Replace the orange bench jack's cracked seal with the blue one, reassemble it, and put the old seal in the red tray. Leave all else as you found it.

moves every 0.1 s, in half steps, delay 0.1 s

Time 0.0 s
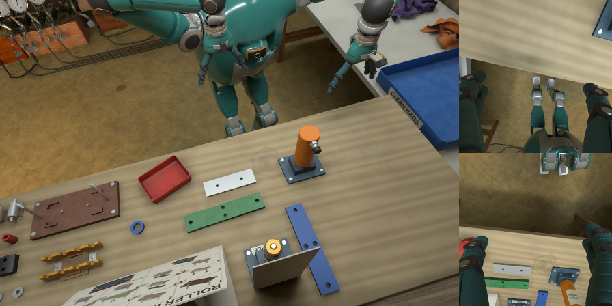C557 R481654429500600501590500543126t500425646i512574647m488574647e407593441 L581662418499600500410499457126t500575645i512426647m488426647e617613484

hold
R500492500e503484513 L500492500e502504499
R499476502498500499500e506452539 L499472502498500499500e503504497
R499458504e511424559 L499454504e499492498
R499448504498500499500e516412566 L499444504498500499500e494480498
R499446502498500499500e519416563 L499444502499500498500e489474501
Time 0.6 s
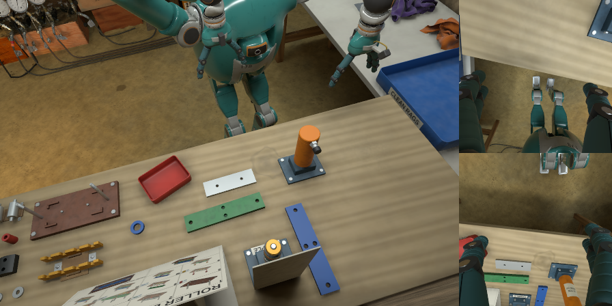C557 R481645430500600499590500543126t500425646i512574647m488574647e410578453 L581652419499600499410499457126t500575645i512426647m488426647e617611483

R499454502498500499500e514432541 L500454500e487474503
R498464499e506448516 L500464500500500500500e486474505
R499468496e506454502 L501472498e484476506
R501482496504500501500e513454499 L501488496504500501500e478480507
R503500495e514474493 L503508497e485500500
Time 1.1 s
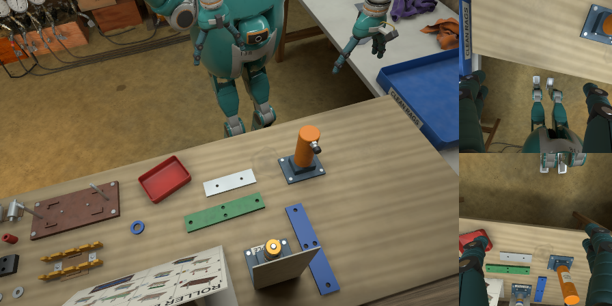C557 R480635430500600499590500543126t500425646i512574647m488574647e412563458 L581642419500600499410499457126t500575645i512426647m488426647e612604484

R503508495502500501500e507496489 L503516497504500501500
R501506498502500501500
L498490499498500499500
hold
B501500500
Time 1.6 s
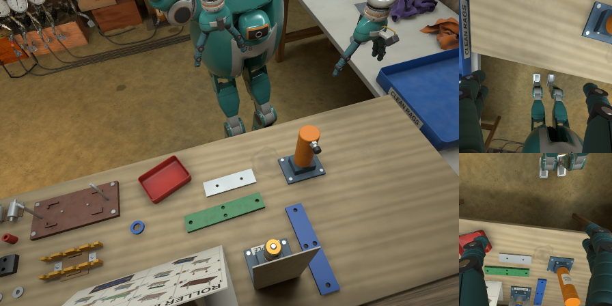C557 R481636429500600501590500543126t500425646i512574647m488574647e413562457 L581644418499600501410500457126t500575645i512426647m488426647e612605484

B507498497
B518493491
B531488484
B542484478
B550481474
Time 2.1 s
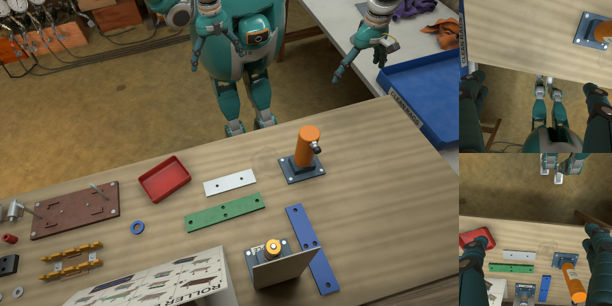C557 R478636417500600500592500539126t500425646i512574647m488574647e412562448 L578644402499600500408499461126t500575645i512426647m488426647e611605466

B555479472
B556478471
B554478472
B550480474
B543484478
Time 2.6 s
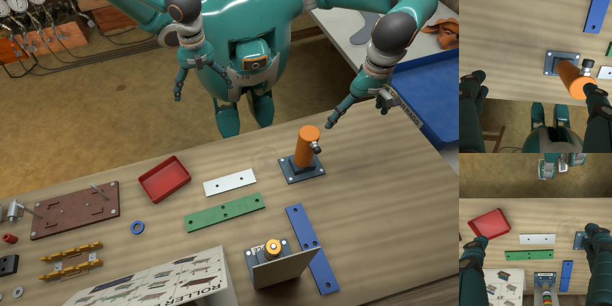C557 R468636387500600501596500529126t500425646i512574647m488574647e405562425 L566644361499600501404500471126t500575645i512426647m488426647e606605422

B533488483
B522492489
B509496495
hold
hold
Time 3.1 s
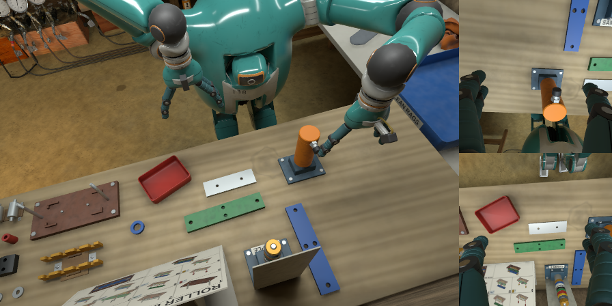C557 R464636377500600501597500526126t500425646i512574647m488574647e403562417 L560644347500600501403500475126t500575645i512426647m488426647e603605406

hold
hold
hold
hold
L500498502
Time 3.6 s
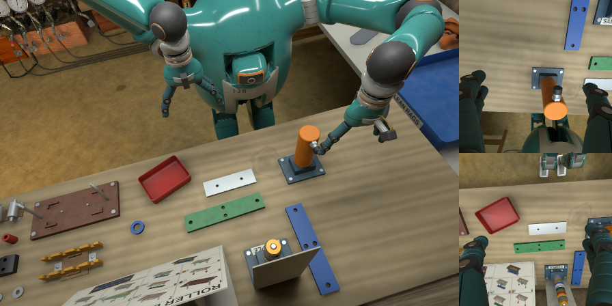C557 R464636377500600501597500526126t500425646i512574647m488574647e403562417 L561644348499600501403500475126t500575645i512426647m488426647e603605407

hold
hold
E500501
E500511
E501525
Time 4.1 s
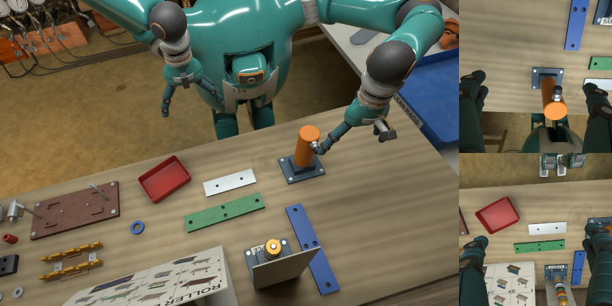C557 R464636377500600501597500526126t500425646i512574647m488574647e403562417 L561644348499600501403500475126t500575645i512426647m488426647e603605407

E501533
E501526
hold
hold
hold
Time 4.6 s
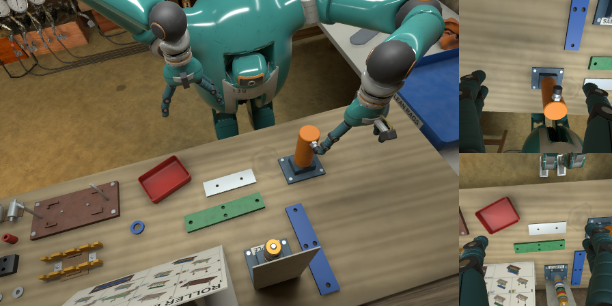C557 R464636377500600501597500526126t500425646i512574647m488574647e403562417 L561644348499600501403500475126t500575645i512426647m488426647e603605407

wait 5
R496496498
R494492496498500498500
R490488493496500496500
R487486491494500496500e485502515
R485482489494500496500e485502519
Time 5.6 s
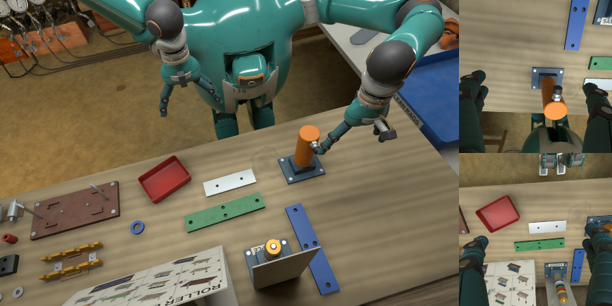C557 R462634376502600499597498526126t500425646i512574647m488574647e400563419 L561644348499600501403500475126t500575645i512426647m488426647e603605407

R483478489492500493500e481506519
R479478486492500493500e474510520
R475474486490500493500e470510522
R473474486491500491500e468514520
R473470488491498489500e466518522
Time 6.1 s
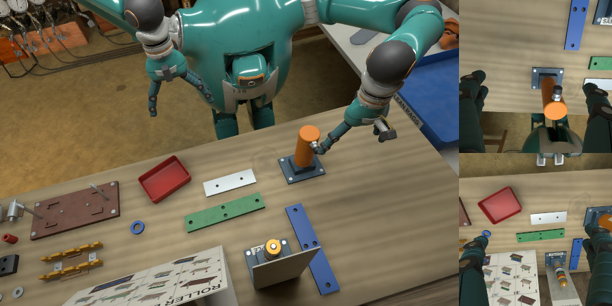C557 R457628372509599491596494526126t500425646i512574647m488574647e392566425 L561644348499600500403500475126t500575645i512426647m488426647e603605407

R471472488491496489500e464522519
R471472486491496489500e463526517
R471472486491496487500e463528515
R471476488491494487500e463534511
R471476488491492487500e463536509
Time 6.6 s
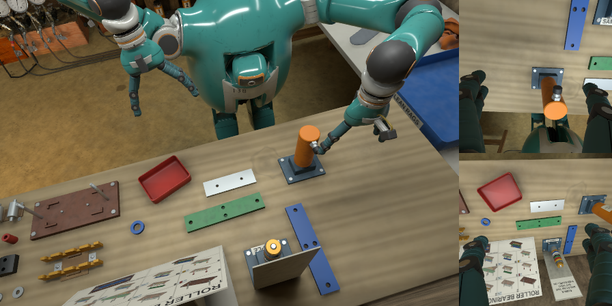C557 R449620368521596483594485531126t500425646i512574647m488574647e382574429 L561644348499600501403500475126t500575645i512426647m488426647e603605407

R475482488491490487500e464540503
R479482488491488487500e466540499
R483486487491486487500e468542494
R487488487491484487500e471544486
R493490487491482489500e475544480
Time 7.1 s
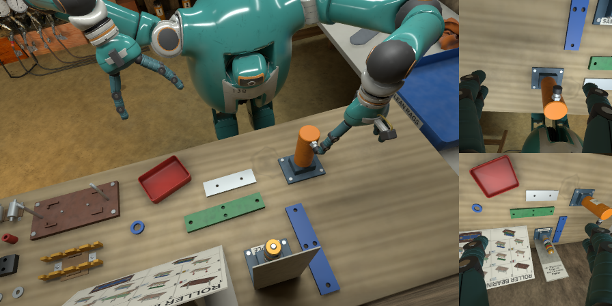C557 R444615365536591479587476543126t500425646i512574647m488574647e372586428 L561644348499600500403500475126t500575645i512426647m488426647e603605407

R499492486491480489500e482540475
R505494486493478491500e486538467
R511492487492476493500e491534461
R517496485490476495500e495532458
R523498486492476495500
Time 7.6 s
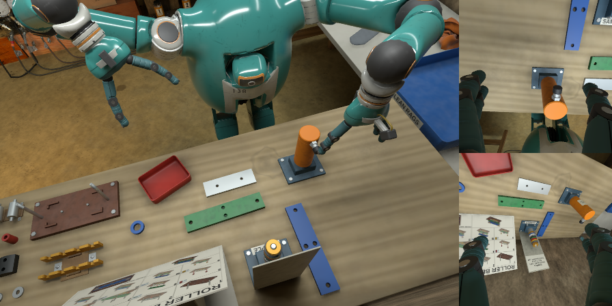C557 R445612361548585480574473562126t500425646i512574647m488574647e369596418 L561644348499600500403500475126t500575645i512426647m488426647e603605407

R531498486494476498500
R535504485498480500500e514514445
R540512481504486502500e520504447
R546520479510494505500e528496444
R548534477516502507500e535498438
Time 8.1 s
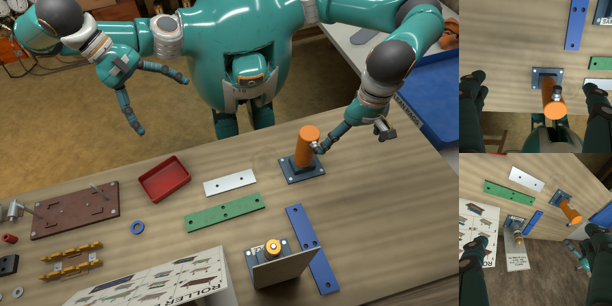C557 R455614357551585489561473575126t500425646i512574647m488574647e374599403 L561644348499600500403500475126t500575645i512426647m488426647e603605407

R546538477519508509500e538492445
R542546479521514514500e540490449
R539546483521520518500e540486451
R535546485519522519500e541482457
R529544484515522519500e541480465
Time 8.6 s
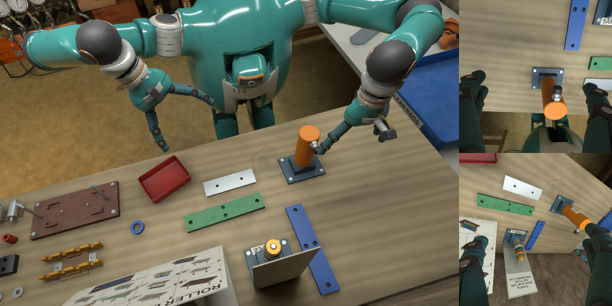C557 R467626352539592500573469561126t500425646i512574647m488574647e385596389 L561644348499600500403500475126t500575645i512426647m488426647e603605407

R525542486512522521500e540480469
R521536490508520521500e542476473
R517534491507520521500e536480479
R511532489505520520500e533480482
R507526490503518520500e531480486
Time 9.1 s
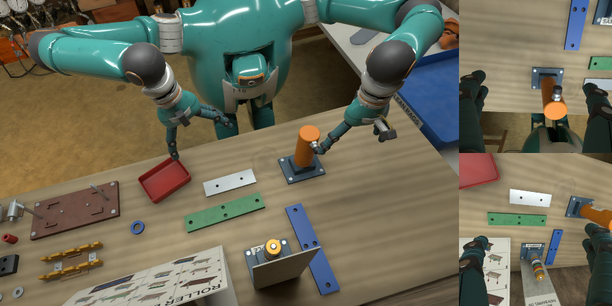C557 R472637348520598503589481542126t500425646i512574647m488574647e396590382 L561644348499600501403500475126t500575645i512426647m488426647e603605407

R505520490501516518500e531480488
R505516492499514516500e529482490
R502514494499512514500e525482494
R498512494497510512500e518484497
R498508494497508508500e516488497
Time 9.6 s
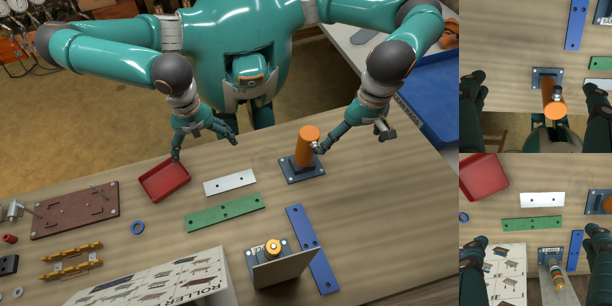C557 R473642346504600501596495529126t500425646i512574647m488574647e404585380 L561644348499600501403500475126t500575645i512426647m488426647e603605407

R500506496500508506500e510492499
R500504498500504504500
hold
hold
hold
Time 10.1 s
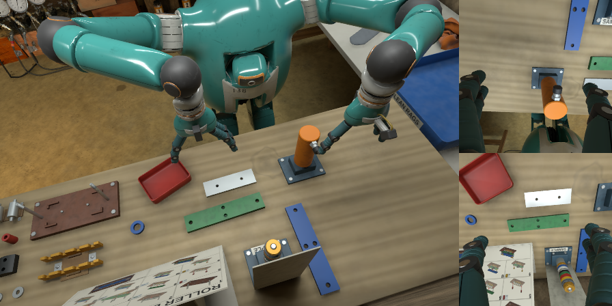C557 R472643345500600500597500525126t500425646i512574647m488574647e405584379 L561644348499600501403500475126t500575645i512426647m488426647e603605407

hold
R510504505500486500500t500507500i500493500m500493500 L487496515t500492500i500508500m500508500e504488506
R523510510500470502500t500512500i500488500m500488500 L472496532t500488500i500512500m500512500e505476512
R537516517498452502500t500511500i500489500m500489500 L456494549498498500500t500489500i500511500m500511500e507478513
R545518519498440500500t500509499i500490499m500490499 L443492562t500491500i500511500m500511500e505482510
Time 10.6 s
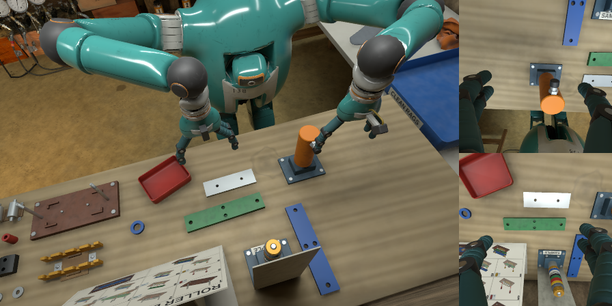C557 R477645347500600500589500545110t500436646i512563647m488563647e408584377 L555643354500600500403500474110t500564646i512437647m488437647e604601409

R537518517500448500500t500507500i500489500m500489500 L441500564500498500500t500493500i500511500m500511500e502490504
R527510512500464500500t500506500i500489500m500489500 L448504558t500494500i500510500m500510500
R514506507500480500500t500506500i500488500m500488500 L465522538502498500500t500494500i500504500m500504500
Rt500507500i500489500m500489500 L483530517t500494500i500503500m500503500
Rt500507500i500489500m500489500 L494522506t500500501i500504500m500504500
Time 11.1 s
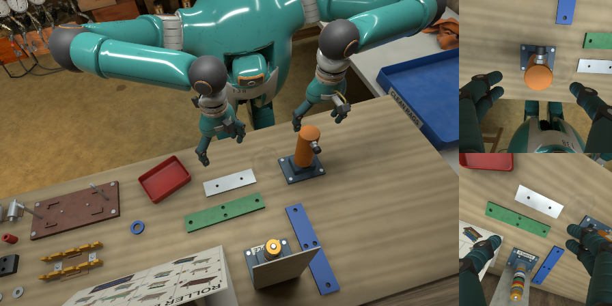C557 R483648350500600500572501570083t500446646i512546647m488546647e412586375 L543647367500600500404500472089t500554646i512448647m488448647e604601409

Rt500508500i500495500m500495500 L500508502t500487501i500515500m500515500
R500500500t500509500i500495500m500495500 Lt500497499i500501500m500501500
Rt500509500 Lt500488499i500507500m500507500
Rt500500499 Lt500504499i500494500m500494500
Rt500514498i500486498m500486498
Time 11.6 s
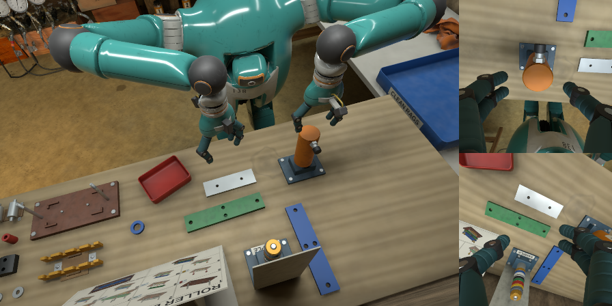C557 R483648350500600500572500570065t500457646i512539647m488539647e412586375 L543648367500600500404500472073t500545646i512456647m488456647e604602409

Rt500501500i500499500m500499500
Rt500515498i500491498m500491498
Rt500498501i500506501m500506501
hold
Rt500494501i500506501m500506501
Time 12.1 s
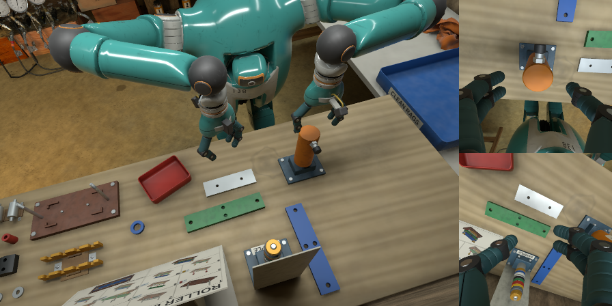C557 R483648350500600500572500570055t500463646i512535647m488535647e412586375 L543648367500600500404500472083t500551646i512451647m488451647e604602409

hold
L498502500t500496500i500503500m500503500
L496518504t500491500i500504500m500504500
L491536507t500497500i500502500m500502500
L489550507t500492500i500505500m500505500
L489558507t500484498i500513499m500513499
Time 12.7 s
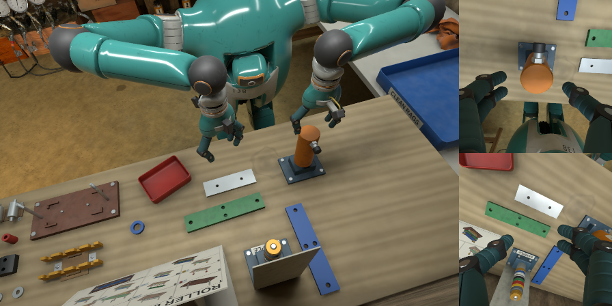C557 R483648350500600500572500570060t500461646i512538647m488538647e412586375 L542653368500600500404500472075t500545646i512454647m488454647e605605408

L494560504t500499500i500503500m500503500
L498558502t500508500i500496500m500496500
L500552502
L500542500t500506500
L500526500
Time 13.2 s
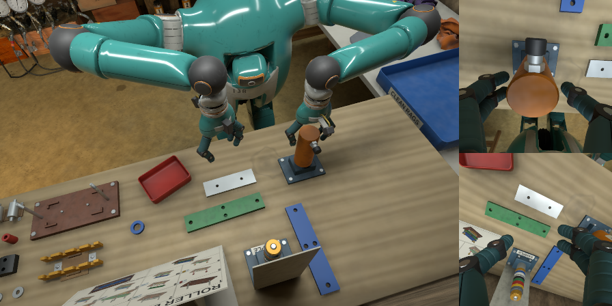C557 R483648350500600500572500570060t500461646i512538647m488538647e412586375 L541668369500600501404500472074t500546646i512455647m488455647e606612407

L500508500
hold
Lt500496500i500504500m500504500
Lt500495500
Li500505500m500505500
Lt500495500i500505500m500505500
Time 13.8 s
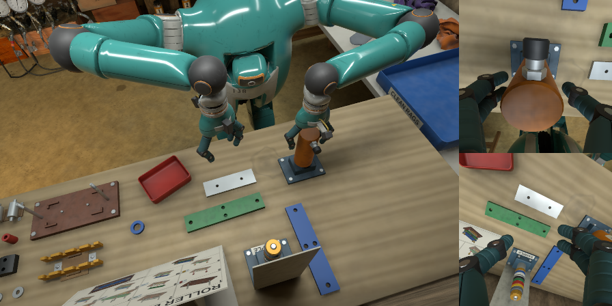C557 R483648350500600500572500570060t500461646i512538647m488538647e412586375 L541670369500600501404500472069t500543646i512457647m488457647e606613407

Lt500496500i500505500m500505500
Lt500495500i500505500m500505500
Lt500495500i500505500m500505500
Lt500495500i500505500m500505500
Lt500495500i500500499m500501500
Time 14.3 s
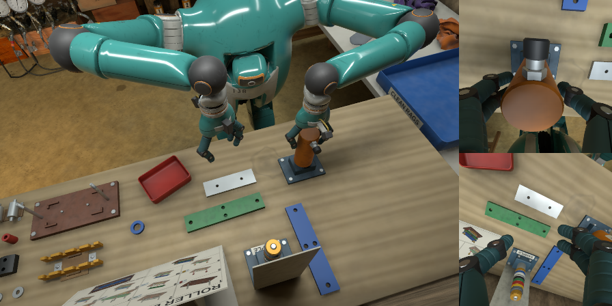C557 R483648350500600500572500570060t500461646i512538647m488538647e412586375 L541670369500600501404500472056t500537646i512463647m488464647e606613407

Lt500495500i500499500
Lt500493499i500507499m500506499
Lt500478494i500520496m500519496
Lt500466486i500531491m500531491
Lt500462483i500532490m500532490
Lt500461483i500533490m500533490
hold
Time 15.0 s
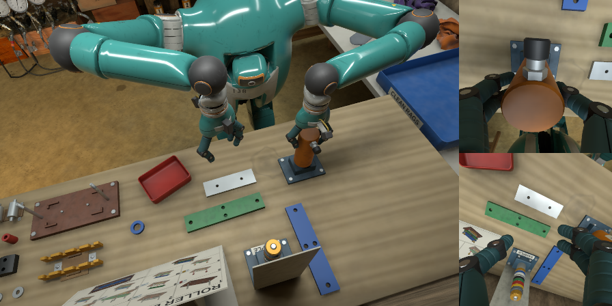C557 R483648350500600500572500570060t500461646i512538647m488538647e412586375 L541671369500600501404500472049t500532645i512466646m488466646e606613407

hold
Rt500505500i500495500m500495500 L500480500
L500460500
Rt500505500i500495500m500495500 L498430498
Rt500508499i500494499m500494499 L498400500
Rt500501500i500499500m500499500 L498386502498500500500
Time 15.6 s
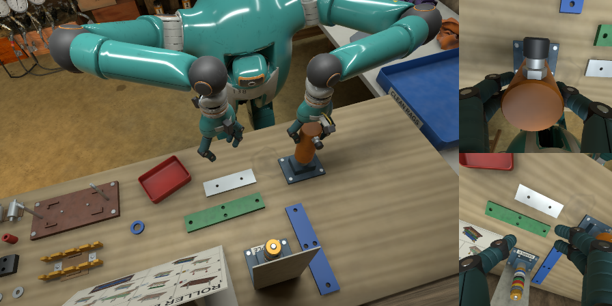C557 R483648350500600499572501570048t500467646i512532647m488532647e412586375 L541659368500600501404500472049t500532645i512466647m488466647e605607407

L500386502e489444511
Rt500498500i500501500m500501500 L504390500e487446511
R504502502 L514396503e495448518
R520502507 L547430514e523454542
R543500515 L581464522e552476560
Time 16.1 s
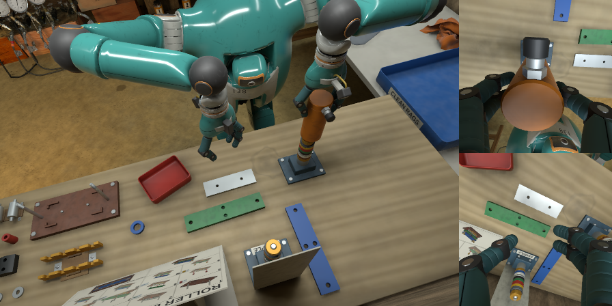C557 R484648350500600500572500570048t500467645i512532646m488532646e414586374 L546633370500600500404500473049t500532645i512466647m488466647e605594413

R570500523 L600488527e563496567
R590504527 L602500530e563510567
R598502529 L598506527e559514569
R598500529 L594510527e551514568
R596502531 L584530524e545520564
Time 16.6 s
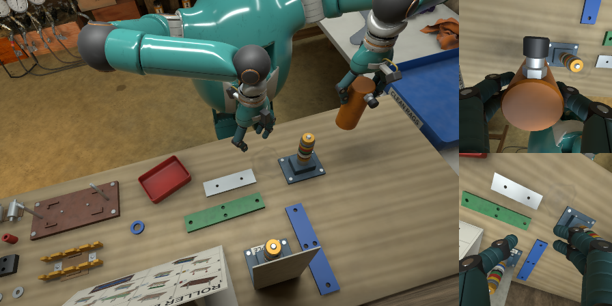C557 R508648358499600500572501570048t500467645i512532646m488532646e435583370 L573635377500600500404500472049t500532645i512466647m488466647e621596432

R598502531 L573550521e538526555
R598504531 L547576514e529532538
R596502529 L523586508e518530521
R586510526 L508592503e512532507
R572522523 L500594502
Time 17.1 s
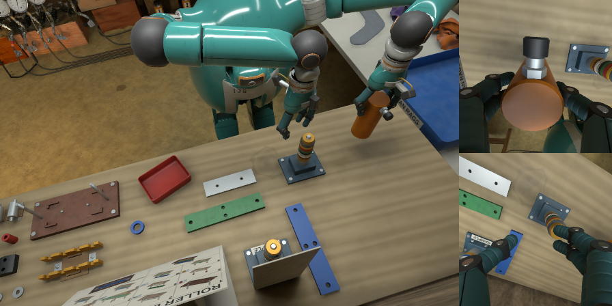C557 R535650366499600500572501569048t500467645i512532646m488532646e461584372 L585658380500600500404500472049t500532645i512466647m488466647e629605441

R545532515 L496590500
R520538507 L498582500
R504524502 L498560500
L498536502500500498500
L498520502
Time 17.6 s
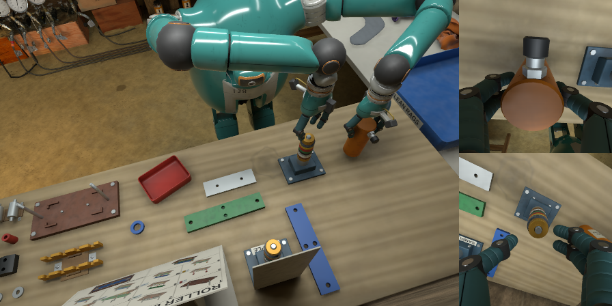C557 R541656368499600499572501569048t500467645i512532646m488532646e467587372 L585680380500600500404500472049t500532645i512466647m488466647e630614440

L498512502
hold
hold
hold
R500512500500516500500t500503500i500498500m500498500 L500502500t500479494i500517496m500517496
R502524500500532500500t500511498i500492499m500492499 Lt500499500i500500501m500501500
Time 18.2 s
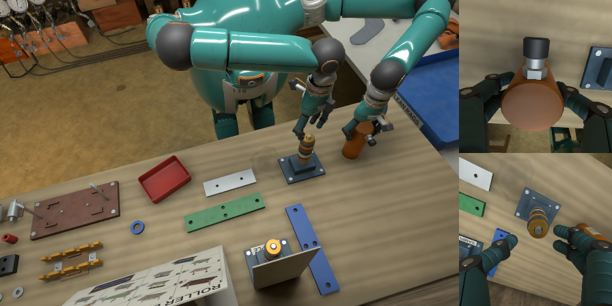C557 R541656368500600499573501568048t500467645i512532646m488532646e467587372 L585682380500600500404500472049t500532645i512466647m488466647e630615439

R502534502500546500500t500504500i500497500m500497500 Lt500501500i500499500m500499500
R504538502500554498500t500512497i500490498m500490498 Lt500502500i500497500m500498500
R504534500500550500500t500496501i500502501m500502501 Lt500503500i500497500m500497500
R502526500500538500500t500501501i500498501m500498501 Lt500508500i500493500m500493500
R500512500500520500500t500501502i500497501m500502501 Lt500512500i500492500m500490500
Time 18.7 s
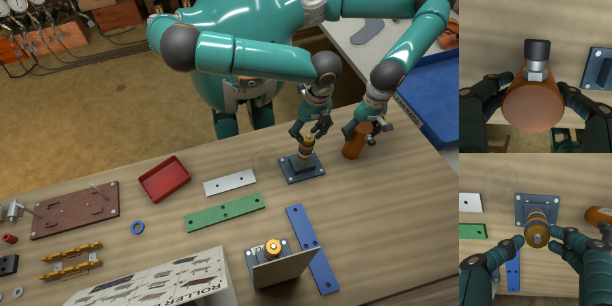C557 R542666369499600500595501531033t500475644i512525646m488526646e470589372 L584683380500600500404500472057t500536645i512462647m488463647e630615439

R500502502500506500500 Lt500509500m500493500
Rt500505500i500495500
Rt500501500i500499500m500499500 Lt500501500
Rt500512495i500491497m500490497
Rt500520491i500485494m500484495
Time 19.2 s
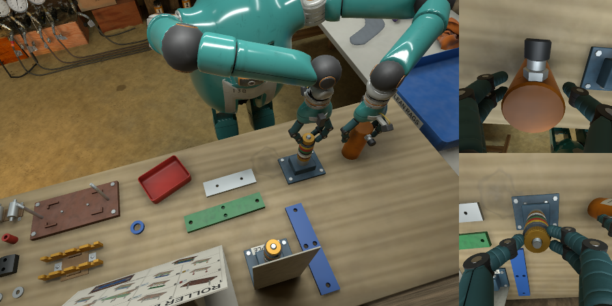C557 R542667369499600500597501526030t500477646i512523647m488526647e470589372 L585683380500600500404500472074t500546646i512455647m488455647e630615439

Rt500523490i500482493m500483495
Rt500525488i500479492m500481494 L500496500
Rt500525488 L500480500
Rt500526488i500478492m500480493 L500460500
L500434500
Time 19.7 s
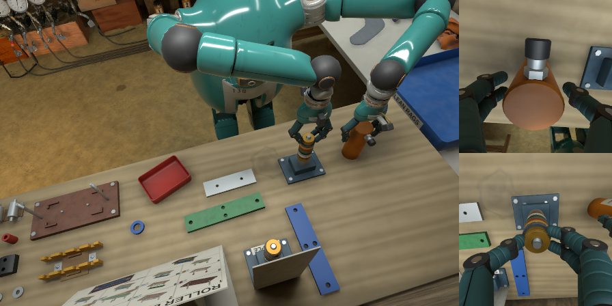C557 R542667369500600500597500526026t500479645i512522646m488523646e470589372 L585680380500600500404500472074t500546646i512455647m488455647e630614440

Rt500529486i500475490m500477492 L502416500t500496500i500504500m500504500
Ri500476490m500478492 L510410503t500495500
R500498500500496500500i500475490 L520416505t500495500i500504500m500504500
R500498498500476500500t500532483i500472488m500475490 L523434508t500495500i500505500m500505500e501472520
R500498498500452502500t500535480i500470486m500472488 L522456506t500495500i500505500m500505500e501478518
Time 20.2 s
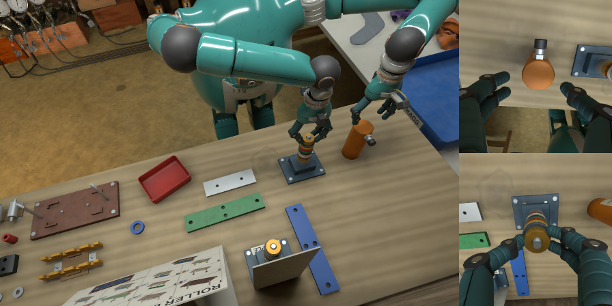C557 R542667369501600500596499529026t500479645i512522647m488523646e469590372 L587658381500600500404500472066t500541646i512459647m488459647e630605444

R500498500498442502500 L512478503t500499500i500500499m500500499
R500498500498436502500i500469486 Lt500492499i500506499m500506499
R500498500500416504500 Lt500499500i500502500m500502500
R500498500500394504500t500533482i500471487m500474489 Lt500492499i500507500m500507500
R502498500498382502500t500528486i500476490m500478492 Lt500502500i500500501m500500501
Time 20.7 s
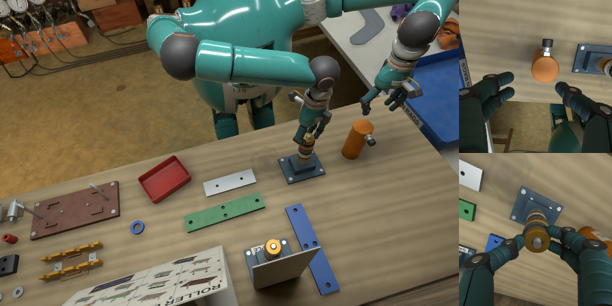C557 R542667368500600500557500582026t500480645i512522647m488523646e468594369 L590654382500600500404500472054t500535645i512464647m488464646e630604445

R502498500498380502500t500525489i500478491m500480493 L500500500i500499500m500499500
R502498500498380502500t500523490i500480492m500482494
R502498502498380502500t500521491i500481493m500484495
R502498502498380502500t500520492i500482493m500485495
R500498504498382502500t500519493i500483494m500486496
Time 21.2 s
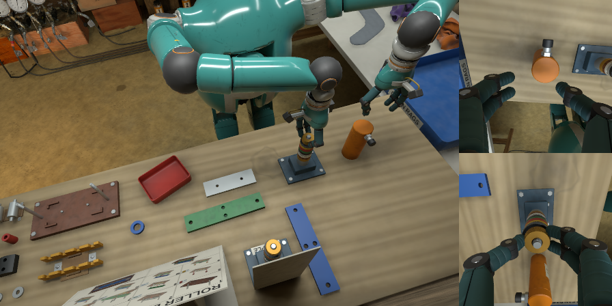C557 R543667368500600501451499587026t500479645i512522647m488523646e468601367 L590654382500600500404500472056t500537645i512464647m488464647e630604445

R500498504498382500500i500484494
R500498504498380500500t500518493m500487496
R498498504498380500500i500486495m500488497
R498498504500380500500t500517494i500487495m500489497e498508496
R496498504500380502500t500516494m500490497
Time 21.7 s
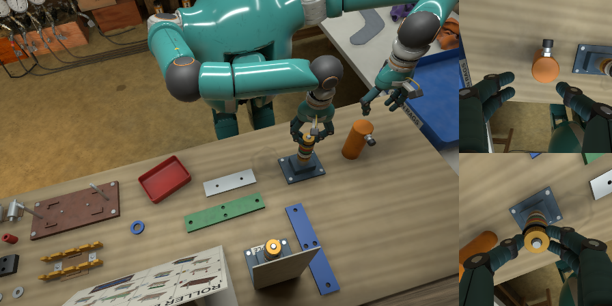C557 R543666368500600500400500493026t500478645i512521647m488522646e468605366 L590654382500600500404500472056t500537645i512464647m488464647e630604445

R496500504500382502500i500488496
R496500502500382500500t500515495m500491497
R494498502500380500500i500489496
R494500502500380502500t500514495m500492497
R494500500498382502500
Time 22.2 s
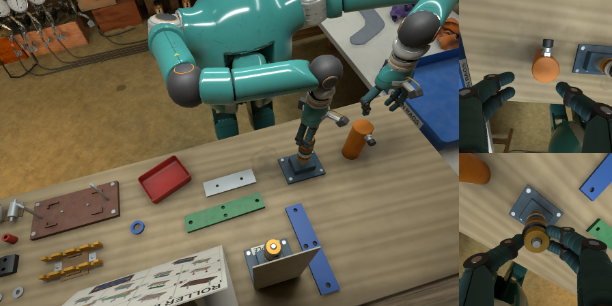C557 R543666369500600500464500407026t500478645i512521647m488522646e468609365 L590654382500600500404500472056t500537645i512464647m488464647e630604445

R494500500500382502500
R494498500500382502500
R494500498500382502500t500515495i500488496m500491498
R494500498500380500500t500516494m500490497
R496500496500380500500i500487495
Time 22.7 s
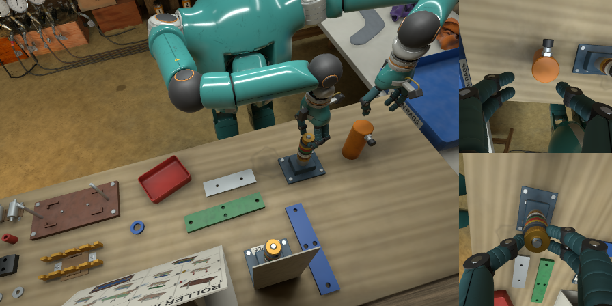C557 R542666369500600500568500427026t500479645i512522647m488522646e468612364 L590654382500600500404500472056t500537645i512464647m488464647e630604445

R496498496500390502500t500515494
R498498496500432502500t500514495
R498500498
R498500498498496500500
hold
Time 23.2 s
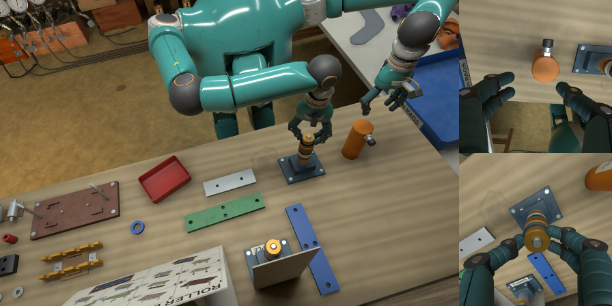C557 R542666369500600500598500482026t500479645i512522646m488523646e468613364 L590654382500600500404500472056t500537645i512464647m488464647e630604445

Rt500515494i500486495
Rt500512496i500489497m500492498
Rt500504499i500496499m500497499
Rt500499500i500501500m500501500
Rt500498500i500502500m500502500
Rt500497500i500504500m500503500
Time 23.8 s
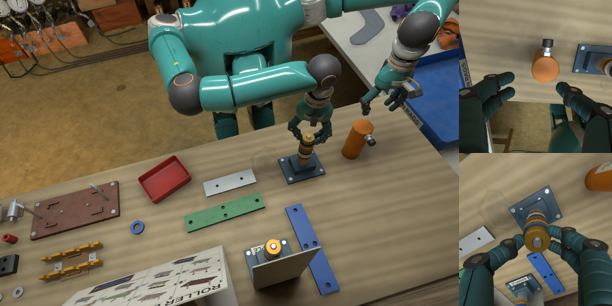C557 R542666369500600499599500483030t500477645i512524647m488524646e468613364 L590654382500600500404500472056t500537645i512464647m488464647e630604445

Rt500496500i500504500m500504500
Rm500502500
Rt500497500
R500500500500508500500t500498500
R500500500500550500500
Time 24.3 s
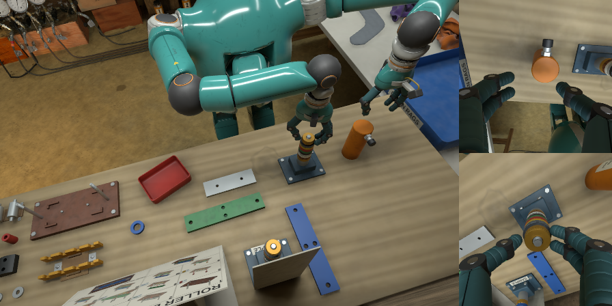C557 R542666369500600499598500480038t500473646i512527647m488527646e468613364 L590654382500600500404500472056t500537645i512464647m488464647e630604445

R500500500502596500500t500499500e500486502
R502500502500614498500
R502498502500618498500
R500500502500618498500
R500500500500618500500
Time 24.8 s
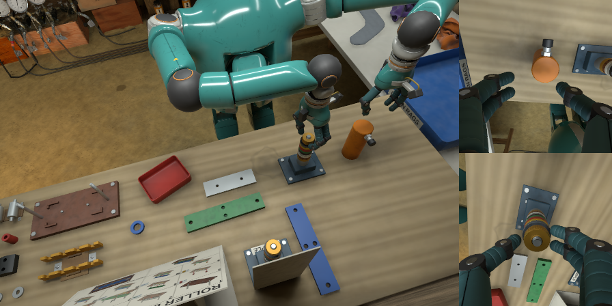C557 R542666369500600500534500406039t500472646i512527647m488527646e468610364 L590654382500600500404500472056t500537645i512464647m488464647e630604445

R502500500500618500500
R502500498500618498500
R502500498500618498500
R500498500500618500500
R500498500500620500500e502480504
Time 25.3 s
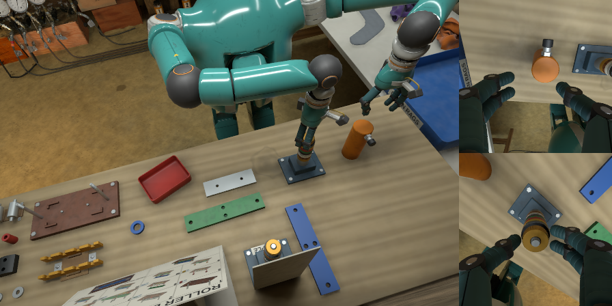C557 R542666369499600500430499428039t500472646i512527647m488527646e468607365 L590654382500600500404500472056t500537645i512464647m488464647e630604445

R500500498500620498500
R500500498500618498500
R502498500500618498500
R500500500500618500500
R500500500500618500500
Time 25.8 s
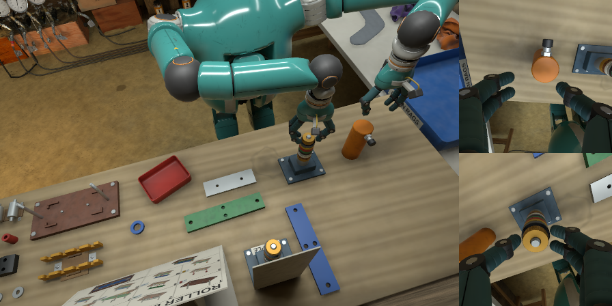C557 R542666369500600500405500532039t500472646i512527647m488527646e468603366 L590654382500600500404500472056t500537645i512464647m488464647e630605445

R500500500500618498500
R498500498500618498500e499476508
R498500498500618500500
R500500500500618500500
R500502502500618498500
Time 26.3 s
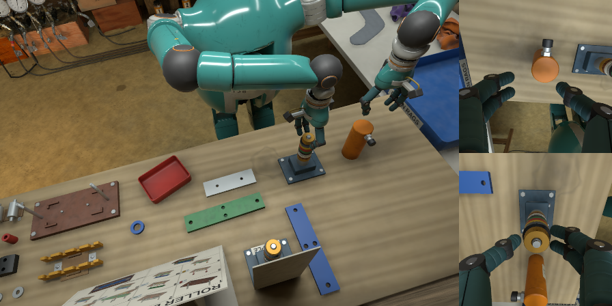C557 R542666368499600499488500599039t500472646i512528647m488527646e469597368 L590654382500600500404500472056t500537645i512464647m488464647e630604445

R498500500500618498500
R498498500500618498500
R500500500500618498500
R500500502502618498500
R500500502502610498500t500504500i500495500m500496500
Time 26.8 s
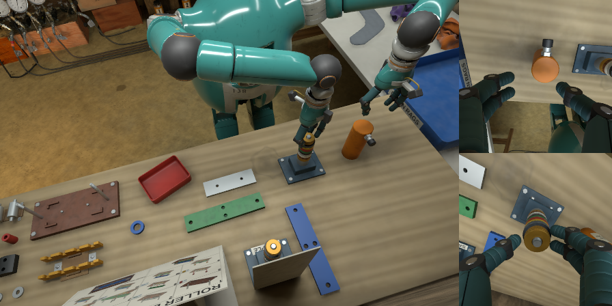C557 R542666369500600500584500554039t500472646i512528647m488527646e469591371 L590654382500600500404500472056t500537645i512464647m488464647e630604445

R498498500500570500500t500505500e505478512
Rt500505500i500495500m500496500
R500500500t500505500i500495500m500496500
Rt500505500i500494500m500501500
Rt500503499i500497499m500498500
Rt500510496i500492497m500492498
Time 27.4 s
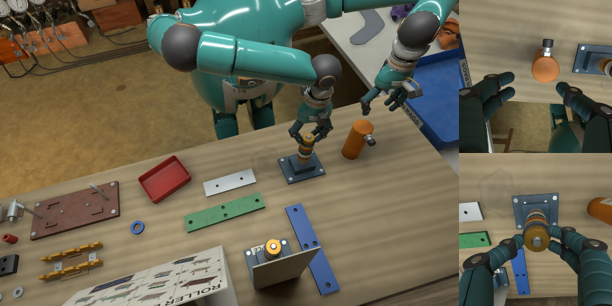C557 R542666369500600500597500526028t500478646i512523647m488524647e470589372 L590654382500600500404500472056t500537645i512464647m488464647e630604445

Rt500514495i500489496m500488497
R500500500500492500500t500513495m500490497
R500500500500450500500t500513495i500488496m500489497
R500500498500406502500t500514495
R500498498500386502500
R502498500500382500500
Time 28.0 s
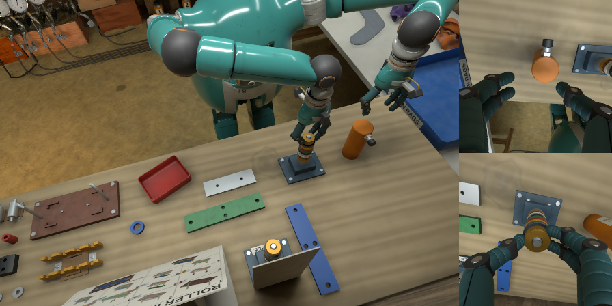C557 R542666368499600500574501568026t500479645i512522646m488522646e469593370 L590654382500600500404500472056t500537645i512464647m488464647e630604445

R502500500500382500500t500515494i500487496m500488496
R500500500500382502500
R500498502498382502500t500516494
R500498502498382502500t500517494i500486496m500487496
R500500502500380502500t500519493i500485495m500486496
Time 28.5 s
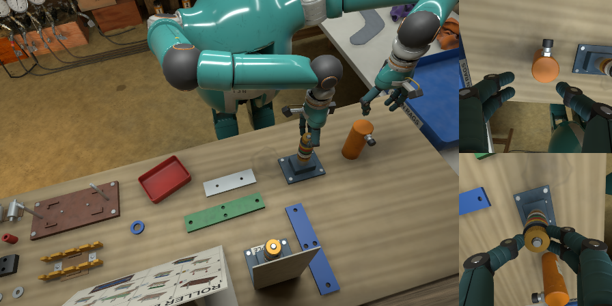C557 R543666368500600499471501596026t500479645i512521646m488522646e468599367 L590654382500600500404500472056t500537645i512464647m488464647e630604445

R500500502500380502500t500519492
R498500502500382500500
R498500502500382500500
R498500502500382502500
R498500502500382502500
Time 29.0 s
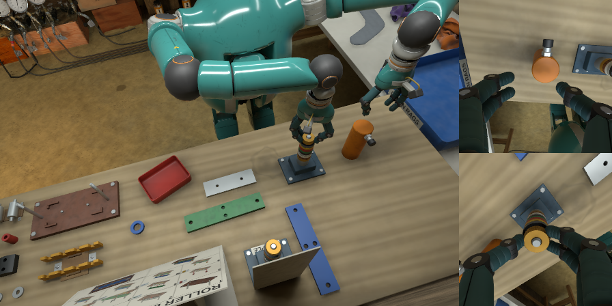C557 R543666368500600500401500515025t500478645i512521646m488521646e468605366 L590654382500600500404500472056t500537645i512464647m488464647e630604445

R498500502500380502500e500508498
R496500502500380502500
R496500502498382502500
R496500502500382500500
R496500500500382502500
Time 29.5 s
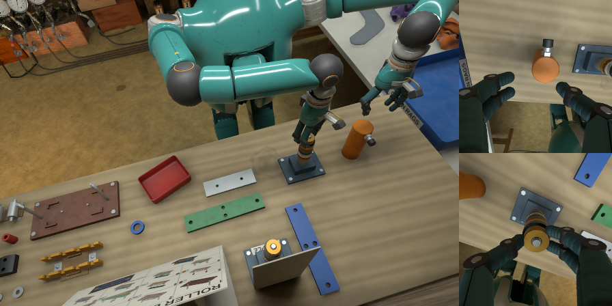C557 R543666369500600499443499418025t500479645i512521646m488521646e468608365 L590654382500600500404500472056t500537645i512464647m488464647e630605445

R496500500500382502500
R496500500500382502500
R496500498500380500500
R496498498500380500500
R496498498500382502500
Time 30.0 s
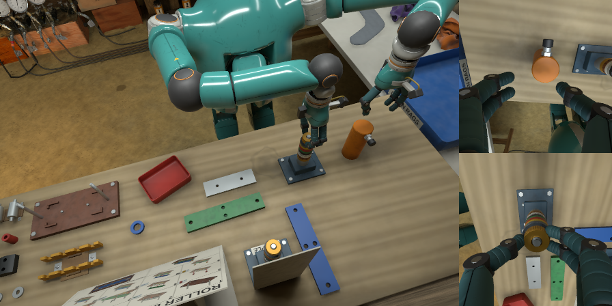C557 R542666369500600500550500414025t500479645i512521646m488521646e468612364 L590654382500600500404500472056t500537645i512464647m488464647e630605445

R496500498498382502500
R496500498498390500500
R498500498500432500500
R498500498500476502500
hold
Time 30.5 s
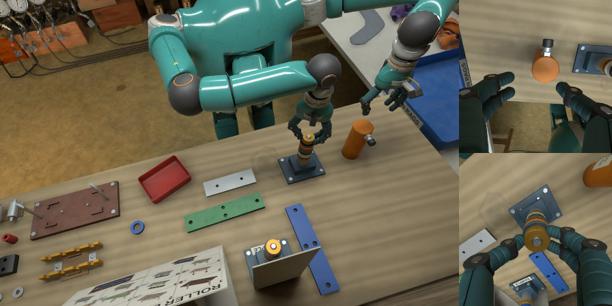C557 R542666369500600500598500482025t500479645i512521647m488522646e468613364 L590654382500600500404500472056t500537645i512464647m488464647e630604445

R498500498500500500500
hold
Rt500514495i500489497m500489497
Rt500505499i500496499m500496499
Rt500499500i500501500m500501500
Rt500498500i500502500m500502500
Rt500497500i500503500m500503500
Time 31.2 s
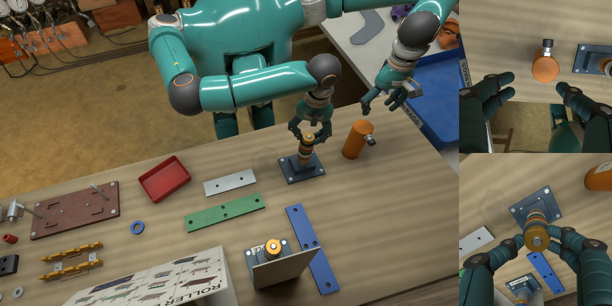C557 R542666369500600500599500483029t500477645i512523647m488523647e468613364 L590654382500600500404500472056t500537645i512464647m488464647e630605445

R500500500t500496500i500503500m500504500
Rt500496500i500504500
Rt500497500
Rt500498500i500501500
hold
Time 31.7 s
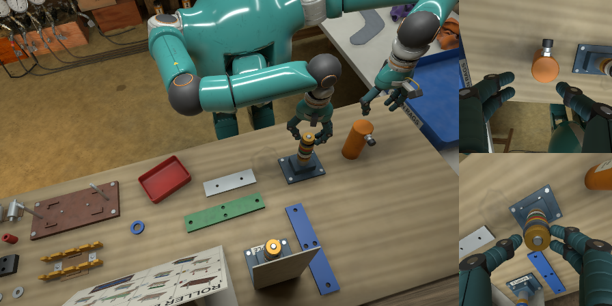C557 R542666369500600500598500482038t500472645i512528647m488527647e468613364 L590654382500600500404500472056t500537645i512464647m488464647e630605445

R500500500500508500500t500499500
R500500500500550500500
R500500502500594500500e500486502
R500500502500614500500
R502500500500618498500
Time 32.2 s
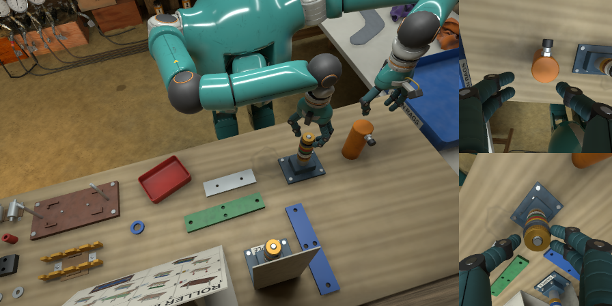C557 R542666369499600499572500431039t500472645i512528647m488528647e468611364 L590654382500600500404500472056t500537645i512464647m488464647e630605444

R502500500500618498500
R500500500500618498500
R500500500500620500500
R500500500500620500500
R502500500500618498500
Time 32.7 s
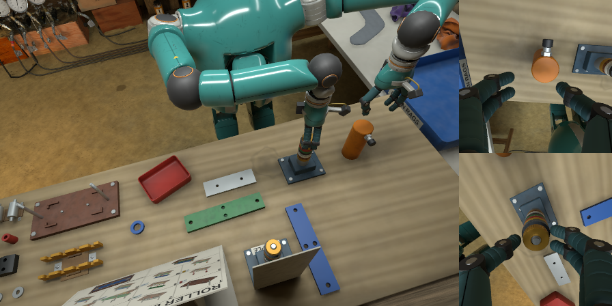C557 R542666369499600500468499405039t500472645i512528647m488528647e468609365 L590654382500600500404500472056t500537645i512464647m488464647e630605445

R502500498500618498500
R500500498500618498500e502480506
R500500498500618500500
R500498500500618500500
R500502500500618498500
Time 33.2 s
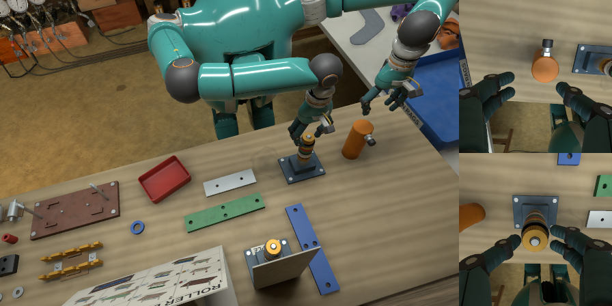C557 R542666369499600500401499488039t500472645i512528647m488528647e468604366 L590654382500600500404500472056t500537645i512464647m488464647e630604445

R500500498500618498500
R500500498500618500500
R500498500500618500500
R500500500500618498500
R498500500500618498500e500478506
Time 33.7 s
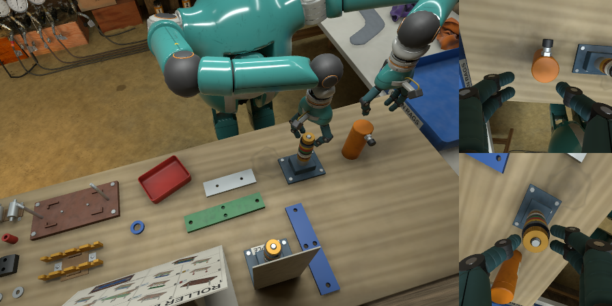C557 R542666368500600499446500584039t500472645i512528647m488528647e468600367 L590654382500600500404500472056t500537645i512464647m488464647e630604445

R500500500500618498500
R500500500500618500500
R498500500500620500500
R498500500500620498500
R498498500500618498500e503472512
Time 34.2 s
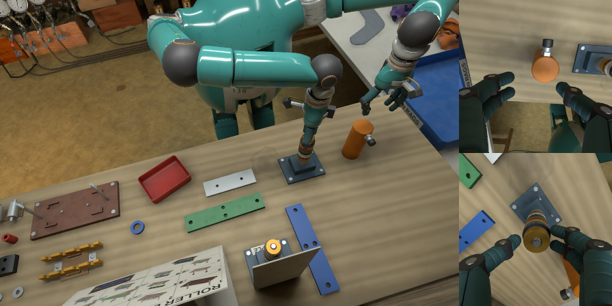C557 R542666368500600499553501585039t500472645i512528647m488528647e469594369 L590654382500600500404500472056t500537645i512464647m488464647e630604445

R500500502500618498500
R500500502500610498500t500504500i500495500m500495500
R500500500502568500500t500505500i500494500
R500500500502524500500t500505500i500494500m500495500
Rt500505500i500494500m500494500
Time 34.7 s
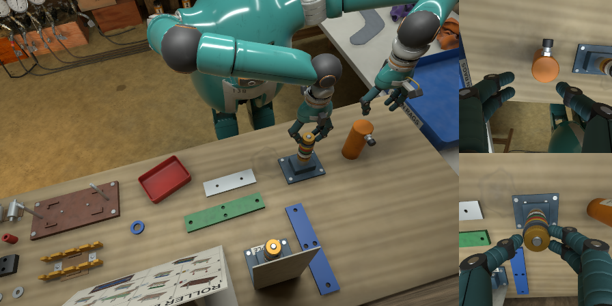C557 R542666369500600500597500525030t500476645i512523647m488523647e470589372 L590654382500600500404500472056t500537645i512464647m488464647e630604445

Rt500505500i500497499m500498500
Rt500504499i500496499m500496499
Rt500511496i500490497m500491497
Rt500517493i500485495m500485495
R500500500500492500500t500518492i500484494m500485494
R500498498498450500500t500519492i500483494m500484494
R500498498498406500500m500484495
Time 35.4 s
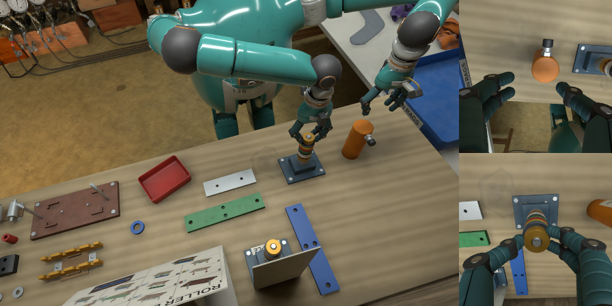C557 R542666369500600500591500541025t500479645i512521647m488521646e469590371 L590654382500600500404500472056t500537645i512464647m488464647e630604445

R500498498500386502500
R500498498500382502500
R500498500500382502500
R500498500500382500500
R500498500500380500500
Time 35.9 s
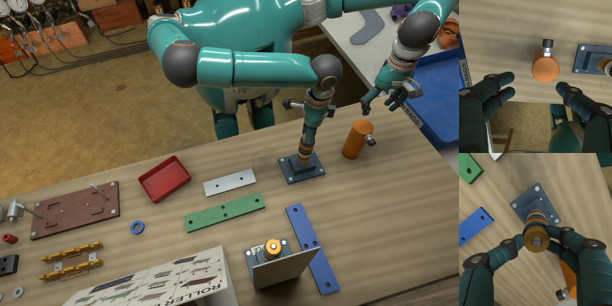C557 R542666368500600500505500600025t500479645i512520647m488521646e468597368 L590654382500600500404500472056t500537645i512464647m488464647e630604445

R500498500498380502500
R500498502498382502500
R500498502500382502500
R500498502500382500500
R500498502500382500500e498510498
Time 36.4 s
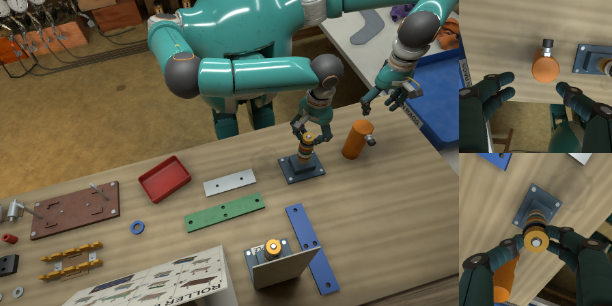C557 R543666368500600500412500547025t500478645i512520647m488521646e468603366 L590654382500600500404500472056t500537645i512464647m488464647e630604445

R498498502500380502500
R498498502500380502500
R498498502500382500500
R498498502500382500500
R496498502500382500500
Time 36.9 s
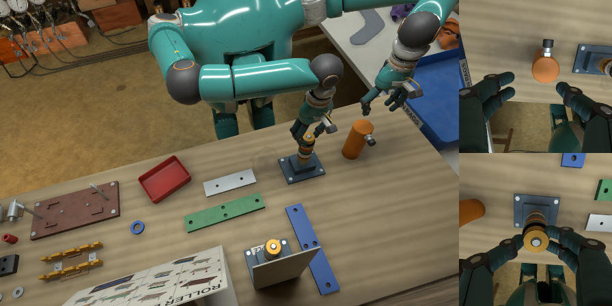C557 R543666369500600500419500441025t500478645i512520647m488520646e468607365 L590654382500600500404500472056t500537645i512464647m488464647e630604445

R496498502500382502500
R496498502498380502500
R496498502500380500500
R496498500500382502500
R496498500500382502500
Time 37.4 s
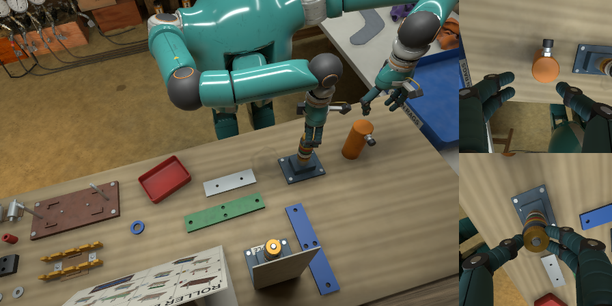C557 R543665369500600500519500402025t500478645i512520647m488520647e468610365 L590654382500600500404500472056t500537645i512464647m488464647e630604445

R496498500500382502500
R496498500500382500500
R496498500500382500500
R496498498500390502500
R496498498500430502500
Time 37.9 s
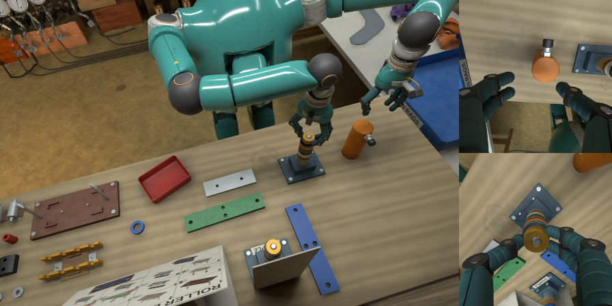C557 R542665369500600500596500472025t500478645i512520647m488521647e468613364 L590654382500600500404500472056t500537645i512464647m488464647e630604445

hold
R496498500500496500500
hold
Rt500514495i500488496m500488496
Rt500505499i500496499m500496499
Rt500499500i500501500m500501500
Rt500498500i500502500m500502500
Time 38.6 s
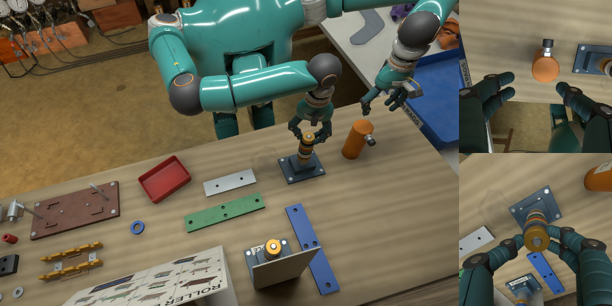C557 R542665369500600500599500483028t500478645i512522647m488523647e468613364 L590654382500600500404500472056t500537645i512464647m488464647e630604445

Rt500496500i500502500m500502500
Rt500496500i500503500m500503500
Rt500496500i500504499m500504499
Ri500504499
Ri500502499
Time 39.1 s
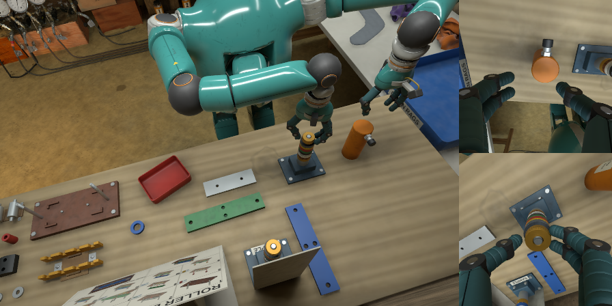C557 R542665369500600500598500483038t500473645i512527647m488527647e468613364 L590654382500600500404500472056t500537645i512464647m488464647e630604445

Rt500499500m500501500
R502500500500508500500
R502500500500550500500m500499500
R500500500500594500500
R500500502500614500500e498484502
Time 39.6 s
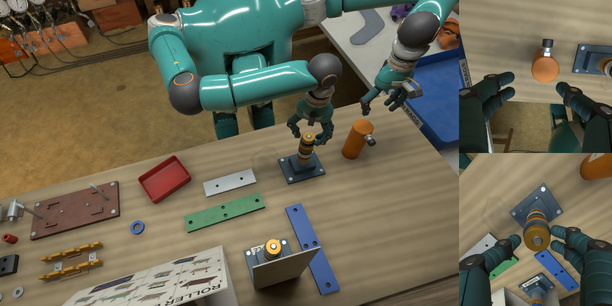C557 R542665369500600500586500448039t500472645i512528646m488528646e468613364 L590654382500600500404500472056t500537645i512464647m488464647e630604445

R502500502500618498500
R502500500498618498500
R500500500500618500500
R500500500500620500500
R502500500500620498500
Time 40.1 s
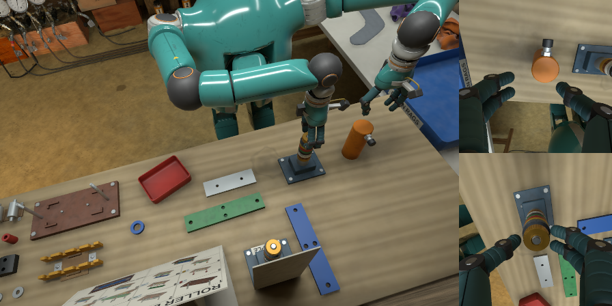C557 R542665369499600500490500400039t500472645i512528646m488527646e468609365 L590654382500600500404500472056t500537645i512464647m488464647e630604445

R502500498500618498500
R500500498500618498500
R500498500500618500500e500480504
R500498500500618500500
R502500498500618498500
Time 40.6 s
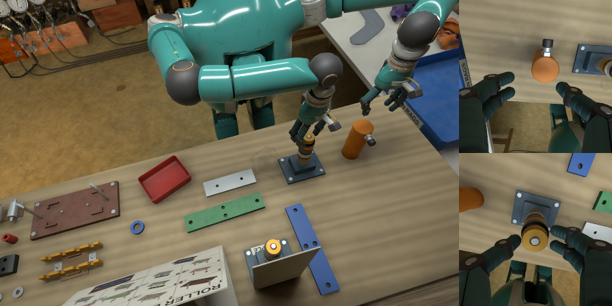C557 R542665369499600500406499466039t500472645i512528646m488527646e468605365 L590654382500600500404500472056t500537645i512464647m488464647e630605444

R500500498500618498500
R500500500500618498500
R500500500500618500500
R500500500500618500500
R500500500500618498500
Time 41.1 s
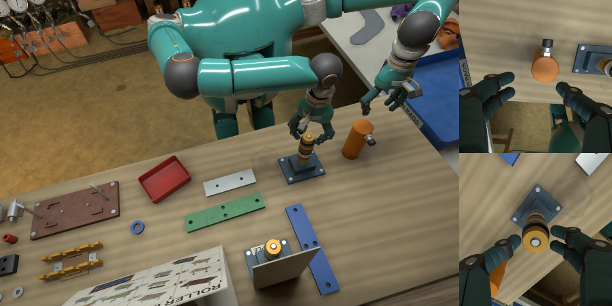C557 R543665369499600499428500570039t500472645i512528646m488527646e468601367 L590654382500600500404500472056t500537645i512464647m488464647e630604445

R498500498500618498500e499476508
R498500498502620498500
R498500500500620498500
R500500500500618500500
R500498500502618500500
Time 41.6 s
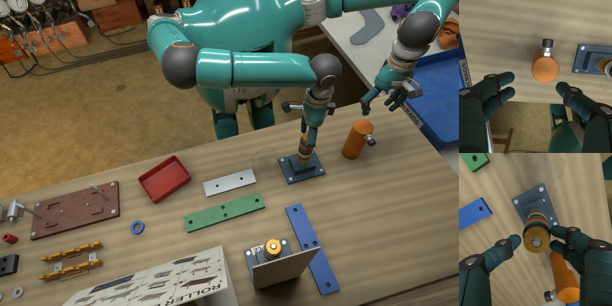C557 R542665368500600499533501595039t500472645i512528646m488527646e468595369 L590654382500600500404500472056t500537645i512464647m488464647e630604445

R500500502500618498500
R498500502500618498500
R498500502500610498500t500504500i500496500m500496500
R500500500500568500500
Rt500504500i500496500m500496500
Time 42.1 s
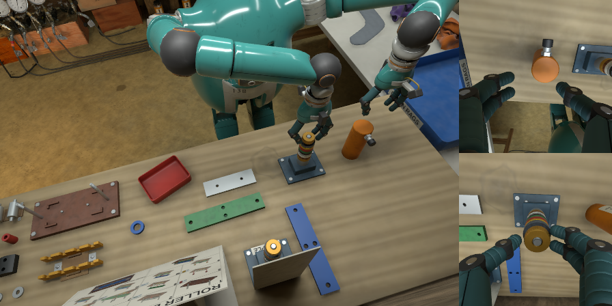C557 R542665369500600499596500527034t500474645i512525646m488525646e469590372 L590654382500600500404500472056t500537645i512464647m488464647e630604445

R500500500500504500500t500504500i500496500m500496500
Rt500504500i500496500m500495500
Rt500501500i500496500m500501500
Rt500503499i500498499m500497499
Rt500510496i500493497m500491497
Rt500516494i500488496m500486496
Rt500512496i500491498m500489497
R500498498500492500500t500512496i500491498
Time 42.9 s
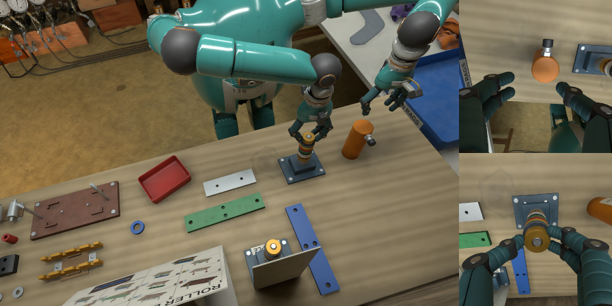C557 R542666369500600499597500525026t500479645i512522646m488522646e469590372 L590654382500600500404500472056t500537645i512464647m488464647e630604445

R500498498500450500500
R500498498500404500500
R500498498500386502500
R502498500500382502500
R502498500500382502500t500513496i500490497m500488497
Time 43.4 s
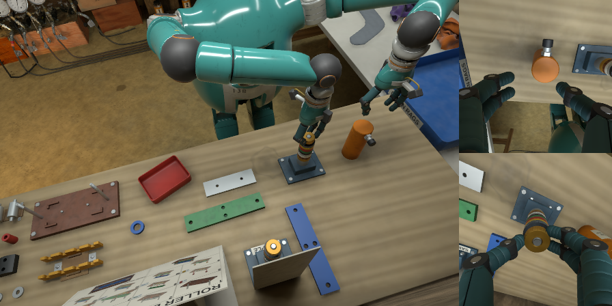C557 R542665368500600500557500582026t500479645i512522646m488522646e468595369 L590654382500600500404500472056t500537645i512464647m488464647e630604445

R500498500500382500500t500514495e498514494
R500498500500382500500i500490497m500488496
R500498502500382502500t500515495
R500498502498380502500t500516494i500489497m500487496
R500500502498380500500t500518493i500488496m500486495
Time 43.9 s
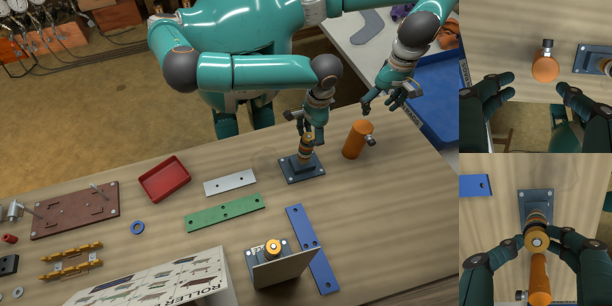C557 R543665368499600500451500587026t500478645i512521646m488522646e468600367 L590654382500600500404500472056t500537645i512464647m488464647e630604445

R500498502500382500500
R498498502500382502500
R498500502500382502500
R498498502500380502500
R498498502500380502500
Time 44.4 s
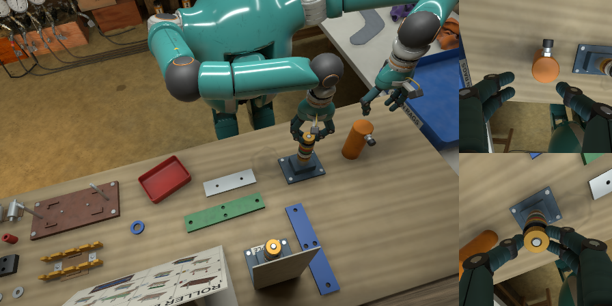C557 R543665368500600500400500493026t500478645i512520646m488521646e468605366 L590654382500600500404500472056t500537645i512464647m488464647e630604445

R496498502500382500500
R496498502500382500500
R496498502500382502500
R496498502498382502500
R496498500500382502500
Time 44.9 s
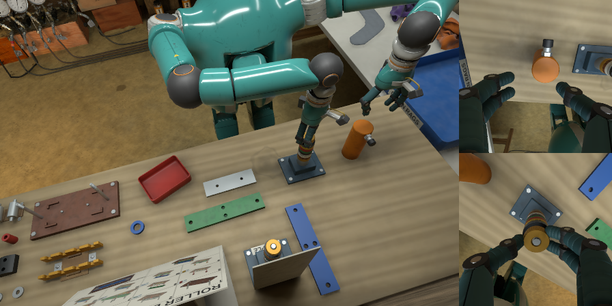C557 R543665369500600500463500407026t500478645i512521646m488521646e468609365 L590654382500600500404500472056t500537645i512464647m488464647e630604445

R494498500500380502500
R494498500500380500500
R496498498500382500500
R496498498498382502500
R496498498498382502500
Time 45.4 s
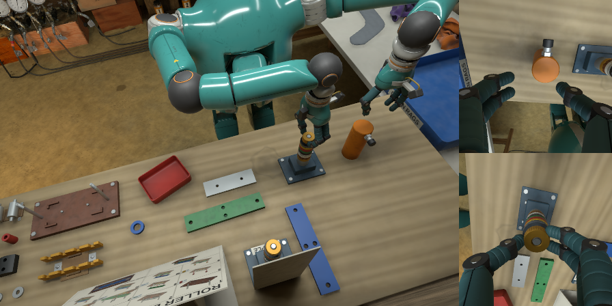C557 R542665369500600500568500427026t500478645i512521646m488521646e468612364 L590654382500600500404500472056t500537645i512464647m488464647e630604445

R496498498500390502500
R498498498500432500500
R498498498500476500500
hold
hold
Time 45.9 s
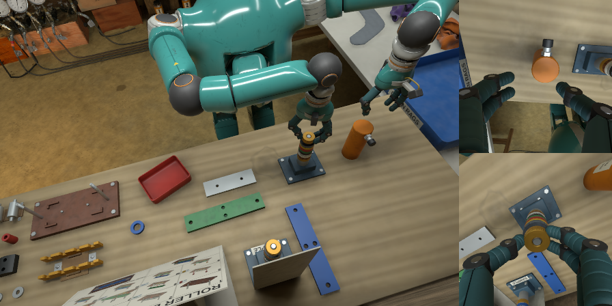C557 R542665369500600500598500483026t500479645i512521646m488522646e468614364 L590654382500600500404500472056t500537645i512464647m488464647e630604445

Rt500513495i500490497m500489497
Rt500505499i500497499m500496499
Rt500499500i500501500m500501500
Rt500498500i500502500m500502500
Rt500497500i500503500m500503500
Rt500496500i500503500m500503500
Rt500497500
hold
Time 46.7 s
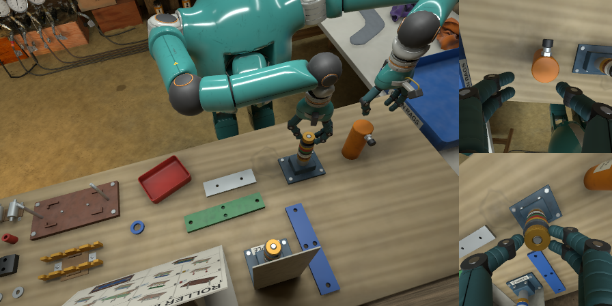C557 R542665369500600500598500482034t500474645i512526646m488526647e468613364 L590654382500600500404500472056t500537645i512464647m488464647e630604445

R500502502500508500500t500499500i500501500
R500502502500548500500t500499500m500501500e500490502
R500500500500594500500t500498500i500501500
R502498500500614498500
R502500502500616498500
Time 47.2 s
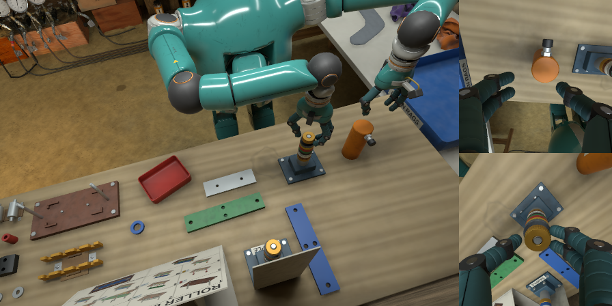C557 R542665369500600500579500439038t500472645i512527646m488527647e468612364 L590654382500600500404500472056t500537645i512464647m488464647e630604445

R502500502500618500500
R500500500500618500500
R500500500500618498500
R502498500500618498500
R502498500500618500500
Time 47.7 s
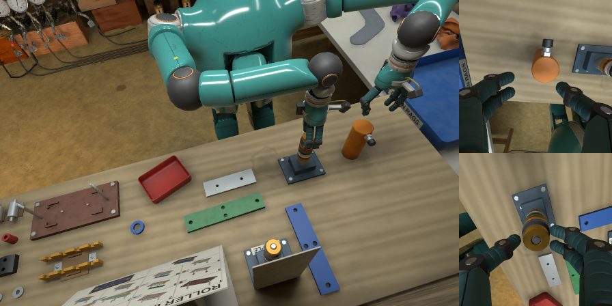C557 R542665369500600500480500402039t500471645i512527646m488527647e468609365 L590654382500600500404500472056t500537645i512464647m488464647e630604445

R502500498500618500500e502482504
R500502498500618498500
R500500498500616498500
R500500500500616500500
R500500500500618500500
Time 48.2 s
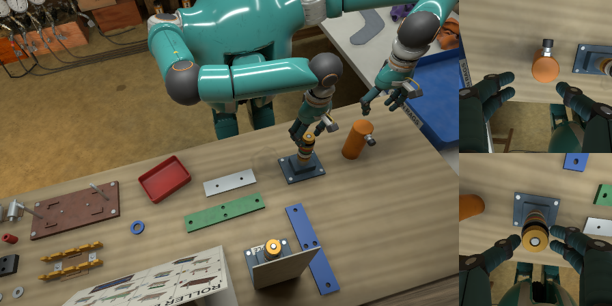C557 R543665369500600500403500475039t500471645i512527646m488527647e468605366 L590654382500600500404500472056t500537645i512464647m488464647e630604445

R500500498500618498500
R500498498500618498500
R500500500500618500500e501476508
R500500500500618500500
R500500500500618498500
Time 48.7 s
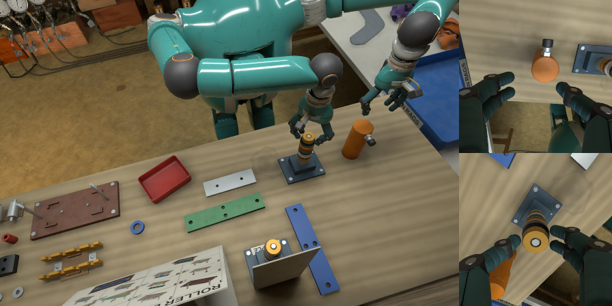C557 R542665368500600499435500576039t500471645i512527646m488527647e468600367 L590654382500600500404500472056t500537645i512464647m488464647e630604445

R498500500500610498500t500504500i500496500m500496500
R498500498500568500500i500495500m500495500
Rt500505500m500495500
Rt500504500i500495500m500495500
R500498500500500500500t500504500i500495500m500499500
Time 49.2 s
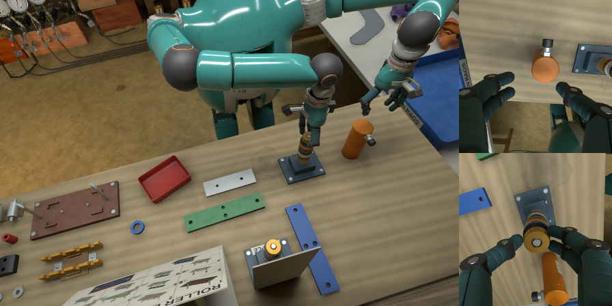C557 R542665368499600499493501600030t500476645i512523646m488523647e468598368 L590654382500600500404500472056t500537645i512464647m488464647e630604445

Rt500499500i500495500
R500500500t500506498i500496499m500494498
Rt500514495i500491497m500488496
R500500500500492500500
R500500500500450500500t500514496i500491497m500488497
R502498500500406500500i500491497
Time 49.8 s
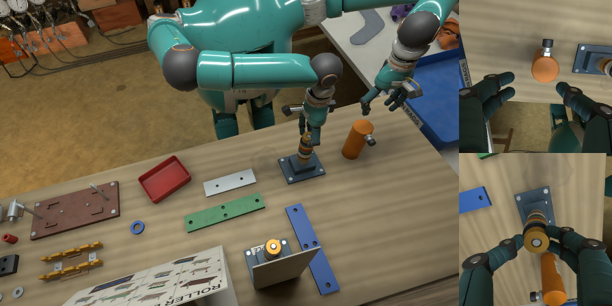C557 R542665368500600499478500597026t500478645i512520647m488522646e468599368 L590654382500600500404500472056t500537645i512464647m488464647e630604445

R502498500500386502500
R502500502500382502500
R500500502500382500500
R500500502500382500500t500514494i500490496m500488496
R500498504500382502500t500516494i500489496m500487496
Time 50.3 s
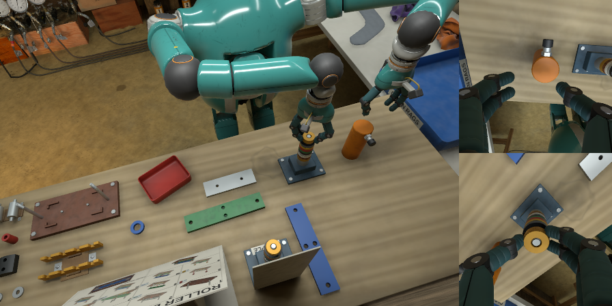C557 R543665368500600500403500524026t500478645i512520646m488521647e468604366 L590654382500600500404500472056t500537645i512464647m488464647e630604445

R498498504500382502500t500518493i500488496m500485495
R498498504500382502500t500520493i500487496
R498498504500382502500t500520492
R496498504500382502500
R496500502500382502500
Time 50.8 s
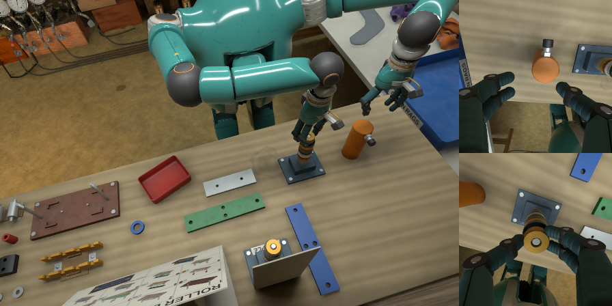C557 R543665369500600499436499423025t500478645i512519646m488521647e468608365 L590654382500600500404500472056t500537645i512464647m488464647e630604445

R496500502500382502500
R494500502500384502500
R494500500500384502500e496504498
R494500500500382502500
R494500500500382502500
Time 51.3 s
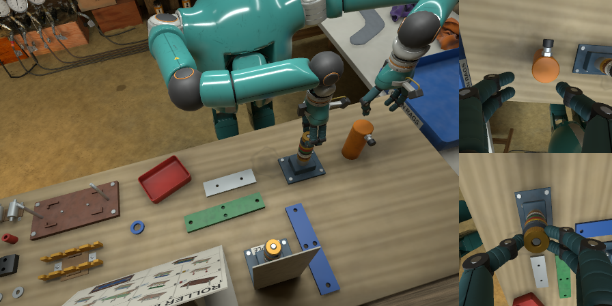C557 R543665369500600499541500409025t500478645i512520646m488521647e468611364 L590654382500600500404500472056t500537645i512464647m488464647e630604445

R494500498500382502500
R494500498500382502500
R496498496500392502500
R496496496500432500500
R496492498500476500500
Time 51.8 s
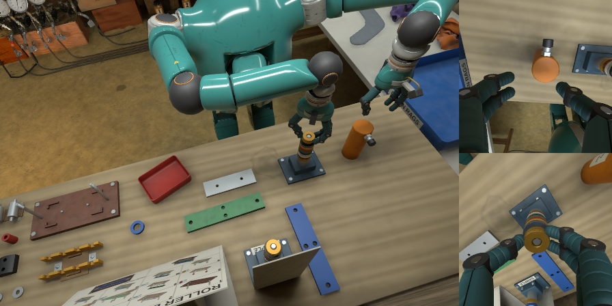C557 R542664369500600500598500481025t500479645i512520647m488522647e468613364 L590654382500600500404500472056t500537645i512464647m488464647e630604445

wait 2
R498498498
hold
R498496498t500518493i500486495m500483494
R498478498
R494460500500506500500
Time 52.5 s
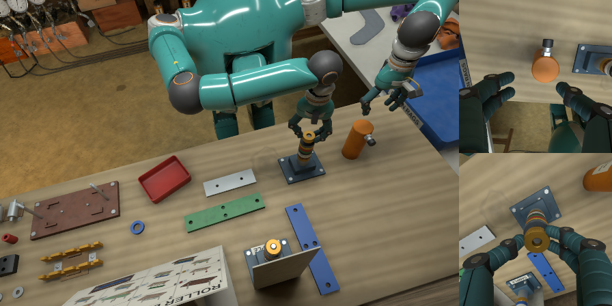C557 R542663369500600500599500483025t500479645i512520647m488522647e468612364 L590654382500600500404500472056t500537645i512464647m488464647e630604445

R478460504500524500500
R455472511500546500500t500512496i500490497m500488496 L496500500
R431492517500570500500t500514495i500489496m500487496 L478500494
R414512520500588500500t500516494i500488495m500485495 L457498489
R406524521500596500500t500518493i500486495m500484494e411494487 L431498481
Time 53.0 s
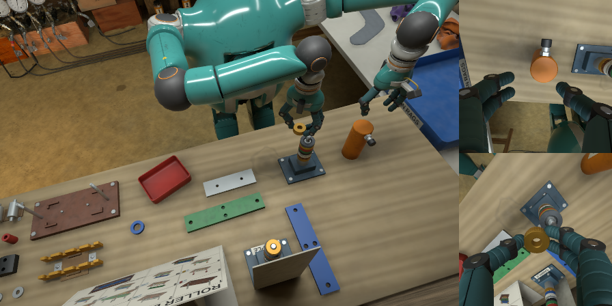C557 R530657372500600499583500444026t500478645i512520646m488522647e454608361 L587654381500600500404500472056t500537645i512464647m488464647e628605441

R406524523500600500500e408490495 L412498475500500502500
R408524523502600500500e410494499 L402498473
R412528522502598500500e413500504 L400498473
R420538518502598500500e423506506 L400502473
R431542517500598500500e431506509 L402498473
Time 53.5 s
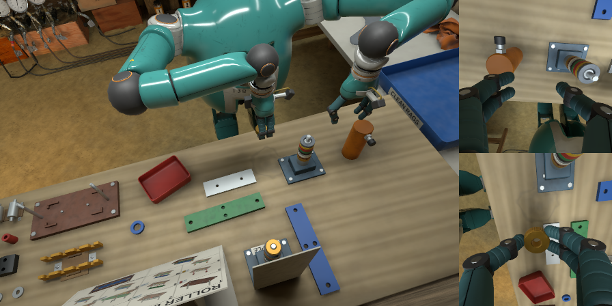C557 R505664377500600500505500400025t500478645i512520646m488521647e430607361 L562653374500600501404500472056t500537645i512464647m488464647e617604420

R443558514500598500500e445514508 L410502475
R457572509500598500500e462526503 L419508480
R476586504500598500500e480538497 L447518486
R490596503500594500500e497550492 L476530494
R498590502500582500500e505552492 L494520498
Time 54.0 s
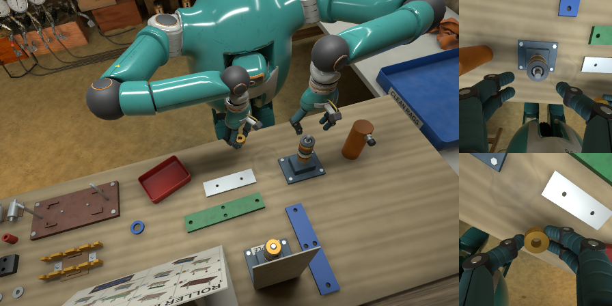C557 R493684380499600500423499436025t500478645i512520646m488521647e422616361 L541656369500600501404501472056t500537645i512464647m488464647e605605408

R500580500500568498500e504550494 L500506500
R500566500500542498500
R498552500500518500500
R500536498
R500526500
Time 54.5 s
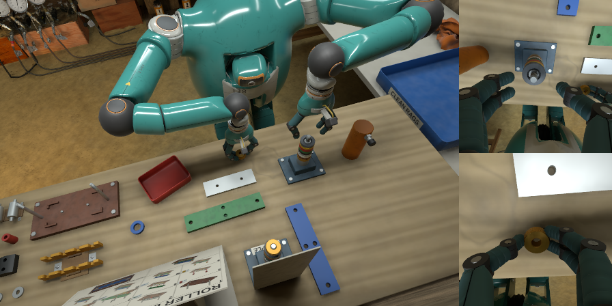C557 R493703380500600500403500475025t500478645i512520646m488521647e423627360 L541658369500600500404500472056t500537645i512464647m488464647e605606408

R500512500
hold
hold
R500504500t500514495i500490497m500488497 L500518498
Rt500505499i500496499m500496499 L500534498t500495500i500504500m500504500
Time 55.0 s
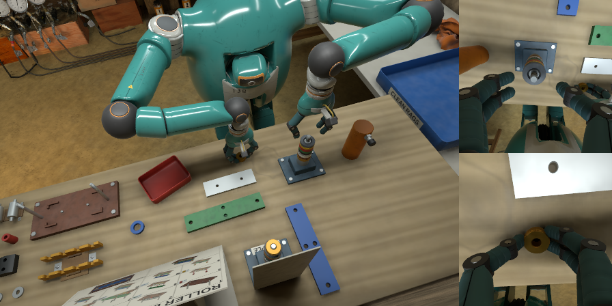C557 R493705380500600500403500474025t500478645i512520646m488522646e423628360 L541658369500600500404500472056t500537645i512464647m488464647e605606408

Rt500499500i500501500m500501500 L500548500t500498500i500502500m500502500
Rt500498500i500502500m500502500 L500556500t500494499i500505499m500505499e504520498
Rt500497500i500503500m500503500 L502560498t500501500i500500499m500501500
R498502500t500499500i500501500m500501500 L500556498i500499500m500499500
R500486500t500495500i500507500m500506500 L500550500
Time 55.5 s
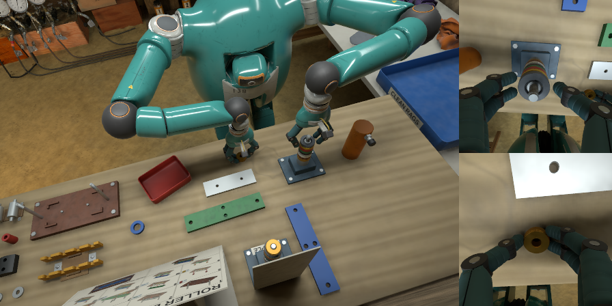C557 R493705380500600500403500474029t500476645i512522646m488523646e423628360 L541673368500600501404500472049t500533645i512467646m488467646e606613407

R500464500t500486500i500515500m500514500 L502540500m500499500
R500436500i500513500m500511500 L500534500
R500418500t500493500i500508500 L500530500t500496500i500504500m500504500
R502410496i500502500 L500518500t500488500i500512500m500512500
R505408492e495440510
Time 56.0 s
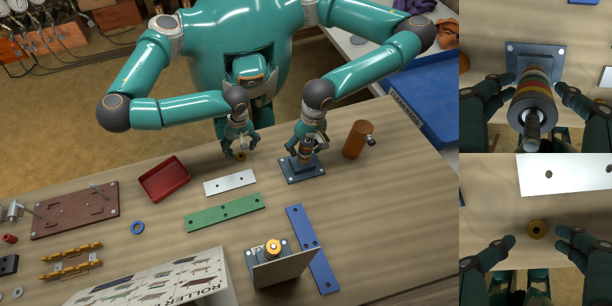C557 R493690380500600499403500474054t500464645i512535646m488535646e422617361 L541683368500600500404500472048t500533645i512468646m488468646e606618406

R508412477e497444510 Lt500498500i500501500m500501500
R511418461e499454508 Lt500496499i500502499m500503499
R514430447 Lt500488496i500508497m500509497
R519432437 Lt500482494i500514496m500514496
R519436437
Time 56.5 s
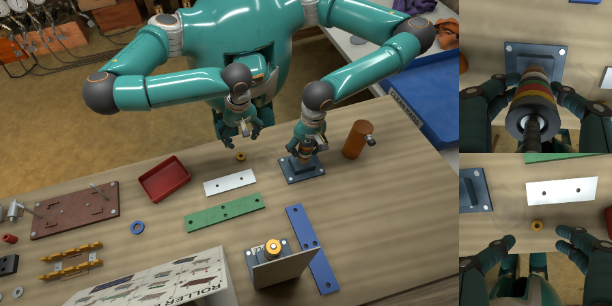C557 R496667370500600500403500474054t500464645i512535646m488535646e422606363 L541683368500600501404500472035t500526645i512474646m488474646e606618406

R518440443 L500496500t500482494i500515496m500516496
R513454455 L500490500
R510468469 L500482500
R505484484 L500474500
L500466500
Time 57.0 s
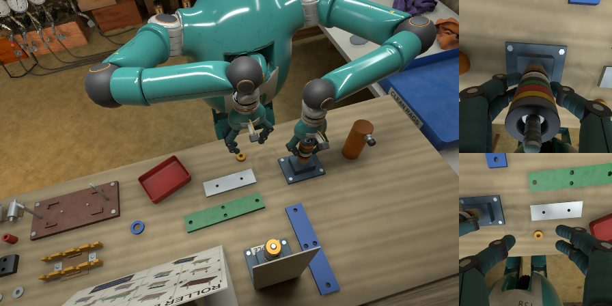C557 R500654358500600500403500474054t500464645i512535646m488535646e426602363 L541681369500600501404500472034t500526645i512475646m488474646e606616407

L500466500
L500472500
L500482500
hold
hold
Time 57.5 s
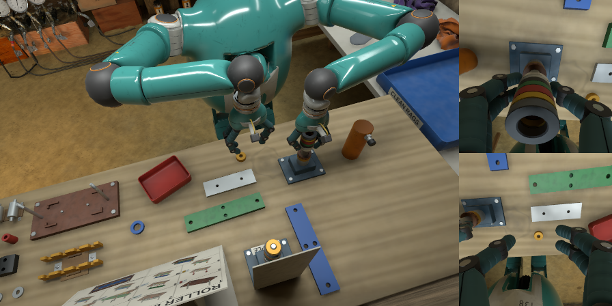C557 R500654357500600500403500474054t500464645i512535646m488535646e426602363 L541674368500600500404500472034t500526645i512475646m488474646e606613407

hold
L500484500
L500466500
L500452500
L500448500
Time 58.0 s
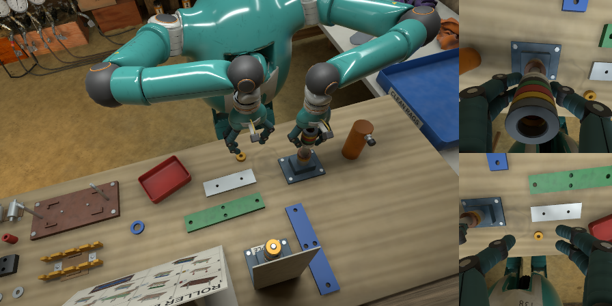C557 R500654357500600500403500474054t500464645i512535646m488535646e426602363 L541668368500600500404500472034t500526645i512475646m488474646e606610407

L502446500
R502500500 L510450503
R518500503 L533468510
R537500509 L559486516
R563500517 L573498519e548496550
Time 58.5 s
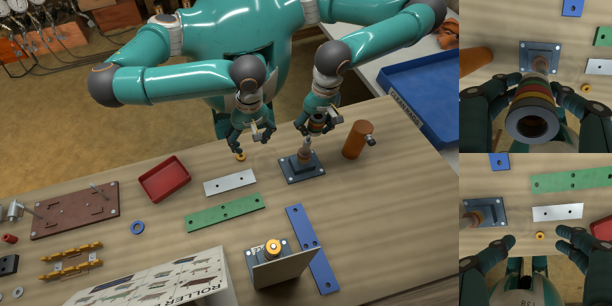C557 R504654358500600500403500474054t500464645i512535646m488535646e430602363 L548657370500600500404500472034t500526645i512475646m488474646e610606413

R581500522 L577502522e550496556
R587500522 L577504522
R589502523 L577504522
R591500523 L577502520
R588500525 L577504520500500498500
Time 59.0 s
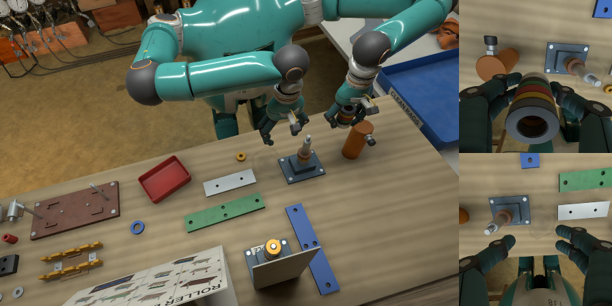C557 R527655364499600500403499474054t500464645i512535646m488535646e453601363 L570658376499600500404499472034t500526645i512475646m488474646e623606429

R581506522 L569508519
R567510517 L559512518
R541522509 L543520513
R518528503 L528526506
R504520500 L514528501
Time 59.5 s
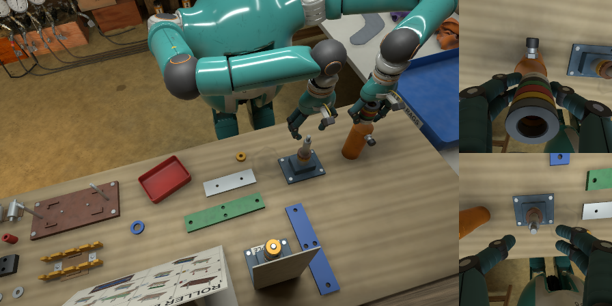C557 R542659369499600500403499474054t500464645i512535646m488535646e468604366 L584663380500600500404500472034t500526645i512475646m488474646e629608440

L506526500
R500500502 L500516502
hold
hold
hold
R500522498t500502500i500499500m500499500e498504498
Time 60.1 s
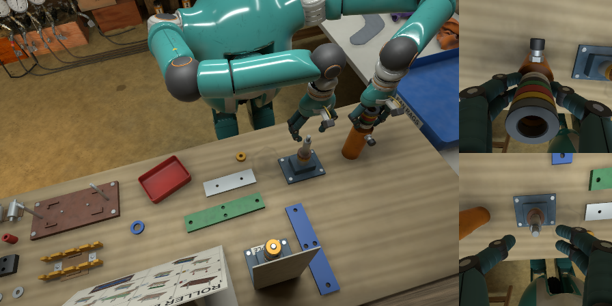C557 R543660369500600500403499474054t500464645i512535646m488535646e468604366 L585667380500600500404500472034t500526645i512475646m488474646e630610441

R500546498t500508499i500494500m500494500
R500562500t500503500i500498500m500498500
R502568498t500509498i500492499m500492499
R500570498t500497501i500501501m500501501
R500564500i500502501
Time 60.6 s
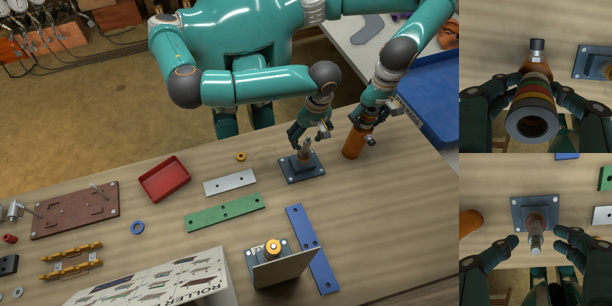C557 R543674368499600500403499474042t500471644i512529646m488530646e469612364 L585667380500600500404500472034t500526645i512475646m488474646e630610441

R500552500m500503501
R500540500i500502500
R500522500
hold
hold
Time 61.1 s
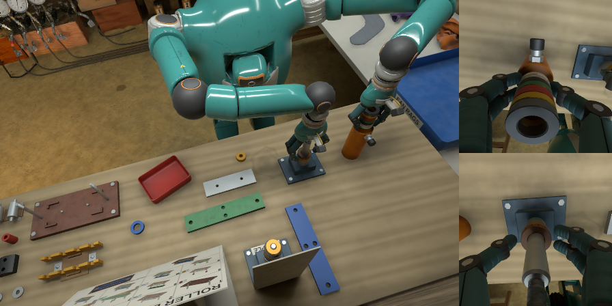C557 R543685369500600500403499474050t500466646i512533647m488533647e469617364 L585667380500600500404500472034t500526645i512475646m488474646e630610441

Rt500504500i500495500m500495500
Rt500505500
Rt500505500i500494500m500495500
Rt500505500i500494500m500494500
Rt500505500i500494500m500494500
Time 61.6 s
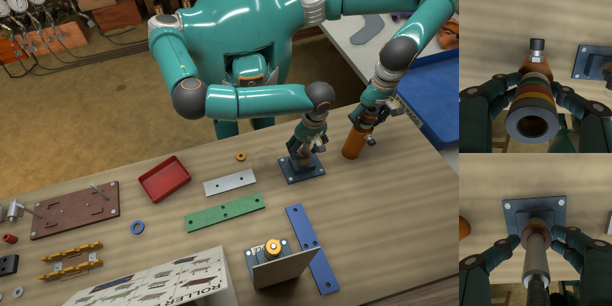C557 R543685369500600500403500474039t500471646i512527647m488527647e469617364 L585667380500600500404500472034t500526645i512475646m488474646e630610441

Rt500501500i500494500m500498500
Rt500504499i500497499m500497499
Rt500512496i500492497m500491497
Rt500520494i500488496m500486496
Rt500521492i500486495m500485495
Rt500521493i500485495m500484495
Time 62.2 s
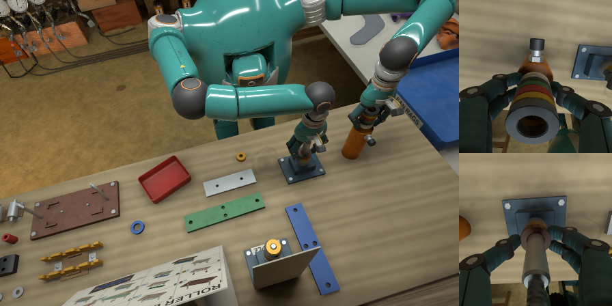C557 R543685368500600500403500474034t500473645i512524646m488525647e469617364 L585667380500600500404500472034t500526645i512475646m488474646e630610441

Rt500520493
Li500513497m500516495
hold
hold
R500478500
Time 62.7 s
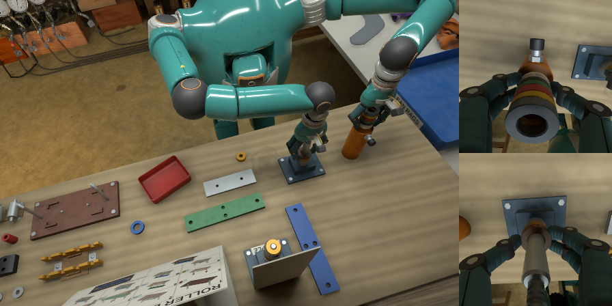C557 R543685368500600500403500474034t500474645i512524646m488525647e469617364 L585667380500600500404500472034t500526645i512475646m488474646e630610441

R500454500
R500436500 L500498500
R500428502
R500422502
R498422500
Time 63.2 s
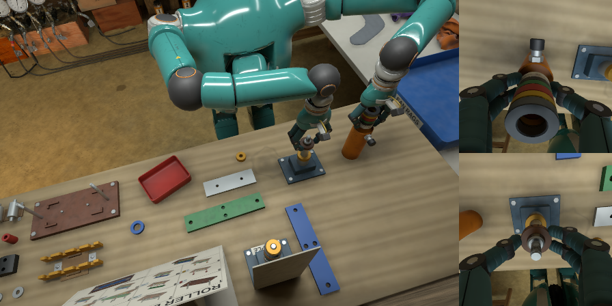C557 R543668369500600500403500474034t500474645i512524646m488525647e468608365 L585667380500600500404500472034t500526645i512475646m488474646e630610441

R484430499500498500500
R466444497500496500500
R436472495500494500500
R408496493500492500500
R396510492502490500500
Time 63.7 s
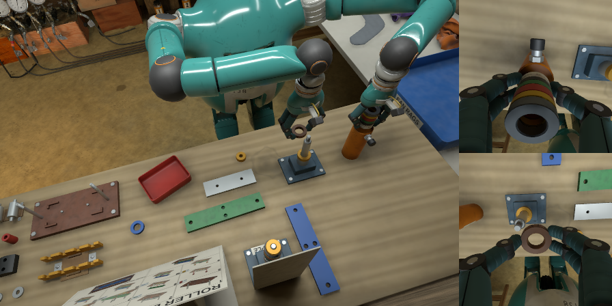C557 R529656367500600499405500470034t500474645i512524646m488525647e455602363 L585667380500600500404500472034t500526645i512475646m488474646e630610441

R396510492502490502500
R396510492500490502500e398500500
R396510492500490500500
R396510492500490500500
R396510492502490502500
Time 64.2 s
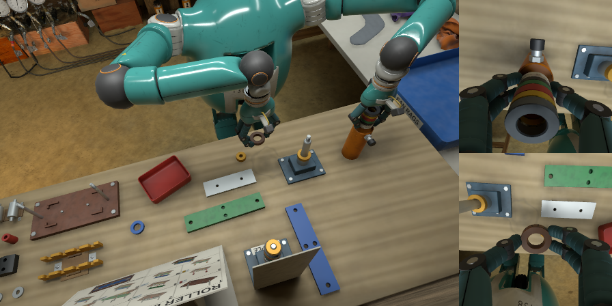C557 R501659365501600499408500461034t500474645i512524646m488525647e425603363 L585667380500600500404500472034t500526645i512475646m488474646e630610441

R398510492502490502500
R398510492500490502500
R396508492500490502500
R396508492500490500500e408498555
R396510492500492500500e409498563
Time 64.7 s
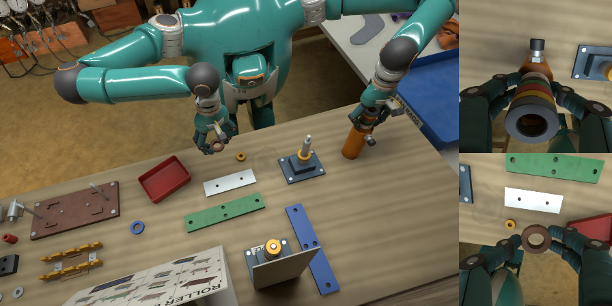C557 R472662362500600499412500452034t500474645i512524646m488525647e398605374 L585667380500600500404500472034t500526645i512475646m488474646e630610441

R396510492500492502500e417498568
R396508492500490502500e426496573
R398508492500490500500
R398512492500490500500
R398520492500490502500
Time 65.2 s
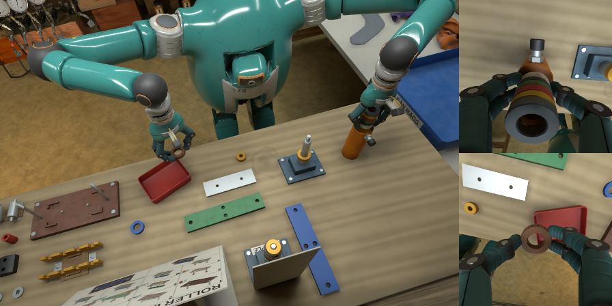C557 R443664360500600500417500444034t500474645i512524646m488525647e377604395 L585667380500600500404500472034t500526645i512475646m488474646e629609441

R408538491500492502500
R424560492500492502500
R452580494
R478590498
R494576500
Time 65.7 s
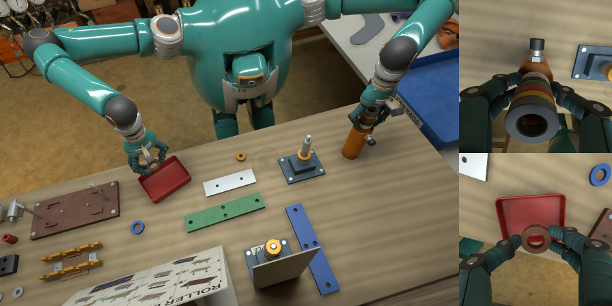C557 R426682359500600500420500440034t500474645i512524646m488525647e371606405 L585667380500600500404500472034t500526645i512475646m488474646e629609441

R500554500
R500528500
R500508500500500500500
hold
hold
R500514500
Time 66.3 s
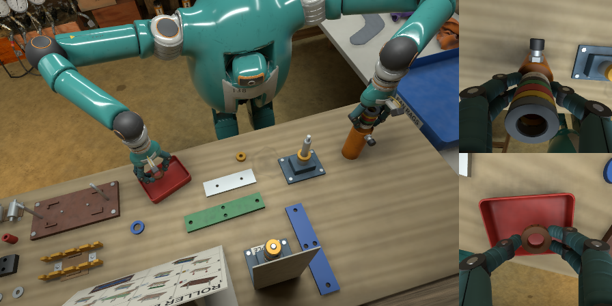C557 R426690358500600500420499440034t500474645i512524646m488525647e371608403 L585667380500600500404500472034t500526645i512475646m488474646e629609441

R500528500
R500538500
R500542500
R500540500
R500534500e505506486
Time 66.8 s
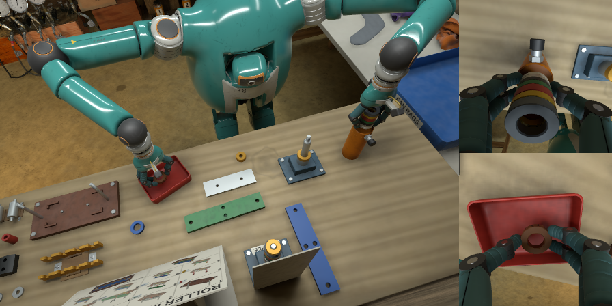C557 R426698358500600500420500440034t500474645i512524646m488525647e372612400 L585667380500600500404500472034t500526645i512475646m488474646e629609441

R500524500 Le500492502
R500516500t500515496i500489497m500488497
R500508500t500505499i500496499m500496499
Rt500499500i500501500m500501500
Rt500498500i500502500m500502500
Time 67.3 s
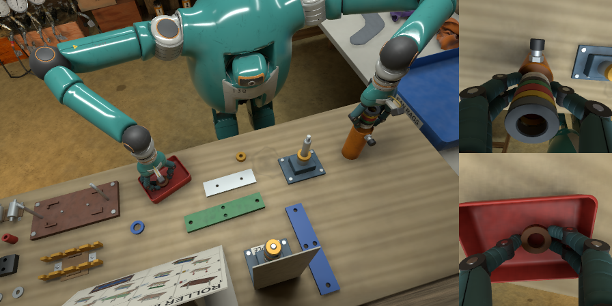C557 R426704359500600500420500440035t500473645i512524647m488526647e372612398 L585667380500600500404500472034t500526645i512475646m488474646e629609441

Rt500497500i500503500m500503500
Rt500496500i500504500m500504500
Rt500496500i500505500m500504500
Rt500498500
hold
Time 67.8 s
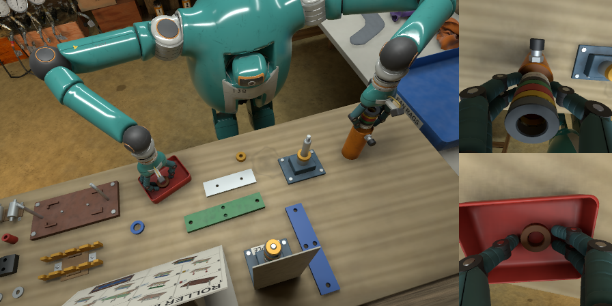C557 R426704359500600500420499440046t500468645i512531647m488531647e372612399 L585667380500600500404500472034t500526645i512475646m488474646e629609441

hold
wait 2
R500476500t500498500i500502500m500502500
R498450500
R496424494
R493412483500504500500t500496500i500504500m500504500
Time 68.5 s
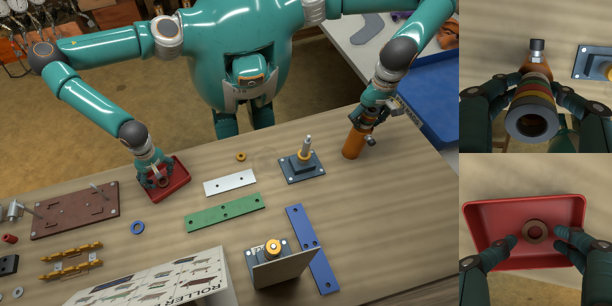C557 R426694358500600499420499440050t500466645i512533647m488533647e371609402 L585667380500600500404500472034t500526645i512475646m488474646e629609441

R479432452500514500500t500496500i500504500m500504500
R466466421500522500500
R459488407502526500500i500502500
R455498402500526500500
R455502400498526500500
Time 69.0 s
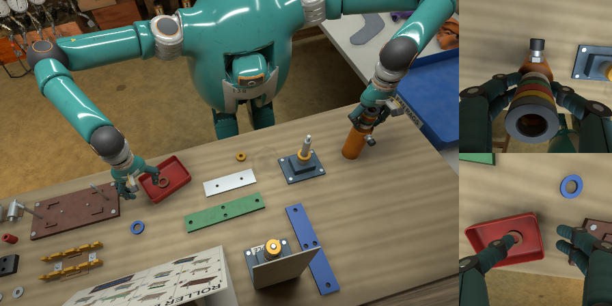C557 R417684337500600500410500457057t500462645i512536647m488536647e374610397 L585667380500600500404500472034t500526645i512475646m488474646e629609441

R457506405498526500500
R464526421500524500500
R472546440500518502500
R484554467
R495548488
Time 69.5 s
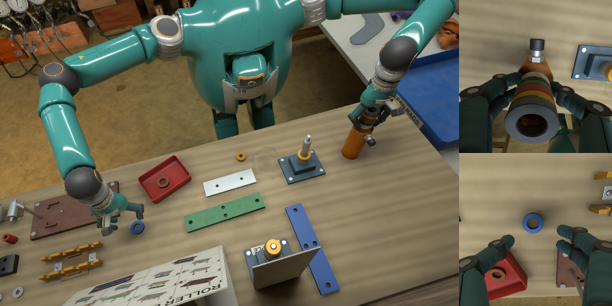C557 R409692318500600501403500474057t500462645i512537647m488536647e381618385 L585667380500600500404500472034t500526645i512475646m488474646e629609441

R498530498498500500500e502504498
hold
hold
hold
R504514506t500501500i500499500m500499500
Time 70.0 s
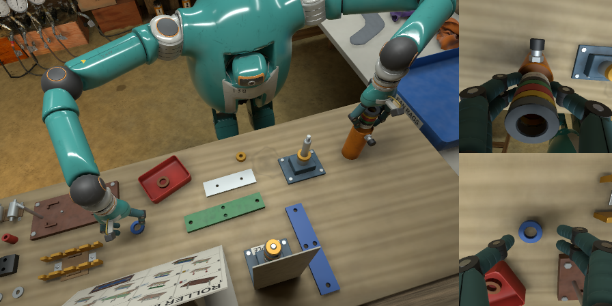C557 R409696318500600500403500474057t500462645i512537647m488536647e382618385 L585667380500600500404500472034t500526645i512475646m488474646e629608441

R509526511t500505500i500497500m500496500
R511530511t500501500i500499500m500499500
R510528507i500499500
R506528504t500499500
R502524502
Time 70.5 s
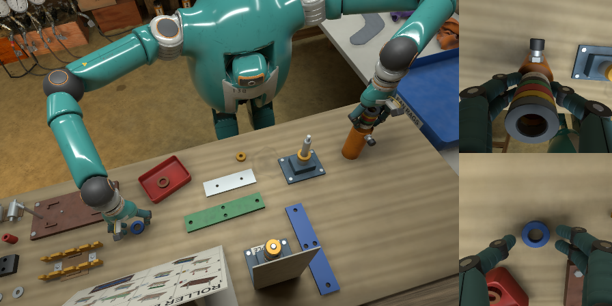C557 R411704320500600500403500474054t500464645i512535647m488535647e382621385 L585667380500600500404500472034t500526645i512475646m488474646e629608441

R500514500
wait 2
R500504500500500500500t500504500i500496500m500496500
Rt500505500i500495500m500495500
Ri500495500
Rt500505500i500495500m500495500
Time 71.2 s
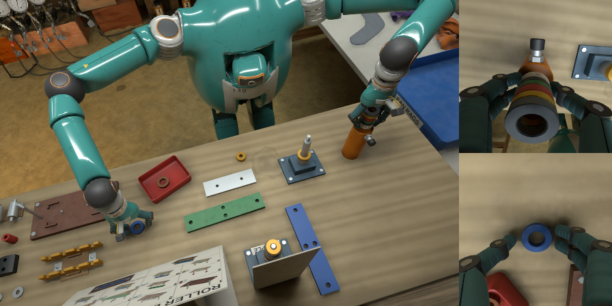C557 R411705320500600500403500474049t500466646i512532647m488533647e382621384 L585667380500600500404500472034t500526645i512475646m488474646e629608441

Rt500505500i500495500m500495500
Rt500505500i500495500m500495500
Rt500505500i500495500m500495500
Rt500505500i500495500m500495500
Rt500505500i500495500m500495500
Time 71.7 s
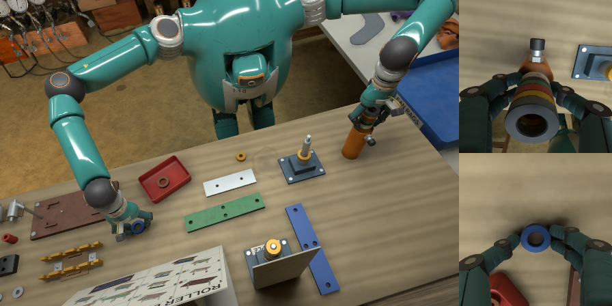C557 R412705320500600500403500474039t500471646i512526647m488527647e382621384 L585667380500600500404500472034t500526645i512475646m488474646e629609441

Rt500501500i500500499m500495500
Rt500505498i500497499m500497499
Rt500513496i500491497m500492498
Rt500520493i500486496m500487496
Rt500521493i500485496m500486496
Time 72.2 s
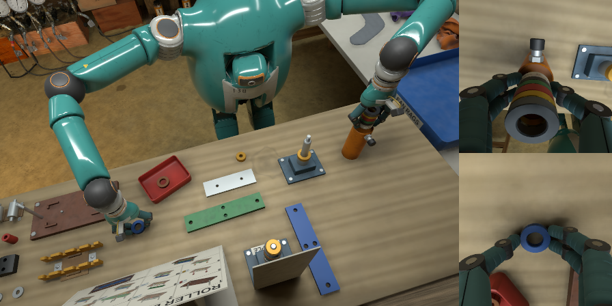C557 R411705320500600500403500474035t500472645i512524646m488525646e382621384 L585667380500600500404500472034t500526645i512475646m488474646e629609441

hold
Rt500519494
Rm500486496
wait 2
R500480502
R500454502
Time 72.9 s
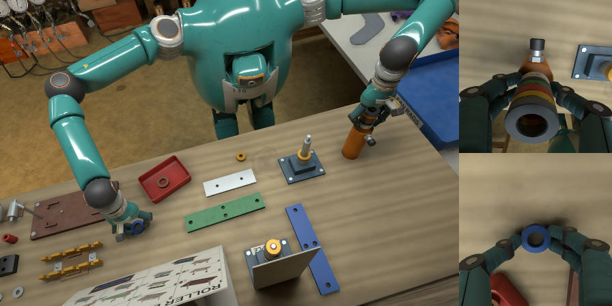C557 R411705320500600500403500474034t500473645i512524646m488525646e382621385 L585667380500600500404500472034t500526645i512475646m488474646e629609441

R502422500
R506406502
R520400507
R537406513
R559422520
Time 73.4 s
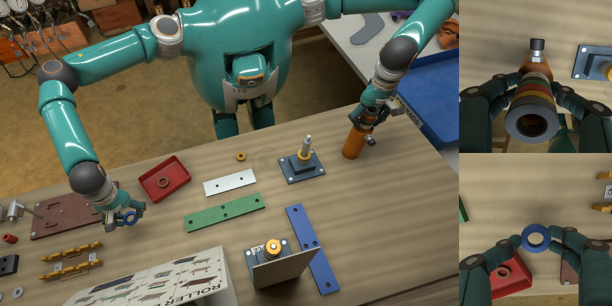C557 R414682321500600499403500474034t500473645i512524646m488525646e380612388 L585667380500600500404500472034t500526645i512475646m488474646e629608441

R578442528e515478489
R592460531e519482483
R598474533
R600482535
R600482533
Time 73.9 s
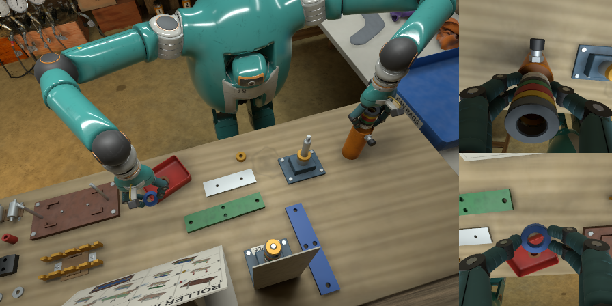C557 R437669330499600499403499474034t500473645i512524646m488525646e386609382 L585667380500600500404500472034t500526645i512475646m488474646e629609441

R600484533
R600484535
R598482535e551492464
R600482533e557488464
R600484533e565490463
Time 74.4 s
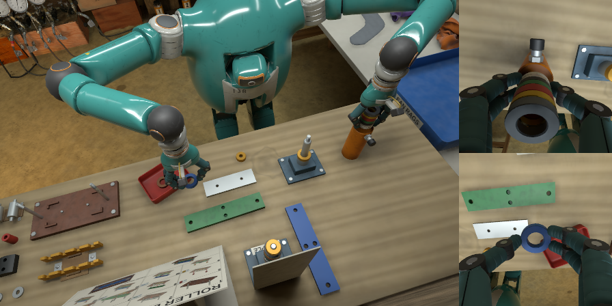C557 R465664340499600499403499474034t500473645i512524646m488525646e400607372 L585667380500600500404500472034t500526645i512475646m488474646e629608441

R600486535e569492465
R598484535e575492467
R598480533500500498500e578490472
R600484533e584490474
R600482533e588488480
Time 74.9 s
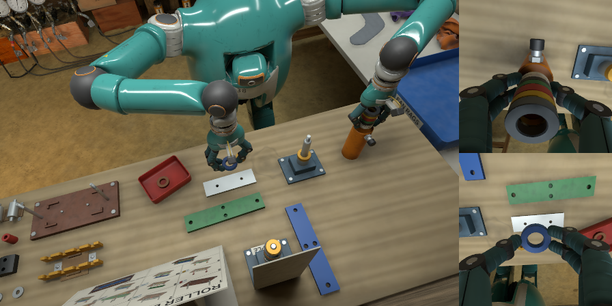C557 R492659349499600499403499474034t500473645i512524646m488525646e422604364 L585667380500600500404500472034t500526645i512475646m488474646e629608441

R600482535e591488485
R600482535e593486493
R598488535
R600484533
R600494535
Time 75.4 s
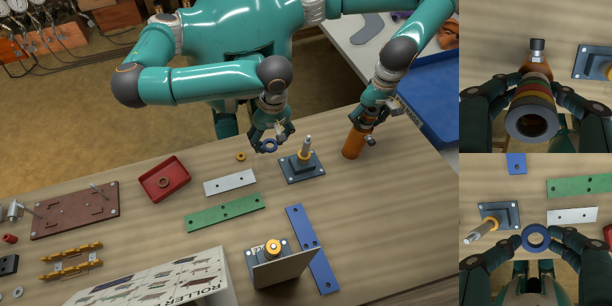C557 R520655359499600499403499474034t500473645i512524646m488525646e448601362 L585667380500600500404500472034t500526645i512475646m488474646e629608441

R596498535
R584508530
R566518523
R539528513
R518530505
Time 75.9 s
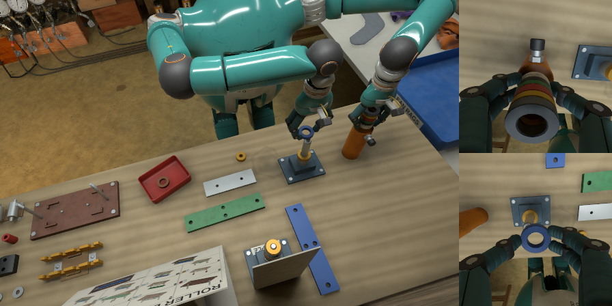C557 R542657368499600499404499474034t500473645i512524646m488525646e468603366 L585667380500600500404500472034t500526645i512475646m488474646e629608441

R504520500
hold
hold
R500500500
R500502500
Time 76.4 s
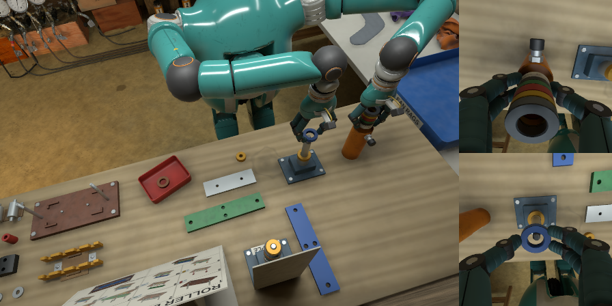C557 R543660368500600499403500474034t500473645i512524646m488525646e469604366 L585667380500600500404500472034t500526645i512475646m488474646e629608441

R498516502
R496530502
R496536502
R498534502
R500530500
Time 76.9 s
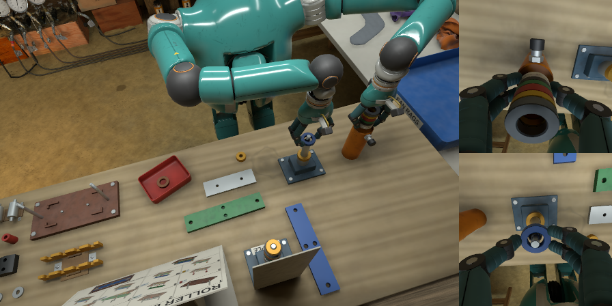C557 R543668368500600499403499474034t500473645i512524646m488525646e468608365 L585667380500600500404500472034t500526645i512475646m488474646e629608441

R500528500
R500540498
R500552498
R500556498
R500554498
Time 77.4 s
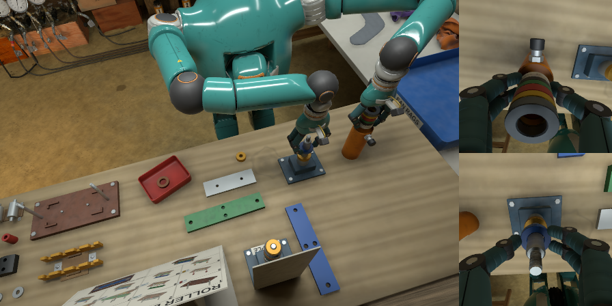C557 R543679368500600500403500474034t500473645i512523646m488525646e469615364 L585667380500600500404500472034t500526645i512475646m488474646e629608441

R498542498
R498526498
R500512498
hold
hold
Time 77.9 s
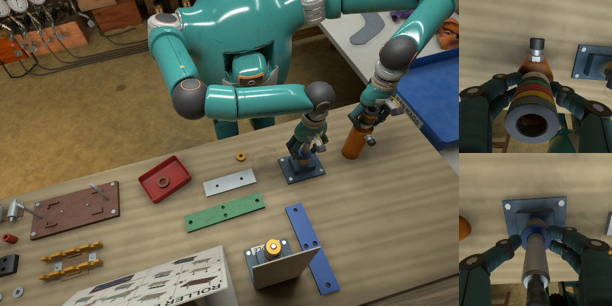C557 R543685368500600499403500474034t500473645i512523646m488525646e469618364 L584667381500600500404500472034t500526645i512475646m488474646e629608441

hold
Rt500514496i500489497m500489497
Rt500505499i500496499m500496499
Rt500499500i500501500m500501500
Rt500498500i500502500m500502500
Rt500497500i500503500m500503500
Rt500496500i500504500m500504500
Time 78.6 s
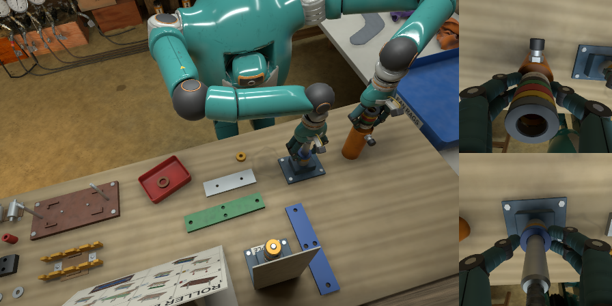C557 R543686368500600499403500474038t500471645i512525646m488527646e469618364 L585667380500600500404500472034t500526645i512475646m488474646e629608441

Rt500495500i500507500m500505500
Rt500497500i500506500
hold
hold
R500498500t500498500i500502500m500502500
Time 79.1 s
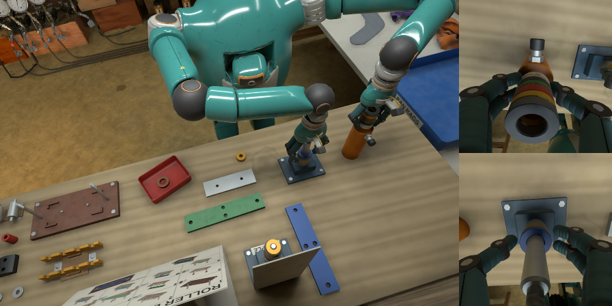C557 R543686368500600499403500474049t500467645i512532646m488532646e469618364 L585667380500600500404500472034t500526645i512475646m488474646e629608441

R500480500
R500458500
R500438502
R500424502
R500418502
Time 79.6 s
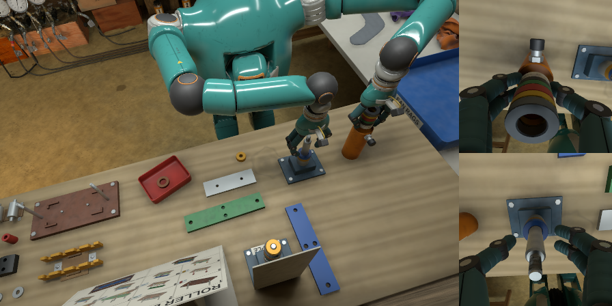C557 R543673368500600499403500474052t500465645i512534646m488534646e468611364 L585667380500600500404500472034t500526645i512475646m488474646e629608441

R496420502 L500498500
R480434505 L498484500
R457454509 L496470498
R433484517e435480487 L484464495
R414510522 L470464494
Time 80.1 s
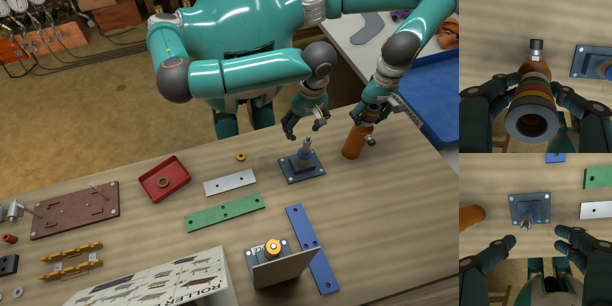C557 R534658370500600499403500474052t500465645i512534646m488534646e459602364 L583662380500600500404500472034t500526645i512475646m488474646e628607440

R406522523 L455472489
R406522523 L439480483
R406524523 L431490481
R408526523 L427494479
R414538522 L427496479
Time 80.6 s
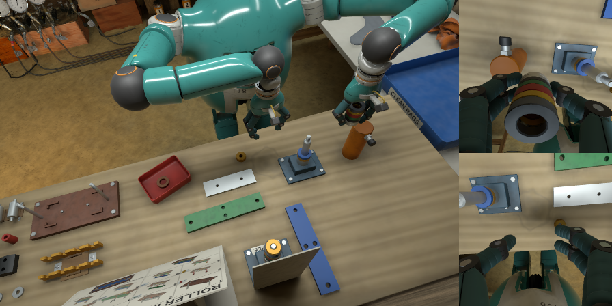C557 R508665377500600499403500474052t500465645i512534646m488534646e435604361 L567657375500600500404501472034t500526645i512475646m488474646e621606426

R422552518 L427498481
R439570514t500504500i500497500m500497500 L427498481500500502500
R459584509t500500501i500500501m500500501e466540499 L427496481e453492452
R480592505t500504500i500496500m500497500e488546495 L433496481e453490456
R492590501t500499500i500501500m500501500e500550494 L443500484
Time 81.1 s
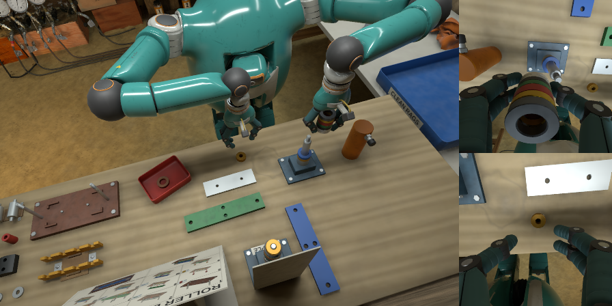C557 R493685380500600499403500474049t500466645i512532647m488533646e422614362 L547657370500600500404500472034t500526645i512475646m488474646e609605412

R498574500 L461508489
R500550498 L478514494
R502526500 L492512499
hold
hold
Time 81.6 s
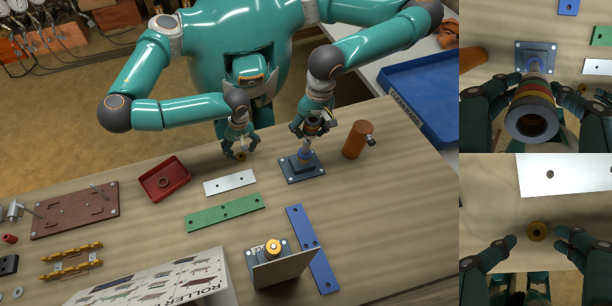C557 R493697380500600500403500474050t500466645i512533647m488533646e423622361 L541659368500600500404500472034t500526645i512475646m488474646e605606408

hold
R498510502t500502500i500498500m500498500 L500512500
R496522504t500505500i500496500m500497500 L500526498
R498526504t500502500i500498500m500498500 L500534500
R498526502t500506499i500495499m500495500 L500532500
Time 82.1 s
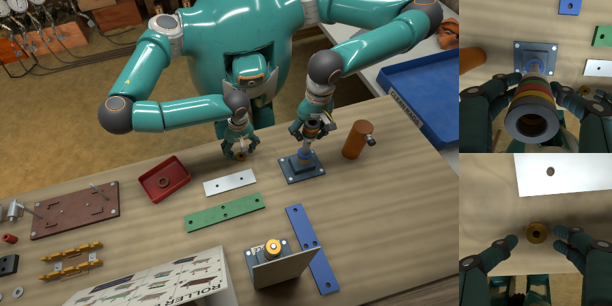C557 R493700380500600500403500474045t500469645i512531647m488531646e423624361 L541664368500600501404500472034t500526645i512475646m488474646e605608408

R498524502t500499500i500501500m500500501 L500526500
R500520500t500503500i500496500m500497500 L500520500
R500512500t500504500i500496500m500495500 L500520500
Rt500504500 L500526500
Rt500504500i500495500m500495500 L500534500
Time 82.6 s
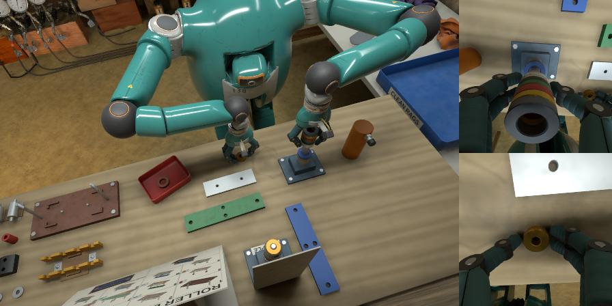C557 R493705381500600500403500474036t500473645i512526646m488526647e423627361 L541671368500600500404500472034t500526645i512475646m488474646e606612407

Rt500504500i500496500m500495500 L500540500
Ri500496500m500495500 L500542500
Rt500504500i500496500m500495500 L500538500
Rt500499500i500496500m500500499 L500530500
Rt500502499i500498499m500497499 L500520500
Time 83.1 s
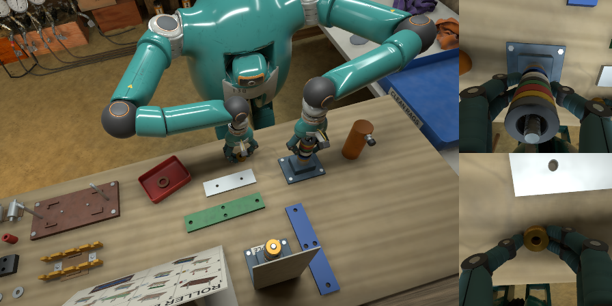C557 R492705381500600500403500474029t500476645i512522647m488522647e423627361 L541682368500600501404500472034t500526645i512475646m488474646e606618406

Rt500510497i500493498m500492498 L500510500
Rt500518494i500489496m500487496
Rt500514495i500491497m500490497
Rt500513496i500491497m500489497
Ri500490497 Lt500487496i500511497m500513496
Rt500514496 Lt500495499i500504499m500504499
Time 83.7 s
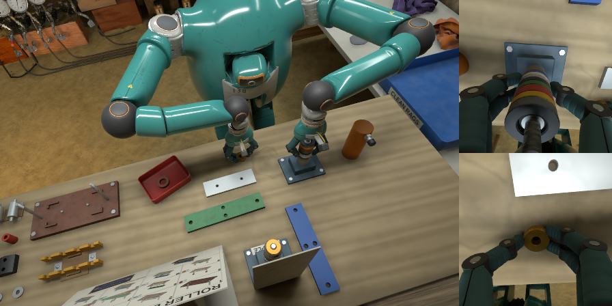C557 R492705381500600500403500474026t500478645i512521646m488521646e423627361 L541683368500600500404500472034t500526645i512475646m488474646e606619406

Rt500514495m500488497 Lt500501500i500499500m500499500
Ri500489497 Lt500502500i500498500m500498500
Rt500515495m500488496 Lt500503500i500497500m500497500
Rm500487496 Lt500504500i500496500m500496500
Rt500516494 Lt500506500i500494500m500494500
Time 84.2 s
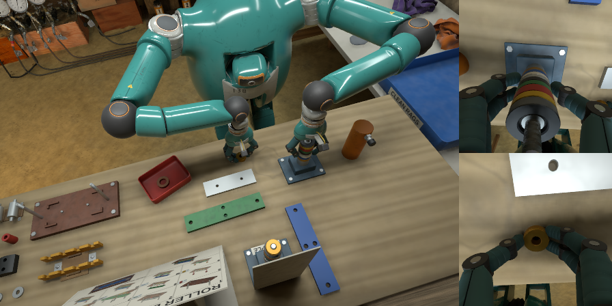C557 R492704381500600500403500474026t500478645i512521646m488521647e423627361 L541683368500600500404500472040t500529645i512472646m488471647e606618406

Ri500488496
hold
Rt500517494 Lt500502500i500498500
Ri500487496m500486496
Rt500517493m500486495
Rt500518493m500485495
hold
Ri500486495 L500498500t500504500i500496500m500496500
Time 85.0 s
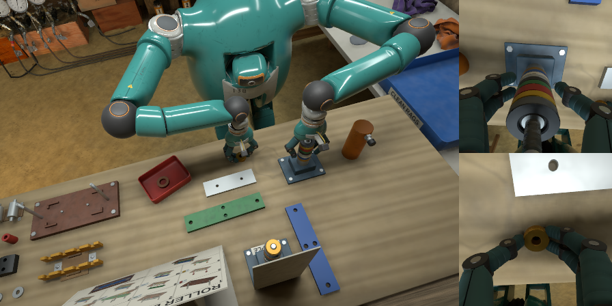C557 R492705381500600500403500474026t500478645i512521646m488521647e423627361 L541683368500600500404500472052t500535645i512466646m488466646e606618406

L500482500
R500496500500498500500 L500460500
R500478500500490500500 L498440500i500498500
R500456500500478500500 L500426500
R502430500500460500500 L500420500e495452508
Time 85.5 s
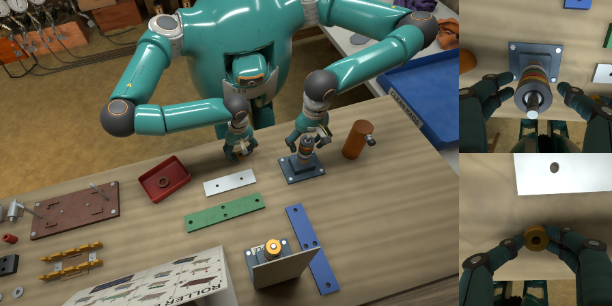C557 R492700381500600500406500466026t500478645i512521646m488521647e422624361 L541671368500600500404500472059t500539645i512462646m488463646e606612407

R502408500500448500500 L504422502t500504500i500496500m500496500
R506396496500438500500 L522434506t500510500i500491500m500490500
R513398491500428502500 L545452513t500509500m500491500
R528402478500418502500e518448503 L571472519i500494500
R538410469500408502500e530458500 L587490522
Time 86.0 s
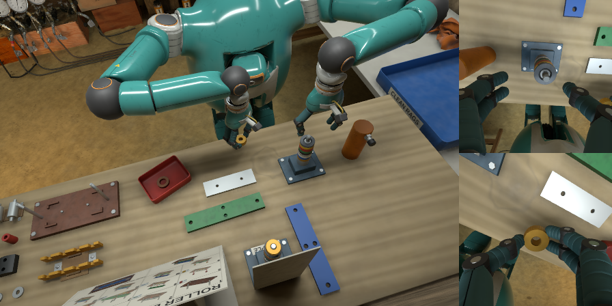C557 R496673378500600499444499417026t500478645i512521646m488521647e423608363 L550655371500600500404500472077t500548645i512454647m488454647e611604415

R549426462500404502500e540478495 L592500525
R558440454500402500500e551488494 L592498525
R562452452500400500500 L592498527
R568458455500400502500 L592502527
R577468468500402502500 L583514522500500498500
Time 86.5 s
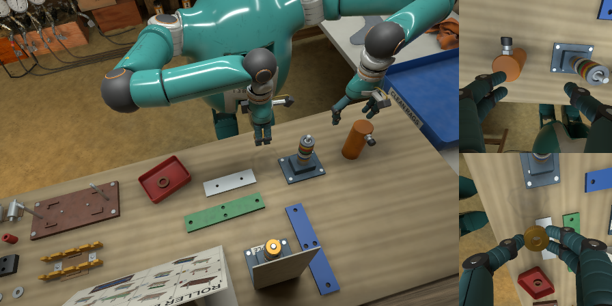C557 R512657366500600500533500406026t500478645i512521646m488521647e438605361 L576655378499600500404499472078t500548645i512453647m488453646e626605434

R585478484498402500500 L567530517
R592490503498402500500 L535538511
R595500515498408500500 L508538503
R587508518500422500500 L498524500
R569512517500438500500 Le498496500
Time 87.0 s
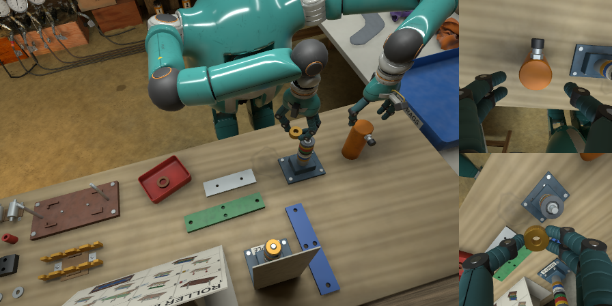C557 R536655367499600500593501464026t500478645i512521646m488521647e463608363 L585663380500600500404500472078t500548645i512453647m488453646e629608441

R541522511498460498500
R518528505498482498500
R504524500500494500500
hold
hold
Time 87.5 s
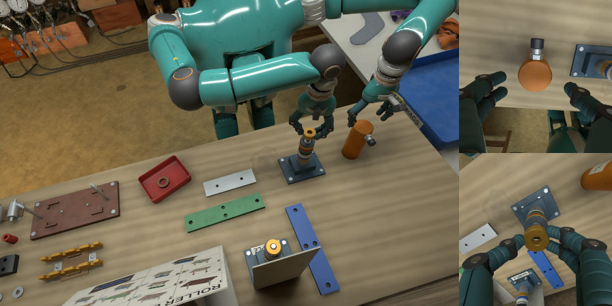C557 R542660369499600500599500483026t500478645i512521646m488521647e469610365 L585663380500600500404500472078t500548645i512453647m488453646e629608441

hold
R500506502
R502514502
R502516502
R500516500
R500516500
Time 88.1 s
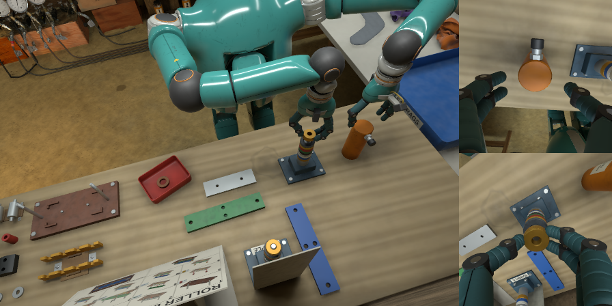C557 R543663369499600499598500483026t500478645i512520646m488521647e468612364 L585663380500600500404500472078t500548645i512453647m488453646e629608441

R500514500
hold
hold
hold
R500504502500550500500
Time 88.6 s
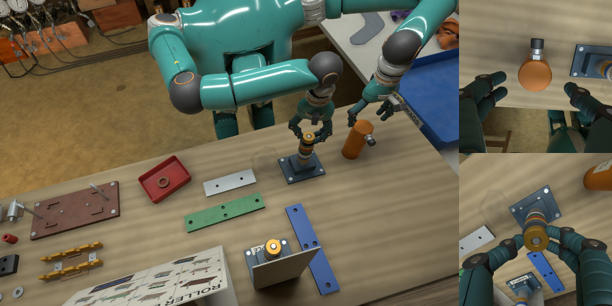C557 R542664369500600499598500483025t500478645i512520646m488521646e468613364 L585663380500600500404500472078t500548645i512453647m488453646e629608441

R500504502500600498500
R500504502502618498500e498488500
R500504502502620500500
R500504502500620500500
R500504502500620500500
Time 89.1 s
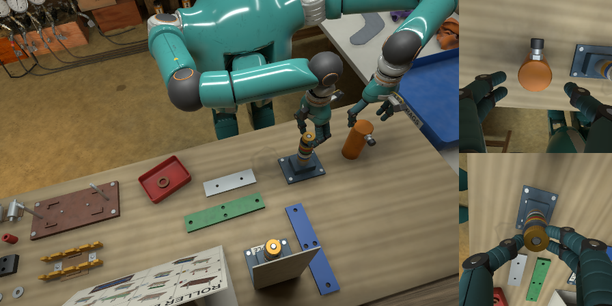C557 R543665369500600499535499406025t500478645i512520646m488521646e468610365 L585663380500600500404500472078t500548645i512453647m488453646e629608441

R500504502502620500500
R500504502500620498500
R500504502500620498500
R498504502502620500500
R500502502502620500500
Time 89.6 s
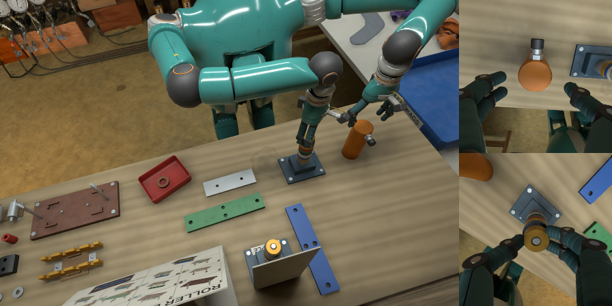C557 R543665369500600500430500428025t500478645i512520646m488521646e468607365 L585663380500600500404500472078t500548645i512453647m488453646e629608441

R500502502500620500500e500480504
R498502502500620498500
R498502502500620498500
R500502502502620500500
R500502502502620500500
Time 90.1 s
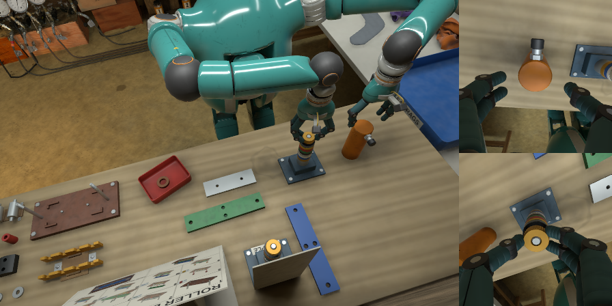C557 R543665369500600500405500532025t500478645i512520646m488520646e468603366 L585663380500600500404500472078t500548645i512453647m488453646e629608441

R500502502500618498500
R500502502500618498500
R500502504500620498500e501478508
R500502502500620500500
R500502502502620500500i500488496 L500500500
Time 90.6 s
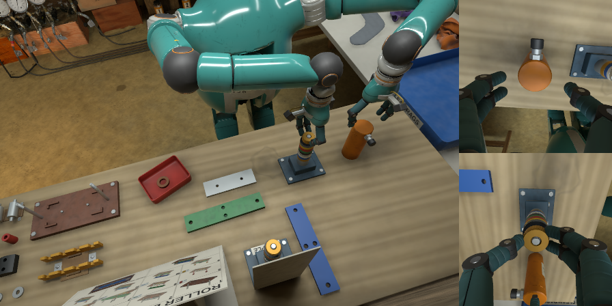C557 R543665368500600499487501599025t500478645i512520646m488520646e468598368 L585663380500600500404500472078t500548645i512453647m488453646e629608441

R500502502500620498500
R500502502500620498500
R502502502500618498500e505472514
R502502502500618500500
R500502502500610500500t500514495i500491498m500489497
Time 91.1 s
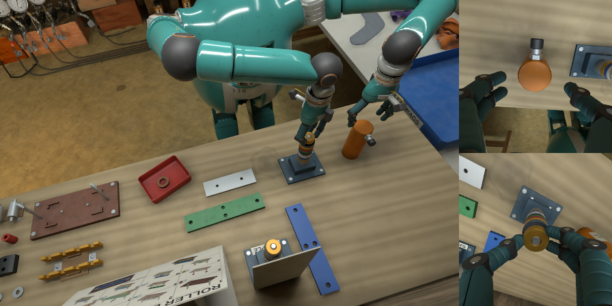C557 R542665369499600499584501554025t500478645i512520646m488520646e469591371 L585663380500600500404500472078t500548645i512453647m488453646e629607441

R502502502500568498500t500505498i500497499m500496499
R502500502500524500500t500499500i500501500m500501500
Rt500498500i500502500m500502500
R500502500500500500500t500498500i500504500m500503500
R500500500t500497500i500504500m500504500
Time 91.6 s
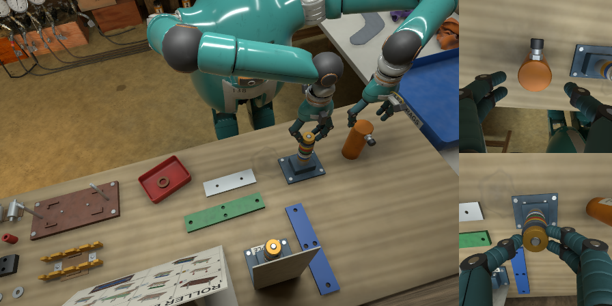C557 R542665369499600499597501526031t500474645i512522646m488522647e470589372 L585663380500600500404500472078t500548645i512453647m488453646e629608441

hold
Ri500502500m500503500
Ri500502500m500502500
Rm500502500
Ri500502500
Rt500499500
hold
R500500500500492500500
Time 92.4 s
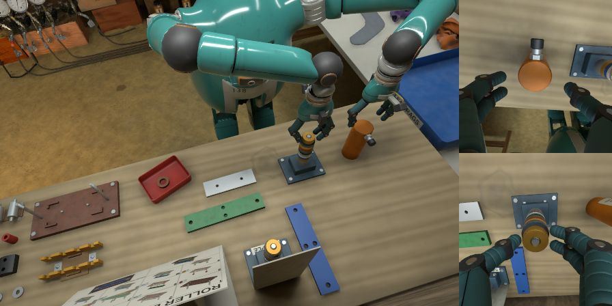C557 R542665369500600499597501526039t500472645i512527646m488527647e470589372 L585663380500600500404500472078t500548645i512453647m488453646e629608441

R500500500500450500500
R498500500500406500500
R498500498500386502500
R500500498500382502500
R502502500500382502500
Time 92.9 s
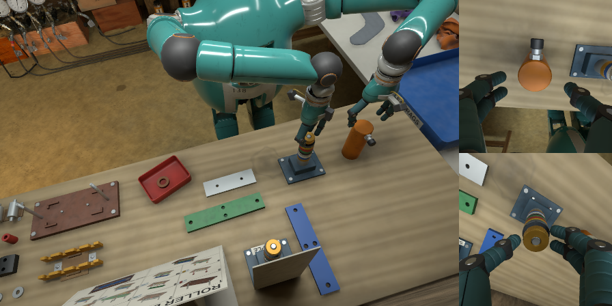C557 R542665369500600500547500588039t500471645i512527646m488527647e469594370 L585663380500600500404500472078t500548645i512453647m488453646e629608441

R502500500500382502500
R502500500500382500500
R500500500500382500500
R500502500500382502500
R502502500500382502500
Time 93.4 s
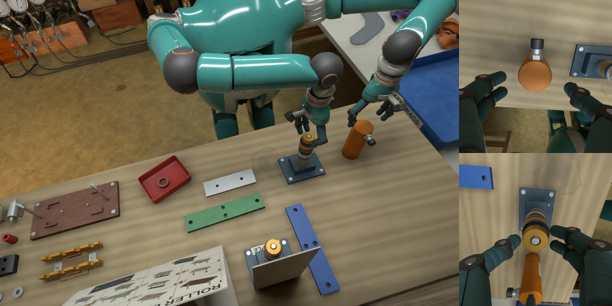C557 R543665369500600500441500581039t500471645i512527646m488527647e468601367 L585663380500600500404500472078t500548645i512453647m488453646e629608441

R502500502500382500500
R500500502500380500500
R500500502500380500500
R500500500500382500500
R500500500498382502500
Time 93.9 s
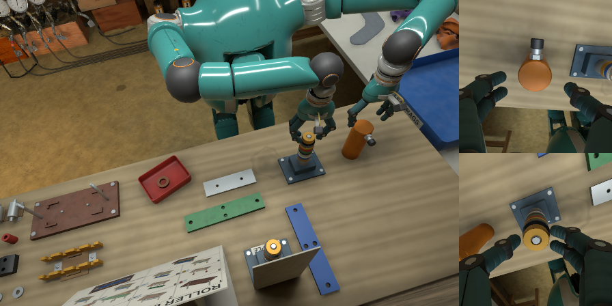C557 R543665369500600500402500481039t500471645i512527646m488527647e468606366 L585663380500600500404500472078t500548645i512453647m488453646e629608441

R500502500498382502500
R500500502500382500500
R498500502500382500500
R498500500500382502500
R498502500500382502500
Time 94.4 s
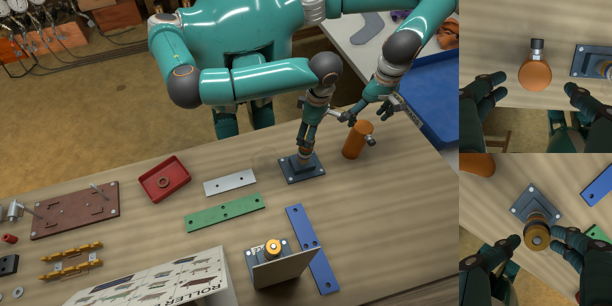C557 R543665369500600500474499403039t500471645i512527646m488527647e468609365 L585663380500600500404500472078t500548645i512453647m488453646e629608441

R500500500500382500500
R500500500500382500500
R498500500500382502500
R498500500500380502500
R500500500500380502500
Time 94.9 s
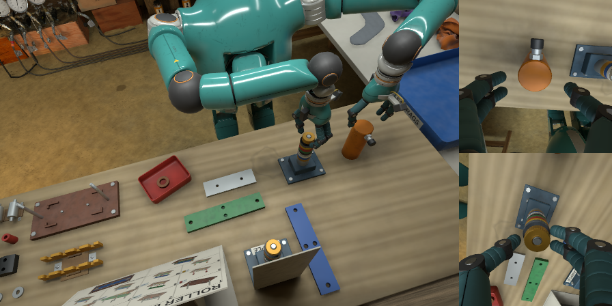C557 R542665369500600500576500435039t500471645i512527646m488527647e468612364 L585663380500600500404500472078t500548645i512453647m488453646e629608441

R500500500500390500500t500504500i500497500m500496500
R500500500500432500500t500505500i500496500m500495500
Rm500495500
Rt500504500i500496501m500495500
R500500500500500500500t500504500i500496501m500500499
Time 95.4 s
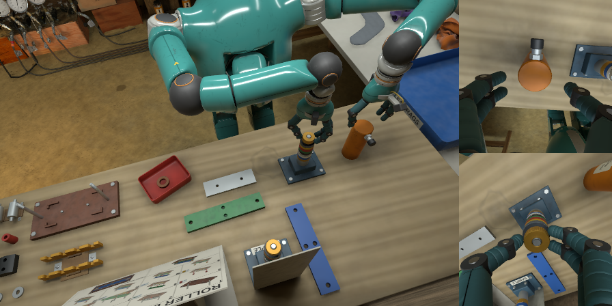C557 R542665369500600500598500482030t500476645i512523646m488523647e468614364 L585663380500600500404500472078t500548645i512453647m488453646e629608441

Rt500499500i500496500
Rt500499500i500494500
Rt500504499i500497499m500496500
Rt500512496i500492497m500491498
Rt500512496i500492497m500491498
Rt500513496i500490497m500490498
Rt500513495i500489496m500490497
Rt500514495m500489497
hold
R500500500500508500500i500489496
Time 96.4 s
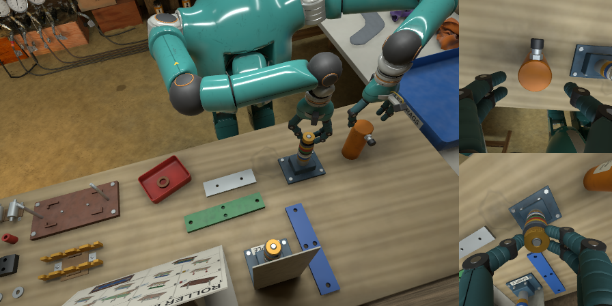C557 R542665369500600500598500482026t500478645i512520646m488522646e468614364 L585663380500600500404500472078t500548645i512453647m488453646e629608441

R500500500500550500500t500515495i500488496m500488496e500488500
R500500500500594500500
R500500500500614500500
R500500500500618500500t500517494i500486496m500486496
R500500500500618498500t500518493i500485495m500485495
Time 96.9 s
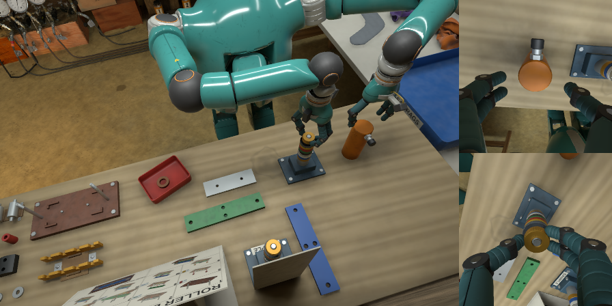C557 R543665369499600499555500416026t500478645i512520646m488522646e468611364 L585663380500600500404500472078t500548645i512453647m488453646e629608441

R498500500500618498500
R498500500500620498500
R498500500500620500500
R498500502502618500500
R498500502502618498500
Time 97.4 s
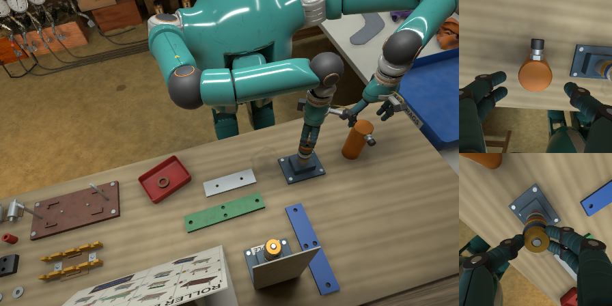C557 R543665369500600500448499414025t500479645i512520646m488522646e468608365 L585663380500600500404500472078t500548645i512453647m488453646e629608441

R498500502500620498500e498480504
R498500502500618500500
R498500502500618500500
R498500504502618498500
R498500504502618498500
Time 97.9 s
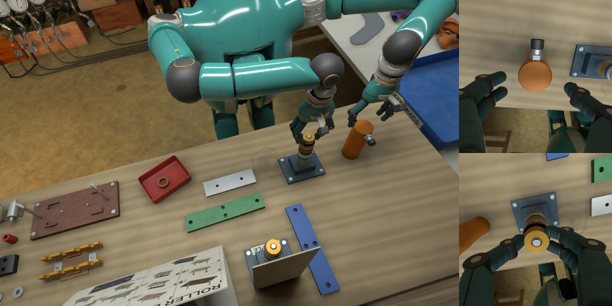C557 R543665368500600499400500510025t500478645i512520646m488521646e468604366 L585663380500600500404500472078t500548645i512453647m488453646e629608441

R500500504500618500500
R500498504500618500500
R500498504500618498500
R500500504500620498500
R502498504500620498500e501474510
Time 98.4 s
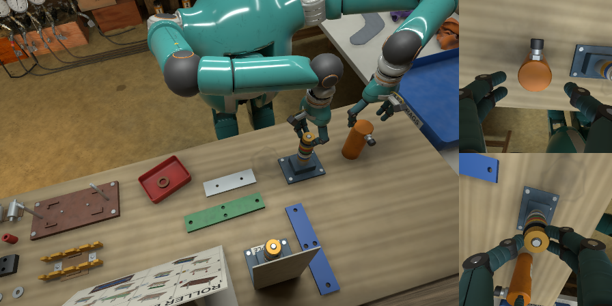C557 R542665368499600499466500594025t500478645i512520646m488521646e468600367 L585663380500600500404500472078t500548645i512453647m488453646e629608441

R502498504500618498500
R502500502500618498500
R502500502500618498500
R502498502500618498500
R502498502500618498500
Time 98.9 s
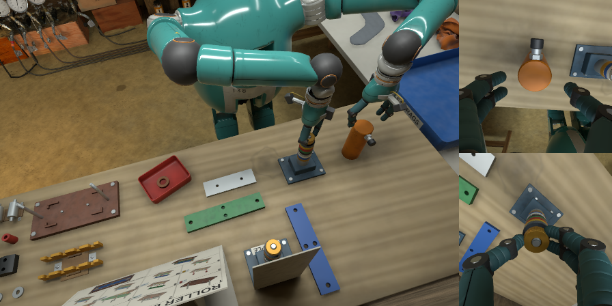C557 R542666369499600499570501571025t500478645i512520646m488521646e469594370 L585663380500600500404500472078t500548645i512453647m488453646e629608441

R502498502500610498500t500514495i500490497m500489497
R502498500500568498500t500505499i500496499m500496499
R502498500500524500500t500499500i500501500m500501500
Rt500498500i500502500m500502500
Rt500497500i500503500m500503500
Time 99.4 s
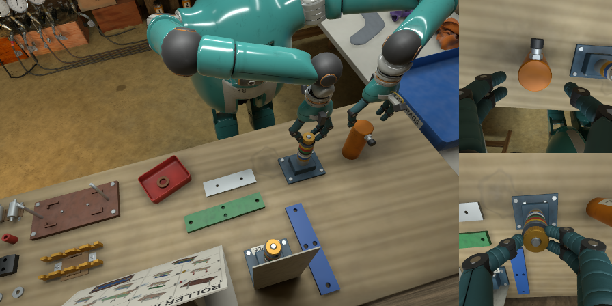C557 R542665369499600500597501526030t500475646i512521647m488523646e470590372 L585663380500600500404500472078t500548645i512453647m488453646e629608441

Rt500497500i500504500m500504500
Rm500502500
Ri500504500m500502500
Ri500503500
Rt500499500
Rm500501500
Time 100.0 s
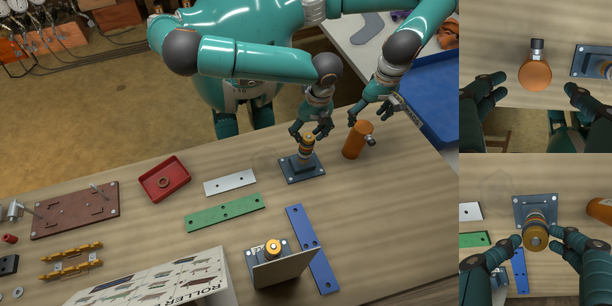C557 R542665369499600500597501526038t500472646i512527647m488527646e470591371 L585663380500600500404500472078t500548645i512453647m488453646e629608441

Ri500501500
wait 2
R500500500500450500500
R500500500500400500500
R500502498500384500500
R500500498500384502500
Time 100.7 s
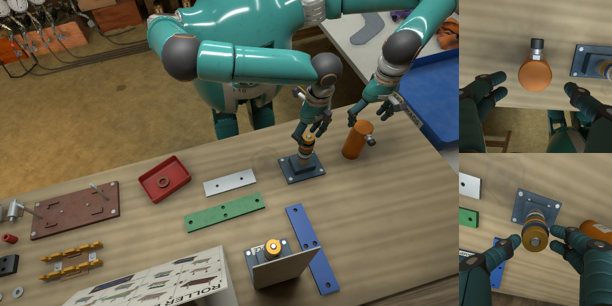C557 R542665369500600500566500575039t500472646i512527647m488527646e469594369 L585663380500600500404500472078t500548645i512453647m488453646e629608441

R500500498500382502500
R502500500500382502500 L500500500
R502500500500382500500e498514494
R502500500500382500500
R500500500500382500500
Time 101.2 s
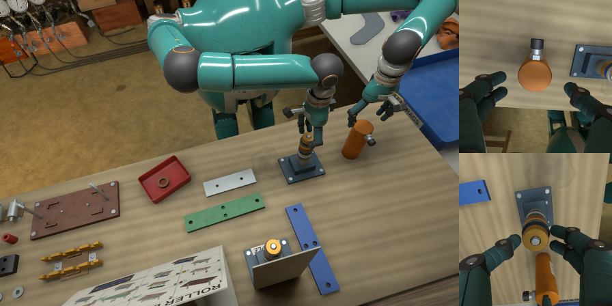C557 R543665369500600500461500592039t500472646i512527647m488527646e468600367 L585663380500600500404500472078t500548645i512453647m488453646e629608441

R500500502498382500500
R500500502498382502500
R500500502500380502500
R502502502500380502500
R500500500500382500500
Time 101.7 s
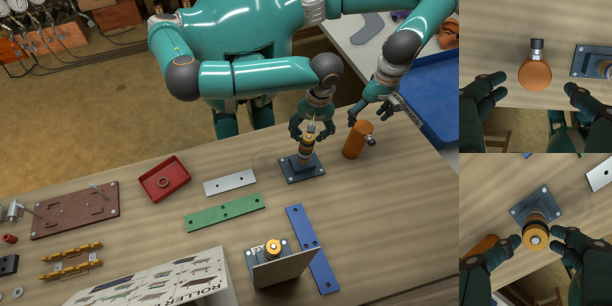C557 R543665369499600499400500504039t500472646i512527647m488527646e468605366 L585663380500600500404500472078t500548645i512453647m488453646e629608441

R500500500500382500500
R498500500500382502500
R500500502500382502500
R500500500500382500500
R500500500500382500500
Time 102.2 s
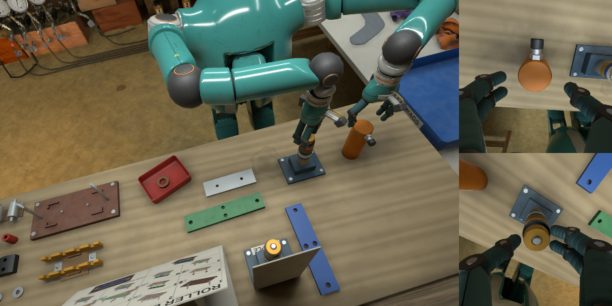C557 R543665369500600500453500412039t500472646i512527647m488527646e468609365 L585663380500600500404500472078t500548645i512453647m488453646e629608441

R498502502500382502500
R498500502500382502500
R500500500500382500500
R498500500500380500500
R498500500500380502500
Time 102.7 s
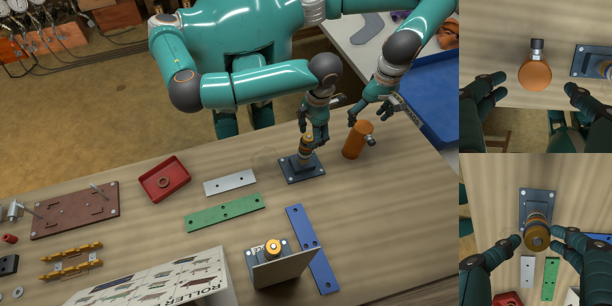C557 R542665369500600500560500420039t500472646i512527647m488527646e468612364 L585663380500600500404500472078t500548645i512453647m488453646e629608441

R500500498500382502500
R500502498500390500500t500505500i500495500m500497500
R500500500500432500500m500496500
R500500500500476500500t500506500i500495500m500496500
R500500500t500506500i500495500m500496501
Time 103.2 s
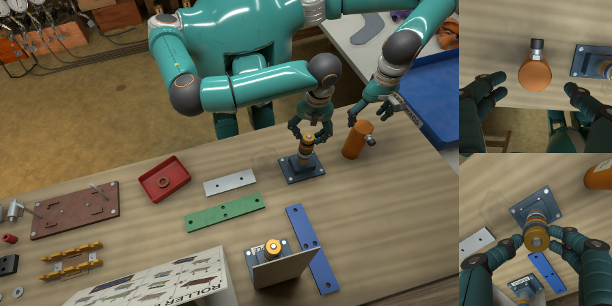C557 R542665369500600500598500483030t500476646i512523647m488524646e468614364 L585663380500600500404500472078t500548645i512453647m488453646e629608441

Rt500501500i500495500m500496500
Rt500502500i500499500m500499500
Rt500509497i500494498m500494498
Rt500517494i500489496m500489496
Rt500521491i500485494m500485495
hold
Rt500520492i500485495m500485495
hold
R500500500500508500500
R500500500500550500500e500488502
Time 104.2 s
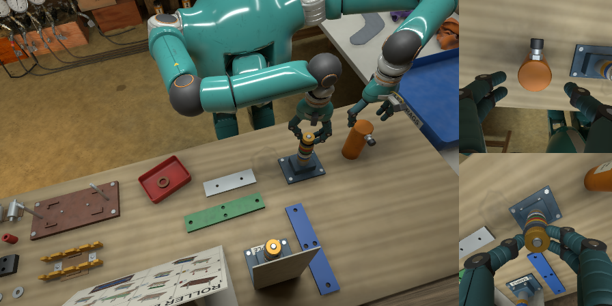C557 R542666369500600500598500482025t500479645i512521646m488522646e468614364 L585663380500600500404500472078t500548645i512453647m488453646e629608441

R500498500500594500500
R502500500500614500500
R500500500500618500500
R500498500500620498500
R500500500500620498500
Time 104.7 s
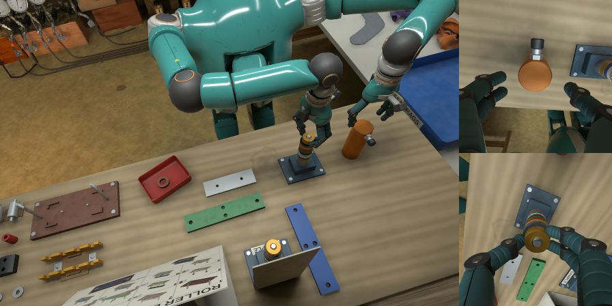C557 R543666369500600500545500411025t500479645i512521646m488522646e468611364 L585663380500600500404500472078t500548645i512453647m488453646e629608441

R500500500500618500500
R498498500500618500500
R498498500500618498500
R498500500500620498500
R498500500500620498500e500482504
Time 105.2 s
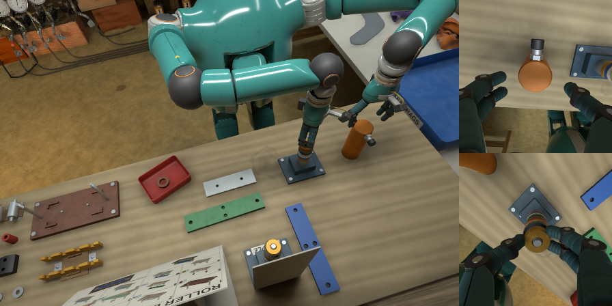C557 R543666369500600499439499421025t500479645i512521646m488522646e468608365 L585663380500600500404500472078t500548645i512453647m488453646e629608441

R498498502502618500500
R498498502502618500500
R498500502500618498500
R498498504500618498500
R498498504500618498500
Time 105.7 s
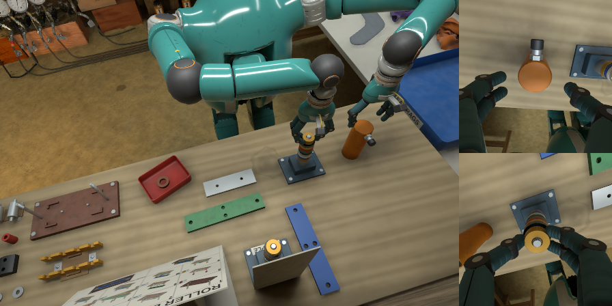C557 R543666368500600499402500521025t500479645i512521646m488522646e468604366 L585663380500600500404500472078t500548645i512453647m488453646e629608441

R498498504502618498500
R500498504502618498500e502476506
R500498504500618500500
R500498504500618500500
R500498504500620498500
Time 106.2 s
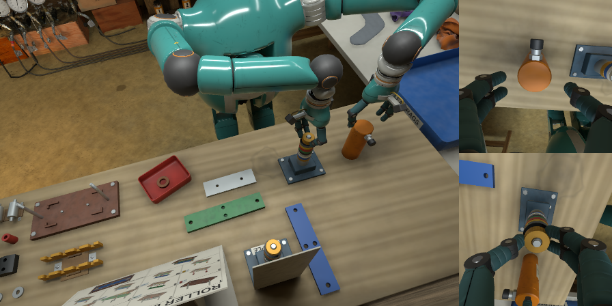C557 R542666368499600499477501597025t500479646i512520646m488522646e468599368 L585663380500600500404500472078t500548645i512453647m488453646e629608441

R502498504500620498500
R502498504500618498500
R502498504500618498500
R502498504500618498500
R502498502500610498500t500515495i500489497m500489497
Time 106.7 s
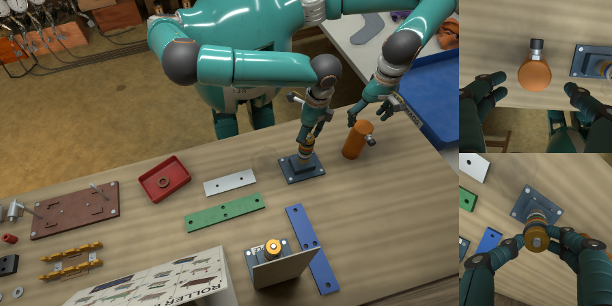C557 R542666369499600500578501563025t500479646i512520646m488522646e469593370 L585663380500600500404500472078t500548645i512453647m488453646e629608441

R502498502500568498500t500505498i500496499m500496499
R502498500500524500500t500499500i500501500m500501500
R502498500t500498500i500502500m500502500
Rt500498500i500504500m500503500
Rt500497500i500504500m500504500
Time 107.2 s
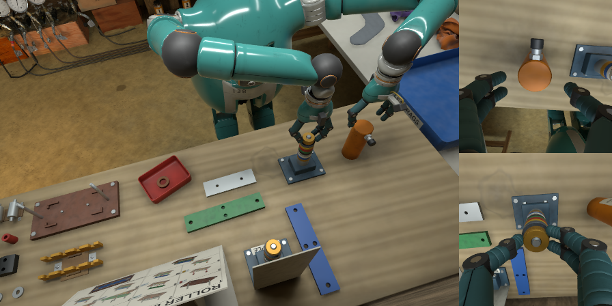C557 R542666369499600500597501525030t500476646i512522647m488523646e470591371 L585663380500600500404500472078t500548645i512453647m488453646e629608441

Rt500495499i500505500
Rt500496499
Rt500498500
hold
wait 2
R500500500500450500500
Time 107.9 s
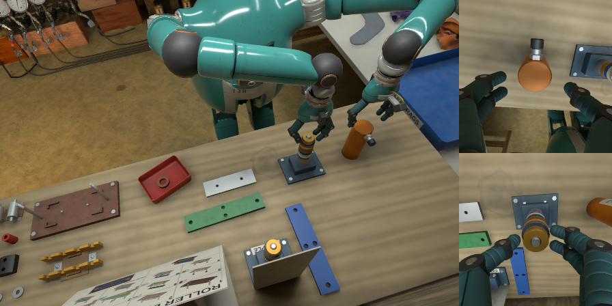C557 R542666369499600500597501526039t500471646i512527647m488527646e470591371 L585663380500600500404500472078t500548645i512453647m488453646e629608441

R500500500500400500500
R500502498500384500500
R500500498500382502500
R500500498500382502500
R502500500500382500500
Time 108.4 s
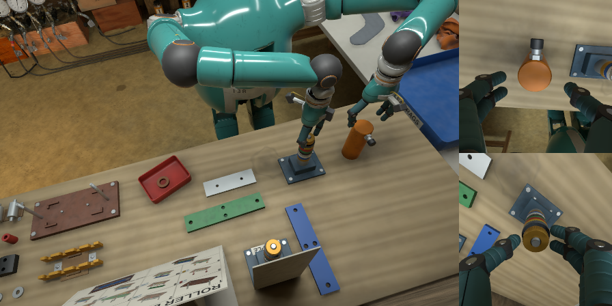C557 R542666369499600500537500593039t500471646i512527647m488527646e468598368 L585663380500600500404500472078t500548645i512453647m488453646e629608441

R502500500500382500500
R502500500500382500500
R500500500498382502500e500512498
R500500502498382502500
R502500502500382500500
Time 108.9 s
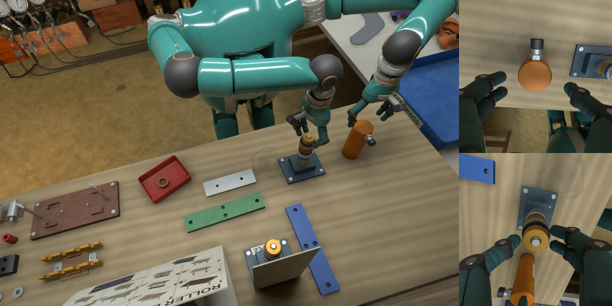C557 R543665369500600499432500574039t500471646i512527647m488527646e468602367 L585663380500600500404500472078t500548645i512453647m488453646e629607441

R502504502502382500500
R500500500500382502500
R500500500498382502500
R500498502500382500500
R498500502500382500500
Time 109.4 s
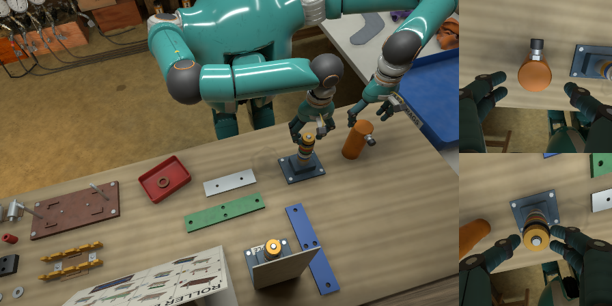C557 R543666369500600499404499471039t500471646i512527647m488527646e468607365 L585663380500600500404500472078t500548645i512453647m488453646e629608441

R498500500500380500500
R498500500500380502500
R500500502500382502500
R500500500500382500500
R500500500500382500500
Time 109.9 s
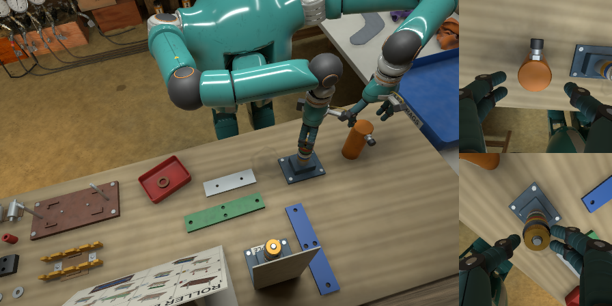C557 R543666369500600500485500401039t500471646i512527647m488527646e468611365 L585663380500600500404500472078t500548645i512453647m488453646e629608441

R498502500500382502500
R498502500500382502500
R500500500500382500500
R500498500500382500500
R500500500500390500500t500505500i500496500m500496500
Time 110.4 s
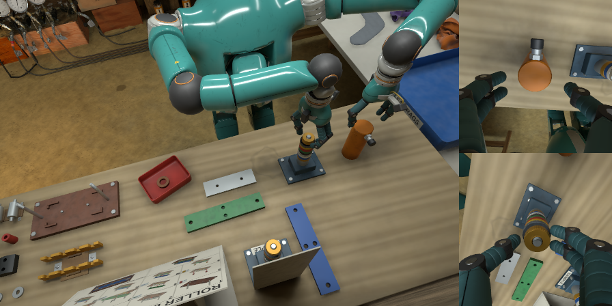C557 R542666369500600500583500444039t500471646i512527647m488527646e468613364 L585663380500600500404500472078t500548645i512453647m488453646e629608441

R500500500500430500500t500506500i500495500m500495500
Rt500506500i500495500
R500500498t500506500i500495500m500495500
Rt500501500i500495500m500501500
Ri500498500m500501500
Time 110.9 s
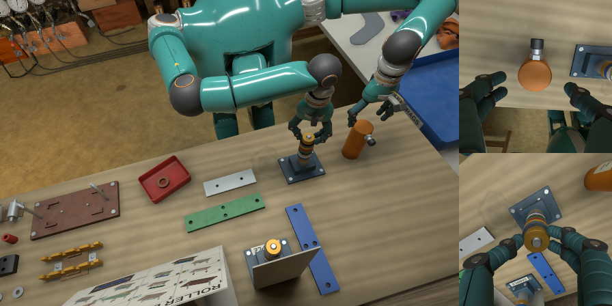C557 R542666369500600500598500482029t500476646i512522647m488524647e468614364 L585663380500600500404500472078t500548645i512453647m488453646e629608441

Rt500509497i500495498m500494498
Rt500515495i500491497m500489497
Rt500511496i500494497m500493498
R500500500t500512496i500492498m500492498
Rt500513495i500491497m500490497
Rt500514495i500490497
R500500500500508500500
R500500500500548500500
R500500500500594500500e500486502
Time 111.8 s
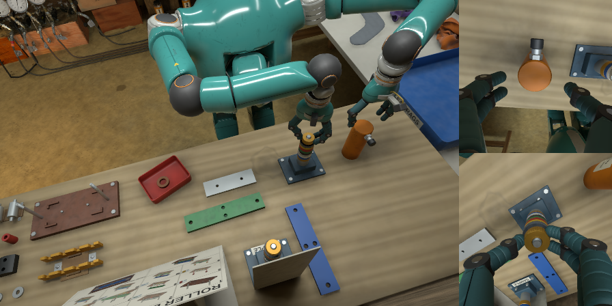C557 R542666369500600500594500467026t500479645i512521646m488522646e468614364 L585663380500600500404500472078t500548645i512453647m488453646e629608441

R500500500500614500500
R500500500500618500500t500515495i500489497m500489497
R500500500500620500500t500517494i500488496m500487496
R500500500500620498500t500518493i500486496m500486496
R500500500500618498500t500519492i500485495m500485495
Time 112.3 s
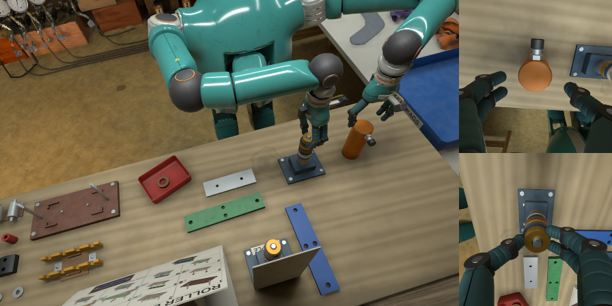C557 R543666369500600499512499401026t500479645i512521646m488522646e468611365 L585663380500600500404500472078t500548645i512453647m488453646e629608441

R498500500500618500500
R498500500500618500500
R498500500500618498500
R498498502500620498500e498482502
R498498502502620500500
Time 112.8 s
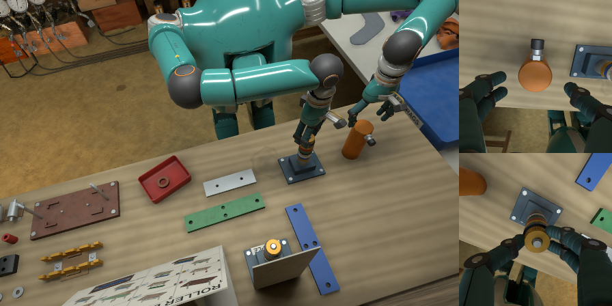C557 R543666369500600499416499446025t500479645i512521646m488522646e468608365 L585663380500600500404500472078t500548645i512453647m488453646e629608441

R498500502502618500500
R498498504500618498500
R498498504500618498500
R498498504502618498500
R500498504502618498500
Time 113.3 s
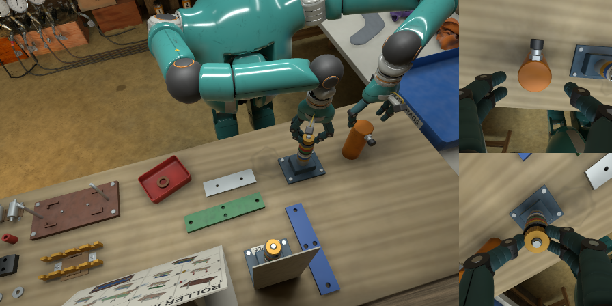C557 R543666368500600500415500552025t500479645i512520646m488522646e468604366 L585663380500600500404500472078t500548645i512453647m488453646e629608441

R500498504500618500500e501476508
R500498504500618500500
R500498504500618498500
R502498504500618498500
R502498504500618498500
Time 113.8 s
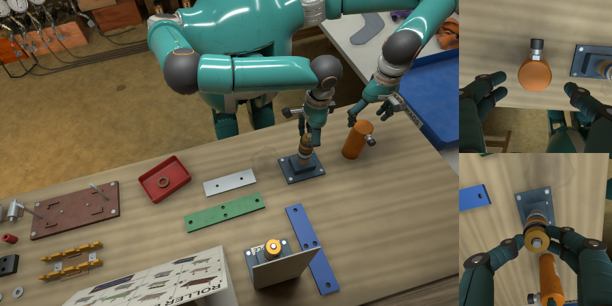C557 R542666368499600500510501599025t500479645i512520646m488522646e468599368 L585663380500600500404500472078t500548645i512453647m488453646e629608441

R502498504500618498500
R502498504500618498500
R502498502500620498500
R502498502500612498500t500515495i500490497m500489497
R502498502500568498500t500505498i500496499m500496499e505478510
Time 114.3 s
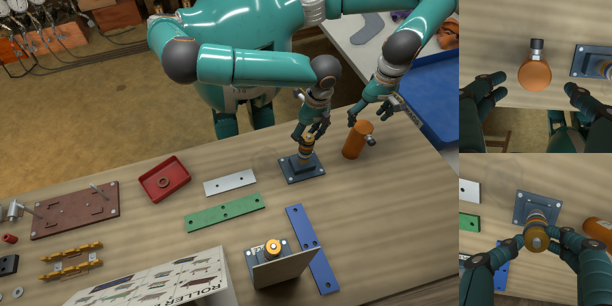C557 R542666369500600500593500536026t500479645i512520646m488522646e469593370 L585663380500600500404500472078t500548645i512453647m488453646e629608441

R502498500500524500500t500499500i500501500m500501500
Rt500498500i500502500m500502500
Rt500498500i500504500m500503500
Rt500497500i500504500m500504500
Rt500496499i500505500
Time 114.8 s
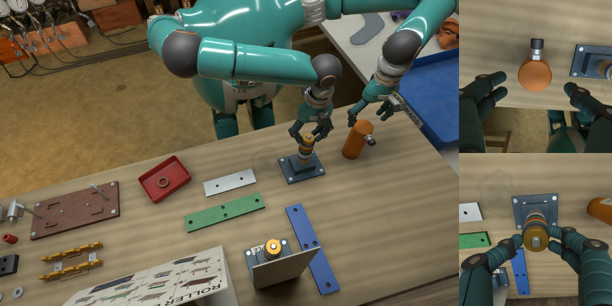C557 R542666369500600500597500525033t500475646i512524646m488525646e469591371 L585663380500600500404500472078t500548645i512453647m488453646e629608441

Rt500497500
Rt500498500
hold
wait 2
R500500498500452500500
R502500498500406500500
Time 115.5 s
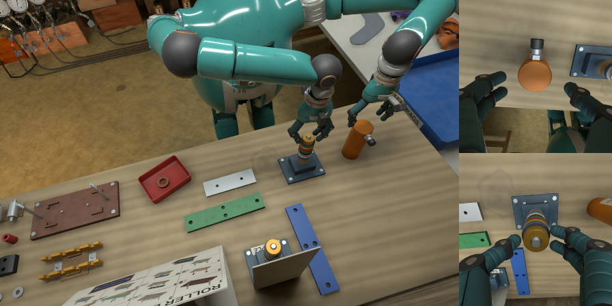C557 R542666369500600500595501530039t500472646i512527646m488527646e469592370 L585663380500600500404500472078t500548645i512453647m488453646e629608441

R502500498500392500500
R500500498500390502500
R502500498498388502500
R502500500500388500500
R502500502500388500500
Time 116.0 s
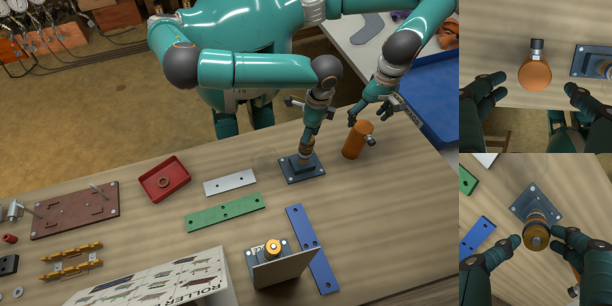C557 R543666368500600500522500598039t500472646i512527646m488527646e469599368 L585663380500600500404500472078t500548645i512453647m488453646e629608441

R500500500500390502500
R500500502500390502500
R502500502500388500500
R500500502498388500500
R500500502500388500500
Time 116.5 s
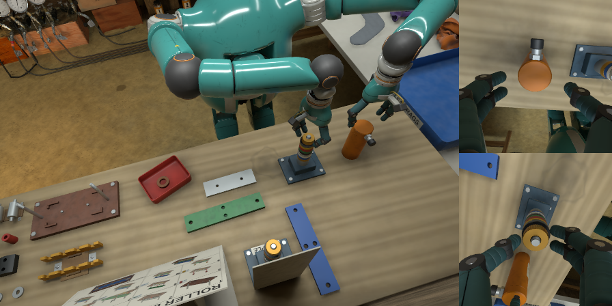C557 R543666369500600500426500567039t500472646i512527646m488527646e468604366 L585663380500600500404500472078t500548645i512453647m488453646e629608441

R500500500500388502500
R500502500500390502500
R500500502500390500500
R498500500500388500500
R498500500500388500500
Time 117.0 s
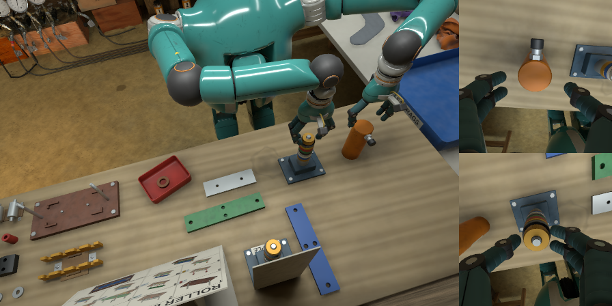C557 R543666369500600500405500468039t500472646i512527646m488527646e468608365 L585663380500600500404500472078t500548645i512453647m488453646e629608441

R498500500500390500500
R500500502500390502500e500504500
R500500502500396502500t500504500i500496500m500496500
R500500500500436500500t500505500i500495500
R498502500500478500500t500505500m500496500
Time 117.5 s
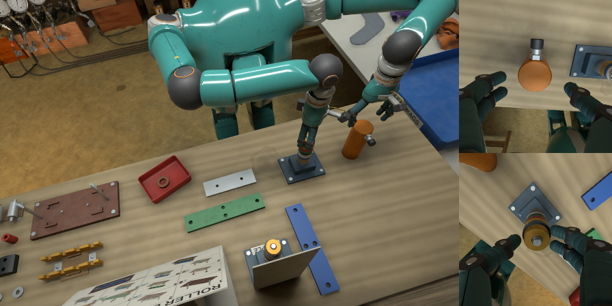C557 R543666369499600500474500403035t500473646i512526646m488526646e468610364 L585663380500600500404500472078t500548645i512453647m488453646e629608441

Rt500504500i500495500m500496500
Rt500503499i500498499m500498500
Rt500511496i500492497m500493498
Rt500518493i500486495m500488496
Rm500488496
R500498500500508500500i500486496
R502498498500550498500t500515494
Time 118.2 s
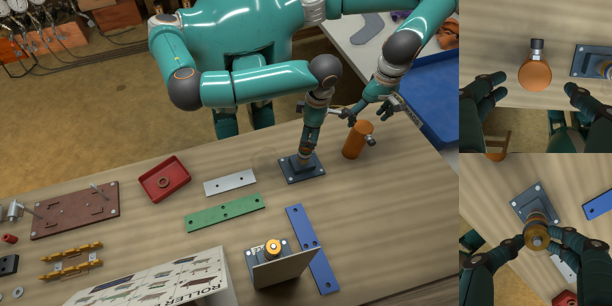C557 R542666369499600500477500403026t500479645i512523646m488521646e468610364 L585663380500600500404500472078t500548645i512453647m488453646e629608441

R502498498500594498500
R502498498500614500500t500516494
R502498498500618500500t500514495i500488497m500490497
R500498498500618498500t500516494i500486496m500489497
R500500498500612498500t500514495i500488496m500491497
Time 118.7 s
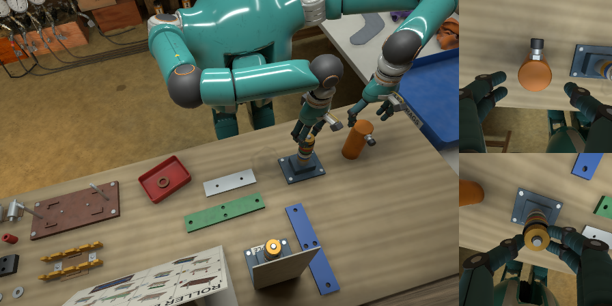C557 R543666369500600500409500459026t500479645i512522646m488521646e468607365 L585663380500600500404500472078t500548645i512453647m488453646e629608441

R500500498500570500500m500491497
R500498500500524500500t500516494i500487496m500490497
Rt500513495i500489497m500492498
Ri500490497
Rt500513496
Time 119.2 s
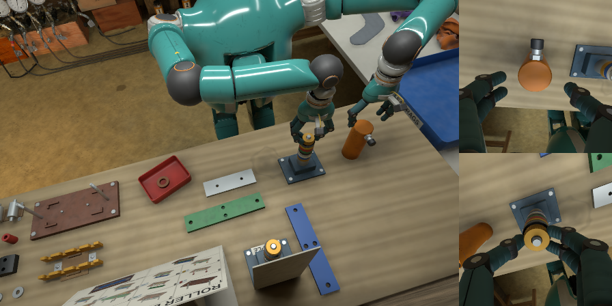C557 R543666369500600500400500500026t500478645i512522646m488520646e468607365 L585663380500600500404500472078t500548645i512453647m488453646e629608441

hold
R498498500
hold
Rt500512496i500491498m500493498
Rm500494498
Rt500511496
Rt500512496
R498498500500504500500t500520492i500484495m500487496
R498498500500512500500t500530484i500476490m500479491
R500498500500540500500t500533482i500474489m500477490
R500498500500580500500t500533482i500474489m500477490
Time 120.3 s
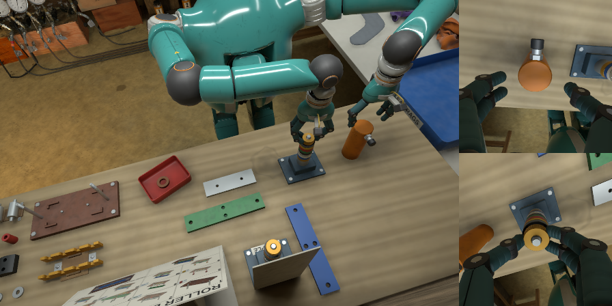C557 R543666369500600500401500514024t500479645i512521646m488519646e468606365 L585663380500600500404500472078t500548645i512453647m488453646e629608441

R500498500500580500500i500473489e500482506
R498498500500542500500t500533482m500477490
hold
hold
hold
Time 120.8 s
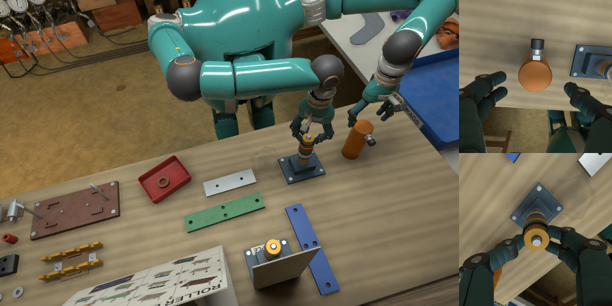C557 R543666369499600500412499548024t500479645i512521646m488519646e469604366 L585663380500600500404500472078t500548645i512453647m488453646e629608441

R498496502500536498500
R498496500500564498500
R498498500500548500500
hold
hold
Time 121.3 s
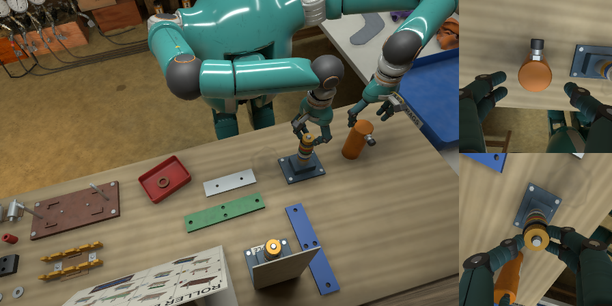C557 R543666369499600500432500573024t500479645i512521646m488519646e469603366 L585663380500600500404500472078t500548645i512453647m488453646e629608441

hold
R498496502500536498500
R498496502500566498500
R498496502500548500500
hold
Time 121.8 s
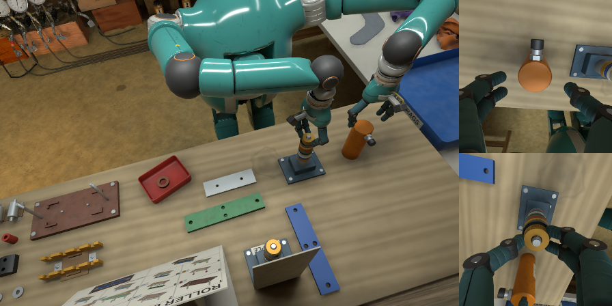C557 R543666368500600500456500590024t500479645i512521646m488519646e469602367 L585663380500600500404500472078t500548645i512453647m488453646e629608441

hold
R498496502498536500500
R498496502500566498500
R498496502500548498500
R498496502500518500500
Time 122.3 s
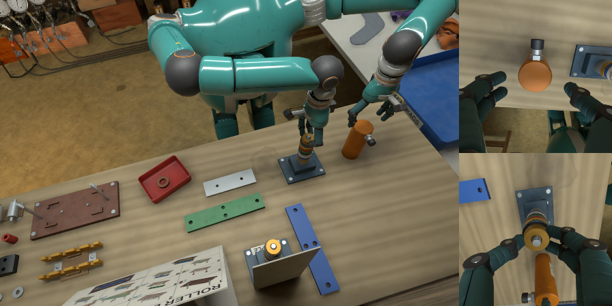C557 R543666368500600500486500599024t500479645i512521646m488519646e468600367 L585663380500600500404500472078t500548645i512453647m488453646e629608441

hold
hold
R498496502498536500500
R498496502498564498500
R498496502500548498500
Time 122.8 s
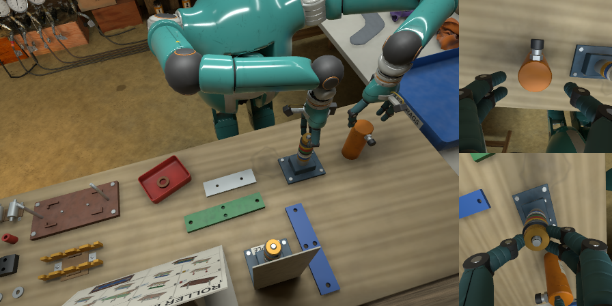C557 R543666368500600499511501599024t500479645i512521646m488519646e469599368 L585663380500600500404500472078t500548645i512453647m488453646e629608441

hold
hold
hold
R500496504500536500500
R498496504500566500500
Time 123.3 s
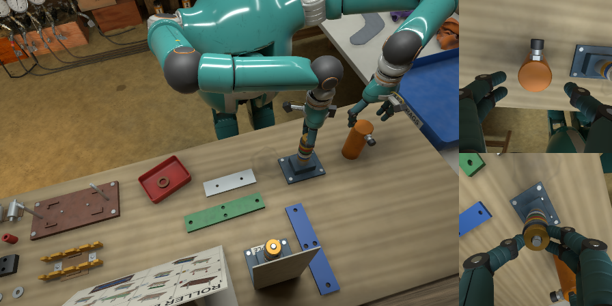C557 R543667368500600500529500596024t500479645i512521646m488519646e469599368 L585663380500600500404500472078t500548645i512453647m488453646e629608441

R498496504498548500500
R500496504498518500500
hold
hold
R500496504500536500500
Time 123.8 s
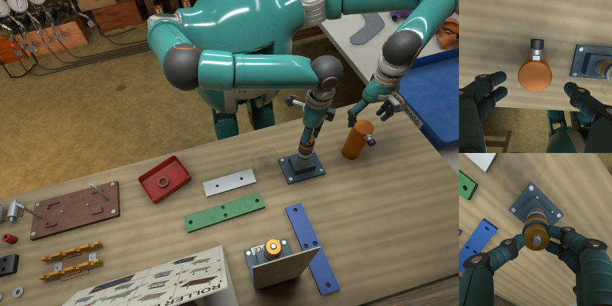C557 R543667368500600500548501588024t500479645i512521646m488519646e469597368 L585663380500600500404500472078t500548645i512453647m488453646e629608441

R500496504500564500500
R500496504500548498500
hold
hold
hold
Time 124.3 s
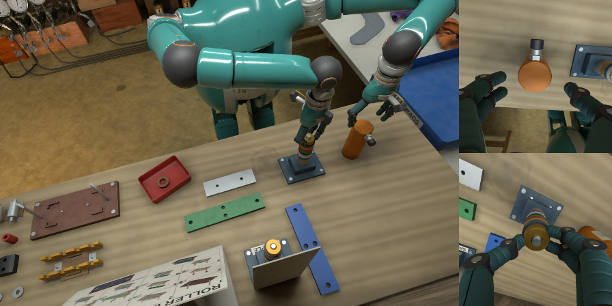C557 R543667368500600500573500569024t500479645i512521646m488519646e469596369 L585663380500600500404500472078t500548645i512453647m488453646e629608441

R500496504500536500500
R500496504500566500500e505478510
R500496504500550500500
hold
hold
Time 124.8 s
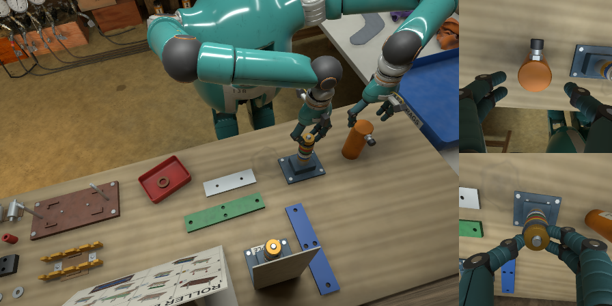C557 R542667368500600500590500543024t500479645i512521646m488519646e469593370 L585663380500600500404500472078t500548645i512453647m488453646e629608441

hold
Rt500518493i500486495m500488496
Rt500499500i500499500m500499500
Rt500499500i500501500m500501500
Rt500498500i500502500m500502500
Rt500498500i500503500m500503500
Rt500497500i500504500m500503500
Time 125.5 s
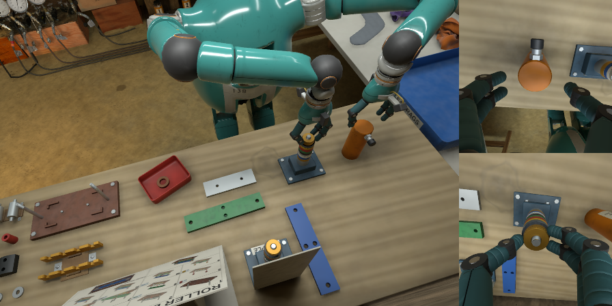C557 R542666368500600500591500542031t500475645i512524647m488523646e469593370 L585663380500600500404500472078t500548645i512453647m488453646e629608441

Rm500503500
hold
Rt500499500m500502500
Rt500499500m500502500
R500500500500474500500t500499500
R500498500500426500500t500499500
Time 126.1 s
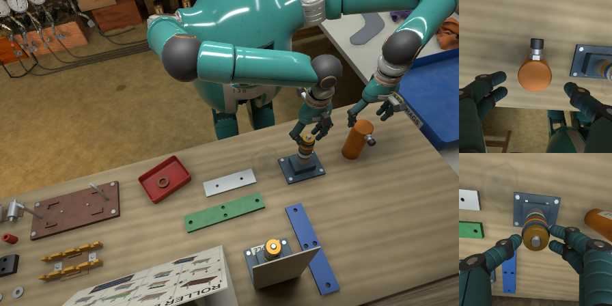C557 R542666369500600500589500545037t500473645i512527647m488526646e469593370 L585663380500600500404500472078t500548645i512453647m488453646e629608441

R500498500500394502500
R502498500498384500500
R502500500500382500500
R502500500500382502500
R500502500498382502500
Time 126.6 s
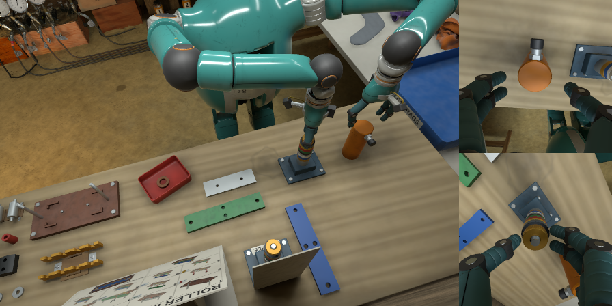C557 R543666369500600500510500600038t500472645i512527647m488527646e469600367 L585663380500600500404500472078t500548645i512453647m488453646e629608441

R500500502500382500500
R502500502500384500500
R502500500500384502500
R500500502500382502500
R500500502500382500500
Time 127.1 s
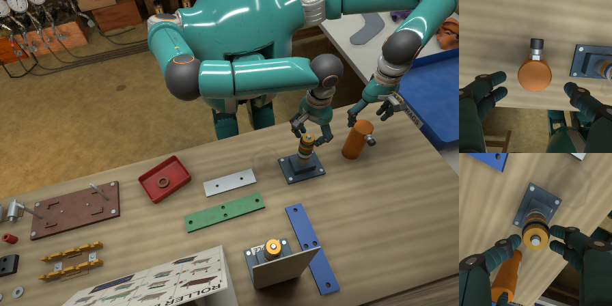C557 R543666369499600500415499553038t500472645i512527647m488527646e469605366 L585663380500600500404500472078t500548645i512453647m488453646e629608441

R498500502500382500500
R498500500500382500500
R500500500500382500500
R500500502500382500500
R498500500498410502500t500505500i500495500m500496500
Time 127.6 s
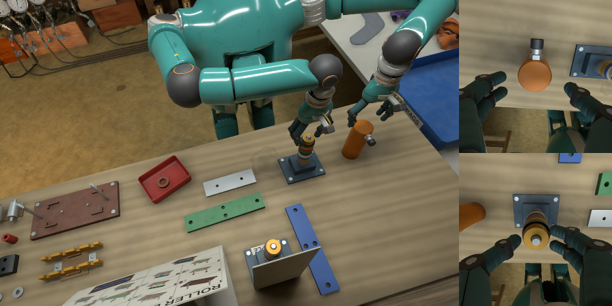C557 R543666369500600500416500446038t500472645i512527647m488527646e468609365 L585663380500600500404500472078t500548645i512453647m488453646e629608441

R500500500498456500500
R500500500500488500500t500505500i500495500m500496500
Rt500504500i500499500m500496500
Rt500507498i500494498m500496499
Rt500513495i500489496m500491497
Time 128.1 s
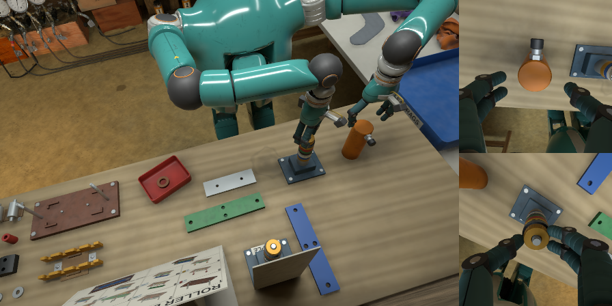C557 R543666369500600500436500423028t500477646i512523647m488522646e468609365 L585663380500600500404500472078t500548645i512453647m488453646e629608441

R500500500500528500500
R500500500500574500500t500513495i500489497e500486504
R502500500500604498500t500514494i500488496m500491497
R502500498500614498500t500517494i500486496m500490497
R500500498500590500500t500518493i500484495m500488496
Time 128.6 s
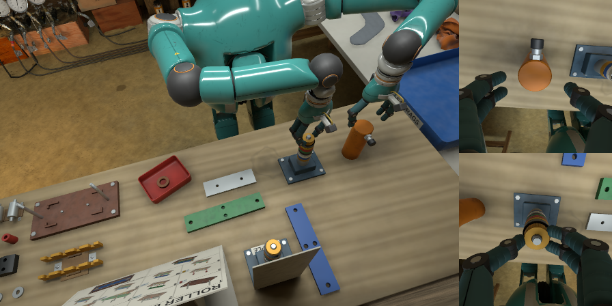C557 R543666369500600500402500481025t500479644i512522646m488520645e468607365 L585663380500600500404500472078t500548645i512453647m488453646e629608441

R500500498500544500500t500521491i500482494m500486495
hold
Ri500483494
Rt500520492m500487496
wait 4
R498502502500510500500t500529485i500476490m500479492
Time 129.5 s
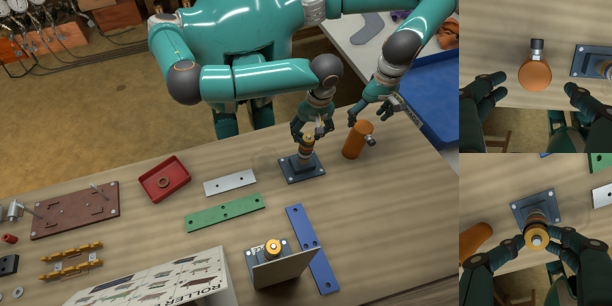C557 R543666369500600500400500500025t500479645i512522646m488520645e468606366 L585663380500600500404500472078t500548645i512453647m488453646e629608441

R500502502500524500500t500533482i500473488m500476490
R500500500500560500500t500535480i500471487m500475489
R500500498500588500500
R498500494500566500500i500469487m500480492
Ri500467486m500487495
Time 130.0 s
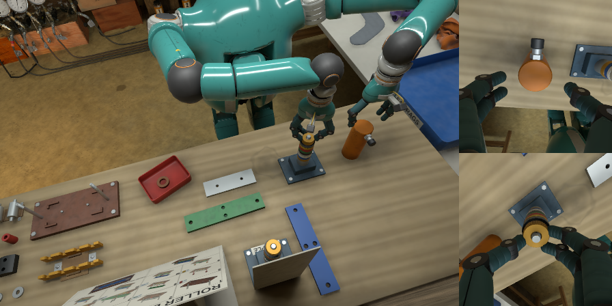C557 R544666371499600500410499543018t500481644i512523646m488509642e469605366 L585663381500600500404500472078t500548645i512453647m488453646e629608441

Rt500531483i500466485m500496499
Rt500529484i500467485m500499500
Rt500522489i500474490m500499500
Rt500508497i500491498m500499500
Rt500499500i500501500m500500499
Rt500498500i500502500m500502500
R491500487498502500500t500498500i500503500m500503500
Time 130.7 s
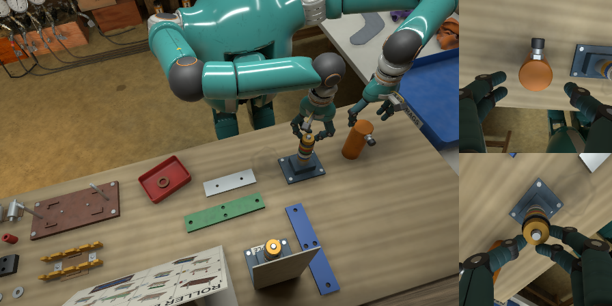C557 R544666371499600501412499548020t500479644i512525647m488507641e469605366 L585663381500600500404500472078t500548645i512453647m488453646e629608441

Rt500498500i500504500m500505501
Rt500493501i500505500m500518504
Rt500491501i500502500m500524505
Rt500491501m500524505
Rt500497501m500512503
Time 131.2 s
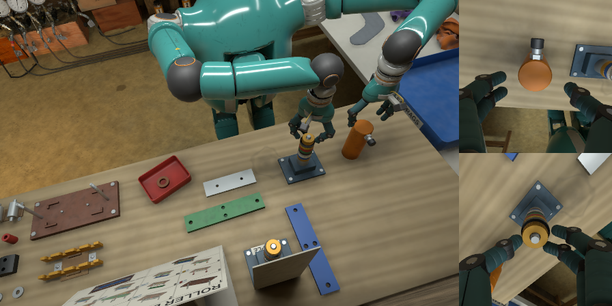C557 R543666369499600500413500549040t500471645i512529647m488525645e468605366 L584663380500600500404500472078t500548645i512453647m488453646e629608441

Rm500501501
Rt500502500m500496500
hold
hold
hold
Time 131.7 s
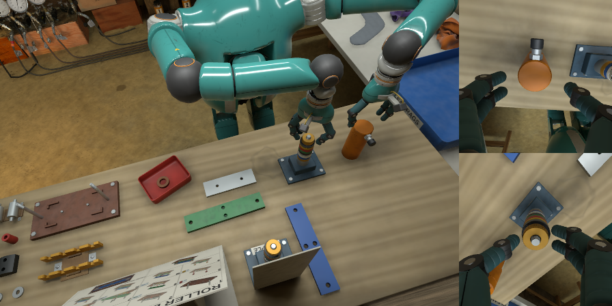C557 R543666369500600500413500549043t500470645i512529647m488530647e469605366 L585663380500600500404500472078t500548645i512453647m488453646e629608441

R500476500t500491500i500508500m500508500 L500514500t500496500i500502500m500502500
R496452500i500509500 L500532500t500490500i500507500m500507500
R480434497500494500500 L498544500t500495500i500503500m500503500
R459430491500486500500 L500550500t500501500
R427452481500476500500 L500552500
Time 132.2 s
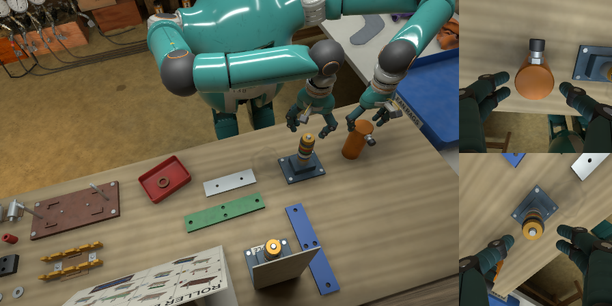C557 R538653368500600500410500544059t500461645i512537647m488537647e464598366 L585672380500600500404500472068t500542645i512457647m488457646e630611440

R404482475500470500500 L500550500i500499500m500499500
R396498472500468500500e395498486 L498544500
R396500474500466502500e398502492 L498534500t500496500i500504500m500504500
R396500474500466502500e400508499 L500520502t500495500i500505500m500505500
R396500474500466502500 Lt500495500i500505500m500505500
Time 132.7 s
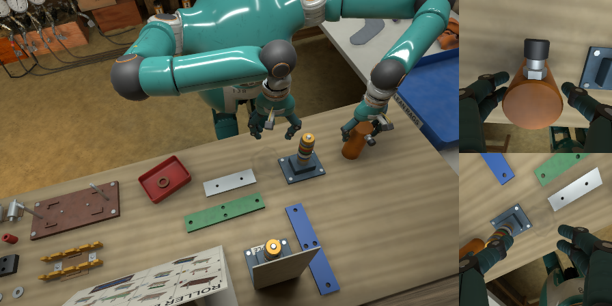C557 R511651361500600499401500515060t500461645i512538647m488537647e436599363 L584683381500600500404500472066t500542645i512459647m488459646e630616439

R394496474500466502500 Lt500495500i500505500m500505500
R396498472502468502500 Lt500495500i500505500m500505500
R398500472502468500500 Lt500495500i500505500m500505500
R402500475500468500500 Lt500495500i500501500m500505500
R421498480500474502500 Lt500495500i500499500m500499500
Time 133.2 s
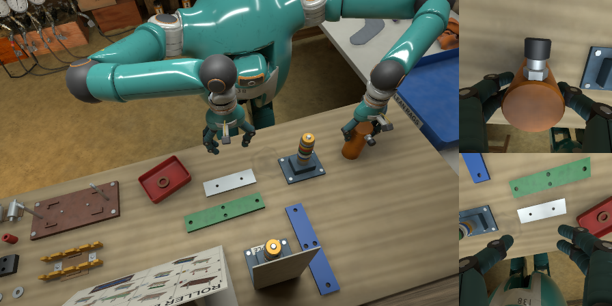C557 R482650353501600500401500483060t500461645i512538647m488537647e409602369 L584682381500600500404500472054t500536645i512464647m488465647e630616440

R445498486500482502500 Lt500494499i500506499m500505499
R472500494 Lt500479494i500519496m500518496
Lt500466487i500530492m500530492
Lt500463484i500532490m500532490
Lt500461483i500533490m500532490
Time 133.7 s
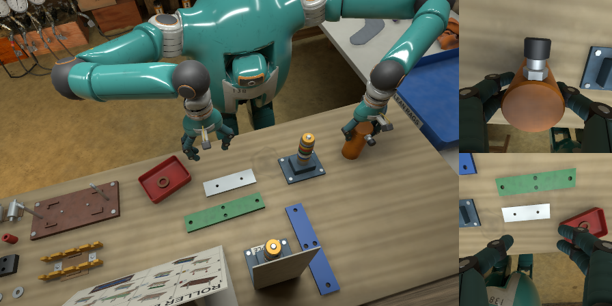C557 R475650351500600500403500475060t500461645i512538647m488537647e404603371 L584683381500600500404500472049t500533645i512466646m488467646e630616440

hold
Lt500462484
L500496498
L500478498
L500456498
L500422498e495462508
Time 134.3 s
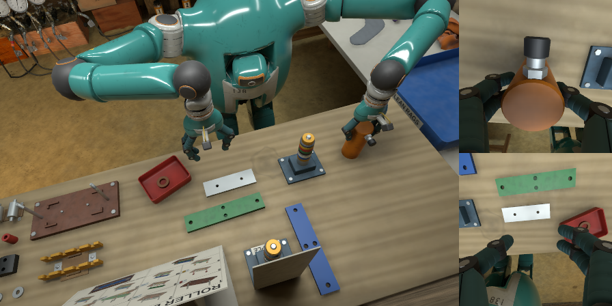C557 R475650351500600500403500476060t500461645i512538647m488537647e404603371 L585680380500600500404500472049t500532645i512466647m488467646e630615440

L498390500
L498382502
L498392502
L498394500
L496392498
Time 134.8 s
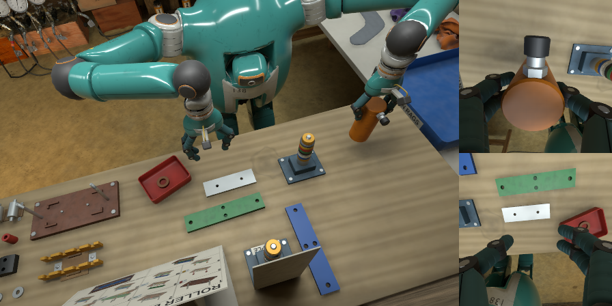C557 R475650351500600500403500476060t500461645i512538647m488537647e404603372 L585652380500600500404500472049t500532645i512466647m488467646e628604441

L482396495
L465406491
L439428485e465468453
L419450478e458470445
L408472475500500500500e453480436
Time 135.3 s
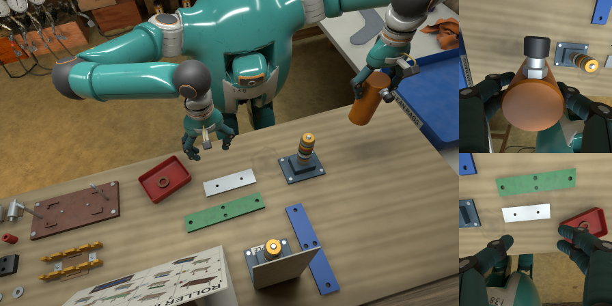C557 R475650351500600500403500476060t500461645i512538647m488537647e404603371 L572632377500600500404500473049t500532645i512466647m488467646e620596430

L404486475e449486436
L404496475e446488440
L408494475e442486446
L417498480e445492452
L431500483e455494463
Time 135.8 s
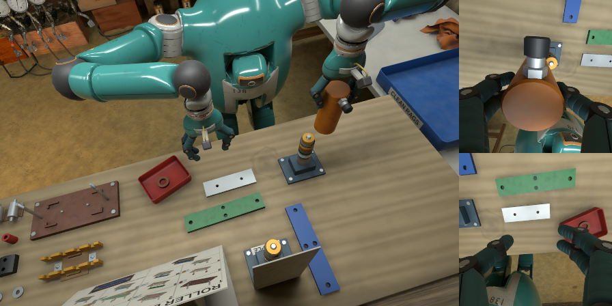C557 R475650351500600499403500476060t500461645i512538647m488537647e404602372 L547632370500600500404500473049t500532645i512466647m488467646e605593414

L457512489e474502476
L480518497e491506489
L496508502e502504500
Le502500502
hold
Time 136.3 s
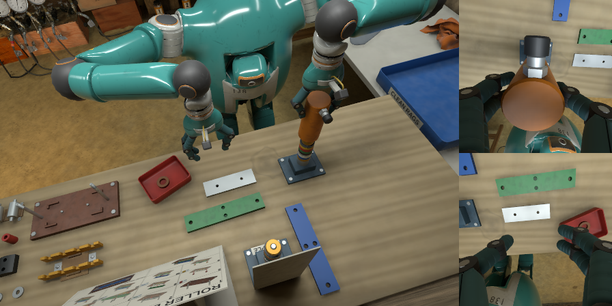C557 R475650351500600500403500476060t500461645i512538647m488537647e404603371 L541636369500600500404500472049t500532645i512466647m488467646e602595410

hold
L500502500498500500500
L500512500
L500514502498500498500
L500512502
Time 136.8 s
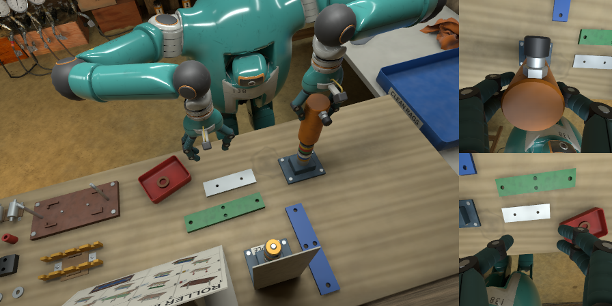C557 R475650351500600500403500476060t500461645i512538647m488537647e404603371 L541640368501600499404500472049t500532645i512466647m488467646e602596410

L498512502
L500512502
L500510500
L500508500
L498502502
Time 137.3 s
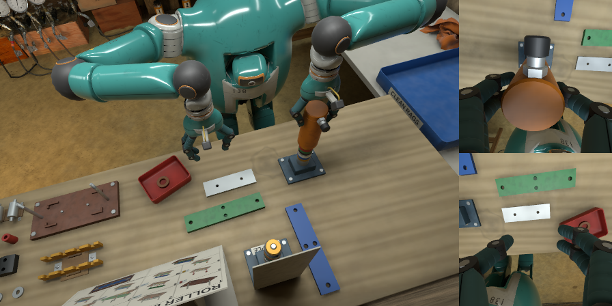C557 R475650351500600500403500476060t500461645i512538647m488537647e404603371 L541646368501600499404501472049t500532645i512466647m488467646e603599409

hold
hold
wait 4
L500488502
hold
hold
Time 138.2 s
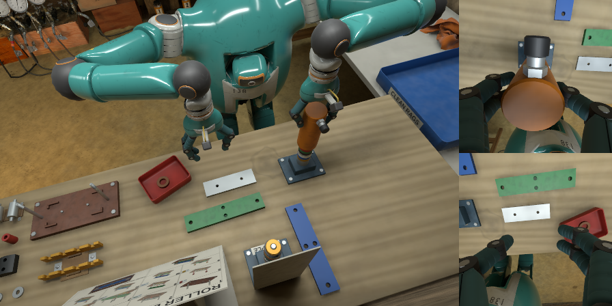C557 R475650351500600500403500476060t500461645i512538647m488537647e404603371 L541646368501600499404501472049t500532645i512466647m488467646e603599409

hold
L498510502
L498530502e504512498
L500544502e506518498
L500544500e506520498
L498546502e506522496
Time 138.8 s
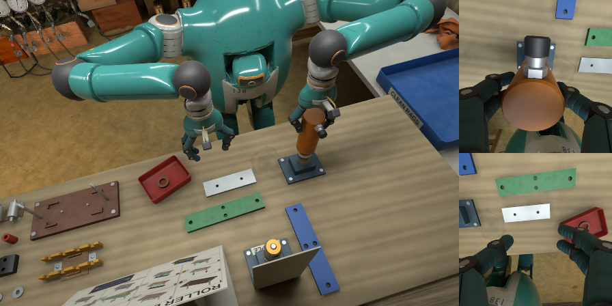C557 R475650351500600500403500476060t500461645i512538647m488537647e404603371 L541655369501600499404501472049t500532645i512466647m488467646e604604409

L498548502e506524496
L500546502e504524496
L500536502e502518498
L500526502e502512498
L498514500e500506498
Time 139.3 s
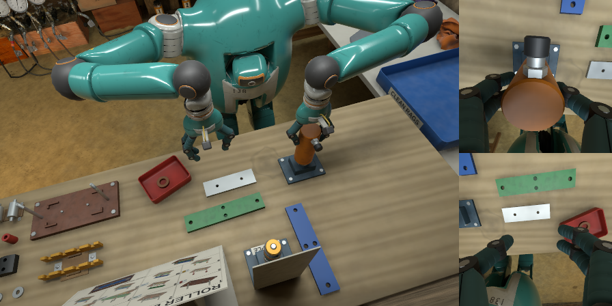C557 R475650351500600500403500476060t500461645i512538647m488537647e404603371 L541669369501600499404501472049t500532645i512466647m488467646e606610407

L498500500
hold
hold
L500502502t500470490i500525493m500524494
Lt500490498i500509499m500509499
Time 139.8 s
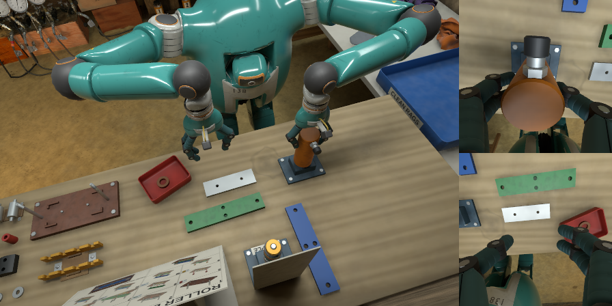C557 R475650351500600500403500476060t500461645i512538647m488537647e404603371 L541671369501600499404500472049t500532645i512466647m488467646e606611407

Lt500501500i500499500m500499500
Lt500502500i500498500m500498500
Lt500503500i500497500m500497500
Lt500503500i500496500m500497500
Lt500510500i500491500m500491500
Li500493500m500493500
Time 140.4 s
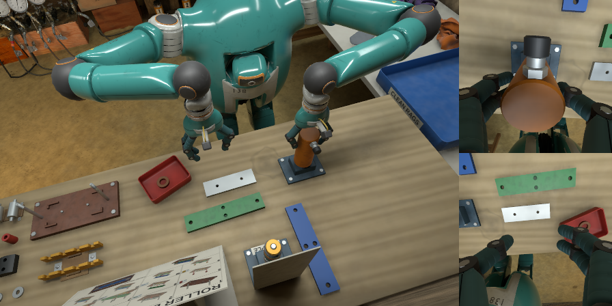C557 R475651351500600500403500476060t500461645i512538647m488537647e404603371 L541671369501600499404501472058t500537645i512461647m488462647e606611407

Li500496500
hold
L500496500t500504501i500497500m500496500
L500478500i500496500m500495500
L500456498t500503500m500496500
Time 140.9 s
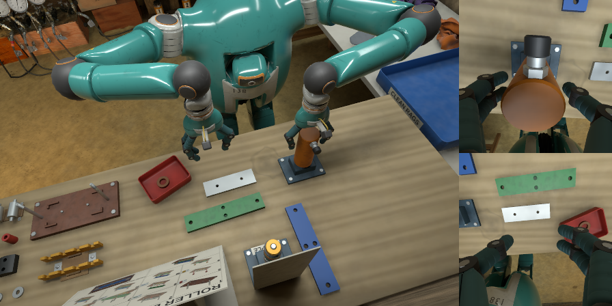C557 R475650351500600500403500476060t500461645i512538647m488537647e404603371 L541669369501600499404501472077t500548646i512454647m488454647e606610407

L500430500
L504414502502500500500
L518410505
L539420509502500502500
L567448517e542476549
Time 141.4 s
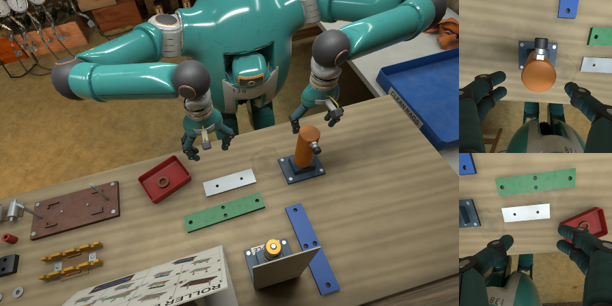C557 R475650351500600500403500476060t500461645i512538647m488537647e404603371 L545648370500600500404500472080t500549645i512452647m488452647e607601412

L588476525
L596488527
L596492527
L594492525
L590492525
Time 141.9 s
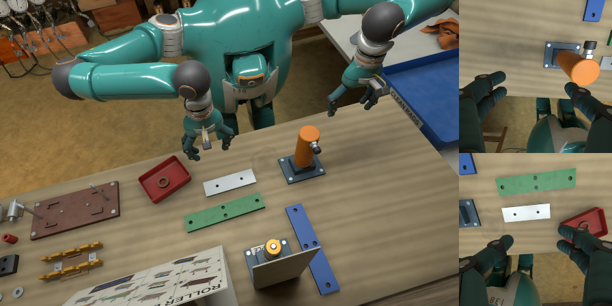C557 R475650351500600500403500476060t500461645i512538647m488537647e404603371 L571643377499600500404499472080t500549645i512452647m488452647e622600430

L571494519
L549496514500500498500
L526498506
hold
hold
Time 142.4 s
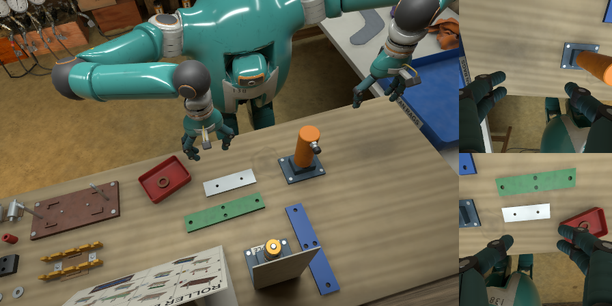C557 R475650351500600500403500476060t500461645i512538647m488537647e404603371 L583642380500600500404500473080t500549645i512452647m488452647e626601439

hold
hold
hold
hold
hold
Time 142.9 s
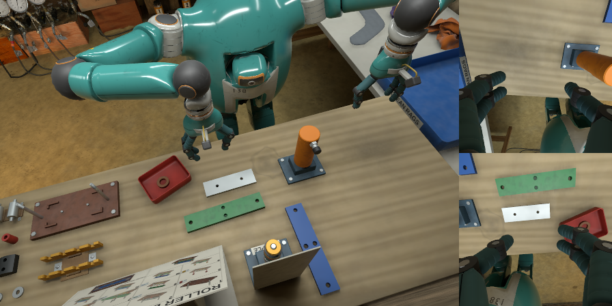C557 R475650351500600500403500476060t500461645i512538647m488537647e404603371 L582642380500600500404500472080t500549645i512452647m488452647e626601439

hold
hold
hold
hold
hold
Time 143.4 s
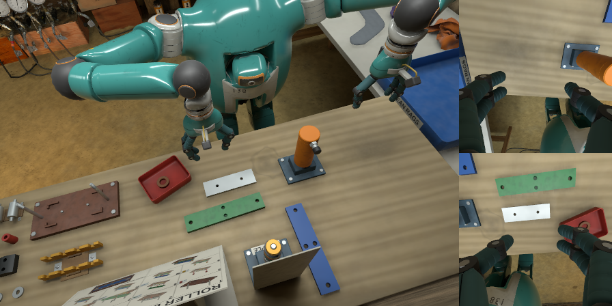C557 R475650351500600500403500476060t500461645i512538647m488537647e404603371 L582642380500600500404500472080t500549645i512452647m488452647e626601439

done
